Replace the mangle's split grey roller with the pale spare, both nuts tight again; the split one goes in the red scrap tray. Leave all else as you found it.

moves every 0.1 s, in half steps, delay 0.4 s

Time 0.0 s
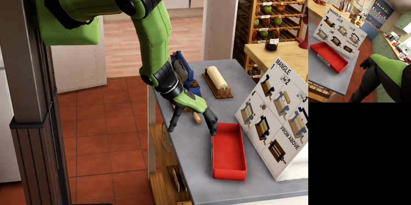C530 R522664493500600500600500503096t515488623i521606624m504606625r487607622e487555453

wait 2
Ri501500500r500489501
Ri502500500m501500500r500458494
Rm502500500r502437467
Rm502500500r503451448
Ri501500500r502480459
Rr501497481
Rr500499493
Rt500501500i500499500m500499500r500500495
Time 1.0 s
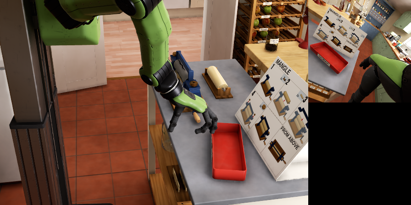C530 R522664493500600500600500503096t515488623i523605624m505606625r489548601e487555453

R507494490497502493500t500509501i500488501m500491500
R517482470495504485500t500511501i500485501m500488500
R522474455492508478500t500514501i500487500m500488500
R520472446489510476500t500512500i500489500m500488500
R515474443486512477500t500512500i500488500m500488500
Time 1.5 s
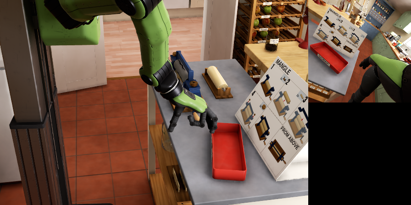C530 R522664493501600500600499503096t515489623i524604625m506605625r490540567e487555453

R512476441485516479500t500513500i500489500m500488500
R506480442484518480500t500505500i500495500m500490500
R500484445485520483500t500503500i500497500m500495500
R491494451487520487500t500503500m500497500
R487504461488522492500
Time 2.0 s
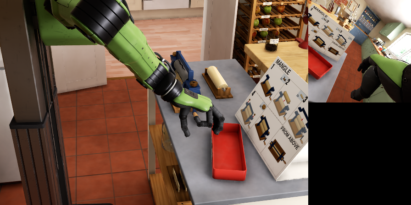C530 R528657479520597490598480495059t515509624i524581625m506585625r490540566e468564439

R485512476491520496500t500505499i500497499m500496499r500500499
R485522493493520503500t501516498i499491499m500491498r500500497
R486528515497516508500t500500501i500501500m500501500r500501500
R488532533501510513500t500496501r500500501
R495532549506506516500m500505501
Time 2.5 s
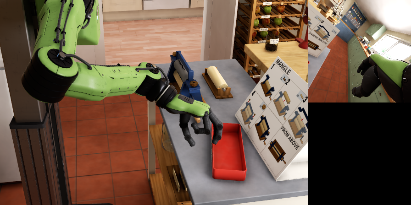C530 R526656465527593473592467480045t515516624i524576625m506577625r490540566e442592433

R498532565510500518500
R504528583512492518500
R507520597515488517500
R506512590515486514500
R508504572511486509500
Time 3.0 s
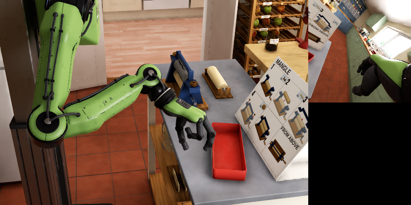C530 R523664473514595472592477469043t515518625i524576625m506576625r490540566e431636453

R507500559510488507500
R506498556510488507500
R509492570510482507500
R513484591513476506500
R513478599516474505500
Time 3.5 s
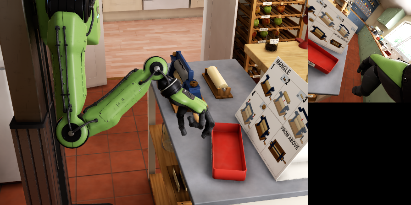C530 R524668496504599485597493479044t515518625i524576625m506576625r490540566e439659484

R511476590514476504500
R506482561509482501500
R502492527504492500500
hold
hold
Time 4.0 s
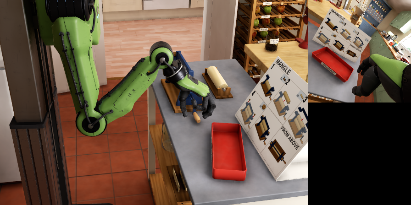C530 R527664519500600497600500498044t515518625i524576625m506576625r490540566e448665508

hold
B500500502
B500500506
B500500513
B500500520
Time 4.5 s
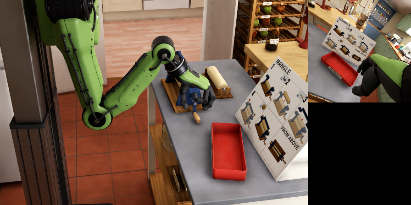C530 R527663524500600500600500504044t515518625i524576625m506576625r490540566e452665517

B500500527
B500500533
B500500539
R502498501 B500500544
B500500549
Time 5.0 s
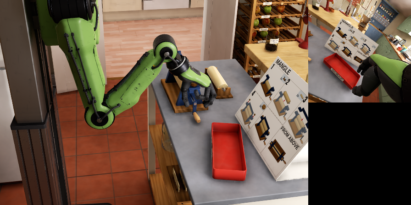C530 R529663531500600500600500510044t515518625i524576625m506576625r490540566e454665519

B500500554
R499500502500498500500 B500500559
B500500564
B500500568
B500500572
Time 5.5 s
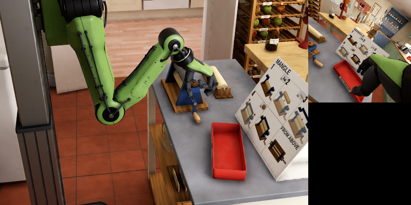C530 R532662548500600500597500525044t515518625i524576625m506576625r490540566e459665524

B500500575
B500500577
R499500502 B500500579
B500500582
B500500583
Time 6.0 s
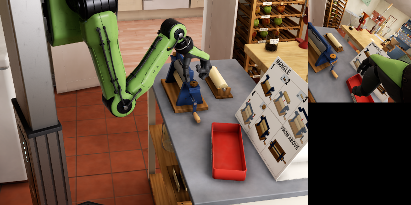C530 R531662578500600500587500549044t515518625i524576625m506576625r490540566e466665536

B500500584
B500500584
B500500583
B500500582
B500500582
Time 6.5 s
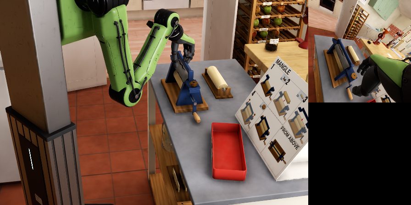C530 R520662612500600500567500574044t515518625i524576625m506576625r490540566e471665551

B500500580
B500500577
B500500574
B500500571
R500500500 B500500568
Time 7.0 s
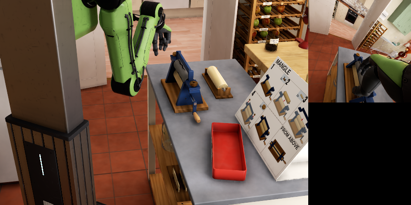C530 R498662641500600500541500591044t515518625i524576625m506576625r490540566e470665568

B500500563
B500500558
B500500554
B500500549
B500500543
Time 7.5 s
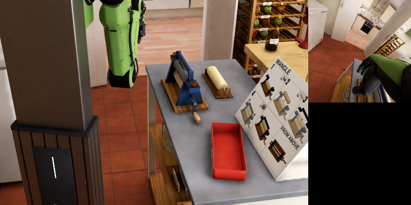C530 R473662659500600500514500599044t515518625i524576625m506576625r490540566e466665582

B500500537
R501500498 B500500531
B500500525
B500500519
B500500512
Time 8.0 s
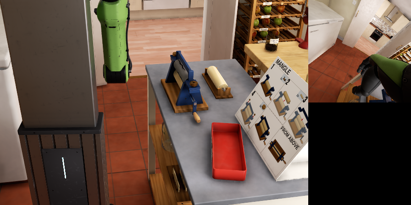C530 R453662668500600500496500600044t515518625i524576625m506576625r490540566e460665591

R502500501500502500500 B500500506
hold
hold
hold
B503500500
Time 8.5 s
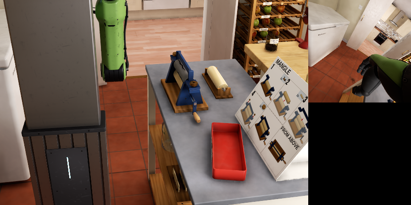C530 R445663670500600500488500599044t515518625i524576625m506576625r490540566e457665595

B510500500
B519500499
B528500499
B536500499
B543500498
B550500498
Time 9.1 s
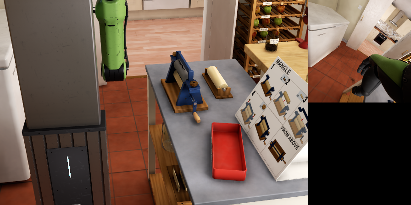C530 R444662671500600500489500599044t515518625i524576625m506576625r490540566e457665597

B556500498
B561500497
B564500497
B567500497
B568500497
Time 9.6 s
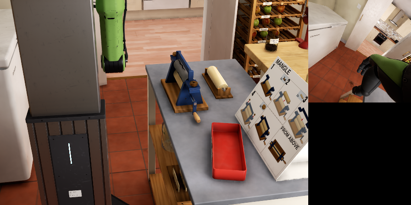C530 R443662692500600500489500599044t515518625i524576625m506576625r490540566e455665617

R500500500 B569500497
B567500497
B565500497
B562500498
B557500498
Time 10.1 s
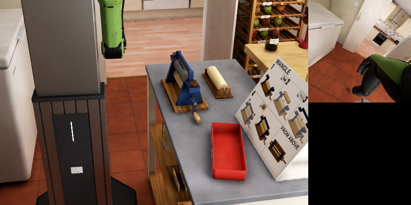C530 R440663728500600500490500599044t515518625i524576625m506576625r490540566e452665653

B551500498
B545500498
B538500499
B530500499
B522500499
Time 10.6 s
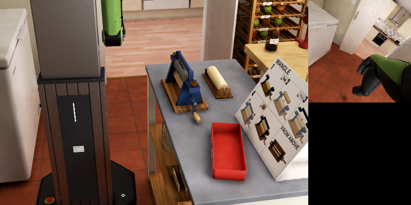C530 R437663763500600500491500600044t515518625i524576625m506576625r490540566e449665687

B513500499
hold
hold
B500500500
B501500497
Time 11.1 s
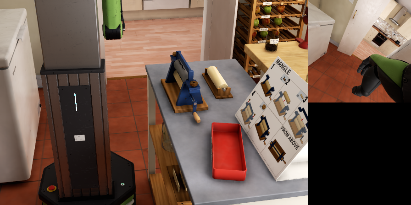C530 R436663782500600500491500600044t515518625i524576625m506576625r490540566e447665706

B500500491
B500500482
B500500472
B500500463
R501500498 B500500456
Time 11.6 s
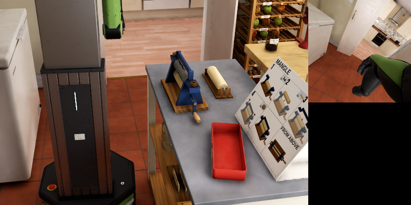C530 R437662783500600500492500600044t515518625i524576625m506576625r490540566e447665707

B500500449
B500500443
B500500437
R501500498 B500500431
B500500427
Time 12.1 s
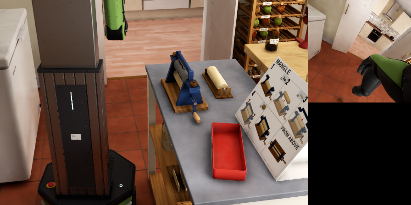C530 R449663779500600500503500600044t515518625i524576625m506576625r490540566e451665702

B500500424
B500500421
B500500419
B500500419
B500500419
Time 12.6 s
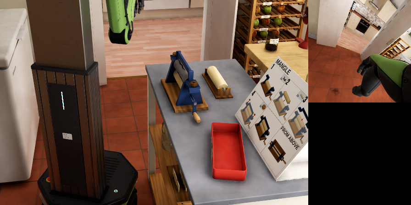C530 R474663765500600500528500596044t515518625i524576625m506576625r490540566e457665690

B500500421
B500500423
B500500427
B500500431
B500500436
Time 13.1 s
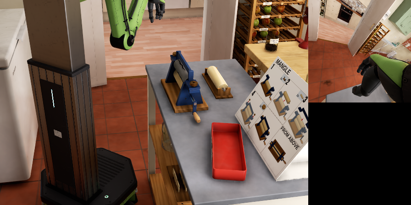C530 R501663737500600500559500581044t515518625i524576625m506576625r490540566e460665671

B500500442
B500500449
B500500456
B500500464
B500500472
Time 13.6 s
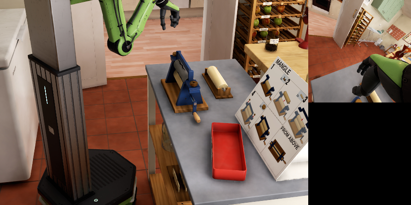C530 R514663712500600500576500564044t515518625i524576625m506576625r490540566e459665660

B500500481
R501500503 B500500490
hold
hold
hold
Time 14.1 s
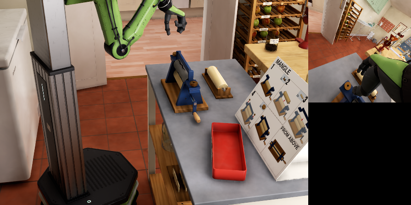C530 R519663695500600500586500552044t515518625i524576625m506576625r490540566e456665652

hold
R501530503
R503560507502500501500
R502570508
R502564508
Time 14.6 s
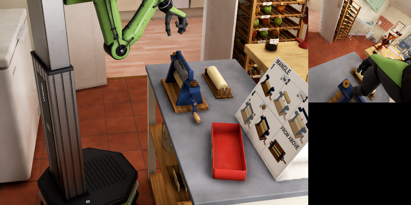C530 R520663693500600500587500550044t515518625i524576625m506576625r490540566e456665651

R500554507503500499500
R501542506
R501524503
R500508500
hold
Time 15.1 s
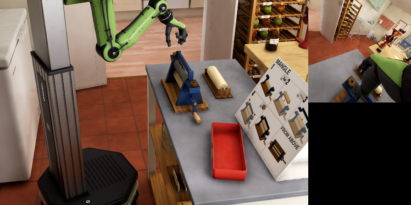C530 R520678695499600501586500550044t515518625i524576625m506576625r490540566e448666648

hold
R508516503
R515532507
R515536507
R516530505500500500500
R527518498497500498500
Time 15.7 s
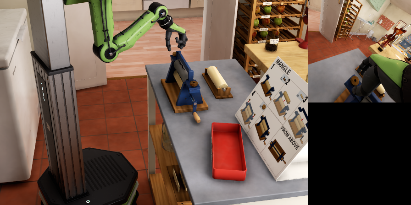C530 R520682695499600502587500550044t515518625i524576625m506576625r490540566e445666646

R541506495495500497500
R544500505497500498500
R540498516t500506499
R525498531504500500500t502509499
R507498540508500503500t505510499
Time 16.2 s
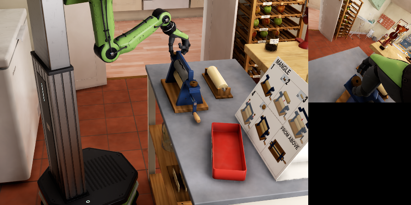C530 R525690696500600500587500550046t515515625i524576625m506576625r490540566e447666646

R486498534507500504500t508508500
R469500523507500504500t510502501
R461502501505502503500t506497501
R463500483t503495501
R476500468497500498500t500493501
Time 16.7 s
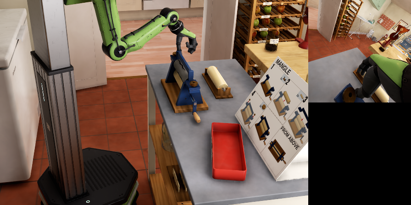C530 R533690702499600502586500550040t511522623i524576625m506576625r490540566e453665652

R492502461493500496500t496490501
R513502465491500496500t491489501
R529502473491498496500t489491501
R539500494t488500500
R540500516t488507500
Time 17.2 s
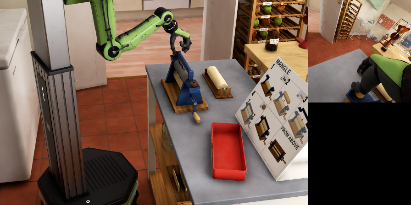C530 R525690701498600504587499550036t525525623i524576625m506576625r490540566e447666650

R526498533504500500500t491511499
R506498542508500503500t497512500
R486498534507500504500t503509500
R470498521507500504500t509506501
R463500502505502503500t511500501
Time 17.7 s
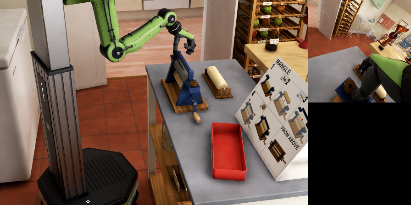C530 R532690697500600498587501550055t512507624i524576625m506576625r490540566e453665647

R462502485t511493502
R470504469498500499500t508487502
R486504460492500497500t502482503
R507506459491500496500t494479503
R528506468491500496500t488479502
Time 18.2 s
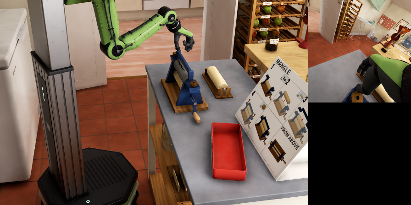C530 R529689704498600504586500550031t511530622i524576625m506576625r490540566e450665653

R539504487t480488501
R540500512t485501499
R524498532503498499500t490507499
R505498541506500502500t496509500
R484498535508500505500t502511501
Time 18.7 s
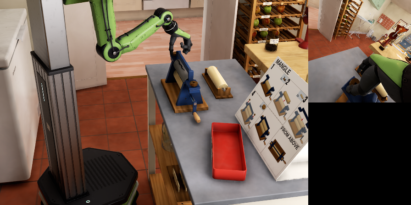C530 R527690696500600499587500549055t527507625i524576625m506576625r490540566e449666646

R470498524508500505500t511510502
R462500504t516504502
R459502486t517495502
R468504468497502501500t514488502
R486504455494502498500t509482503
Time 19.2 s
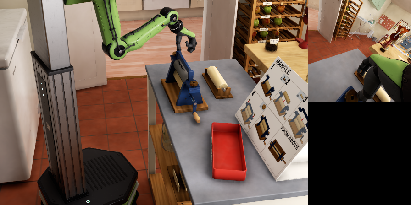C530 R532690703499600502586500551046t498516622i524576625m506576625r490540566e453665652

R509504456492502497500t500479503
R528506468491500496500t492481502
R538504489t485490501
R539500513t487502501
R525500531504500500500t490509501
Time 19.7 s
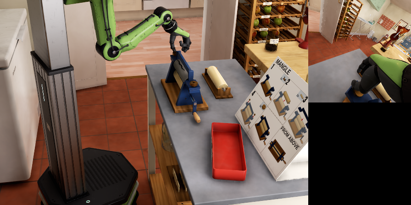C530 R525689700499600502587499550034t529528622i524576625m506576625r490540566e447666649

R510498540508500503500t495515500
R491498537508500503500t504519501
R474500526509502504500t514521502
R462502507t521514502
R459504486t520501502
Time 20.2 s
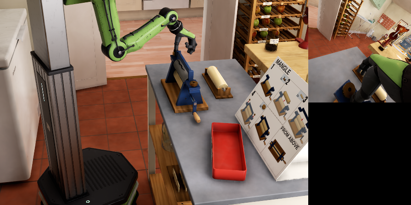C530 R532690699500600499587500550062t509499624i524576625m506576625r490540566e454665649

R472502465496502500500t511495501
R492502457493500496500t505493501
R517502463493500496500t499493501
R532502476493502496500t495495500
R540502497495500497500t493502500
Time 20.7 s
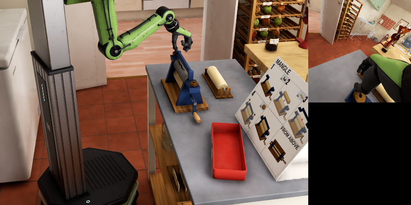C530 R526689704498600504586500550033t518528623i524576625m506576625r490540566e448665652

R541500514t493509500
R530500531504500500500t493516500
R512500541508502503500t499518499
R486500536508502505500t504512499
R469498523507500504500t505504500
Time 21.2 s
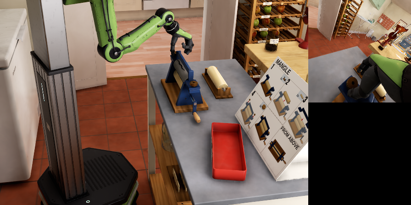C530 R529689696501600498587500550057t522505624i524576625m506576625r490540566e451665646

R465498499t502498501
R467500481t501495501
R477502469498502499500t498492501
R493502462493500496500t494490501
R516500465492498495500t490492500
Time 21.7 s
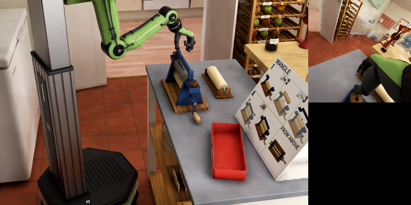C530 R530689705498600503586500550037t515524623i524576625m506576625r490540566e452665653

R532500476492500495500t489499499
R542502498t493504499
R536500518t497504500
R520498532502500501500t500504500
R503498535505500503500t502504500
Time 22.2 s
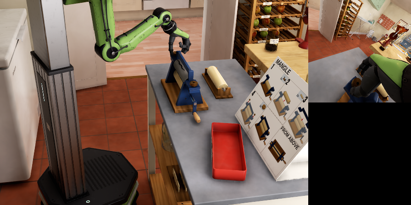C530 R526689697500600500587500550050t517511625i524576625m506576625r490540566e448666647

R486500529507500504500t505502501
R471500519507500504500t506499501
R461502501505500503500t506495501
R459502483503502502500t504493501
R464502460501510506500t500489501
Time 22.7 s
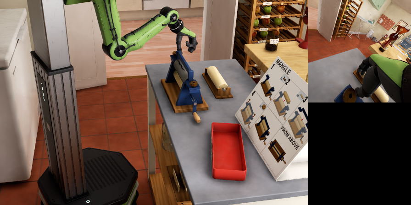C530 R533689702500600501586500550042t508520623i524576625m506576625r490540566e454665651

R474502448499516509500t495490501
R488502464498512506500t494495500
Rt497500500
R499500502t499502500
R498498503500500500500t500503500
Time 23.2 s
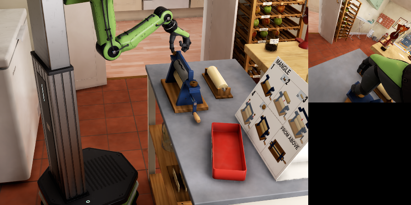C530 R524689701496600505588501547043t521518625i524576625m506576625r490540566e447666649

Rt500505500i500496500m500496500
Rt500506500m500495500
Rt500506500i500496500m500495500
Rt500505500i500496500m500495500
Rt500505499i500496500m500495500
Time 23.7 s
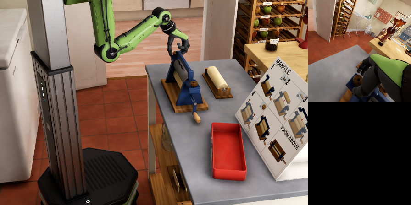C530 R522689696494600505591504542046t515516625i524576625m506576625r490540566e446666646

Rt500505499i500496500m500495500
Rt500500499i500496500m500495500
Rt500499500i500496500m500495500
Ri500496500m501500500
Ri500496500m500501500
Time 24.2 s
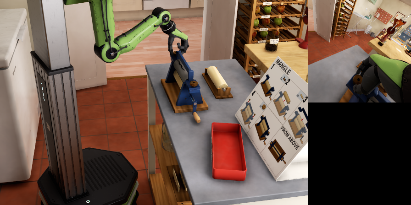C530 R522689696494600505591504542031t515523625i524570625m506569625r490540566e446666646

Rt500502500i500501500m500499500
Rt500509498i500498499m500495498r500500499
Rt501514497i499495498m500493497r500500497
Ri499494498
R500500500i499494499m499493498r500500497
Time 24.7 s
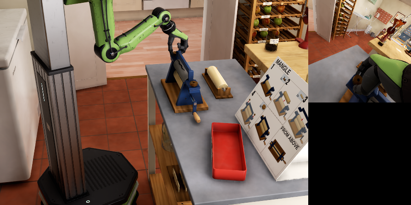C530 R522689696494600505591503542028t515522624i524565625m506565626r490540566e446666646

Rr500500497
Rt501513497r500500497
Ri499494498m500494498r500500497
Rr500501497
Rr500501497
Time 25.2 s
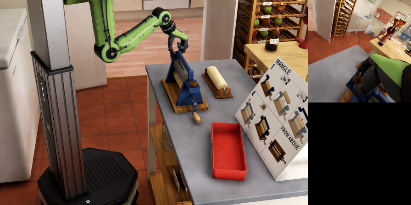C530 R522689696494600505591504542025t515524624i524565625m506564625r490540563e446666646

hold
hold
R500500500498498499500r500501499
R499498502493488496500
R498496503488478492500
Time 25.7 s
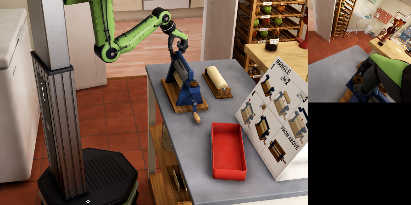C530 R522689696494600505591503542025t515524624i524565625m506563625r490541558e446666646

R498494503487474491500t500513497r500501499
R498492503487474491500t500511498
R499494502492484495500
hold
hold
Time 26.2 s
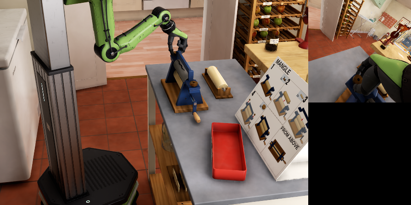C530 R522689696498600497584503554025t516524624i524565625m506563625r490542556e446666647

R500470500t500514496i499493498m500493497
R504440498t500516496i499492498
R523436491499508502500t500517496m500492497
R547446483497516501500t500516496
R566470476497524501500
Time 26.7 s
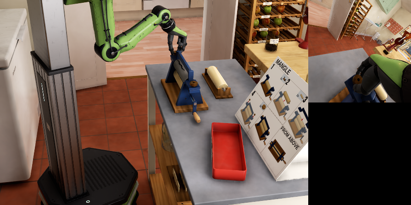C530 R522687696501600493580503560025t516524624i524565625m506563625r490543556e446666648

R576494471499528502500
R578510467500530500500
R578520467501530498500
R577534469504530498500
R576544468506530499500
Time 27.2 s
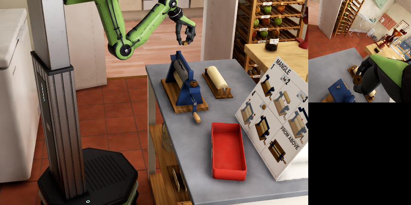C530 R533674692499600492587504549024t515525624i524564625m506563625r490543556e460664649

R570550469507528497500
R564550470507524497500
R555546474507522497500
R547538478507518497500
R538532482506516499500
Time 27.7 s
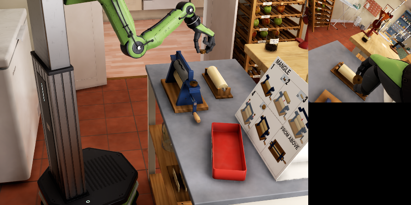C530 R554683684497600495598504522024t515525624i524564625m506563625r490543556e474660642

R530522483506512499500
R518512490
R505504496501502498500
hold
hold
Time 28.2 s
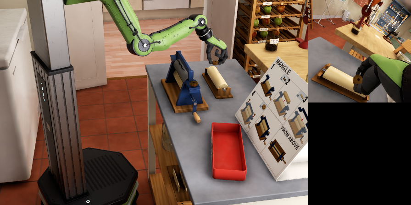C530 R568694678498600502600502504024t515525624i524564625m506563625r490543556e481657639

R499500502 B500500499
R499500502 B500500493
B500500481
B500500468
R499500497 B500500456
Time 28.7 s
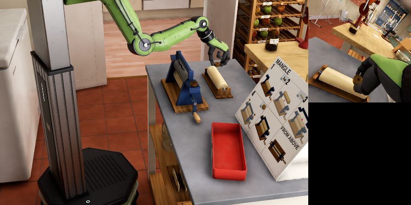C530 R569695678499600503600501502024t515525624i524564625m506563625r490543556e482657639

R499500497 B500500446
B500500438
R498498499 B500500432
B500500427
B500500425
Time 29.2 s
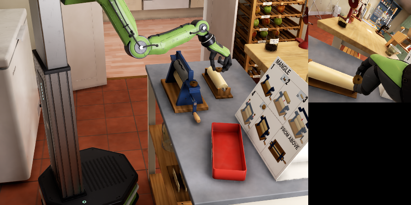C530 R569695660499600503600501491024t515525624i524564625m506563625r490543556e478657632

B500500426
B500500429
B500500433
B500500440
B500500450
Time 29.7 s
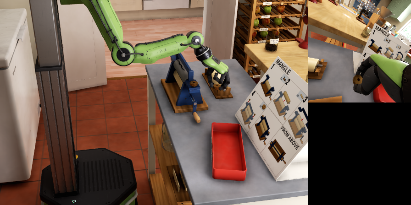C530 R559695616500600503594501465024t515525624i524564625m506563625r490543556e465657615

B500500461
R502500501 B500500473
Rt502516496i498492497 B500500486
R502498504
hold
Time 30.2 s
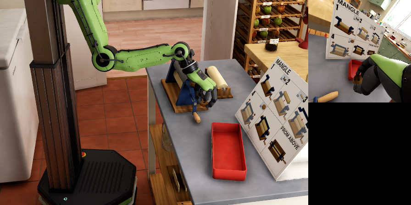C530 R543695583501600503583501444024t515525624i524564625m506563625r490543556e450657603

hold
hold
hold
R491528503500498500500
R482560505500496500500
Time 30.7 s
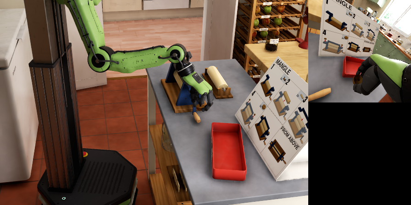C530 R540695579501600503581501441024t516524624i523565625m506563625r490543556e446657601

R475576505502496501500
R475576505502496501500
R478572505
R483564504501498498500
R492552502501498498500t500516496i499492498
R497540501
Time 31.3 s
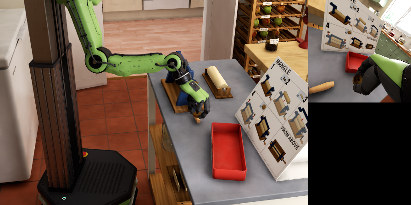C530 R536706580500600504582502443024t516524624i523565625m506563625r490543556e442658602

R500522500
R500506500500502500500
hold
hold
R500502500500500500500t500512497i499494498m500494497
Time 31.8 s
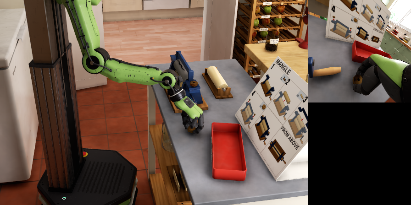C530 R533722581500600505584503445024t516525624i523565625m506563625r490543556e440660604

Rt500504499i500498499m500498499
Rt500499500i500501500m500501500
Rt500498500i500502500m500502500
Rt500497500i500503500m500503500
Rt500496500i500504500m500504500
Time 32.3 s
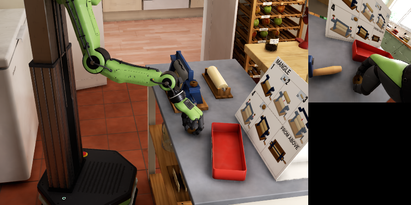C530 R533723580500600505583503445025t515524624i523564625m506563625r490543556e440660604

Rt500494500i500509500m500512500r500498504
Rt500497500m500513500r500497506
Rm500512500r500498508
hold
Rr500500504
hold
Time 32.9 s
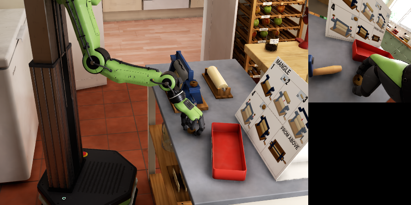C530 R533723580500600505583503445040t515518624i523573625m506572625r490541558e440660604

R502496501i500500501m500500501
R502480501m500499501
R502464501497500501500m500496500
R499464502
R499466509499496502500m500497500
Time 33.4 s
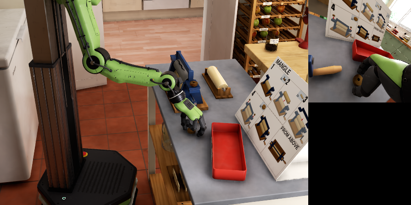C530 R533723580500600505583503445046t515517624i523576625m506581625r490540565e440660604

R500450529496490502500
R504430550496484502500
R503420562496480502500
R504420567496478502500
R503424569499478502500
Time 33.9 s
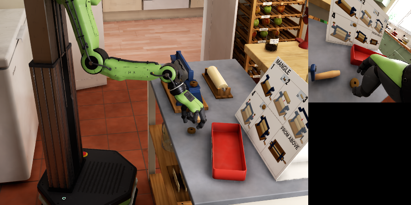C530 R533714582500600503584502446044t515517624i523576626m506577625r490540566e439660604

R506426568500478500500
R506436568500476500500
R503450569500476500500
R502468563501478498500
R502484556501482498500
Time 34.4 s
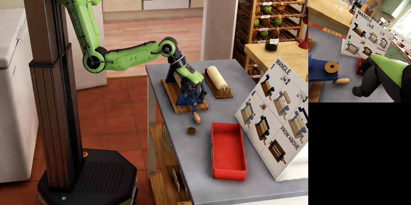C530 R533692599498600500593502464044t515517624i523576626m506576625r490540566e440661611

R501496546503486499500
R502500537501488498500
R503500521
R502500508500498500500
hold
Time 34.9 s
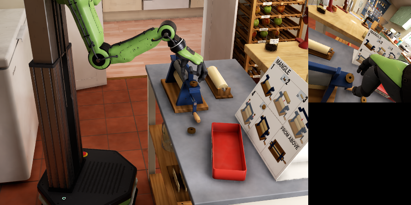C530 R534682615500600500599500484044t515517624i523576626m506576625r490540566e443662622

hold
R507516500
R514532500
R514536500
R514530497
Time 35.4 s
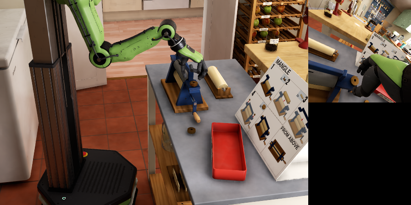C530 R534682619500600501599500488044t515517624i523576626m506576625r490540566e443662625

R521518482497500501500
R531506470494500501500
R538500477496500500500t499502500
R543500489t499507500
R538500508504500498500t502511500
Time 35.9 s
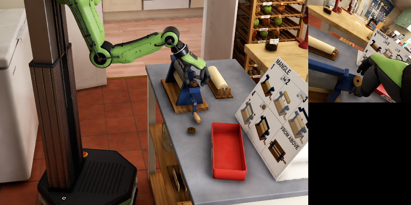C530 R538690618500600501599500488044t515517624i523576626m506576625r490540566e444662625

R531498525507502497500t506512500
R511498535508502498500t510510501
R488500537507500500500t511504501
R469502523506500499500t506499501
R461502506t503496500
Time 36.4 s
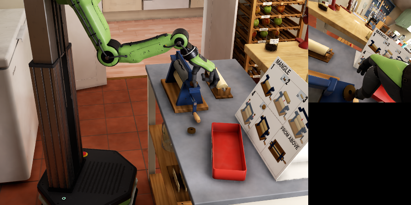C530 R547690615500600500599500488046t507515624i523576626m506576625r490540566e452659623

R464502489497500501500t498493500
R471502474493500503500t494490501
R489502465492500502500t490490501
R509500460490500501500t488493500
R529500469t487502499
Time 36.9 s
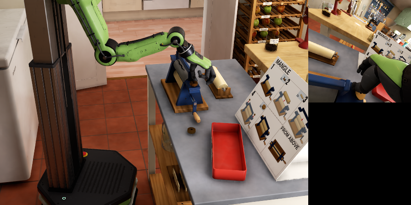C530 R543690621501600504599500488035t523526624i523576626m506576625r490540566e449661627

R542500487t491507499
R537498512503500499500t496508499
R527498532506500499500t500506500
R508498536508500498500t504504500
R487498535508500498500t509502501
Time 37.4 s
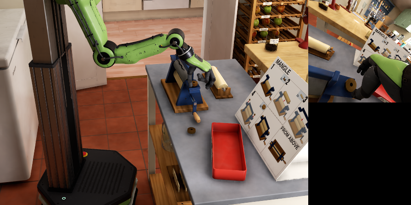C530 R543690613500600498599500487050t512511624i523576626m506576625r490540566e448661622

R470500524t510497501
R457504511t509492502
R458506492496500502500t505488502
R465506473493500503500t500485502
R486504460492500502500t494486502
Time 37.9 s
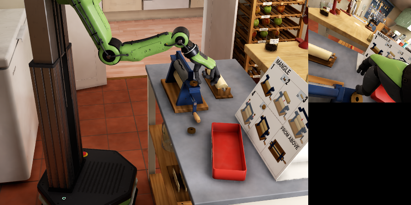C530 R547689621501600504599499488035t510527623i523576626m506576625r490540566e452659626

R507502457492500502500t491490501
R528502471t490499500
R538500489t491505499
R536498511503500499500t495509499
R529498528507500497500t500513500
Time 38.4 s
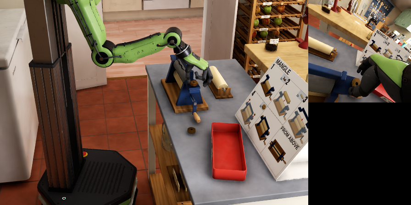C530 R540690616500600499599500488053t523509625i523576626m506576625r490540566e446661625

R513498535508500498500t507513501
R491500537508502498500t514510501
R470502528506502499500t517502502
R457504511t512495501
R458504487497500501500t507491502
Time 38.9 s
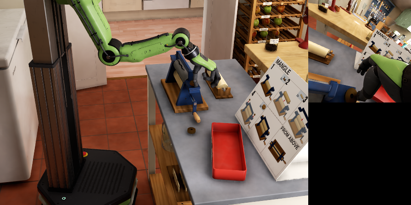C530 R548690617500600501599500488046t501515623i523576626m506576625r490540566e453659624

R467504469493500503500t502490501
R487504461492500502500t496490501
R509504460492500502500t493492501
R528500471494500501500t489500500
R540500486t491507500
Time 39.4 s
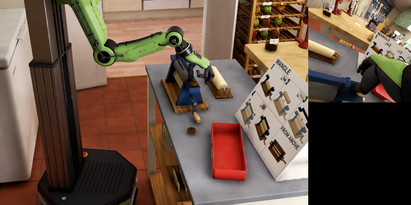C530 R541689621501600502599499488038t525524624i523576626m506576625r490540566e447661627

R539500506504500498500t492514500
R533498526507500497500t498517500
R514498538508500498500t506517500
R491500540508502498500t512513500
R469502525t512503501
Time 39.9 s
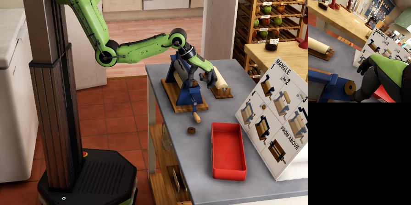C530 R545690614499600498599501488058t511504624i523576626m506576625r490540566e450660622

R458504506t509496501
R461502487497500501500t505492501
R469504471493500503500t500488502
R489504462492500502500t494489501
R509502460490500501500t492494501
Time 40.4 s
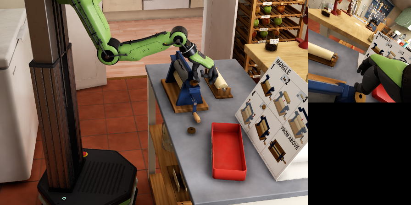C530 R545689622501600504599500488032t516530623i523576626m506576625r490540566e451660627

R528502471t490502500
R542502487t493507500
R538500510503500499500t497509500
R528500530506500499500t501509500
R508500536508500498500t505505500
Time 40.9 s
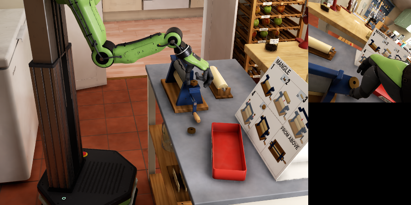C530 R541689614500600498599500487052t518509625i523576626m506576625r490540566e447661623

R486500534508502498500t507500500
R469502523t506496501
R460502507t503494501
R462502490496500502500t499491501
R471502472492500502500t496492501
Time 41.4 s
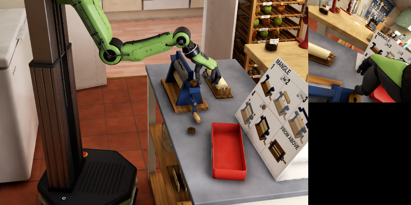C530 R548689620500600503599500488037t512524624i523576626m506576625r490540566e453659625

R491502463490500501500t493495500
R512502463492500502500t493500500
R531500475494500501500t495504499
R540500490498500499500t498506499
R536500511503500499500t501506500
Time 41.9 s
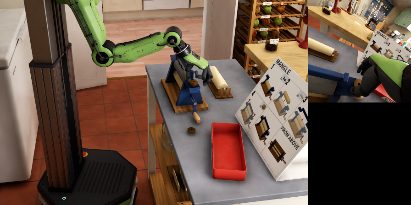C530 R540689618500600501599500487049t519513625i523576626m506576625r490540566e446661626

R525500528506500499500t504505500
R506500535508500498500t507502501
R486500536508500498500t507499501
R468502524t505496501
R458502506502502501500t502494501
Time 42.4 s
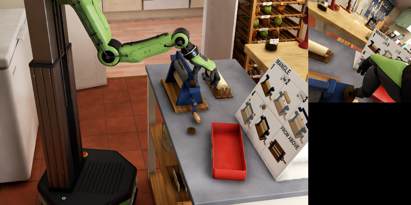C530 R548689615500600500599500488043t509519624i523576626m506576625r490540566e452659623

R451502487504510505500t499492501
R451502476506518506500t496493500
R470500480t495497500
R490500493502504501500t497500500
Rt499502500
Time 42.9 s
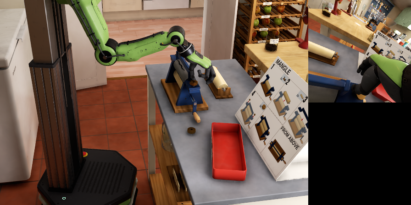C530 R542689621500600504599501486042t520519625i523576626m506576625r490540566e449661627

hold
R502500501t500505500i500495500m500495500
Rt500506500i500494500
Ri500494500m500495500
Rt500505500i500494500m500495500
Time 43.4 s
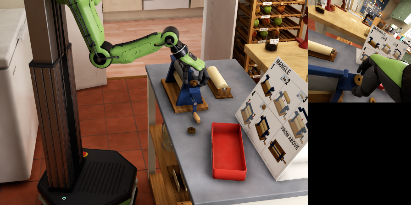C530 R537689619498600507598503479045t515516625i523576626m506576625r490540566e444662625

Rt500505500i500494500m500495500
Rt500505500i500494500m500495500
Rt500500499i500493500m500495500
Ri500498499m500494499
Rt500507499i500496499m500498499
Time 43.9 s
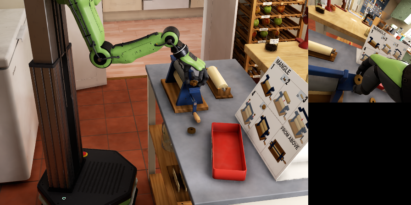C530 R537689619498600507598503479030t515523625i523567626m506569626r490540566e444662625

Rt501515497i499495498m500498498r500501498
Rt501520496i499492498m500496498r500500497
Rt501515497i499493498r500500497
Ri499492498r500500497
Rr500500497
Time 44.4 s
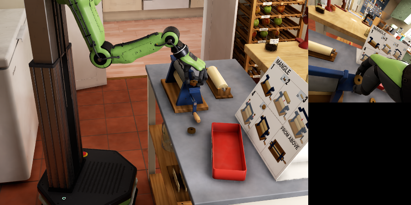C530 R537689619498600507598503479025t515524625i524564626m506565625r490540565e444662625

Rr500500497
hold
Rr500501497
hold
hold
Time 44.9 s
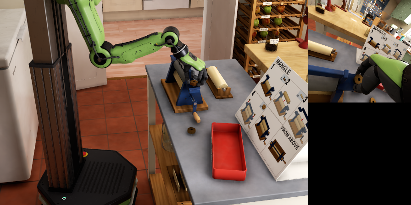C530 R537689619498600507598503479024t515525625i524564626m506565625r490540560e444662625

Rt502514497r500501499
R500500500499498502500
R500498500493488503500
R501494503486478503500r500501499
R500492504483472501500
R500494504484474499500
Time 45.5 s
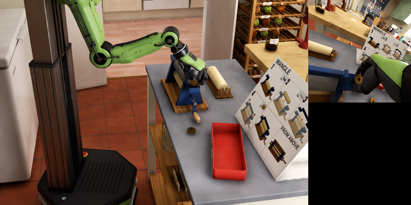C530 R537689619498600507598503479024t515525625i524564626m506565625r490542557e444662625

R501498503490484501500
R500498500t501515496i498491497m500494498
hold
Rt501516496
R500498500i498490497
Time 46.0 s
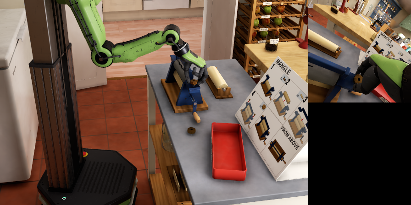C530 R537688619497600494600503499024t516525625i524564626m506565625r490543556e445662626

R500488500
R498478499t501517496
R493474493503506499500
R484474487503512499500
R470490476506520499500t502518495i498489497m500492497
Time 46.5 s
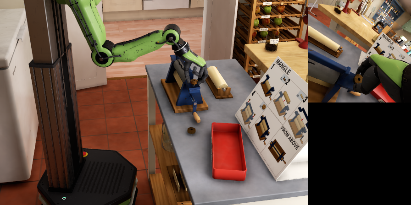C530 R537688619496600493600504500024t516525625i524564626m506565625r490543556e445662626

R458506466506526499500t502519495
R453514462507528497500
R453516462507530497500
R452520460507528497500
R456530462505526496500
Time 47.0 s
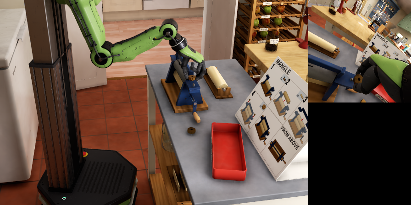C530 R532683615497600497599503489024t516525625i524564626m506565625r490543556e441663622

R466560471505518496500
R479590481504510498500
R489600491503504499500
R498594496503500499500
R500584500503500499500
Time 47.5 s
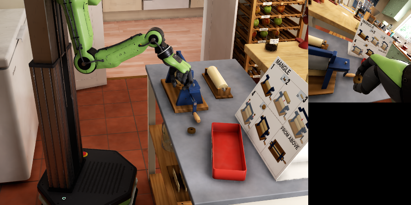C530 R520689606500600503594501465024t516526625i524564626m506565625r490543556e428664615

R498572499
R498556499501500498500
R500542500501500498500
R500524500
hold
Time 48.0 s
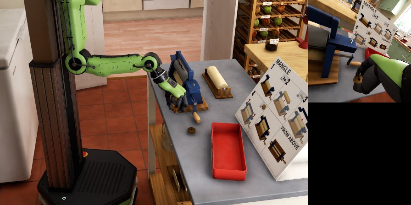C530 R518716603501600507592502461024t516526625i524564626m506565625r490543556e421665615

hold
Rt501514496i499492497m500495498
Rt500505499i500497499m500498499
Rt500499500i500501500m500501500
Rt500498500i500502500m500502500
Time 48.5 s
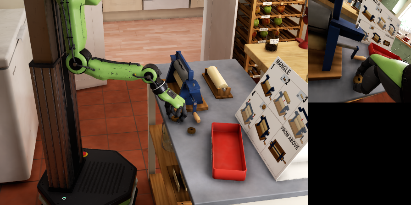C530 R518723603502600507592501461024t516525625i524564626m506565625r490543556e421665616

Rt500497500i499503500m500504500
Rt500496500i499504500m500505500
Rt500492500i499513500m500511501r500498504
Rt500495500i500514500m500512501r500499505
Rt499498500i500512499m500511501r500499505
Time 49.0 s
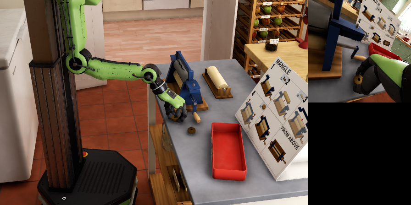C530 R517723603501600507592501461029t516522625i524566626m506567625r490543556e421665616

Ri501501499m500508500r500499506
Ri501497500r500499505
hold
R502496501i500498500m500502501
R502466501m500501501r500500501
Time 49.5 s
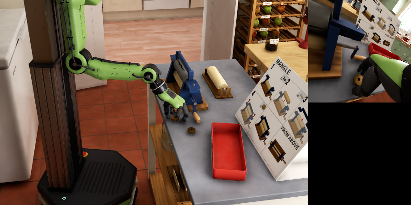C530 R517723603502600507592501461048t515517625i523581625m506578625r490541561e421665616

R502432501497500501500m500497501
R499408502m500495500
R500394504497498501500
R503392518496494502500
R504396531496488502500m500499500
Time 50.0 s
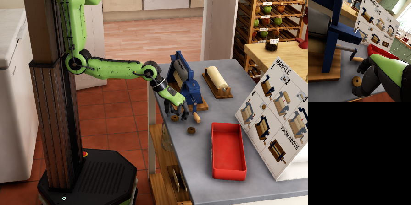C530 R518716603501600506592501461047t515517625i524577625m506581626r490540566e420665615

R504410545496480502500
R502424552496476502500
R502438549497478501500
R503450543500482500500
R504462534500484500500
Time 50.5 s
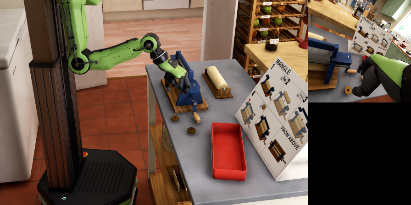C530 R518688609500600502595500469045t515517625i524577625m506577625r490540566e425665617

R503470525500488500500
R500484514500494500500
R500496507
R501500503
R500500500500500500500
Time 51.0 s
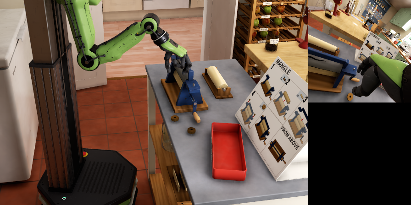C530 R518676618500600501599500485045t515517625i524577625m506577625r490540566e431665624

R500500500
B500500509
B500500526
R501500503 B500500543
B500500555
B500500562
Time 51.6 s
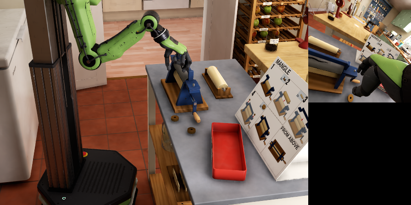C530 R518674620500600501599500487045t515517625i524577625m506577625r490540566e433665626

R502500501 B500500564
B500500558
B500500547
B500500531
R498500499 B500500514
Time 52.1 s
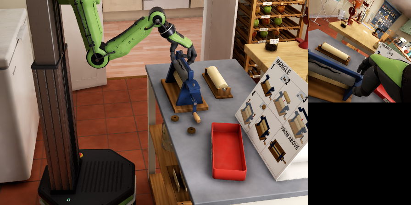C530 R525674639500600501600500503045t515517625i524577625m506577625r490540566e440665631

hold
hold
hold
R500500500
hold
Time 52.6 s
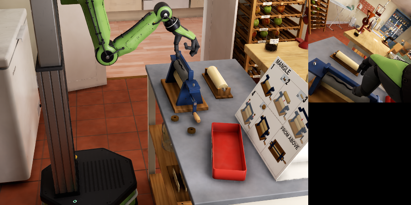C530 R529674658500600501598500518045t515517625i524577625m506577625r490540566e446665637

hold
R500524500t500504500i500497500m500496500
R501548503t500506500i500495500m500495500
R501552503m500495500
R501540503t500505500i500496500m500495500
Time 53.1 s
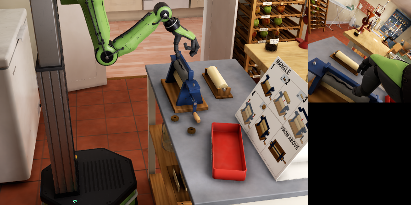C530 R529674657500600501598500518045t515517625i524577625m506577625r490540566e446665636

R499524502t500505500i500496500m500495500
Rt500505500i500496501m500495500
Rt500506500i500496501m500495500
R500498500500500500500t500506500i500495500m500495500
Rt500505500i500493500m500495500
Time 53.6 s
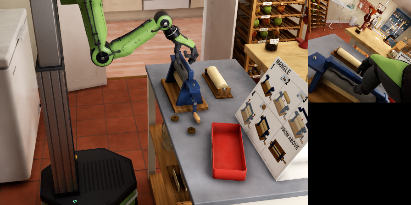C530 R529684657500600501598500518033t515523625i524571625m506570625r490540566e441665636

Rt500506500i500493500m500495500
R500500500t500506500i500493500m500495500
Rt500506500i500493500m500494500
Rt500501499i500493499m500494499
Rt502519493i498490496m499492496r500500499
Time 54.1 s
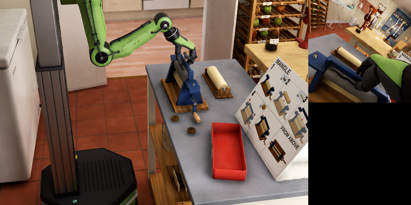C530 R529685657500600501598500518017t515531625i524564626m506562626r490540566e440665636

Rt504535483i496483492m499485491r500500497
Rt507547472i494478488m498480487
Rr500500497
Ri494477489m497479488r500500497
hold
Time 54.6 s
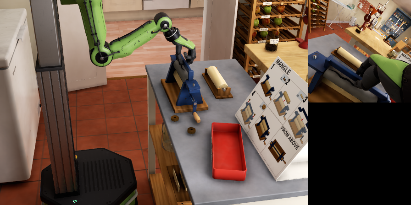C530 R529685657500600501598500518008t515534625i525557626m506557626r490540566e441665636

Rr500500497
hold
Ri496476488m498479487r500501497
Rr500497499
hold
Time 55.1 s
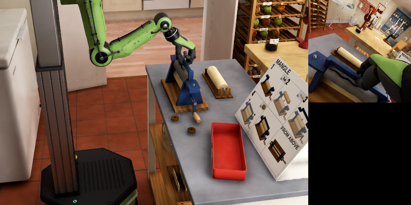C530 R529685657500600501598500518005t515536624i523557626m506557625r490541561e440665636

hold
hold
hold
hold
hold
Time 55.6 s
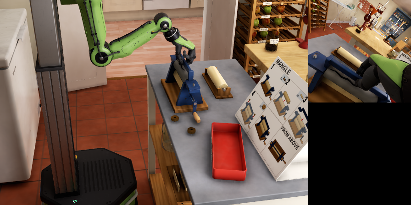C530 R529685657500600501598500518005t515536624i525557626m507557625r490538558e440665636

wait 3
R500478500
R502460501
R501450503
R499450502
R499466502
hold
hold
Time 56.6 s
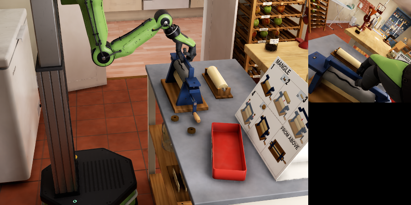C530 R529680657500600501598500518005t515536624i525557626m507557625r490538558e443665636

hold
hold
hold
hold
R496492502
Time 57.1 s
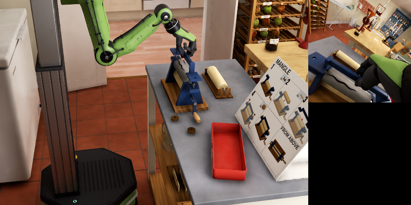C530 R530676657500600501598500518005t515536624i525556626m507557625r490538558e445665637

hold
hold
hold
R519488479496506500500
R540482457491512499500
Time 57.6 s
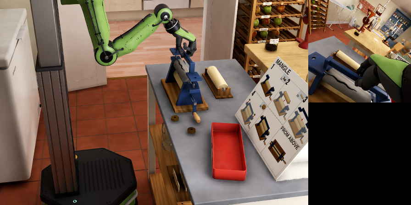C530 R529676658500600501598500518005t515536624i525556626m507557625r490538558e445665637

R556478439489516498500
R564478430489520498500
R565480428489522498500
R564484427492522497500
R565492425493524496500
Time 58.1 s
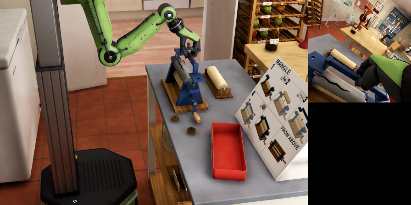C530 R535674651500600498599501513005t515536624i525556626m507557625r490538558e449664633

R565502425496524495500
R561518427496522495500
R556532431499518494500
R547542442500516496500
R539548451502514497500
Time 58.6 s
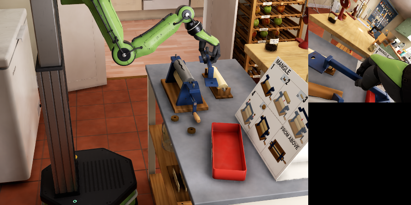C530 R554673631500600490600499491005t515536624i525556626m507557625r490538558e465658619

R532544461502510497500
R526540467502508497500
R520530473502508497500
R516520479502506497500
R509508489
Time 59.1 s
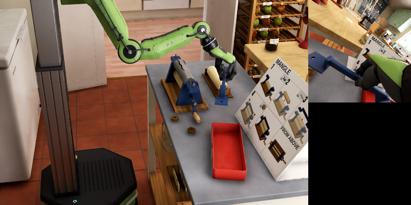C530 R568685615501600491597497475005t515536624i525556626m507557625r490538558e472653612

hold
hold
hold
R496492502
hold
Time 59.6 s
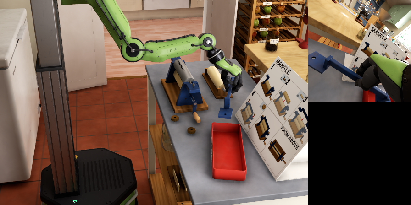C530 R573693609502600493595496470005t515536624i525556626m507557625r490538558e474651611

B500500504
B500500513
B500500528
B500500542
R500492507 B500500554
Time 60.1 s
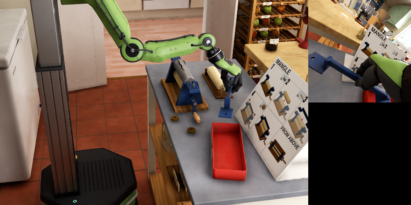C530 R572693609502600492596496471005t515536624i525556626m507557625r490538558e474651611

B500500562
B500500569
R498492503 B500500572
B500500571
B500500568
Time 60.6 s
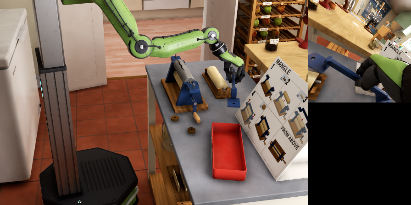C530 R581693639503600493599496487005t515536624i525556626m507557625r490538558e484651624

B500500562
B500500552
B500500541
R497492498 B500500528
B500500513
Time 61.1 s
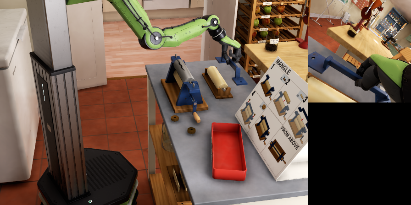C530 R584693682505600494599496512005t515536624i525556626m507557625r490538558e492651642

R498492496
hold
hold
hold
hold
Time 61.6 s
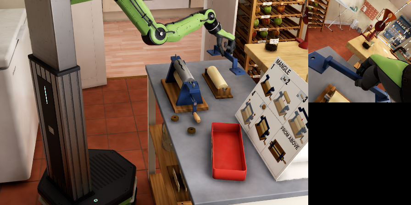C530 R582693701505600494597496523005t515536624i525556626m507557625r490538558e496651653

R509514508502502501500
R522538517505502503500
R528552523507502504500
R529554526508504503500
R522552521508504503500
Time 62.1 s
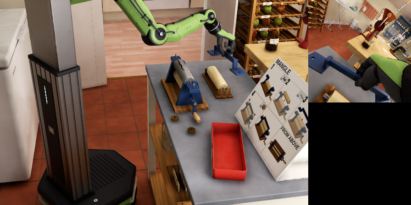C530 R582694701505600495597496522005t515536624i525556626m507557625r490538558e496651653

R513546513506502502500
R504538505503502502500
R500528500503502502500
R500512500
hold
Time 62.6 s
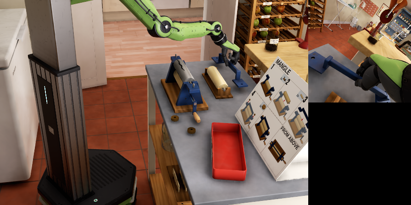C530 R589711707501600501598499519005t515536624i525556626m507557625r490538558e502645665

hold
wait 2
R497500501t503525490i497488495m498489494
Rt500499500i500499500m500499500
Rt500499500i500502500m500501500
Rt500498500i500502500m501502500
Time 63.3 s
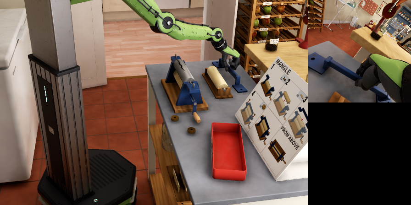C530 R589716707500600502598500518005t515536624i525556626m507557625r490538558e504643667

Rt500497499i500503499m500503499
Rt500493499i500507499m500507499r500501502
Rt500486500i499514500m499515500r500501504
Rt500481500i499520500m499521500r500502506
Rt500477500i499524500m499524500
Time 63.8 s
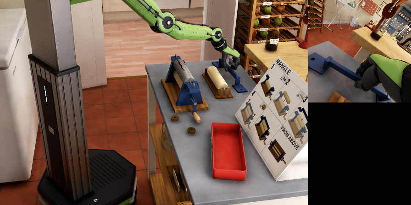C530 R589716707500600502598499518012t515533624i525559626m508560625r490538558e504643668

Rt500479500i500521500m500520500r500501503
R500500500i500513500
Rr500500501
hold
hold
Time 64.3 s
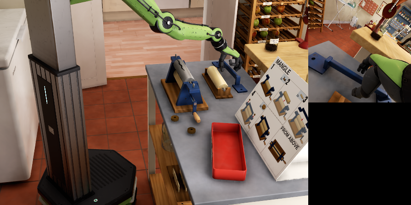C530 R589716707500600502598500518063t515509624i524586626m507587625r490540564e504643668

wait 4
R500482500498500499500
R500452500497498498500
R488434490498502496500
R465436473499508497500
R447442461501512498500
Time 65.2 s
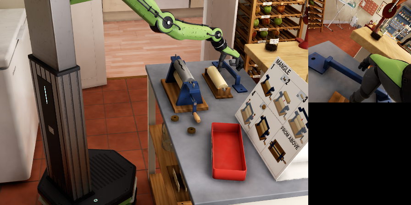C530 R589716707500600502598500518081t515499624i524594626m507595625r490540566e504643668

R436446452502514497500
R429450445504516498500
R425452442504516498500
R425452442502516497500
R425454442502514497500
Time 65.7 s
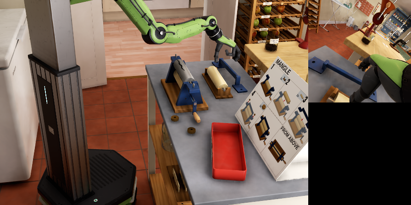C530 R581699700503600502599497512081t515499624i524594626m507595625r490540566e496651655

R424460441500512496500
R424470441500508496500
R424480441499504494500
R423492439499498494500
R425500440498492496500
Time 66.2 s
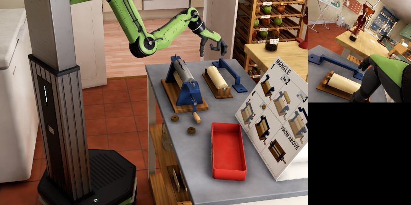C530 R559684682509600504600491497081t515499624i524594626m507595625r490540566e482654625

R429502445494484498500
R434504451493478500500
R442508458491472503500
R454516468491472506500
R470528480499486509500
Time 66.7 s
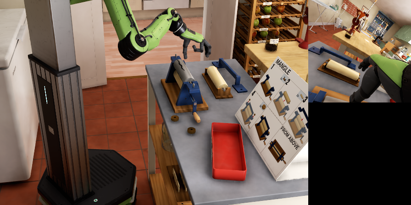C530 R541681667513599503599487500081t515499624i524594626m507595625r490540566e476644602

R483532489505500508500
R492520495
hold
hold
hold
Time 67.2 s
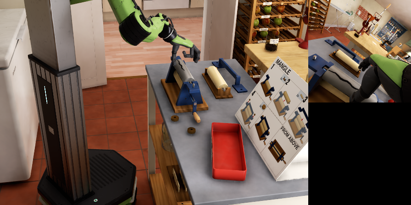C530 R529685658510600501598491519081t515499624i524594626m507595625r490540566e479621583

hold
R500500500
R502500501
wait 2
R501510498497498501500t500502500i500499500m499498500
R503520499496496500500t500505500i500496500m499495500
R502526501494496501500m500495500
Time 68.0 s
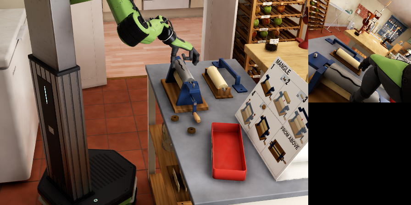C530 R529687657508600501598491518081t515499624i524594626m507595625r490540566e477622583

R500528500t500505500i500496500m500495500
R501534498502502504500t500505500i500496500m500495500
R501536498505506503500t500505500i500496500m500495500
R500522500505504503500t500505500i500496500m500495500
Rt500504500i500496500m500495500
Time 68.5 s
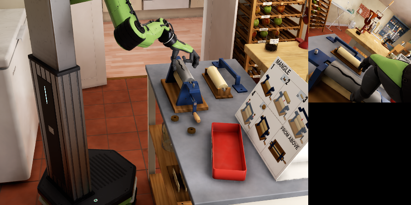C530 R529691657508600499598492521073t515503624i524591626m506590625r490540566e473627585

Rt500504500i500496500m500495500
Rt500504500i500495500m500495500
Rt500504500i500495500m500495500
Rt500504500i500495500m500495500
Rt500504500i500495500m500495500
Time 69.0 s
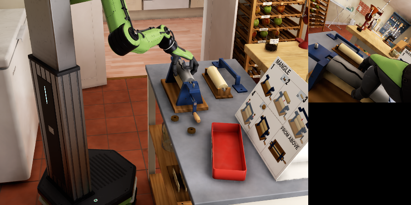C530 R529697657506600501598494518059t515510624i524585626m506583625r490540566e468632587

Rt500499500i500494500m500499500
Ri500494500
Rt501510499i499495499m500494498
R500500500t503531493i498486497m500485495r500501498
Rt505548483i497477493m499477491r500500497
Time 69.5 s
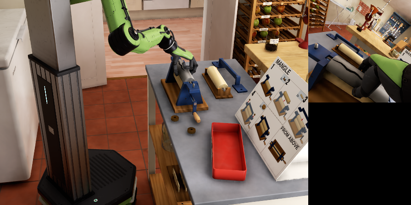C530 R529697657506600501598494518048t515514624i524577626m506576626r490540566e469632587

Rt505551479i497474492m499475490r500500497
Rt505551478i497472491m499473489r500500497
Rr500500497
Rr500500497
Rr500501497
hold
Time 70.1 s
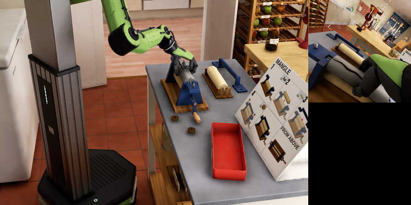C530 R529698657506600501598494518043t515517624i523574625m506574625r490540563e469633587

hold
Rr500501498
R500496500
hold
hold
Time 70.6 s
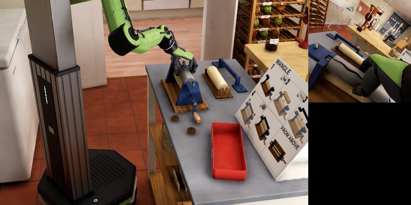C530 R529698657506600501598494518042t515517624i523574625m506574625r490541558e468632587

hold
R499462502492490495500
R496430507485482490500
R489424524487488491500
R486436541493500493500
R483452553498508499500
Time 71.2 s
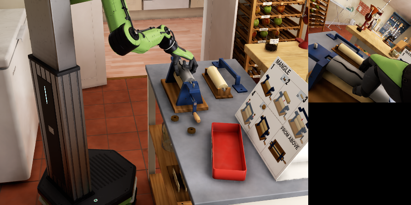C530 R529697657506600500598494519042t515517624i523574625m506574625r490542556e469632587

R482468557502508504500
R484476561505504508500
R485476560505500508500
R485476560502494508500
R484476559502490508500
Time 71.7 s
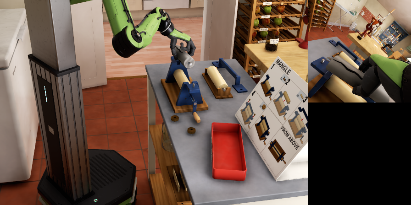C530 R526679668510599494597491523042t515517624i522574625m506574625r490542556e469641596

R483476560503486507500
R483476560503484507500
R483476560503482507500
R483476560501480506500
R483476560501476506500
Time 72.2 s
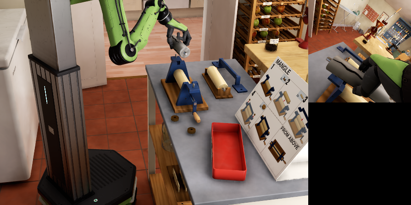C530 R523674682504600496596497527042t515517624i522574625m506574625r490542556e465656616

R483476560502476504500
R483478556503476502500
R485478552503476499500
R487480546503478499500
R487484539503482499500
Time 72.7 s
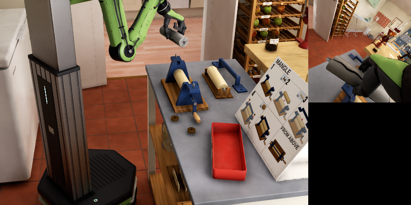C530 R518668699499600498589502545042t515517624i522574625m506574625r490542556e463664639

R488486533503484499500
R491488525501488498500t504551478m499473490r500501499
R496492514500494500500
R500496504500498500500
hold
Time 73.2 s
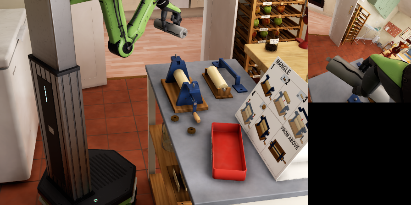C530 R514663712500600500578500562042t515517624i522574625m506574625r490542556e460665657

hold
R497496501
hold
B500500499
B500500495
B500500490
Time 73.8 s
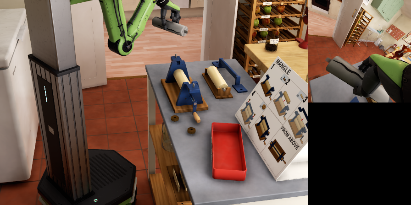C530 R514662714500600500575500566042t512517624i522574625m506575625r490543555e459665661

B500500484
B500500478
B500500472
B500500468
R499498497 B500500463
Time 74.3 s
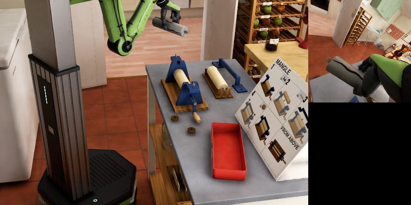C530 R514662713500600500576500565042t512517624i522574625m506575625r490543555e459665660

Rt507551478i499472492m499472489 B500500458
B500500453
B500500449
B500500444
B500500440
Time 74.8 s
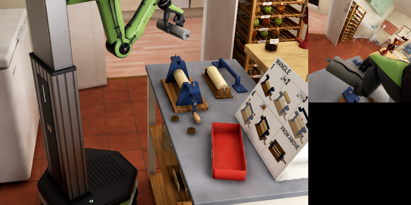C530 R518662701500600500583500556042t512517624i522574625m506575625r490543555e457665655

B500500437
B500500434
B500500430
B500500427
Rt508551478m501473489 B500500424
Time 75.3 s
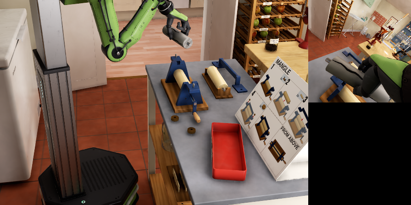C530 R522662677500600500593500538042t512517624i524574626m504575625r490543555e453665645

B500500421
R498496499 B500500420
B500500418
B500500417
B500500416
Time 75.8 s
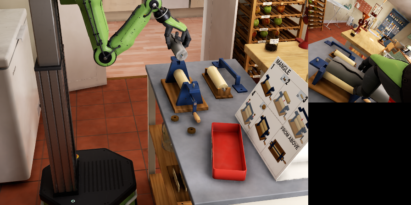C530 R519662646500600500599500512042t513517624i524574626m505575625r490543555e443665633

B500500415
B500500415
B500500415
Rt509551477i496473491m499472488 B500500415
B500500416
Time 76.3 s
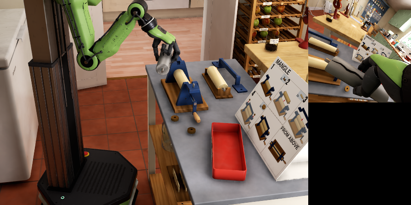C530 R505662613500600500598500480042t513517624i525574626m506575625r490543555e429665624

B500500418
B500500419
B500500421
B500500423
B500500426
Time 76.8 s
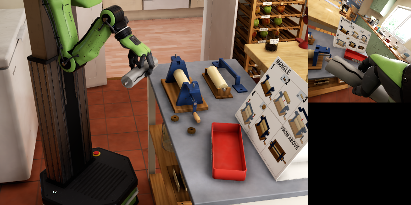C530 R478662582500600500585500447042t516517624i525574626m507574625r490543555e409665619

B500500429
B500500432
B500500436
B500500440
B500500444
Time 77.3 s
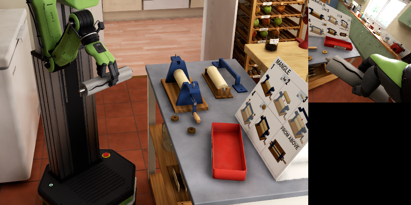C530 R451662567500600500568500426042t516517624i525574626m508574625r490543555e397665620

B500500447
B500500452
B500500457
B500500462
R503498499 B500500466
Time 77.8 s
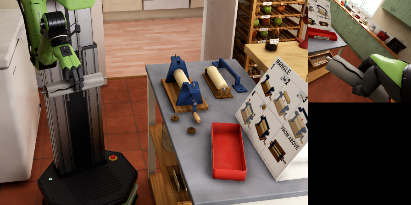C530 R424662559500600500548500412042t516517624i525574626m508574625r490543555e384665624

B500500472
B500500477
B500500483
B500500488
B500500493
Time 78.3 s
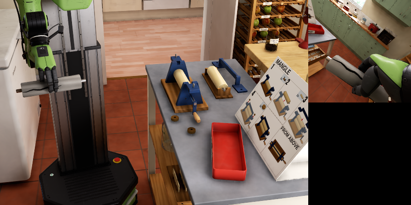C530 R405662558500600500532500405042t516517624i525574626m508574625r490543555e376665629

hold
hold
hold
B502500500
B511500501
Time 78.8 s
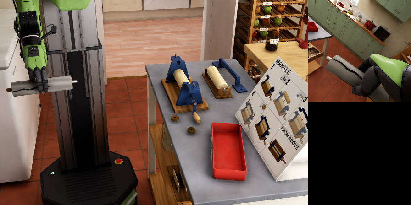C530 R399662558500600500527500404042t516517624i525574626m508574625r490543555e374665630

B523500503
B536500505
B546500507
B554500508
B560501509
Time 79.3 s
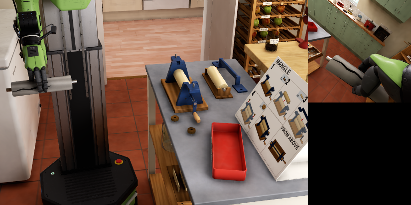C530 R399662557500600499527499404042t516517624i525574626m508574625r490543555e375665628

B562501509
Rt505551477 B562501507
B559500507
B553500506
B545500506
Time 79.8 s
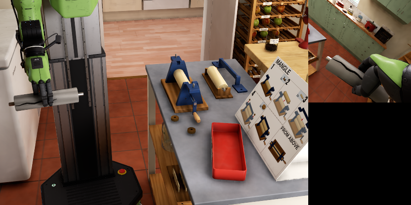C530 R410662531500600500530500405042t516517624i525574626m508574625r490543555e383665602

B535500506
B522500504
B509500501
hold
hold
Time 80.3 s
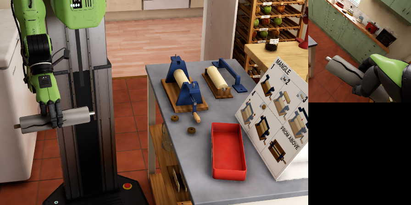C530 R423663501500600500532500405042t516517624i525574626m508574625r490543555e394665572

hold
hold
hold
hold
hold
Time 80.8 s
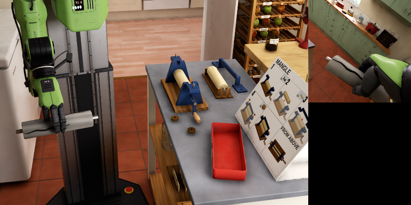C530 R425662497500600500533500406042t516517624i525574626m508574625r490543555e396665567

hold
hold
hold
B500500505
B500500513
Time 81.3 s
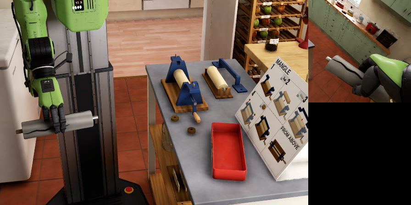C530 R425662496500600500533500406042t516517624i525574626m508574625r490543555e396665567

B500500524
B500500534
B500500544
B500500552
R502498501 B500500559
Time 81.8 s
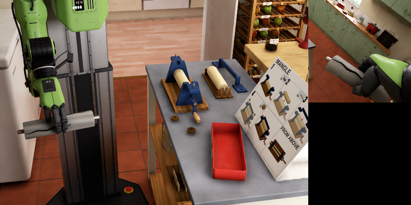C530 R427662496500600500535500406042t516517624i525574626m508574625r490543555e397665566

B500500565
R502496501 B500500571
R502496501 B500500575
B500500577
B500500578
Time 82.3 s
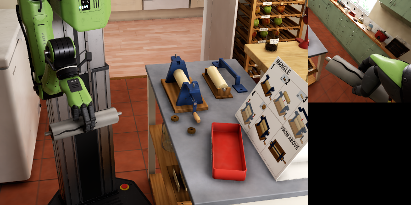C530 R447662498500600500550500414042t516517624i525574626m508574625r490543555e405665562

B500500579
B500500578
B500500575
B500500570
B500500565
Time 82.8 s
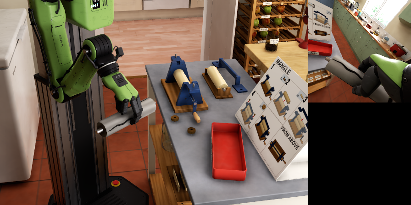C530 R482662510500600500575500434042t516517624i525574626m508574625r490543555e424665558

B500500558
B500500551
Ri497474491 B500500542
B500500533
B500500524
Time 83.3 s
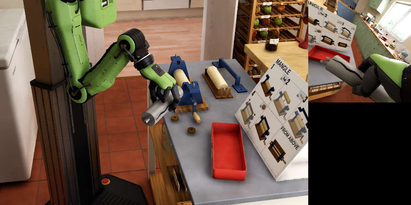C530 R505662527500600500589500454042t516517624i525574626m508574625r490543555e435665558

B500500514
R497498501
hold
hold
R500496500
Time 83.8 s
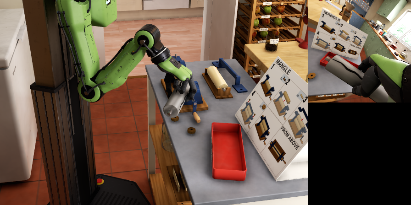C530 R517662540500600500595500469042t516517624i525574625m508574625r490543555e443665560

hold
hold
R521518501502498501500
R543540504503494499500
R561554506503492499500
R568562506502492501500
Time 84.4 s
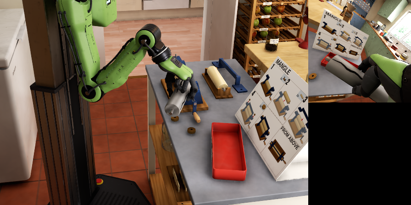C530 R517662541500600500595500469042t515517624i525574625m508574625r490543555e443665560

R569566507502492501500
R571568508502492501500
R571566508500490500500
R568564508500490500500
R564560508500492500500
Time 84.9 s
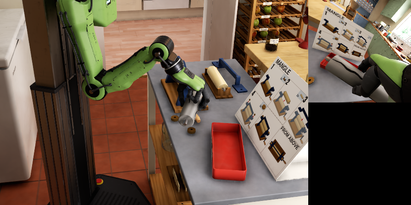C530 R529674541499600502596501474042t515517624i525574625m508574625r490543555e447664564

R559556507498492499500
R553548506498492499500
R544540505497492501500
R536532504
R528524504498496499500
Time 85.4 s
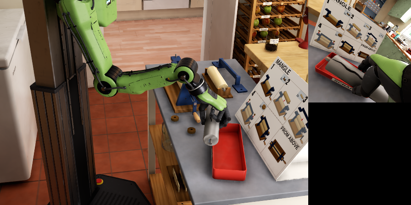C530 R548693543497600502598503482042t515517624i525574625m508574625r490543555e457661565

R515510503
R504500500
hold
hold
hold
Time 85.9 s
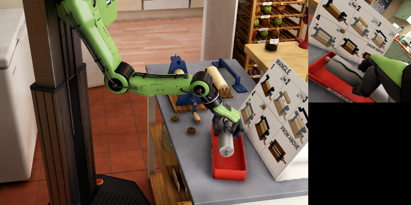C530 R559704544496600500599504488042t515517624i525574625m508574625r490543555e466658563

hold
R503516502497500491500
R507534504494498484500
R503546507496500488500
R502548504497500493500
R502544501t507551477i496475493m497472488
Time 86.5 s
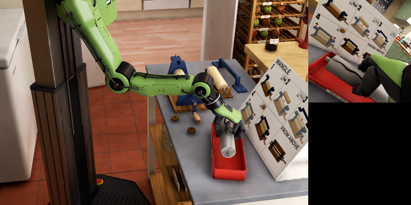C530 R560704544497600500599503488042t515517624i525574625m508574625r490543555e466658563

R503530499
R500514500
Ri498473492m500474489
hold
hold
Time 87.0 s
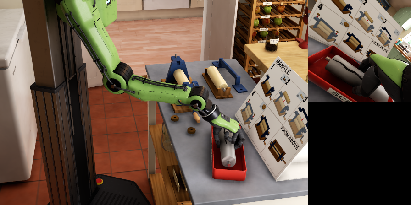C530 R561717545505600497599494489042t516517624i525574625m507574625r490543555e464659564

R500498500t503551477
hold
R500500500t500528493i499486497m500486496
Rt501500500i499500500m500499500
Rt500499500i500502500m500501500
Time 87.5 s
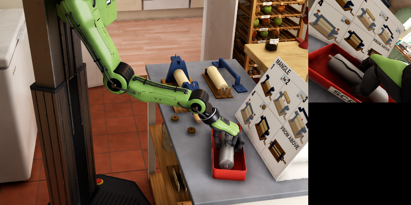C530 R561719545505600496599494489042t518517624i525575626m505574625r490543555e465658564

Rt500498500i500503500m500503500
Rt500498500i501504500m500504500
Rt499494500i500507500m500508500r500499503
Rt498495500i499504500m501510500r500498506
R500500500t497497500m501511500r500497507
Rt497498500m502512500r500499506
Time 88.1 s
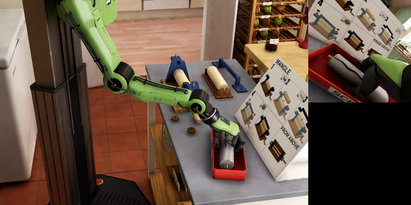C530 R562719545506600496599494489049t518513625i525578626m505576626r490543555e465658564

Rt496497499m502512499r500500504
Rt496496499m501511499r500500503
Rt496494499m501511499
Rt496492500i500499500m501511500
Rt496491500
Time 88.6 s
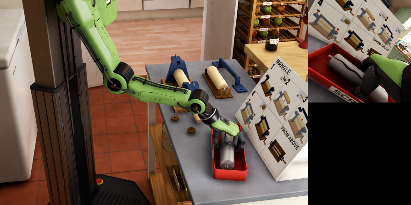C530 R561719545505600497599494488052t517515625i524582626m506580625r490540564e464658564

R502484504t496490500m501512501
R502454504t496489500m500512501
R492426505503500499500t498490499
R473414502503504502500t501500500m499497500
R453414499505506503500t503504500m499490500
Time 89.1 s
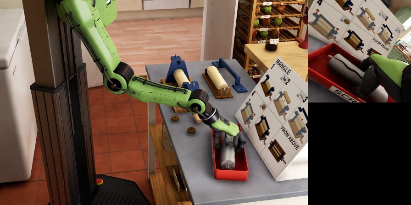C530 R561719545505600497599494488051t515516624i524582626m507582624r490540566e464658564

R437422495505508503500t503505501m500490500
R428428494503510502500m500494500
R423430493503510502500
R423430493502510504500t500501500
R425430495502510504500
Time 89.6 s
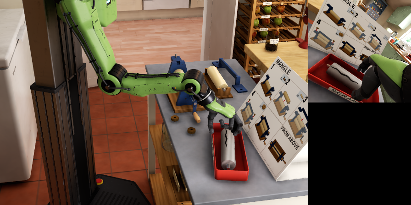C530 R554698544505600499599495485060t514509624i524582626m506586625r490540566e459661566

R428434494501508506500
R433438493501508506500
R439444494500508504500
R448450495500506504500
R457458496500506504500
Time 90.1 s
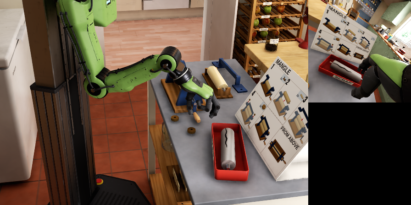C530 R533678543504600501597497476055t515512625i524582626m506582625r490540566e447664566

R464466496
R476478496499502502500
hold
hold
R500500500
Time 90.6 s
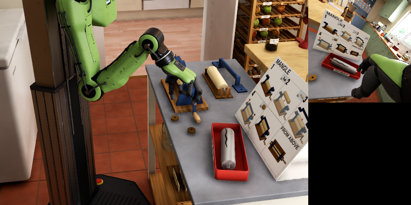C530 R519664541501600500595499470055t515512625i524582626m506582625r490540566e443665562

hold
B500500498
B500500491
B500500481
B500500471
B500500461
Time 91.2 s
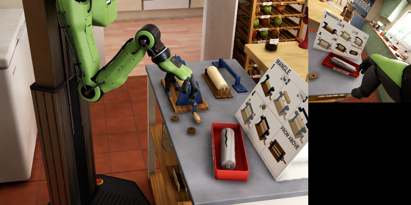C530 R516663541500600500595500469055t515512625i524582626m506582625r490540566e443665561

B500500453
R498500499500502500500 B500500445
B500500439
R500500500500500500500 B500500433
B500500428
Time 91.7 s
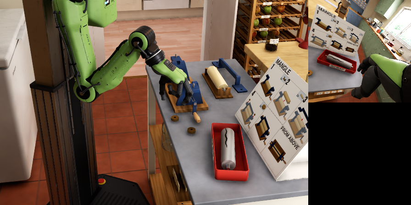C530 R510663534500600500592500461055t515512625i524582626m506582625r490540566e438665560

R500498500 B500500424
B500500422
B500500421
B500500421
B500500422
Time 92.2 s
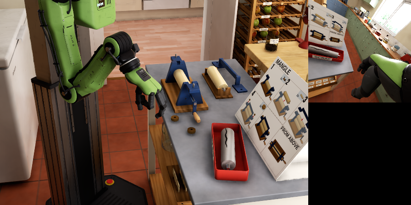C530 R489663516500600500580500440055t515512625i524582626m506582625r490540566e426665558

B500500425
B500500429
B500500435
B500500441
B500500448
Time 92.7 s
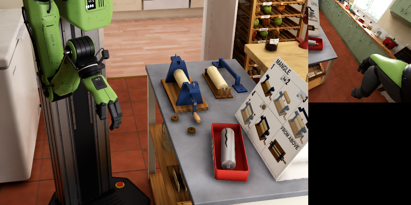C530 R458662501500600500558500419055t515512625i524582626m506582625r490540566e410665560

B500500456
B500500466
B500500475
R502500501 B500500484
R503500499
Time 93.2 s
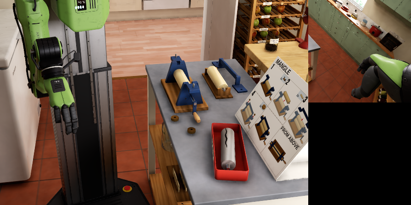C530 R430662497500600500537500407055t515512625i524582626m506582625r490540566e398665566

hold
hold
hold
hold
hold
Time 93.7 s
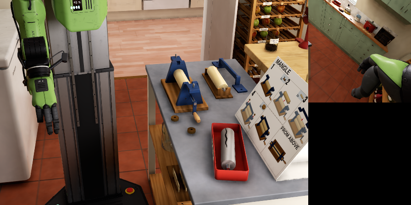C530 R421662497500600500529500404055t515512625i524582626m506582625r490540566e395665568

B493500500
B482500500
B469500501
B458500502
B449500502
B443500502
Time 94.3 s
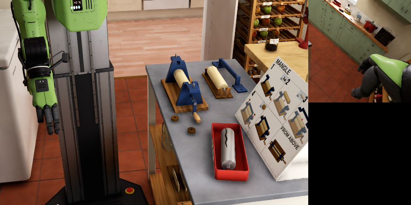C530 R421663497500600500529500404055t515512625i524582626m506582625r490540566e394665569

B439500502
B438500503
B440500503
B444500502
B451500502
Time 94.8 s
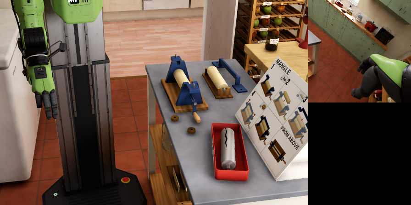C530 R414662521500600500530500405055t515512625i524582626m506582625r490540566e388665592

B461500502
B472500501
B484500500
hold
hold
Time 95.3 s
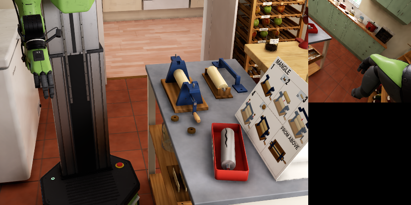C530 R405662551500600500531500405055t515512625i524582626m506582625r490540566e378665622

hold
hold
hold
hold
hold
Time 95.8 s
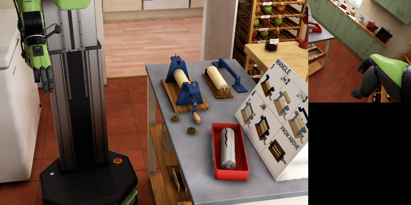C530 R403662558500600500531500405055t515512625i524582626m506582625r490540566e376665630

hold
B500500501
B500500505
B500500511
B500500518
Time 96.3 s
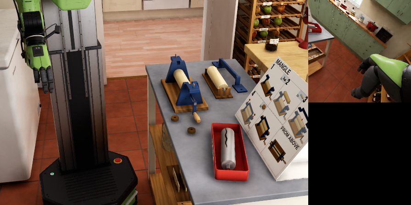C530 R403662558500600500531500405055t515512625i524582626m506582625r490540566e376665629

B500500523
B500500529
B500500535
B500500540
B500500545
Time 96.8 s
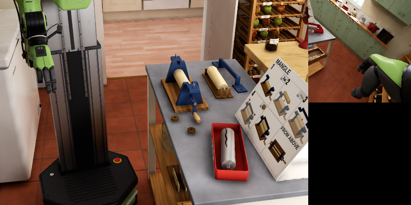C530 R407662558500600500534500406055t515512625i524582626m506582625r490540566e377665629

R503500499 B500500550
B500500555
B500500559
R502500501500500500500 B500500563
B500500567
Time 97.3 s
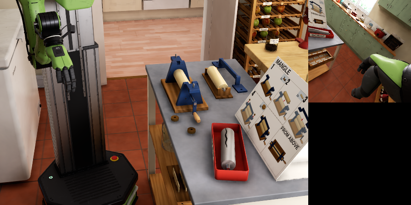C530 R423662559500600500546500411055t515512625i524582626m506582625r490540566e384665625

B500500571
B500500574
B500500577
B500500579
B500500580
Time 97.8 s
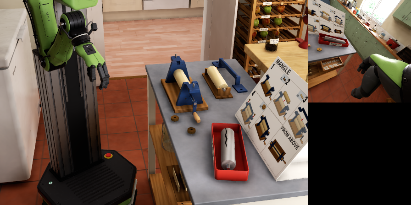C530 R449662566500600500566500425055t515512625i524582626m506582625r490540566e396665621

B500500582
B500500583
B500500585
B500500585
B500500584
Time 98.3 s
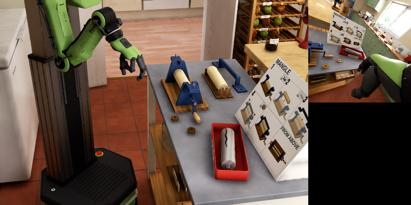C530 R478663583500600500585500447055t515512625i524582626m506582625r490540566e411665620

B500500583
B500500583
B500500581
B500500579
B500500577
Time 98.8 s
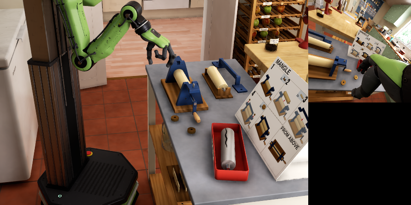C530 R503663610500600500597500477055t515512625i524582626m506582625r490540566e428665624

B500500574
B500500571
B500500567
B500500563
B500500559
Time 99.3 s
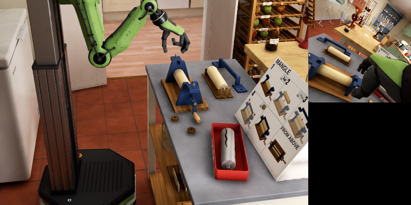C530 R517663643500600500600500508055t515512625i524582626m506582625r490540566e442665633

B500500555
B500500550
B500500544
B500500539
B500500534
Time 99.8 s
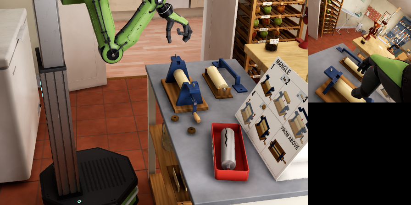C530 R521663671500600500595500533055t515512625i524582626m506582625r490540566e451665643

R498500499 B500500528
B500500523
B500500517
R501500498 B500500511
hold
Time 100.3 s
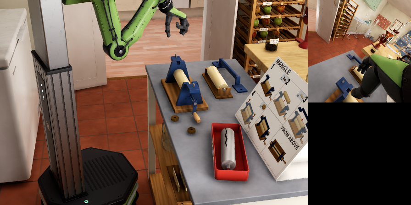C530 R520662690500600500588500548055t515512625i524582626m506582625r490540566e455665650

hold
hold
R526522493497506498500t500493500i500507500m500507500 B500500500
R554544487495510497500t500490500i500510500m500509500
R571560482495514497500m500508500
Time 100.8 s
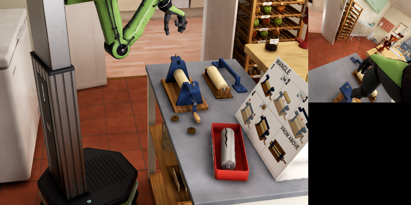C530 R519663696500600500585500553055t515512625i524582626m506582625r490540566e456665653

R581568478495516497500
R585570476496518495500
R585570476498518496500
R585570476500518496500
R584570473502520497500
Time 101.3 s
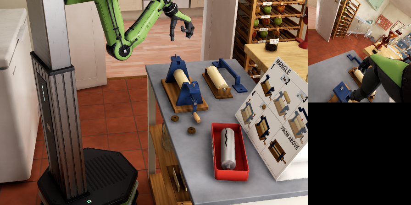C530 R531673693501600496589500545073t515503625i524591626m506591625r490540566e461664645

R581566474504520498500
R577562476504518498500
R569554478506516499500
R558546480507514497500
R546536484506512499500
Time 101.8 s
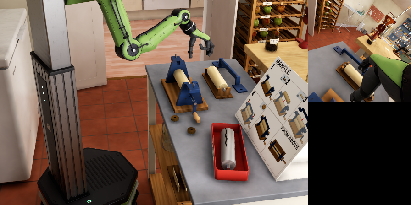C530 R551690688502600495595499531075t515502625i524591626m506591625r490540566e470662640

R536528488503510499500
R522514492503506499500
R508504495501502498500
hold
R498500499
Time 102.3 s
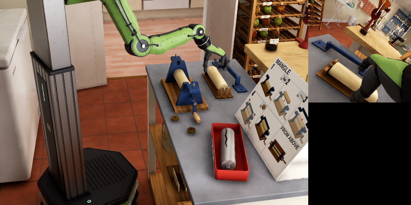C530 R568705683502600499599498516075t515502625i524591626m506591625r490540566e479658641

hold
hold
hold
R499502502
hold
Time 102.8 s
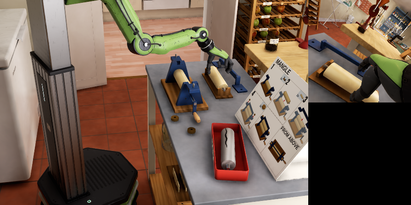C530 R571707682503600500599497514075t515502625i524591626m506591625r490540566e481657642

R500500500
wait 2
R500522500499500502500t500504500i500496500m500495500
R502544501500500504500
R502546501500500504500i500496500m500495500
R502536501t500503500i500496500m500495500
R500520500t500503500i500496500m500495500
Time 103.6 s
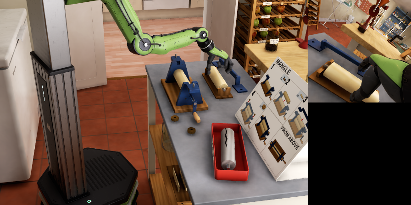C530 R571707682503600500599497514075t515502625i524591626m506591625r490540566e481657642

Rt500503500i500496500m500495500
R498500499500500500500t500504500i500496500m500495500
Ri500495500m500495500
Rt500504500i500495500m500495500
Rt500504500i500495500m500495500
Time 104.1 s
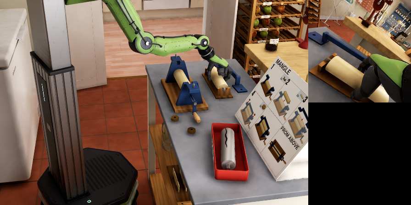C530 R572717682500600500599500514062t515507625i524585626m506583626r490540566e483657644

Rt500504500i500495500m500495500
Rt500504500i500494500m500499500
Rt500499500i500494500
Rt501519497i499491498m500490497r500500499
Rt503539489i498482495m499480493r500500497
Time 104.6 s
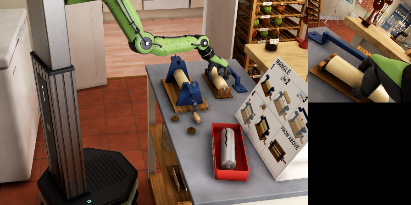C530 R571717682500600500599500514049t515512625i524578626m506576626r490540566e482657644

Rt505552479i497474492m499474489
Ri497474492r500500497
Rt506552478i497472491m499472489r500500497
hold
Rm499472488r500500497
hold
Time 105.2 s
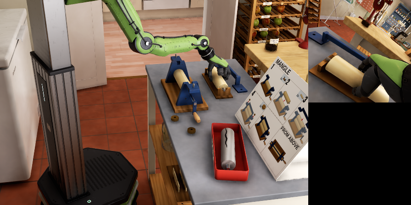C530 R571717682500600500599500514043t515516624i524574625m506574625r490540563e482657644

Rt505552477r500501497
hold
hold
R500496504r500501499
hold
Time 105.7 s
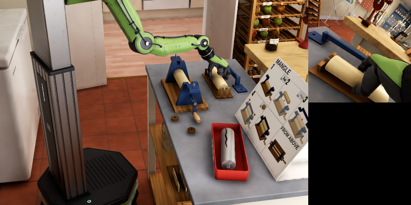C530 R571717681500600500599500514042t516516625i525573625m509573625r490540559e483657644

hold
Rr500501499
R498486503
R498468503
R497458501498500499500
R496460500
R479454491499502497500
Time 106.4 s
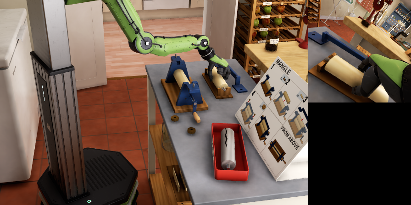C530 R571717682500600500599500514042t516516625i526573625m509573625r490543556e483657644

R456440476500504496500t507552477m496472488
R437428464502506494500
R430426462503506492500
R425432461502504494500
R422442459500504493500
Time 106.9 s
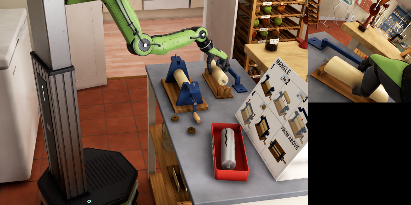C530 R568706680501600499599499513042t515516625i526573625m509573625r490543556e480658641

R420456458500500493500
R418474457502498494500
R424490458500494496500
R435502465499492497500
R445506471501490498500
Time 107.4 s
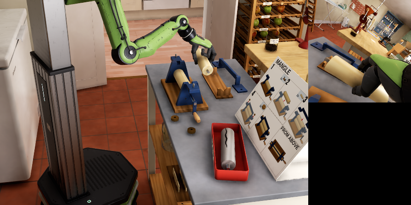C530 R549688669509600500599491509042t516516625i525573625m508573625r490543556e467659621

R455506478501490498500t508552477
R468504487500492500500
hold
R494500501
hold
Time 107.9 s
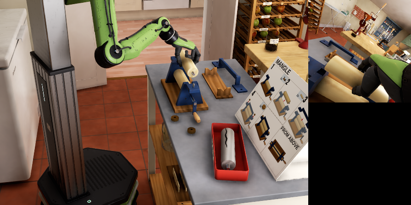C530 R532687658514599502598486515042t516516625i525573625m508573625r490543556e454651599

hold
Rt503552477m497474489
hold
R498500499
hold
R498498499t502552477
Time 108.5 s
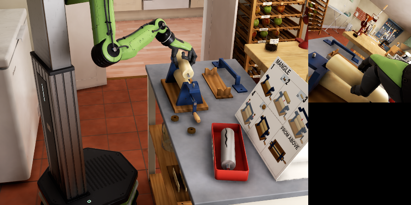C530 R529687657514599502598486517042t520516625i525573625m508572625r490543556e451648594

hold
hold
R499502502499492497500
R501508503496486495500t501552477
R500516500497490498500
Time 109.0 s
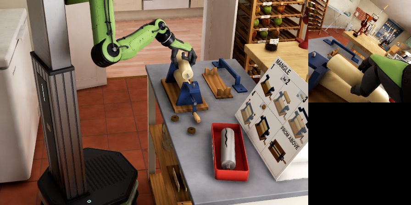C530 R529688657513599502598486517042t519516625i524573625m506572625r490543556e451648593

R499522502
R499524502501500503500
R499522502501500503500
R500518500
R500514500499500502500
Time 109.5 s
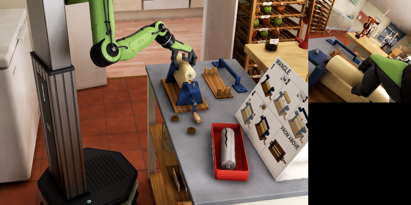C530 R529690657516599501596485524042t517516625i524573625m506572625r490543556e450647593

R497512501
R497508501
R497504501
R497500501
hold
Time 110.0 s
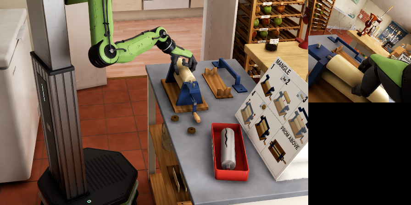C530 R529696657514599501596487524042t517516625i524573625m505572626r490543556e448650596

Rt501552477
hold
hold
R496498502500498500500
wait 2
R496500502t499529493i499486497m500486496
Rt499500500i500499500m500499500
Rt500499500i500501500m500501500
Rt500498500i500502500m500502500
Rt500498500i500503500m500503500
Rt500494499i500507499m500507499r500499502
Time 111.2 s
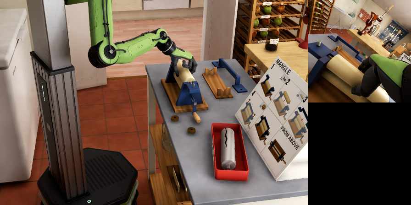C530 R530697657513599501596487524042t517515625i524573625m505572626r490543556e448650597

Rt499494499i500511499m501510499r500499505
Rt498497500i500506500m501506500r500499506
Rt498501500i500501500m501502500r500499506
Rr500499505
Rt500502500
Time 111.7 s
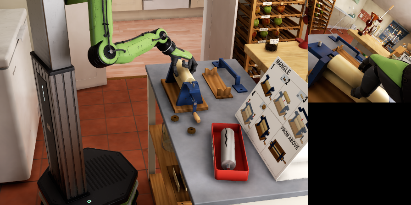C530 R529697657513599501596487524052t517511625i524579625m505578626r490543556e448650597

Rr500499502
Rt500501500
Rr500500501
hold
hold
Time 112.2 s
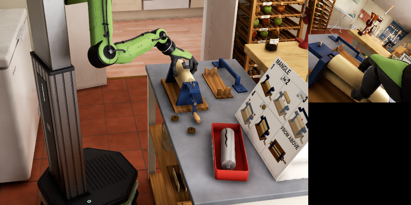C530 R529697657513599501596487524059t515510624i524584625m506583625r490540566e448650597

R499484502498500499500
R499454502495498497500
R511438505492500495500
R533440512493506496500
R558458521496514500500
R581482529499518502500
R595498533501516503500
R598506532501514506500
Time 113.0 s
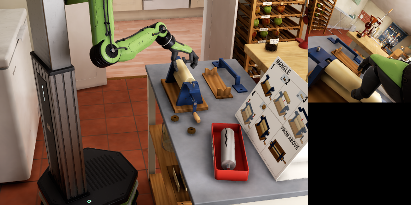C530 R530689657515599498596486525059t515510624i524584625m506583625r490540566e451649595

R595514530501510506500
R591524528501508506500
R590536527503506507500
R588544526503504507500
R582546524501502506500
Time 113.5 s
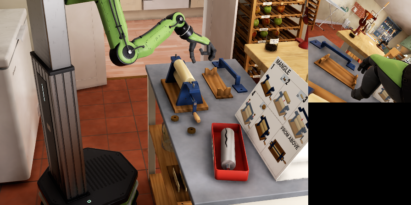C530 R552685665512599495599488512059t515510624i524584625m506583625r490540566e468657616

R574544522502500504500
R567540517502502504500
R559534516502502504500
R549528513
R540524509502500501500
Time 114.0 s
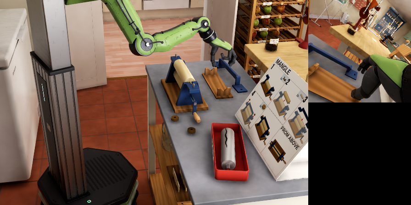C530 R576695674505600496600496507059t515510624i524584625m506583625r490540566e485655636

R526518505502502501500
hold
R501500498500500500500
hold
R501500498
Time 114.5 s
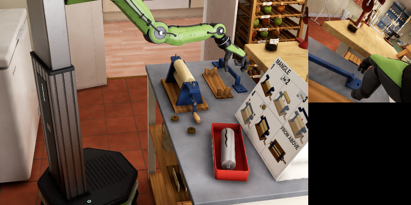C530 R591704679500600498600500506059t515510624i524584625m506583625r490540566e500645650

hold
hold
hold
hold
R501498498
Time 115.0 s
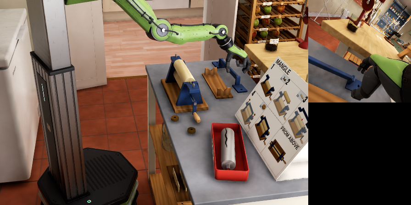C530 R592705679500600498600500506059t515510624i524584625m506583625r490540566e500645650

hold
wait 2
B500500505
B500500519
R501500503 B500500537
B500500548
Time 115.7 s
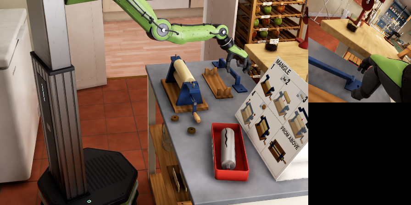C530 R592704679500600498600500506059t515510624i524584625m506583625r490540566e500645650

R500500504 B500500546
B500500534
B500500515
R502500494
R500500496
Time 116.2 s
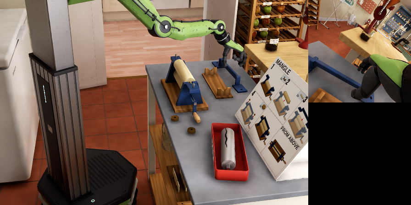C530 R590705700500600498598500517059t515510624i524584625m506583625r490540566e502645659

hold
hold
hold
R501524498500498500500t500506500i500494500m500495500
R500550496
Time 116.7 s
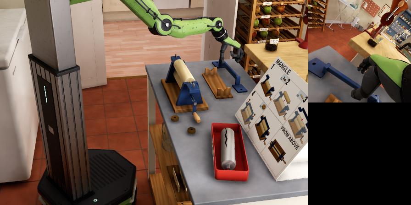C530 R589704707500600498598500522059t515510624i524584625m506583625r490540566e503645665

R499552497503498499500t500505500i500495500m500495500
R500540500503500499500t500504500i500495500m500495500
R500524500t500504500i500495500m500495500
Rt500504500i500496500m500495500
Rt500504500i500496500m500495500
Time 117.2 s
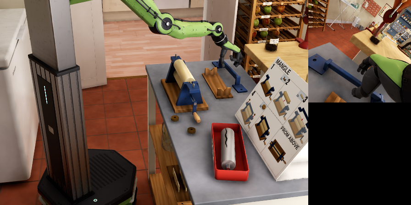C530 R589713707501600499597500523048t515515624i524578625m506579625r490540566e504643667

Rt500504500i500496500m500495500
Rt500504500i500496500m500495500
Rt500504500i500496500m500495500
Rt500504500i500496500m500495500
Rt500504500i500496500m500495500
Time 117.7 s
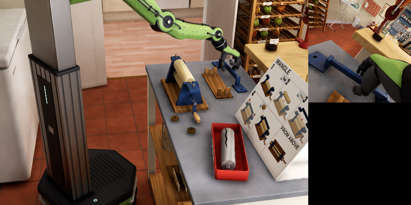C530 R589716707500600500597500523036t515520624i524572625m506571625r490540566e505642668

Rt499504500i500496500m500495500
Rt499504500i500496500m500495500
Rt500504500i500496500m500495500
Rt500504500i500496500m500495500
Rt500504500i500496500m500494500
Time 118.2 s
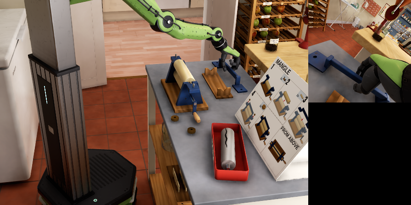C530 R589716707500600500597500523022t515527624i524565625m506562625r490540566e504642668

Rt500504500i500496500m500499499
Rt500504500i500495500
Rt500499500i500495500
Rt501508498i499497499m499494498
Rt503526490i497489495m499486494r500500497
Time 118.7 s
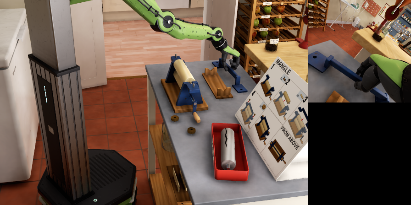C530 R589716707500600500597500523011t515532624i524559625m507557626r490540566e505642668

Rt505540479i495481490m498479489
Rt506542475i495479489m498478487r500500497
Rt506542475i497478489m497477487r500500497
Rr500500497
Rr500497496
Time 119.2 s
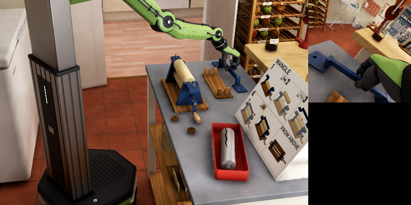C530 R589716707500600500597500523006t515536624i522557625m507557625r490540564e505642668

Rm497478487
hold
hold
hold
hold
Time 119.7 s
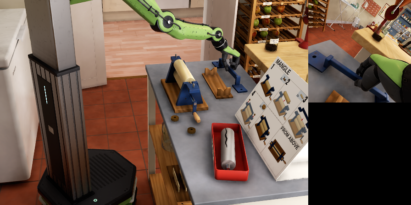C530 R589716707500600500597500522005t516536624i525556625m507556625r490539559e504642668

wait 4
R499486502
R497474501498500499500
R501472503
hold
R501482503
hold
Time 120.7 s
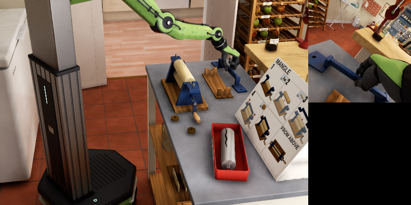C530 R589715707500600499597501522005t516536624i525556625m507556625r490538558e504643668

hold
R499490502
R496482502498498499500
R484464502497496498500
R467450503497494498500
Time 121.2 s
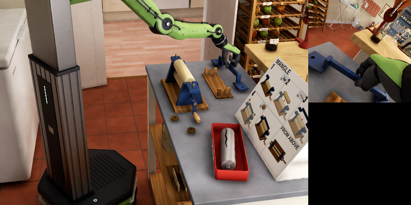C530 R589712707501600499597500523005t516536624i525556625m507556626r490538558e503644666

R438446503495488497500
R412446503495484497500
R401446505495482497500
R400446507497484498500
R403448507497484501500
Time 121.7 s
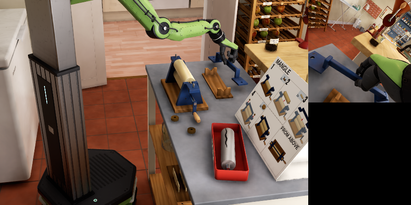C530 R585705707502600496597499526005t516536624i525556625m507556626r490538558e500647663

R403450507499486502500
R403448507502486501500
R404450505502486501500
R409452505502488504500
R416456505504490505500
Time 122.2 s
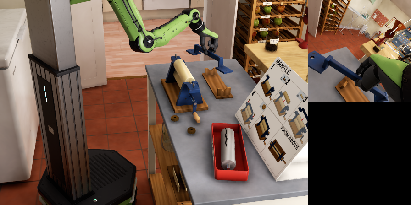C530 R559692707505600493591498541005t516536624i525556625m507556626r490537558e483658651

R426460504505492503500
R436466504505492503500
R447470504503494502500
R459476505502496504500
R476484504
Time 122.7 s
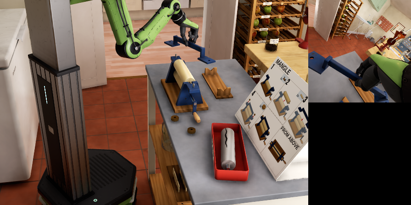C530 R535681707504600496587498550005t515536624i525556625m507557626r490537558e469663647

hold
hold
hold
hold
R497494501
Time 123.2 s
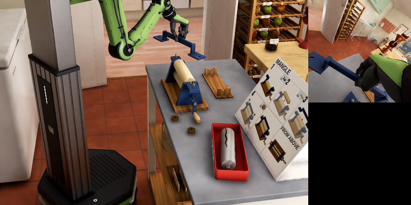C530 R525676707502600498585499553005t515536624i525556625m507557626r490537558e461665647

hold
R497494501
R497494501
hold
hold
B500500496
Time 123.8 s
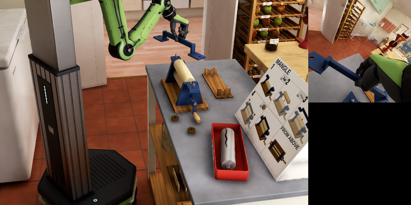C530 R525676707502600498585499553005t515536624i525556625m507557626r490537558e461665647

B500500485
B500500469
B500500453
R498494496 B500500442
B500500435
B500500432
B500500433
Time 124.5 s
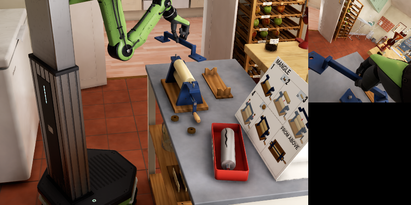C530 R526676702502600498587499549005t515536624i525556625m507557626r490537558e460665645

B500500439
B500500449
B500500463
B500500478
R500492504
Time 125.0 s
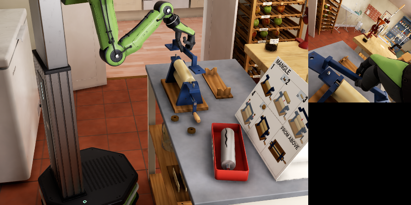C530 R530677672501600497596499527005t515536624i525556625m507557626r490537558e452665633

hold
hold
hold
R497494501
hold
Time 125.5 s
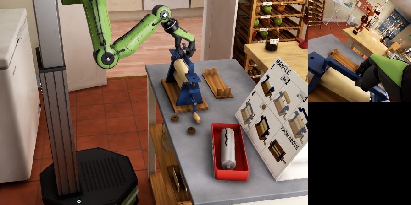C530 R529676657501600498599499515005t515536624i525556625m507557626r490537558e446665628

hold
hold
R499492502
hold
hold
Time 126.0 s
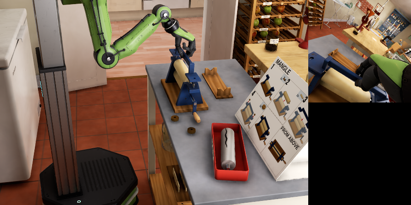C530 R529676657501600498599499515005t515536624i525556625m507557626r490537558e447665628

hold
R500500500502502497500
R498506499505504496500
R498506499
R498504499
R499504502
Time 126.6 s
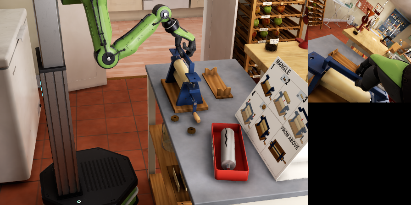C530 R529676657501600497599499515005t515536624i525556625m507557626r490537558e447665628

R499502502
R497500501501500498500
R497502501
R497502501
R499502502
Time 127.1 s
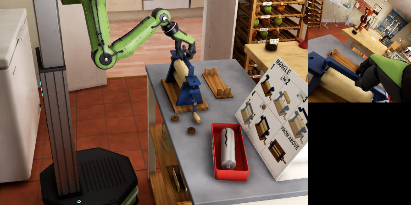C530 R529680657503600499599497513005t515536624i525556625m507557626r490537558e444665626

hold
hold
hold
hold
R497498501
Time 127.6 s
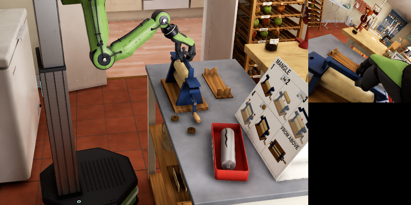C530 R529682657503600500599497513005t515536624i525556625m507557626r490537558e443665626

R497500501
R499500502501500498500
R498500503
R497498501
R498496499
R500496500
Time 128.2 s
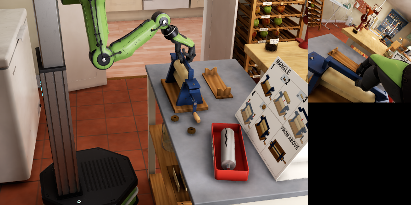C530 R529683657503600500599497513005t515536624i525556625m507557626r490537558e442665626

R499498502
R499500502
R499500502
hold
hold
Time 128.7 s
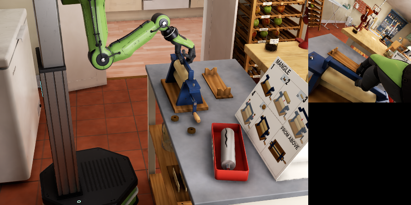C530 R529684657504600500599496513005t515536624i525556625m507557626r490537558e441665625

R497502501t502523490i497489495m499488494
Rt500499500i500499500m500499500
Rt500499500i500502500m500501500
Rt500498500i500503500m500502500
Rt500497499i500503499m500503499
Rt500493500i500508500m500508499r500501502
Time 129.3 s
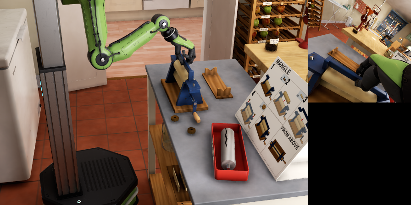C530 R529685657504600501599496513006t515535624i526556625m507557626r490537558e441665625

Rt500486500i499515500m499517499r500501504
Rt500481501i500521501m499521500r500502506
Ri499515500
Ri499508500m500507500r500501503
Rr500501502
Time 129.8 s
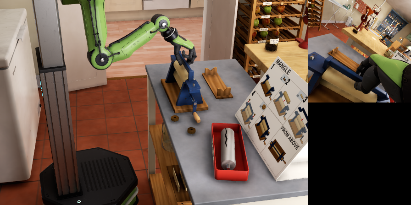C530 R529685657504600501599496513021t515528624i526564625m507564625r490538559e441665625

Ri499501500
hold
hold
hold
hold
hold
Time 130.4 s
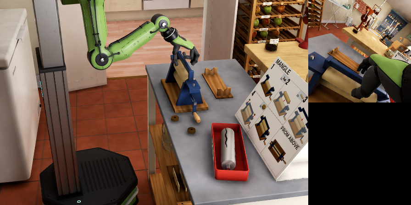C530 R529685657504600501599496513056t515511625i524582625m506583625r490540566e441665625

hold
R500486500
R500464500500502500500
R504452498499502502500
R510454492496504502500
R516470486496504502500
R520490480493506503500
R516502482
R508502491
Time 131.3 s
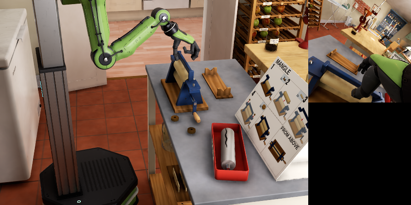C530 R530677657503600500599497512056t515511625i524582625m506583625r490540566e444665626

hold
R500500500
hold
B500500496
B500500485
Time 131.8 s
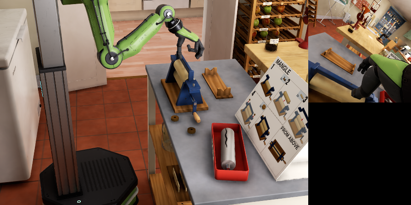C530 R533675653502600496600498509056t515511625i524582625m506583625r490540566e451664624

B500500469
B500500454
R499500497 B500500442
R499500497500502500500 B500500435
R498500499 B500500432
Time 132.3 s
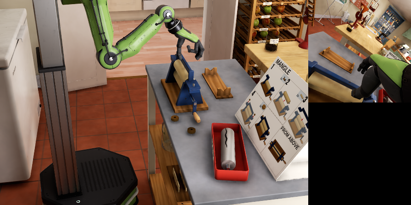C530 R533675649502600496600498506056t515511625i524582625m506583625r490540566e450664623

B500500433
B500500438
B500500447
B500500460
B500500475
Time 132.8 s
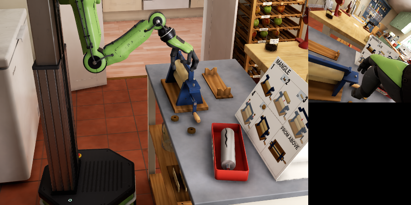C530 R524675620501600496598499482056t515511625i524582625m506583625r490540566e438663615

hold
R503498502499498502500
hold
R500500500500500500500
hold
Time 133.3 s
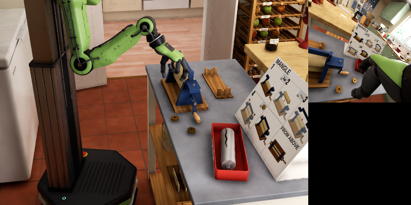C530 R514675603500600496594498467056t515511625i524582625m506583625r490540566e427664610

hold
hold
R500506500
R500530500
R500560500502498501500
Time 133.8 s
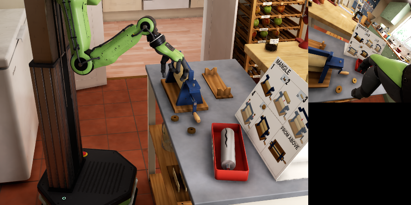C530 R514675603500600496595499467056t515511625i524582625m506583625r490540566e427664610

R500584500503498499500
R500596500503498499500
R500594500503498499500
R502586501
R500574500503500499500
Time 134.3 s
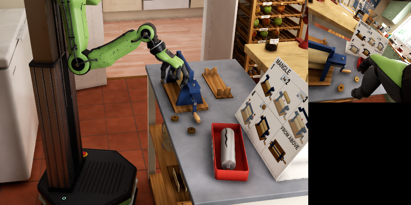C530 R514684603499600496595500468056t515511625i524582625m506583625r490540566e424664611

R500564500
R500554500501500498500
R500540500501500498500
R500522500
hold
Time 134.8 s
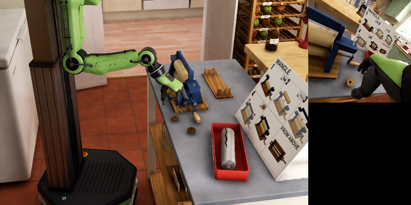C530 R515708603499600499595500469056t515511625i524582625m506583625r490540566e418665614

hold
hold
hold
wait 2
R501500498
hold
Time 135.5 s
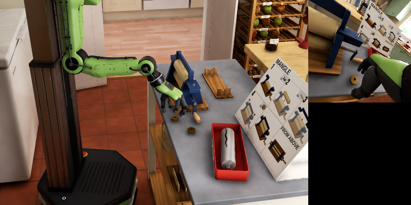C530 R515715603500600500595500469056t515511625i524582625m506583625r490540566e418665615

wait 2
R509514501500498500500t500505500i500495500m500495500
R516530501
R513534501500498500500t500505500i500495500m500495500
R509528501t500504500i500495500m500495500
R503516499t500504500i500495500m500495500
R500506500t500504500i500495500m500495500
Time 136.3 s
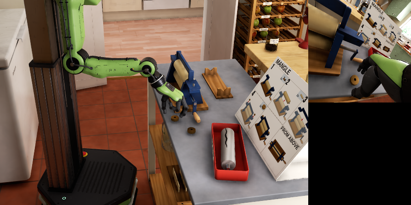C530 R516718603500600500595500470051t515514625i524580625m506580625r490540566e419665615

Rt500505500i500496500m500495500
Rt500505500i500496500m500495500
Rt500505500i500496500m500495500
Rt500505500i500496500m500495500
Rt500501499i500496500m500495500
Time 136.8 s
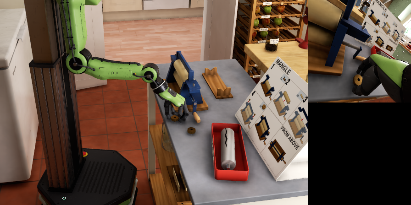C530 R517723603500600500596500471037t515520625i524572625m506572625r490540566e421665616

Ri500496500m500500499
Rt500503499i499500500m500499499
Rt500511498i499499499m500497498r500500499
Rt501516497i499496499m500493498r500500497
Rt501512498m500494499
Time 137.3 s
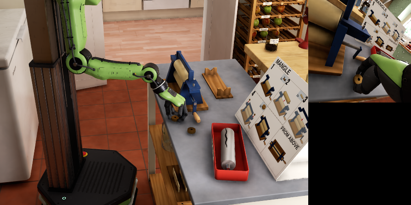C530 R517723603500600500596500471027t515524625i524566625m506566626r490540566e421665616

Rt501512498i500494499m500493498r500500497
Rt501512497r500500497
R500494500
R500468500r500500497
R500436500497500501500
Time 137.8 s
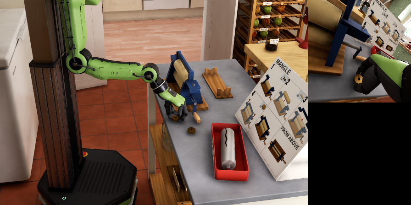C530 R517723603500600500596500471025t515526624i523566625m506566626r490540563e421665616

R499412502r500501497
R501400503497500501500t501514497i499494498m500492497
R502396504497500501500t501515496i498493498m500491497r500501498
R506398506497500501500t501517495i498492497m500490496r500501499
R521408516499496502500r500501499
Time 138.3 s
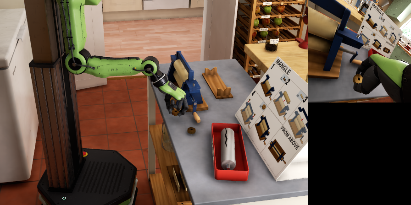C530 R517713603500600499596500471025t515526624i524566625m506566625r490541559e421665615

R538424529502492501500i499493498r500501499
R556452543504486500500
R565480551504482500500
R561492549504482500500
R552496541503484499500
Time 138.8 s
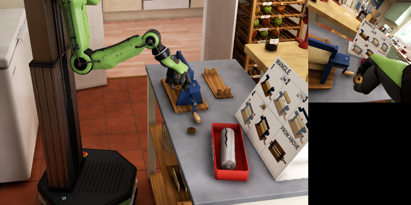C530 R520686605500600497596499473024t515526624i523565625m507565625r490542556e426664614

R531512525501490498500
R513528513
R504522505500498500500
hold
hold
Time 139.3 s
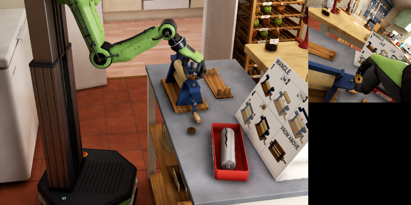C530 R536682617500600500599500487024t515526624i524566625m507565625r490543556e444662624

hold
R496504502498498499500
R496508502498496499500
R499510502
R501510503
R499508502
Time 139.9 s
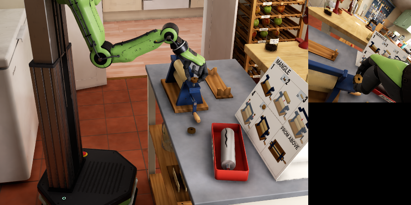C530 R537686618500600500599500489024t515526624i524566625m507565625r490543556e444662625

R497506501
R498506499
R501506498
R500504500
hold
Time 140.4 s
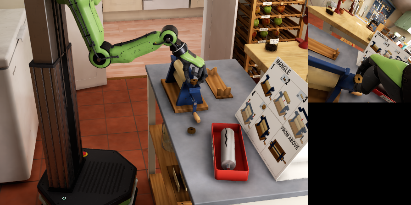C530 R536688619500600499600500490024t515526624i524566625m507565625r490543556e443663626

R500502500
hold
hold
Rt502513497i499495499m499493497
Rt501504499i500498499m500497499
Rt500499500i500501500m500501500
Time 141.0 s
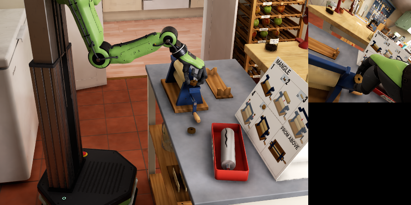C530 R536689619500600499600499490024t515526624i524566625m507565625r490543556e442663626

Rt500498500i500502500m500502500
Rt500497500i500503500m500503500
Rt500496500i500504500m500504500
Rt500493500i500508500m500509500r500498504
Rt500495500m500507500r500497506
Rr500498507
Rr500500506
hold
Rr500500502
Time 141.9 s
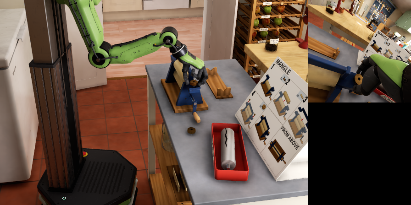C530 R536690619500600499600500490037t515520624i524572625m506572625r490542557e442663626

hold
Rr500500501
R502500501
R507496500503502499500
R516494501504504500500
R526496512506504502500
R534500522507502500500
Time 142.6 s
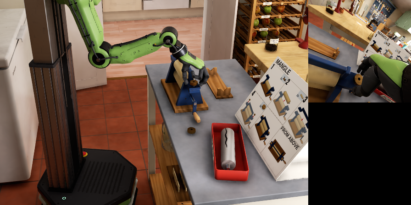C530 R536690619500600499600500490044t515517624i524576625m506576625r490540566e442663626

R540500516504500498500
R543500499t501507499
R536500481496500500500t499510499
R523500465493500500500t496510499
R502500461491498499500t491508499
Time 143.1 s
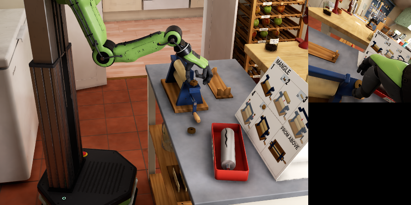C530 R541689621500600503599501488050t514511625i524576625m506576625r490540566e447661627

R481500464490498501500t489503500
R464502482t492498500
R458502502t496496501
R467502522503500499500t500494501
R481502533507500500500t503493501
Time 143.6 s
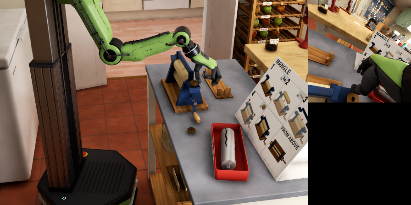C530 R548689616500600500599500488038t519523623i524576625m506576625r490540566e453659624

R501502536510500499500t507493501
R521500535508500498500t511497501
R536498521506500499500t512503501
R544498502t509508501
R538500482497500501500t504511500
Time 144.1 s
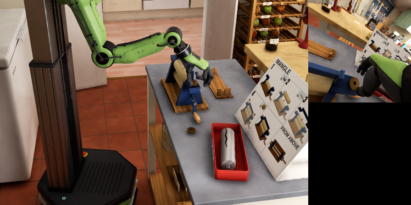C530 R540689617500600500599500488043t505518623i524576625m506576625r490540566e446662625

R524500466493500500500t499511500
R502498461491500499500t495508499
R482500465491500499500t492504500
R467500481t490498500
R458502499t491493501
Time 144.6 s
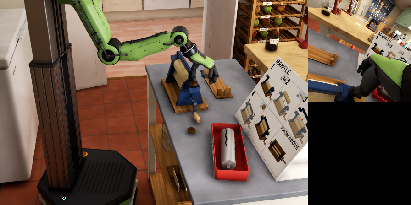C530 R547689621500600503599501488047t523514625i524576625m506576625r490540566e452659626

R464504519502498501500t494488501
R476504534506500502500t499484502
R496504540509500501500t505484502
R517502540508500498500t511490502
R537500524t512498501
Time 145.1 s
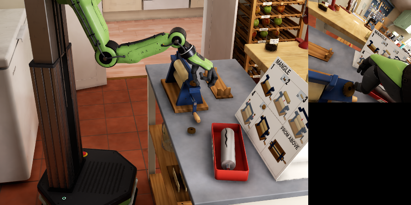C530 R543689614500600497599499488031t513530623i524576625m506576625r490540566e448661622

R544500502t509505500
R536500478497502501500t505508500
R521500464493502500500t500509500
R502498461491500499500t495509500
R482500465490498501500t488507500
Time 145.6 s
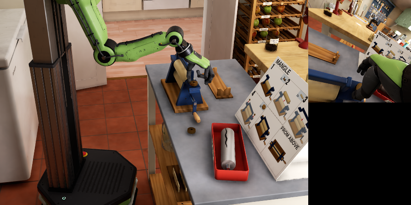C530 R544690622500600503599500489055t517506625i524576625m506576625r490540566e451660627

R464502479t487500500
R453504499t488495500
R460504522503500499500t492490501
R475504539507500500500t497487501
R498504544509500501500t503488501
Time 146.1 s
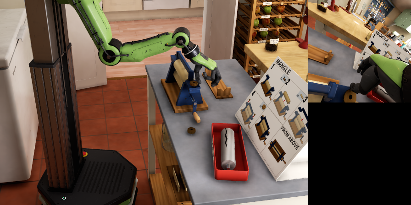C530 R548689615500600498599499488037t523524624i524576625m506576625r490540566e452659623

R518500538510500499500t509494501
R537500524t511500501
R546500503t510506501
R539498480496500500500t506510501
R525498461493500500500t501512500
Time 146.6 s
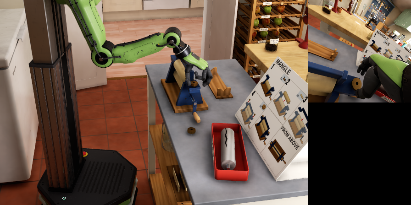C530 R540690619500600501599500488048t505513623i524576625m506576625r490540566e446662626

R501500458490500501500t495511500
R479500463490498501500t492507500
R461502480t490500500
R453504499t492495500
R462502523504500500500t495491501
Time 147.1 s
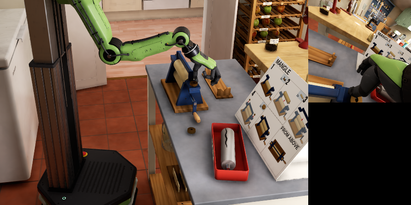C530 R549690619500600502599500488047t526514624i524576625m506576625r490540566e454659625

R475502539507500500500t499489501
R495504544509500501500t504485502
R511504543511500502500t511481504
R527506532t519483504
R541510514t526489504
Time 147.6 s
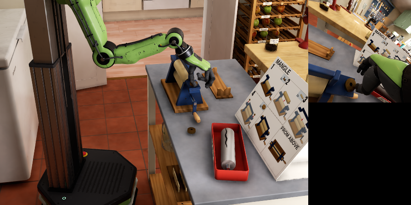C530 R541689615501600498599499488032t508529622i524576625m506576625r490540566e447661623

R539510492500504500500t532496504
R525506476496504500500t534507504
R505508470494504498500t537515503
R488508471492504497500t532521501
R473512483t526525499
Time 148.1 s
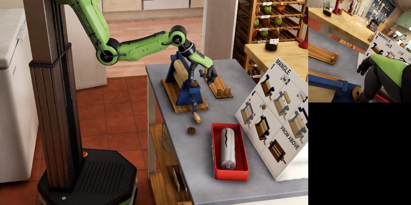C530 R546689621500600502599501490056t492505620i524576625m506576625r490540566e452659627

R460514500498502499500t520526498
R457514522499494502500t516523497
R463514538498486506500t515516497
R478514534495482504500t514509498
R492514516490480501500t509503499
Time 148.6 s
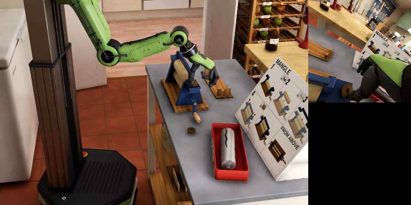C530 R545688613499600496599501490055t518506624i524576625m506576625r490540566e451659622

R498506503487478499500t499497501
R498500499485476497500t489490502
R497500501485476497500t486489502
R498500503487480499500t487492501
R500500504492488497500
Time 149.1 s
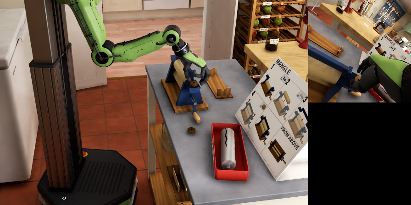C530 R537690620497599490600504504032t532529622i524576625m506576625r490540566e445662627

hold
R500500500500498500500
hold
hold
Rt500504500i500497500m500496500
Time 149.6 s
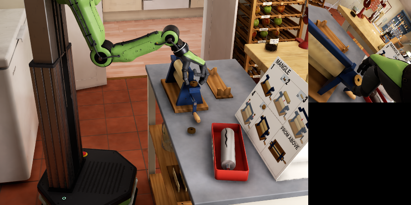C530 R537690619502598478597503522043t516518624i524576625m506576625r490540566e444662628

Ri500496500
Rt500504500i500496500m500496500
Rt500503500i500496500m500496500
Rt500503500i500497500m500496500
Ri500496500m500496500
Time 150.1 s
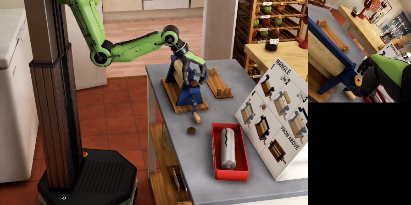C530 R537690619502598478597503523042t515518624i524575625m506575625r490540566e444662628

Rt500498500m500496500
Ri500497500m500496500
Ri500497500m500496500
Ri500497500m500495500
Ri500496500m500501500
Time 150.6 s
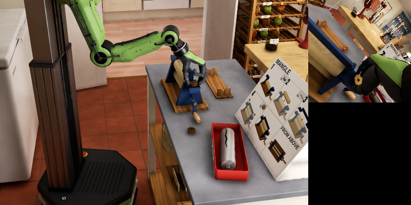C530 R537690619502598478597503523031t515523624i524569625m506568625r490540566e444662628

hold
Rt500509499i499497499m500495498r500500499
Rt502524495i498491497m499487496r500500497
Rt503535487i497484494m499482492
Rt503528491i498487496m499486494r500500497
Rr500500497
Rt504530490i499485495m500484493r500500497
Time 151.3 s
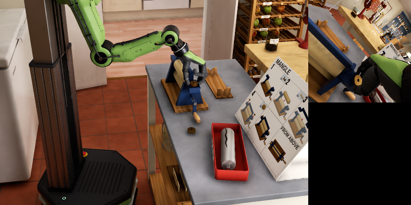C530 R537690619502598478597503523026t515523624i524564625m506564625r490540566e444662628

Rt504533487i498483494m500483492r500500497
Rt505535486i498482493m499482491r500501497
hold
Rt504532488i498484494m499483492r500501498
Rt504526491i497488496m500486494r500501498
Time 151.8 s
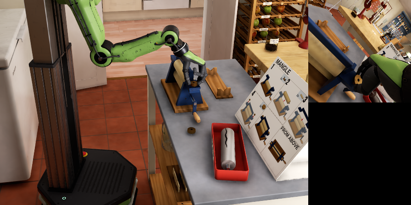C530 R537690619502598478597503523024t514525624i523564625m506563625r490541561e444662628

Rt505530489i497486495m500484493
Rt504529490i497487495m500485493r500501499
Rt504527491i498488496m500486494r500501499
Rt504525492m499487494
Rt504529490i498486495m499485493
Rt504527491i498487496m499486494
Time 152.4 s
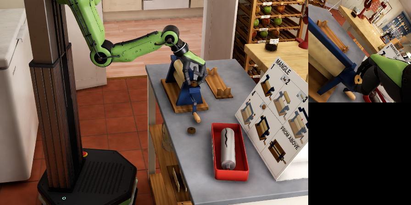C530 R537690619502598478597503523024t514525624i524564625m506563625r490543556e444662628

Rt504529490i498486495m499485493
Rt505532488i498485495m499484493
R500500500502502501500t505535485i497483493m500482491
R501500498509514501500m500482491
R502500497515526503500
R500500496518530502500i498484494
R500498496518530502500
R500498493519532500500t510536486
R500500493519532500500
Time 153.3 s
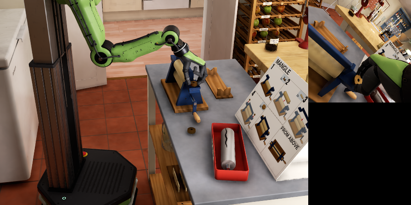C530 R537690619500598482599503517024t513525624i523563624m507563625r490543556e444662628

R500500493518532497500
R498500492517530496500
R499500494510518499500
hold
Rt511536485i498486495m498481491
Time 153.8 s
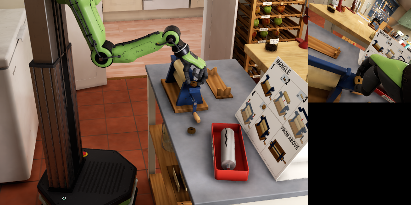C530 R537689619497600501599503489023t512524624i523562624m507564625r490543556e445662626

hold
Rt509528491i498490497m500485494
R499500497t503509498i499496499m502495498
Rt499499500i499500499m502501500
Rt499498500i499501500m501503500
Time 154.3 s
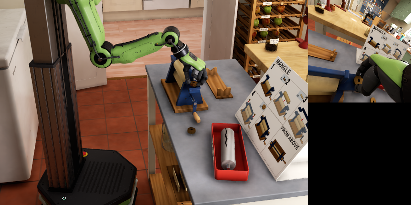C530 R537690619498600507598504479022t512525623i524562624m504563624r490543556e444662625

Rt500497500i500503500m501504500
Rt500496500i500503500m501504500
Rt502490500i500514500m500512500r500498504
Rt503489500i500517500m500515500r500497506
Ri500512500r500497507
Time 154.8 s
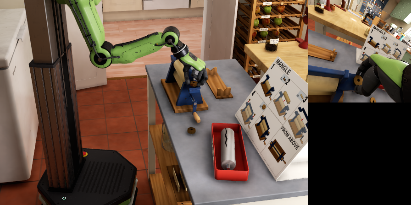C530 R537690619498600507598504478028t511522624i523565625m506566625r490543556e444662625

Rt502497500r500499506
Rt501500501i500501501r500500504
hold
Rr500500501
hold
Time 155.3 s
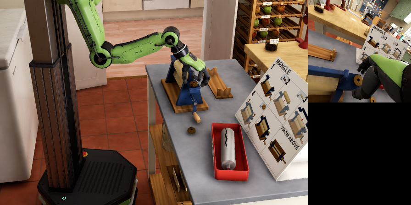C530 R537690618498600507597504478056t514511624i524582625m506582625r490540563e444662625

R500496500
R500476500
R500456500
R500462500
R498482492500502500500
R493500462497510501500
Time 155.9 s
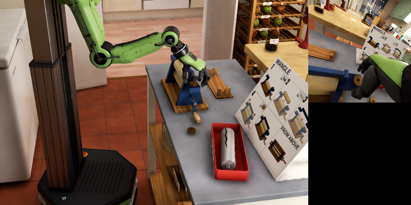C530 R537689618498600507597504478056t515511625i524582626m506583625r490540566e444662625

R487516432494518501500
R485540424493520500500
R486560426493516500500
R487570432493514500500
R488572437496514500500
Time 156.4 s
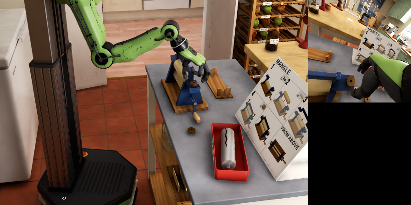C530 R536683613498600506596503473056t515511625i524582626m506583625r490540566e446661622

R489568443497512498500
R489564447497512498500
R488556452498510499500
R491546459498508499500
R494536465499506497500
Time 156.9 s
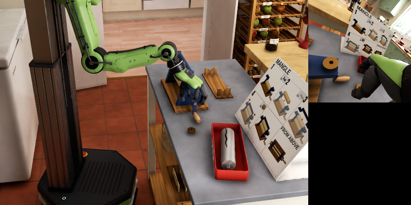C530 R532700594498600501591502458056t515511625i524582626m506583625r490540566e438662610

R496530473499506497500
R497516486
R499504494
hold
hold
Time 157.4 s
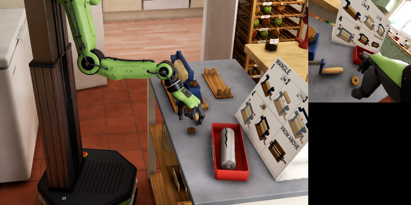C530 R530714583500600500587500451056t515511625i524582626m506583625r490540566e435661605

R509514497t500504500i500496500m500496501
R516530494500498500500t500505500
R515534495i500495500m500495500
R508530498500498500500t500504500i500495500m500494500
R504516500t500504500i500494500m500494500
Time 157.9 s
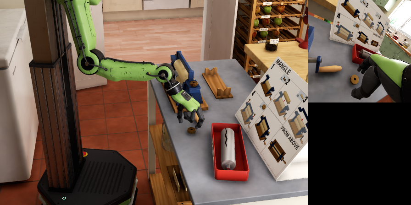C530 R530716581500600500587500450056t515511625i524582626m506582625r490540566e435661604

R500504500t500504500i500494500m500495500
Rt500504500i500494500m500494500
Rt500504500i500494500m500494500
Rt500505500i500494500m500494500
Rt500505500i500493500m500494500
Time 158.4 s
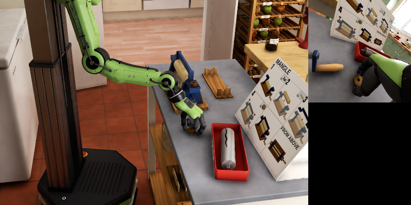C530 R533723581500600500588500452040t515518625i524573626m506573626r490540566e440660605

Rt500502500i500493500m500494500
Rt500500499i500498500m500497500
Rt501509498i499496498m500497498
Rt501517496i499494497m500496497r500500497
Rt502521495i499491497m499493497
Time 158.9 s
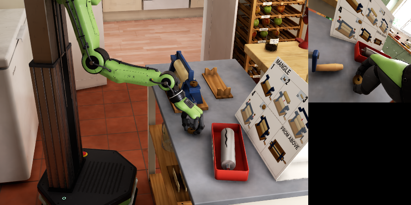C530 R533723581500600500588500452027t515523625i524565626m506565626r490540566e440660605

Rr500500497
Rt502518496i498490497m500492497r500500497
hold
R500498500r500500497
R500484500
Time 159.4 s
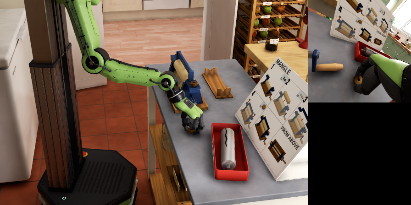C530 R533723581500600500588500452024t515525624i524564626m506564625r490540563e440660605

R501470503497498501500r500501497
R498462506
R497456512497496501500
R491440532496492502500r500501499
R485424552496486502500
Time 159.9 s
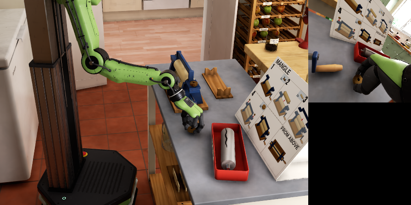C530 R533721581500600500588500452024t515525624i524564626m507564625r490540559e439660604

R480416564496482502500
R481414566498482503500r500501499
R480418568501482503500
R481422571501482503500
R479432572502480501500
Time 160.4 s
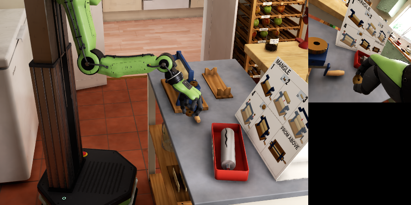C530 R530704589499600496592499460024t515525624i524564626m507564625r490542557e435661606

R479440572504480500500
R479452565504484500500
R484460559504486500500
R487470549504488500500
R491476537503490499500
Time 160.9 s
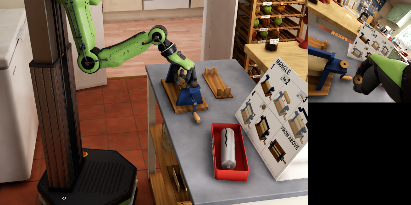C530 R524683607499600496597500477024t515525624i524564626m507564625r490543556e433664615

R493486522503494499500
hold
hold
hold
B500500503
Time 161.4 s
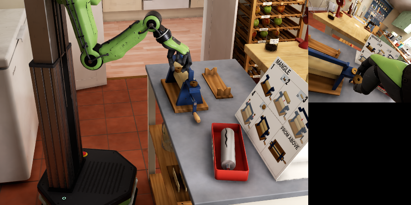C530 R520674620500600499599500488024t515525624i524564626m507564625r490543556e434664625

B500500512
B500500525
R502500501 B500500537
B500500548
B500500558
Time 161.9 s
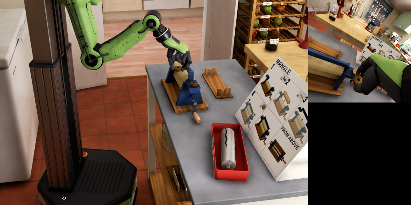C530 R520674621500600500599500489024t515525624i524564626m507564625r490543556e435664626

R501498503 B500500566
B500500571
B500500574
B500500574
R500500500 B500500573
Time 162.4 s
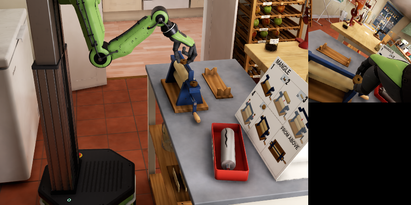C530 R528674641500600500600500506024t515525624i524564626m507564625r490543556e441664631

B500500570
B500500564
B500500556
B500500546
B500500535
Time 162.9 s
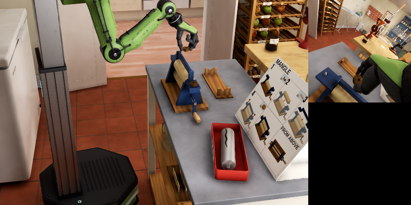C530 R532674676500600500594500534024t515525624i524564626m507564625r490543556e452664642

R498500499 B500500523
B500500511
R499500497
hold
R500498500
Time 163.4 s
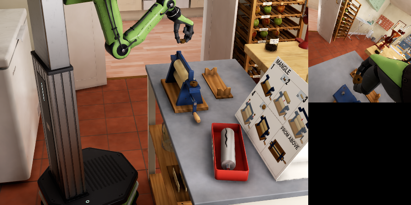C530 R529674699500600500586500550024t515525624i524564626m507564625r490543556e457664652

hold
hold
hold
R484514492
R469530482
R467536481
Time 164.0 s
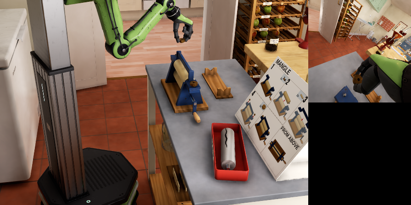C530 R529674700500600500586500551024t515525624i524564626m507564625r490543556e457664653

R475536487
R485534493
R496530500
R500518500
hold
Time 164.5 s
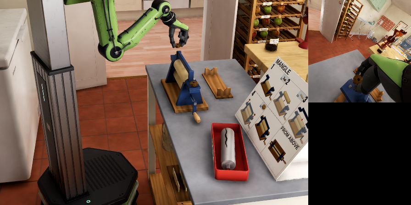C530 R523680697500600500586500551024t515525624i524564626m507564625r490543556e450666648

hold
hold
R502506501502506504500
R503512502503510507500
R502512501
R500508500
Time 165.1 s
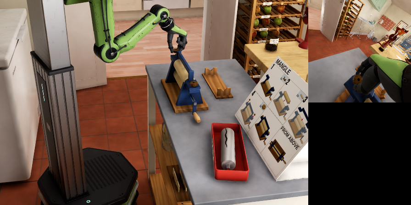C530 R522685696500600500586500551024t515525624i524564626m507564625r490543556e446666646

R500508500
R499506502500500500500
R498506499
R498506499t503518495m499492497
hold
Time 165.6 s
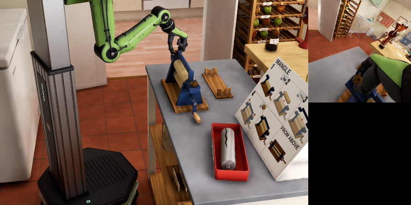C530 R522688696497600502588502548024t515525624i524564626m507564625r490543556e446666646

R500502500
R500504500
hold
hold
Rt501509498i499495499m500496499
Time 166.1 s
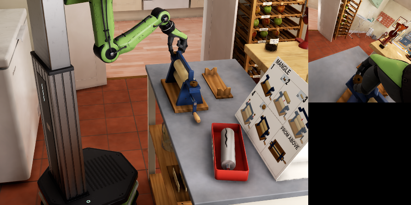C530 R522689696497600502588502548024t515525624i524564626m506564625r490543556e445666645

Rt500499500i500499500m500499500
Rt500499500i500502500m500501500
Rt500498500i500503500m500503500
Rt500497500i500504500m500504500
Rt500493500i500509500m500510500r500499502
Rt500494500i500509500m500510500r500499505
Rt500497500r500499506
Rr500499506
Rr500499505
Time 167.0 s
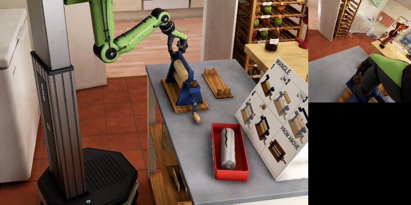C530 R522690696497600502588502548030t515522624i524568626m506567625r490543556e445666645

hold
Rr500500502
Rr500500501
hold
R503498502498498499500
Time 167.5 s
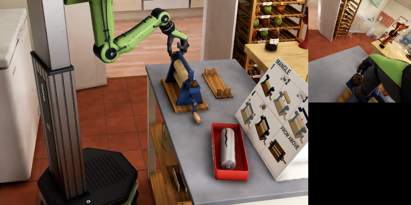C530 R522690696497600502588502548045t515517624i524576626m506577625r490541564e445666645

R507496507498494496500
R510496518500492496500
R509498534504496500500
R516500539506500502500t501502500
R529500533t502506500
R539500518498500499500t501509500
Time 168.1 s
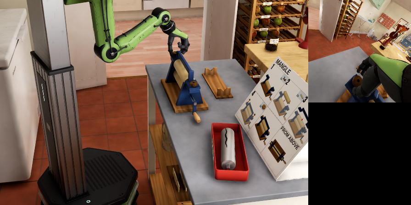C530 R523689697499600501587501550045t515517624i524576626m506577625r490540566e446666646

R542500498495500497500t497511499
R533500478493500496500t494509499
R517500463492498495500t489507499
R493502462493498496500t491501500
R472502470t495497500
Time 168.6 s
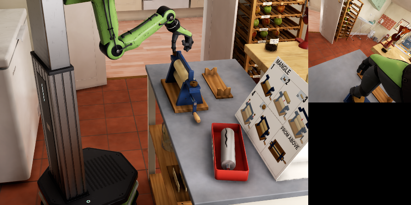C530 R530689704498600502586500551046t524516625i524576626m506577625r490540566e453665652

R464500486500500500500t498495500
R462502504505500503500t501492501
R470502521508500505500t505491501
R484500535508500505500t510493502
R505500541507500504500t513499501
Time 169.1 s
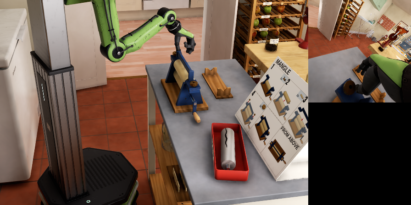C530 R530689696502600498586500551036t509526623i524576626m506577625r490540566e452665647

R525500535t512505501
R539500518501502498500t507510500
R543500497496502495500t502511500
R533500478493500496500t497511499
R516500465492498495500
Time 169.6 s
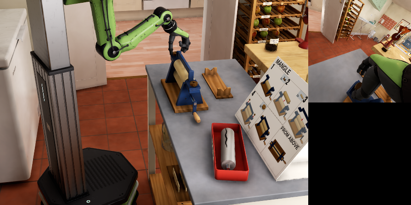C530 R525690703498600503586501552054t515508625i524576626m506577625r490540566e448666651

R495502463493498496500t491501500
R475502469t490495501
R461504482t491490501
R457504501504500505500t495485502
R463504521507500507500t501482502
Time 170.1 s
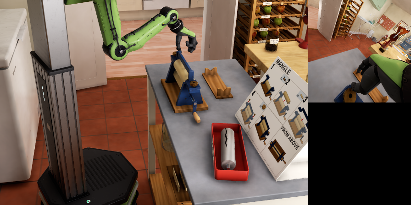C530 R533689700502600498586500551035t523527623i524576626m506577625r490540566e455665650

R479502536508500505500t509485502
R503500540508502503500t512494502
R527500536t511502501
R539500518500500500500t506506501
R542500494495500497500t502509500
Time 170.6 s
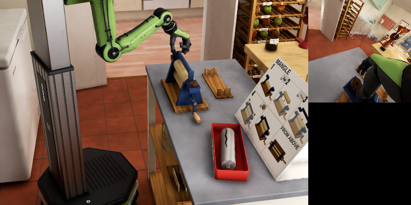C530 R524690699499600501586500552049t505512623i524576626m506577625r490540566e447666647

R532500476492500495500t497510500
R516500465492498495500t490512500
R496502462493498496500t485507500
R473504464t485498500
R458504480t489492500
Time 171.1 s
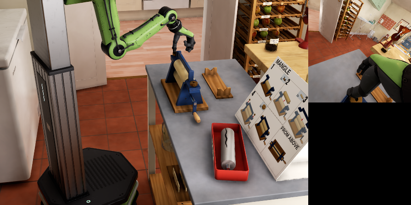C530 R531690704499600501586500551052t530510624i524576626m506577625r490540566e453665652

R453504503502498504500t493487501
R463504524507500504500t499486502
R481502537508500505500t506489502
R505500541507500504500t510496502
R527500536t511503501
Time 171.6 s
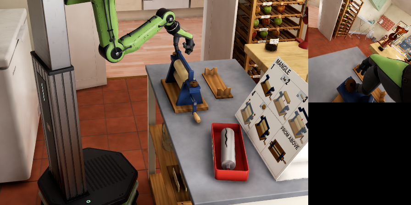C530 R528690696501600498586500551035t508526622i524576626m506577625r490540566e450666646

R539500520500502500500t509509500
R544500498495502497500t504514500
R536500478492500495500t498515499
R518500461490498493500t493512499
R494500458493498496500t491504500
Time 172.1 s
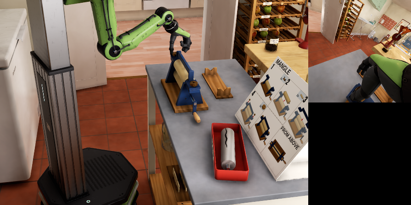C530 R527690705498600503586500551057t517504625i524576626m506577625r490540566e449665652

R471502464t492499500
R459502483t493494501
R455502504505500503500t496489502
R462502523508500505500t501486502
R474504536509500508500t508481504
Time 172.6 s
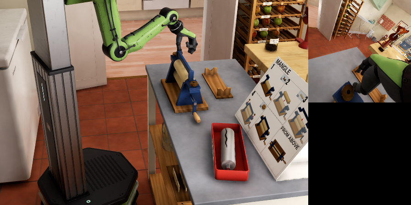C530 R532690697502600497586500551034t517528623i524576626m506577625r490540566e454665648

R493504541507502507500t513479504
R514510538504502505500t522481505
R527510525501502503500t530486505
R533508504496504500500t537494506
R528506482495504497500t540504505
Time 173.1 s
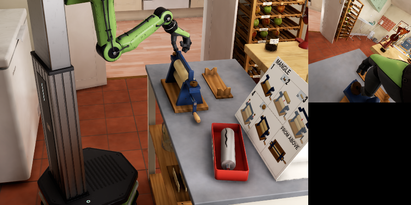C530 R526689702499600503585499552040t490522619i524576626m506577625r490540566e448665651

R513508468494504494500t539510503
R494510465495504497500t533516501
R473512468t527517499
R455514481500500500500t522515498
R442512498498490503500t521509498
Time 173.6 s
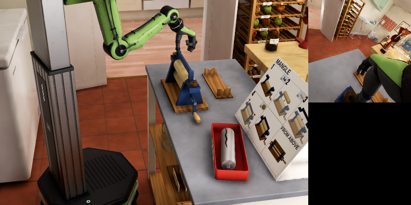C530 R533688701501600498585500553060t506502623i524576626m506577625r490540566e455665652

R447512509495484504500t521500499
R466510512491482499500t524494501
R485514509490480493500t517493501
R499506502490478489500t496494502
R499502497489478491500t485495502
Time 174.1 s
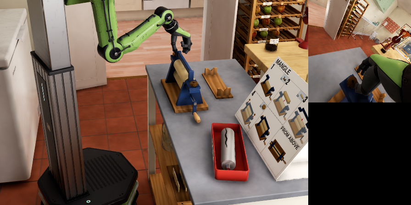C530 R525688696502600494581502558035t514527622i524576626m506577625r490540566e449666647

R496500500490478489500t485497501
R495500504494482491500t487499500
R498500503495492497500
hold
R501500498500500500500
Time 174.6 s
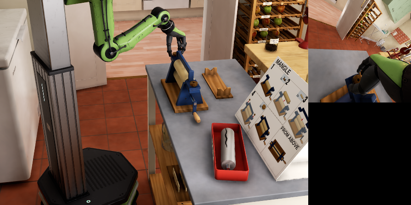C530 R522690697511598486568503574044t525518625i524576626m506577625r490540566e445666649

hold
Rt500506500i500494500m500495500
R499500502
Rt500505500i500493500m500495500
Rt500505500i500493500m500495500
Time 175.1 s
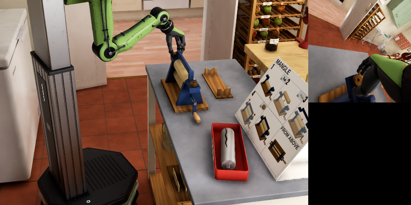C530 R522690697514598484563504577044t515518625i524576626m506577625r490540566e443666649

Rt500500499i500493500m500495500
Rt500499500i500493500m501495500
Ri500498499m501495500
Rm500495500
Rm500495500
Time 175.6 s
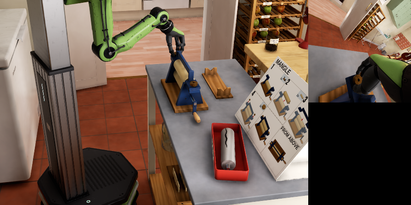C530 R522690697514598484563504577030t515523625i524567626m506569625r490540566e443666649

Rt500509498i499494499m500497498
Rt502524493i498487496m499490495r500500498
Rt504536486i497481493m499484491r500500497
Rt505538484i497479492m499482491r500500497
Rt505538485r500500497
Rr500500497
Rr500500497
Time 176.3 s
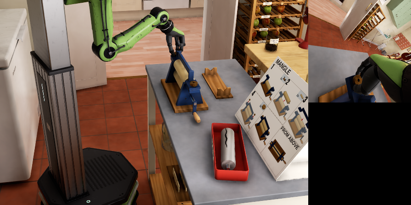C530 R522690697514598484563504577025t515524624i524564625m506564625r490540565e443666649

Rt506538484r500500497
hold
Ri494481493r500501498
Rt506535486i494483493m499483492r500501498
Rt505527491i496486495m499487495
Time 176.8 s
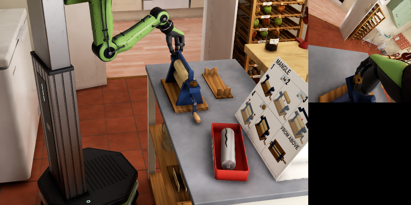C530 R522690697514598484563503577023t514525624i526562625m507563625r490541560e443666649

Rt506531489i497483494m499485494r500501499
Rt506535487i497481493m499484493
Rt507538484i496480492m499482491r500501499
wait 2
R504500498506514506500
R505498496511526512500
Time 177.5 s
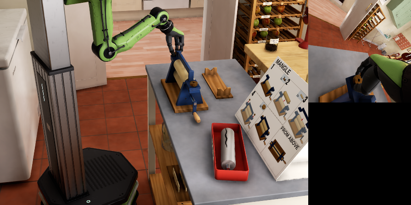C530 R522690697514598484563503578023t514525624i525562625m506563625r490543556e443666649

R505498496513530513500
R505500496514532511500
R506498494514532511500
R506498494514532511500t512538484i496481492m500482492
R506500494515532510500
R505500492515528507500
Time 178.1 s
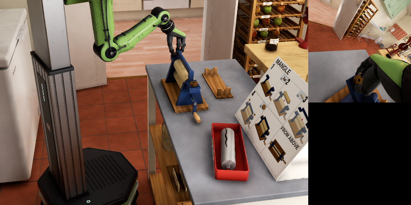C530 R522690697504599490576503565023t511525624i525561625m505563625r490543556e445666648

R503500492509518504500
hold
hold
R502500497499502502500t507530489i496486494m498485494
Rt502511498i499495499m499495499
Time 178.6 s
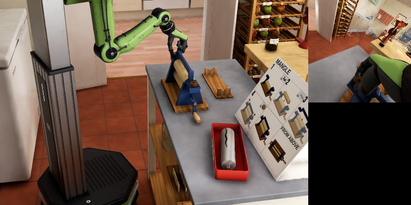C530 R522690697495600505590503543022t514525624i525560625m508564625r490543556e446666646

Rt500499500i500501500m500501500
Rt501498500i501502500m501502500
Rt501498500i500503500m501503500
Rt501497500i500504500m500504500
Rt501492500i500514500m499510500r500498504
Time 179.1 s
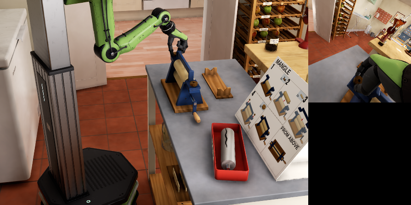C530 R522690697494600505591503542024t513524624i525561625m507565625r490543556e446666646

Rt501495500i499513500m499508500r500497506
Rt501498500i499508500r500498508
hold
Rt500501500i499500500r500500504
hold
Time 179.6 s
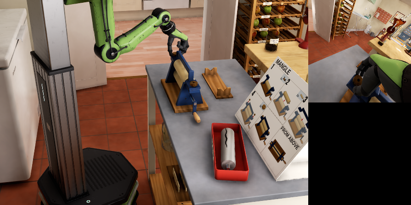C530 R522690697494600505591504542041t514517624i525572625m507573625r490541558e446666645

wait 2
R498500499498498499500
R497500501495488492500
R498500506493480488500
R505500525497486493500
R517500544504494500500
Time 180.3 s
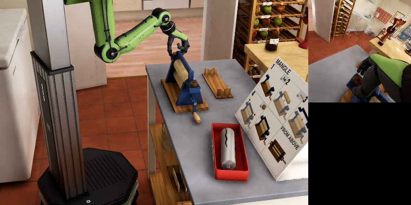C530 R522690697494600505591504542045t515517624i524577625m507576625r490540566e446666645

R530500543
R538500529t500504500
R542500508497500498500t498508500
R540498486493500496500t496509499
R526498467492500495500t492507499
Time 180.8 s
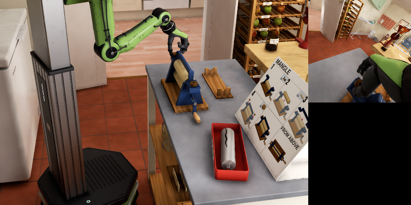C530 R524690701498600503586500551048t515514625i524577625m507576625r490540566e446666650

R511498457493498493500t485509499
R486504460495498497500t483502500
R462504471497496501500t492497500
R448498492496490502500t498496500
R447498509493482503500t501496500
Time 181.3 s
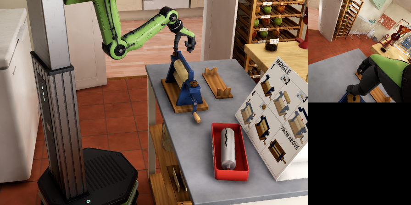C530 R533689702500600500586500550042t528519624i524577625m507576625r490540566e455665650

R467500510490478501500t504496501
R490500505489476495500t504498501
R498500503489476491500
R496500502489476491500t502500500
R496500502489478491500
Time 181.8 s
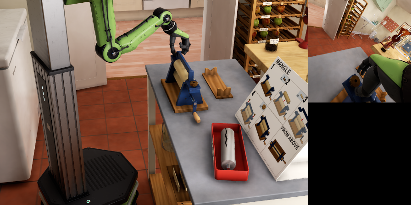C530 R523690696501600495582502557042t510519624i524577625m507576625r490540566e447666647

R496500502490480489500
R497500501494486494500
hold
R502500501
hold
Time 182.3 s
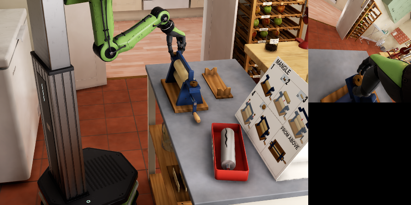C530 R522690697512598485566503575044t515517624i524577625m507576625r490540566e444666649

Rt500504500i500496500m499496500
Rt500505500i500495500m499495500
Rt500505500i500495500m500495500
Rt500504500i500495500m500495500
Rt500504500i500495500m500495500
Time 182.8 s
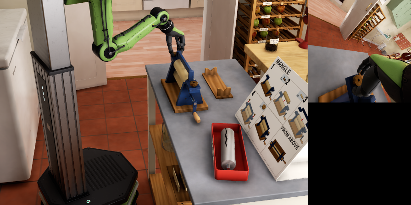C530 R522690697514598484563504577044t515517624i524577625m507576625r490540566e443666649

Rt500499500i500495500m500495500
Ri500495500m500495500
Ri500495500m500495500
Ri500499500m500495500
Rt501509499i499496499m500497499
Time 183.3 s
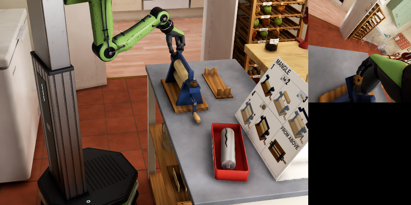C530 R522690697514598484563504577030t515523625i524568625m506567625r490540566e443666649

Rt502524494i498489496m500491495r500501498
Rt503529491i498486495m499488493r500500497
Rm499487494r500500497
R500500500t503528491i498485495m499486494r500500497
Rt503529490m500485494r500500497
Rt503531489i498484495r500500497
Rr500501497
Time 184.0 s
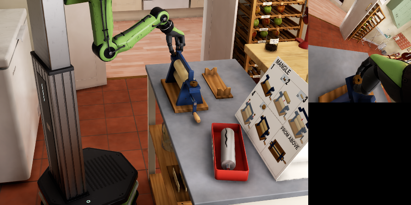C530 R522690697514598484563504577024t515524624i523564625m506563625r490540564e443666649

Rm499485493r500501497
hold
hold
Rt504531489r500501499
hold
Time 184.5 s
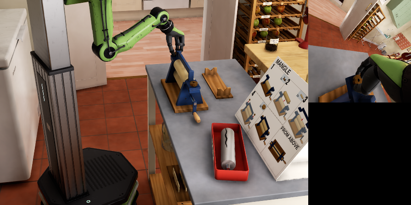C530 R522690697514598484563504577023t515525624i524563625m507563625r490541559e443666649

hold
Ri497484494r500501499
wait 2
R501500498506512506500
R504500498511526512500
R504500498513530513500t505533488i497483494m499484493
R502500497514530511500t507537485i496482493m499482492
R503500495514532511500t509539484i496482493m500481491
R503500495514532511500m500481491
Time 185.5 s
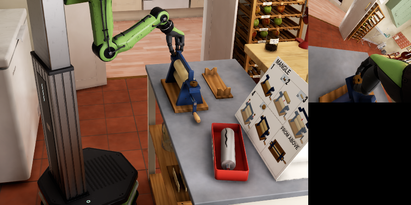C530 R522690697512598485566503575023t514525624i525563625m506563625r490543556e444666649

R503500495515530510500t512538484
R502500494515528507500
R500500496508518505500t516539484
R501500498t516537484i496481492
R501500498500502500500
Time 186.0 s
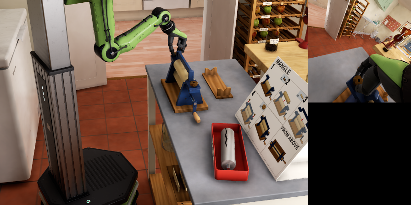C530 R522690697498600497584503554023t509525624i524561625m508563625r490543556e446666647

Rt517537484
Rt514529490i496485494m500485493
Rt505510498i498495498m500495498
Rt500499500i500501500m500501500
Rt500498500i500502500m500502500
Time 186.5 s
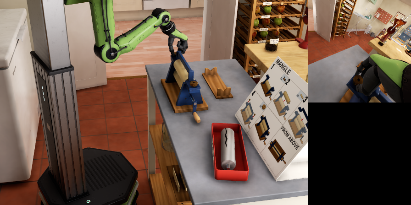C530 R522690696494600505591503542021t508527623i525562625m505563625r490543556e446666645

Rt501497500i500503500m500503500
Rt501496500i500504500m500503500
R500500500t504490500i499513500m500511500r500498504
Rt505484501i499519500m501518500r500499505
Rt505479501i499524500m501524500r500499505
Rt504485501i499517500m501518500r500499506
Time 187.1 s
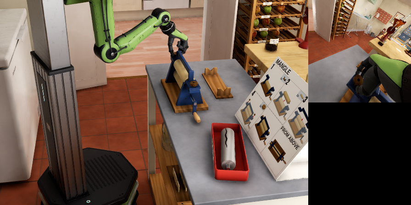C530 R522690696494600505591503542028t507523623i525565625m505566625r490543556e446666645

Rr500499505
hold
Rr500500502
hold
R500496500
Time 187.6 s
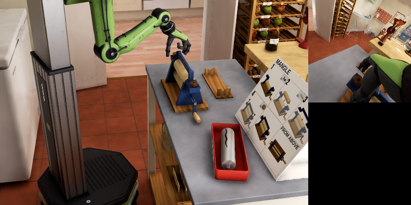C530 R522690696494600505591503542078t514500625i524593626m506593626r490541563e446666645

R500476500
R500456500
R498462499
R497474498
R480464490498496499500
R465448480496490495500
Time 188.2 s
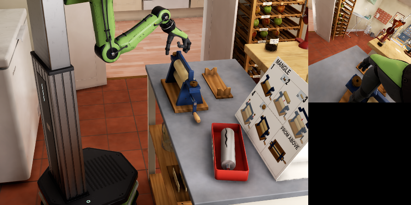C530 R522686696494600505591503542081t515499625i524594626m506594626r490541566e447666646

R459448476494490494500
R459456478496490495500
R464466482496492495500
R474474485497494498500
R487486491498496499500
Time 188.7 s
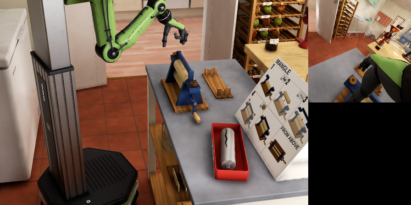C530 R517675693497600503589501546081t515499625i524594626m506595626r490541566e447666646

hold
hold
hold
hold
hold
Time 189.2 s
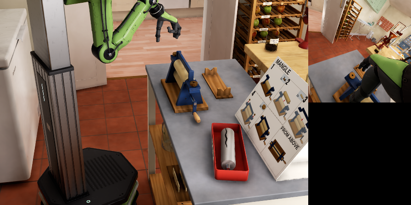C530 R510668689500600500586500551081t515499625i524594626m506595626r490541566e444666644

hold
hold
hold
hold
hold
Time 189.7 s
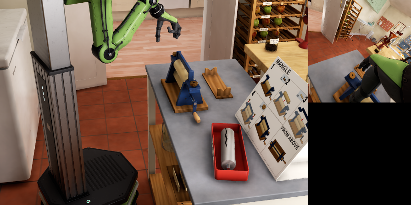C530 R510668689500600500586500551081t515499625i524594626m506595626r490541566e444666645

hold
hold
hold
hold
hold
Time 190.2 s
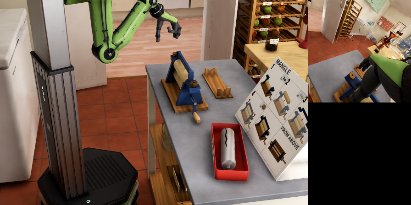C530 R510668689500600500586500551081t515499625i524594626m506595626r490541566e444666645

done
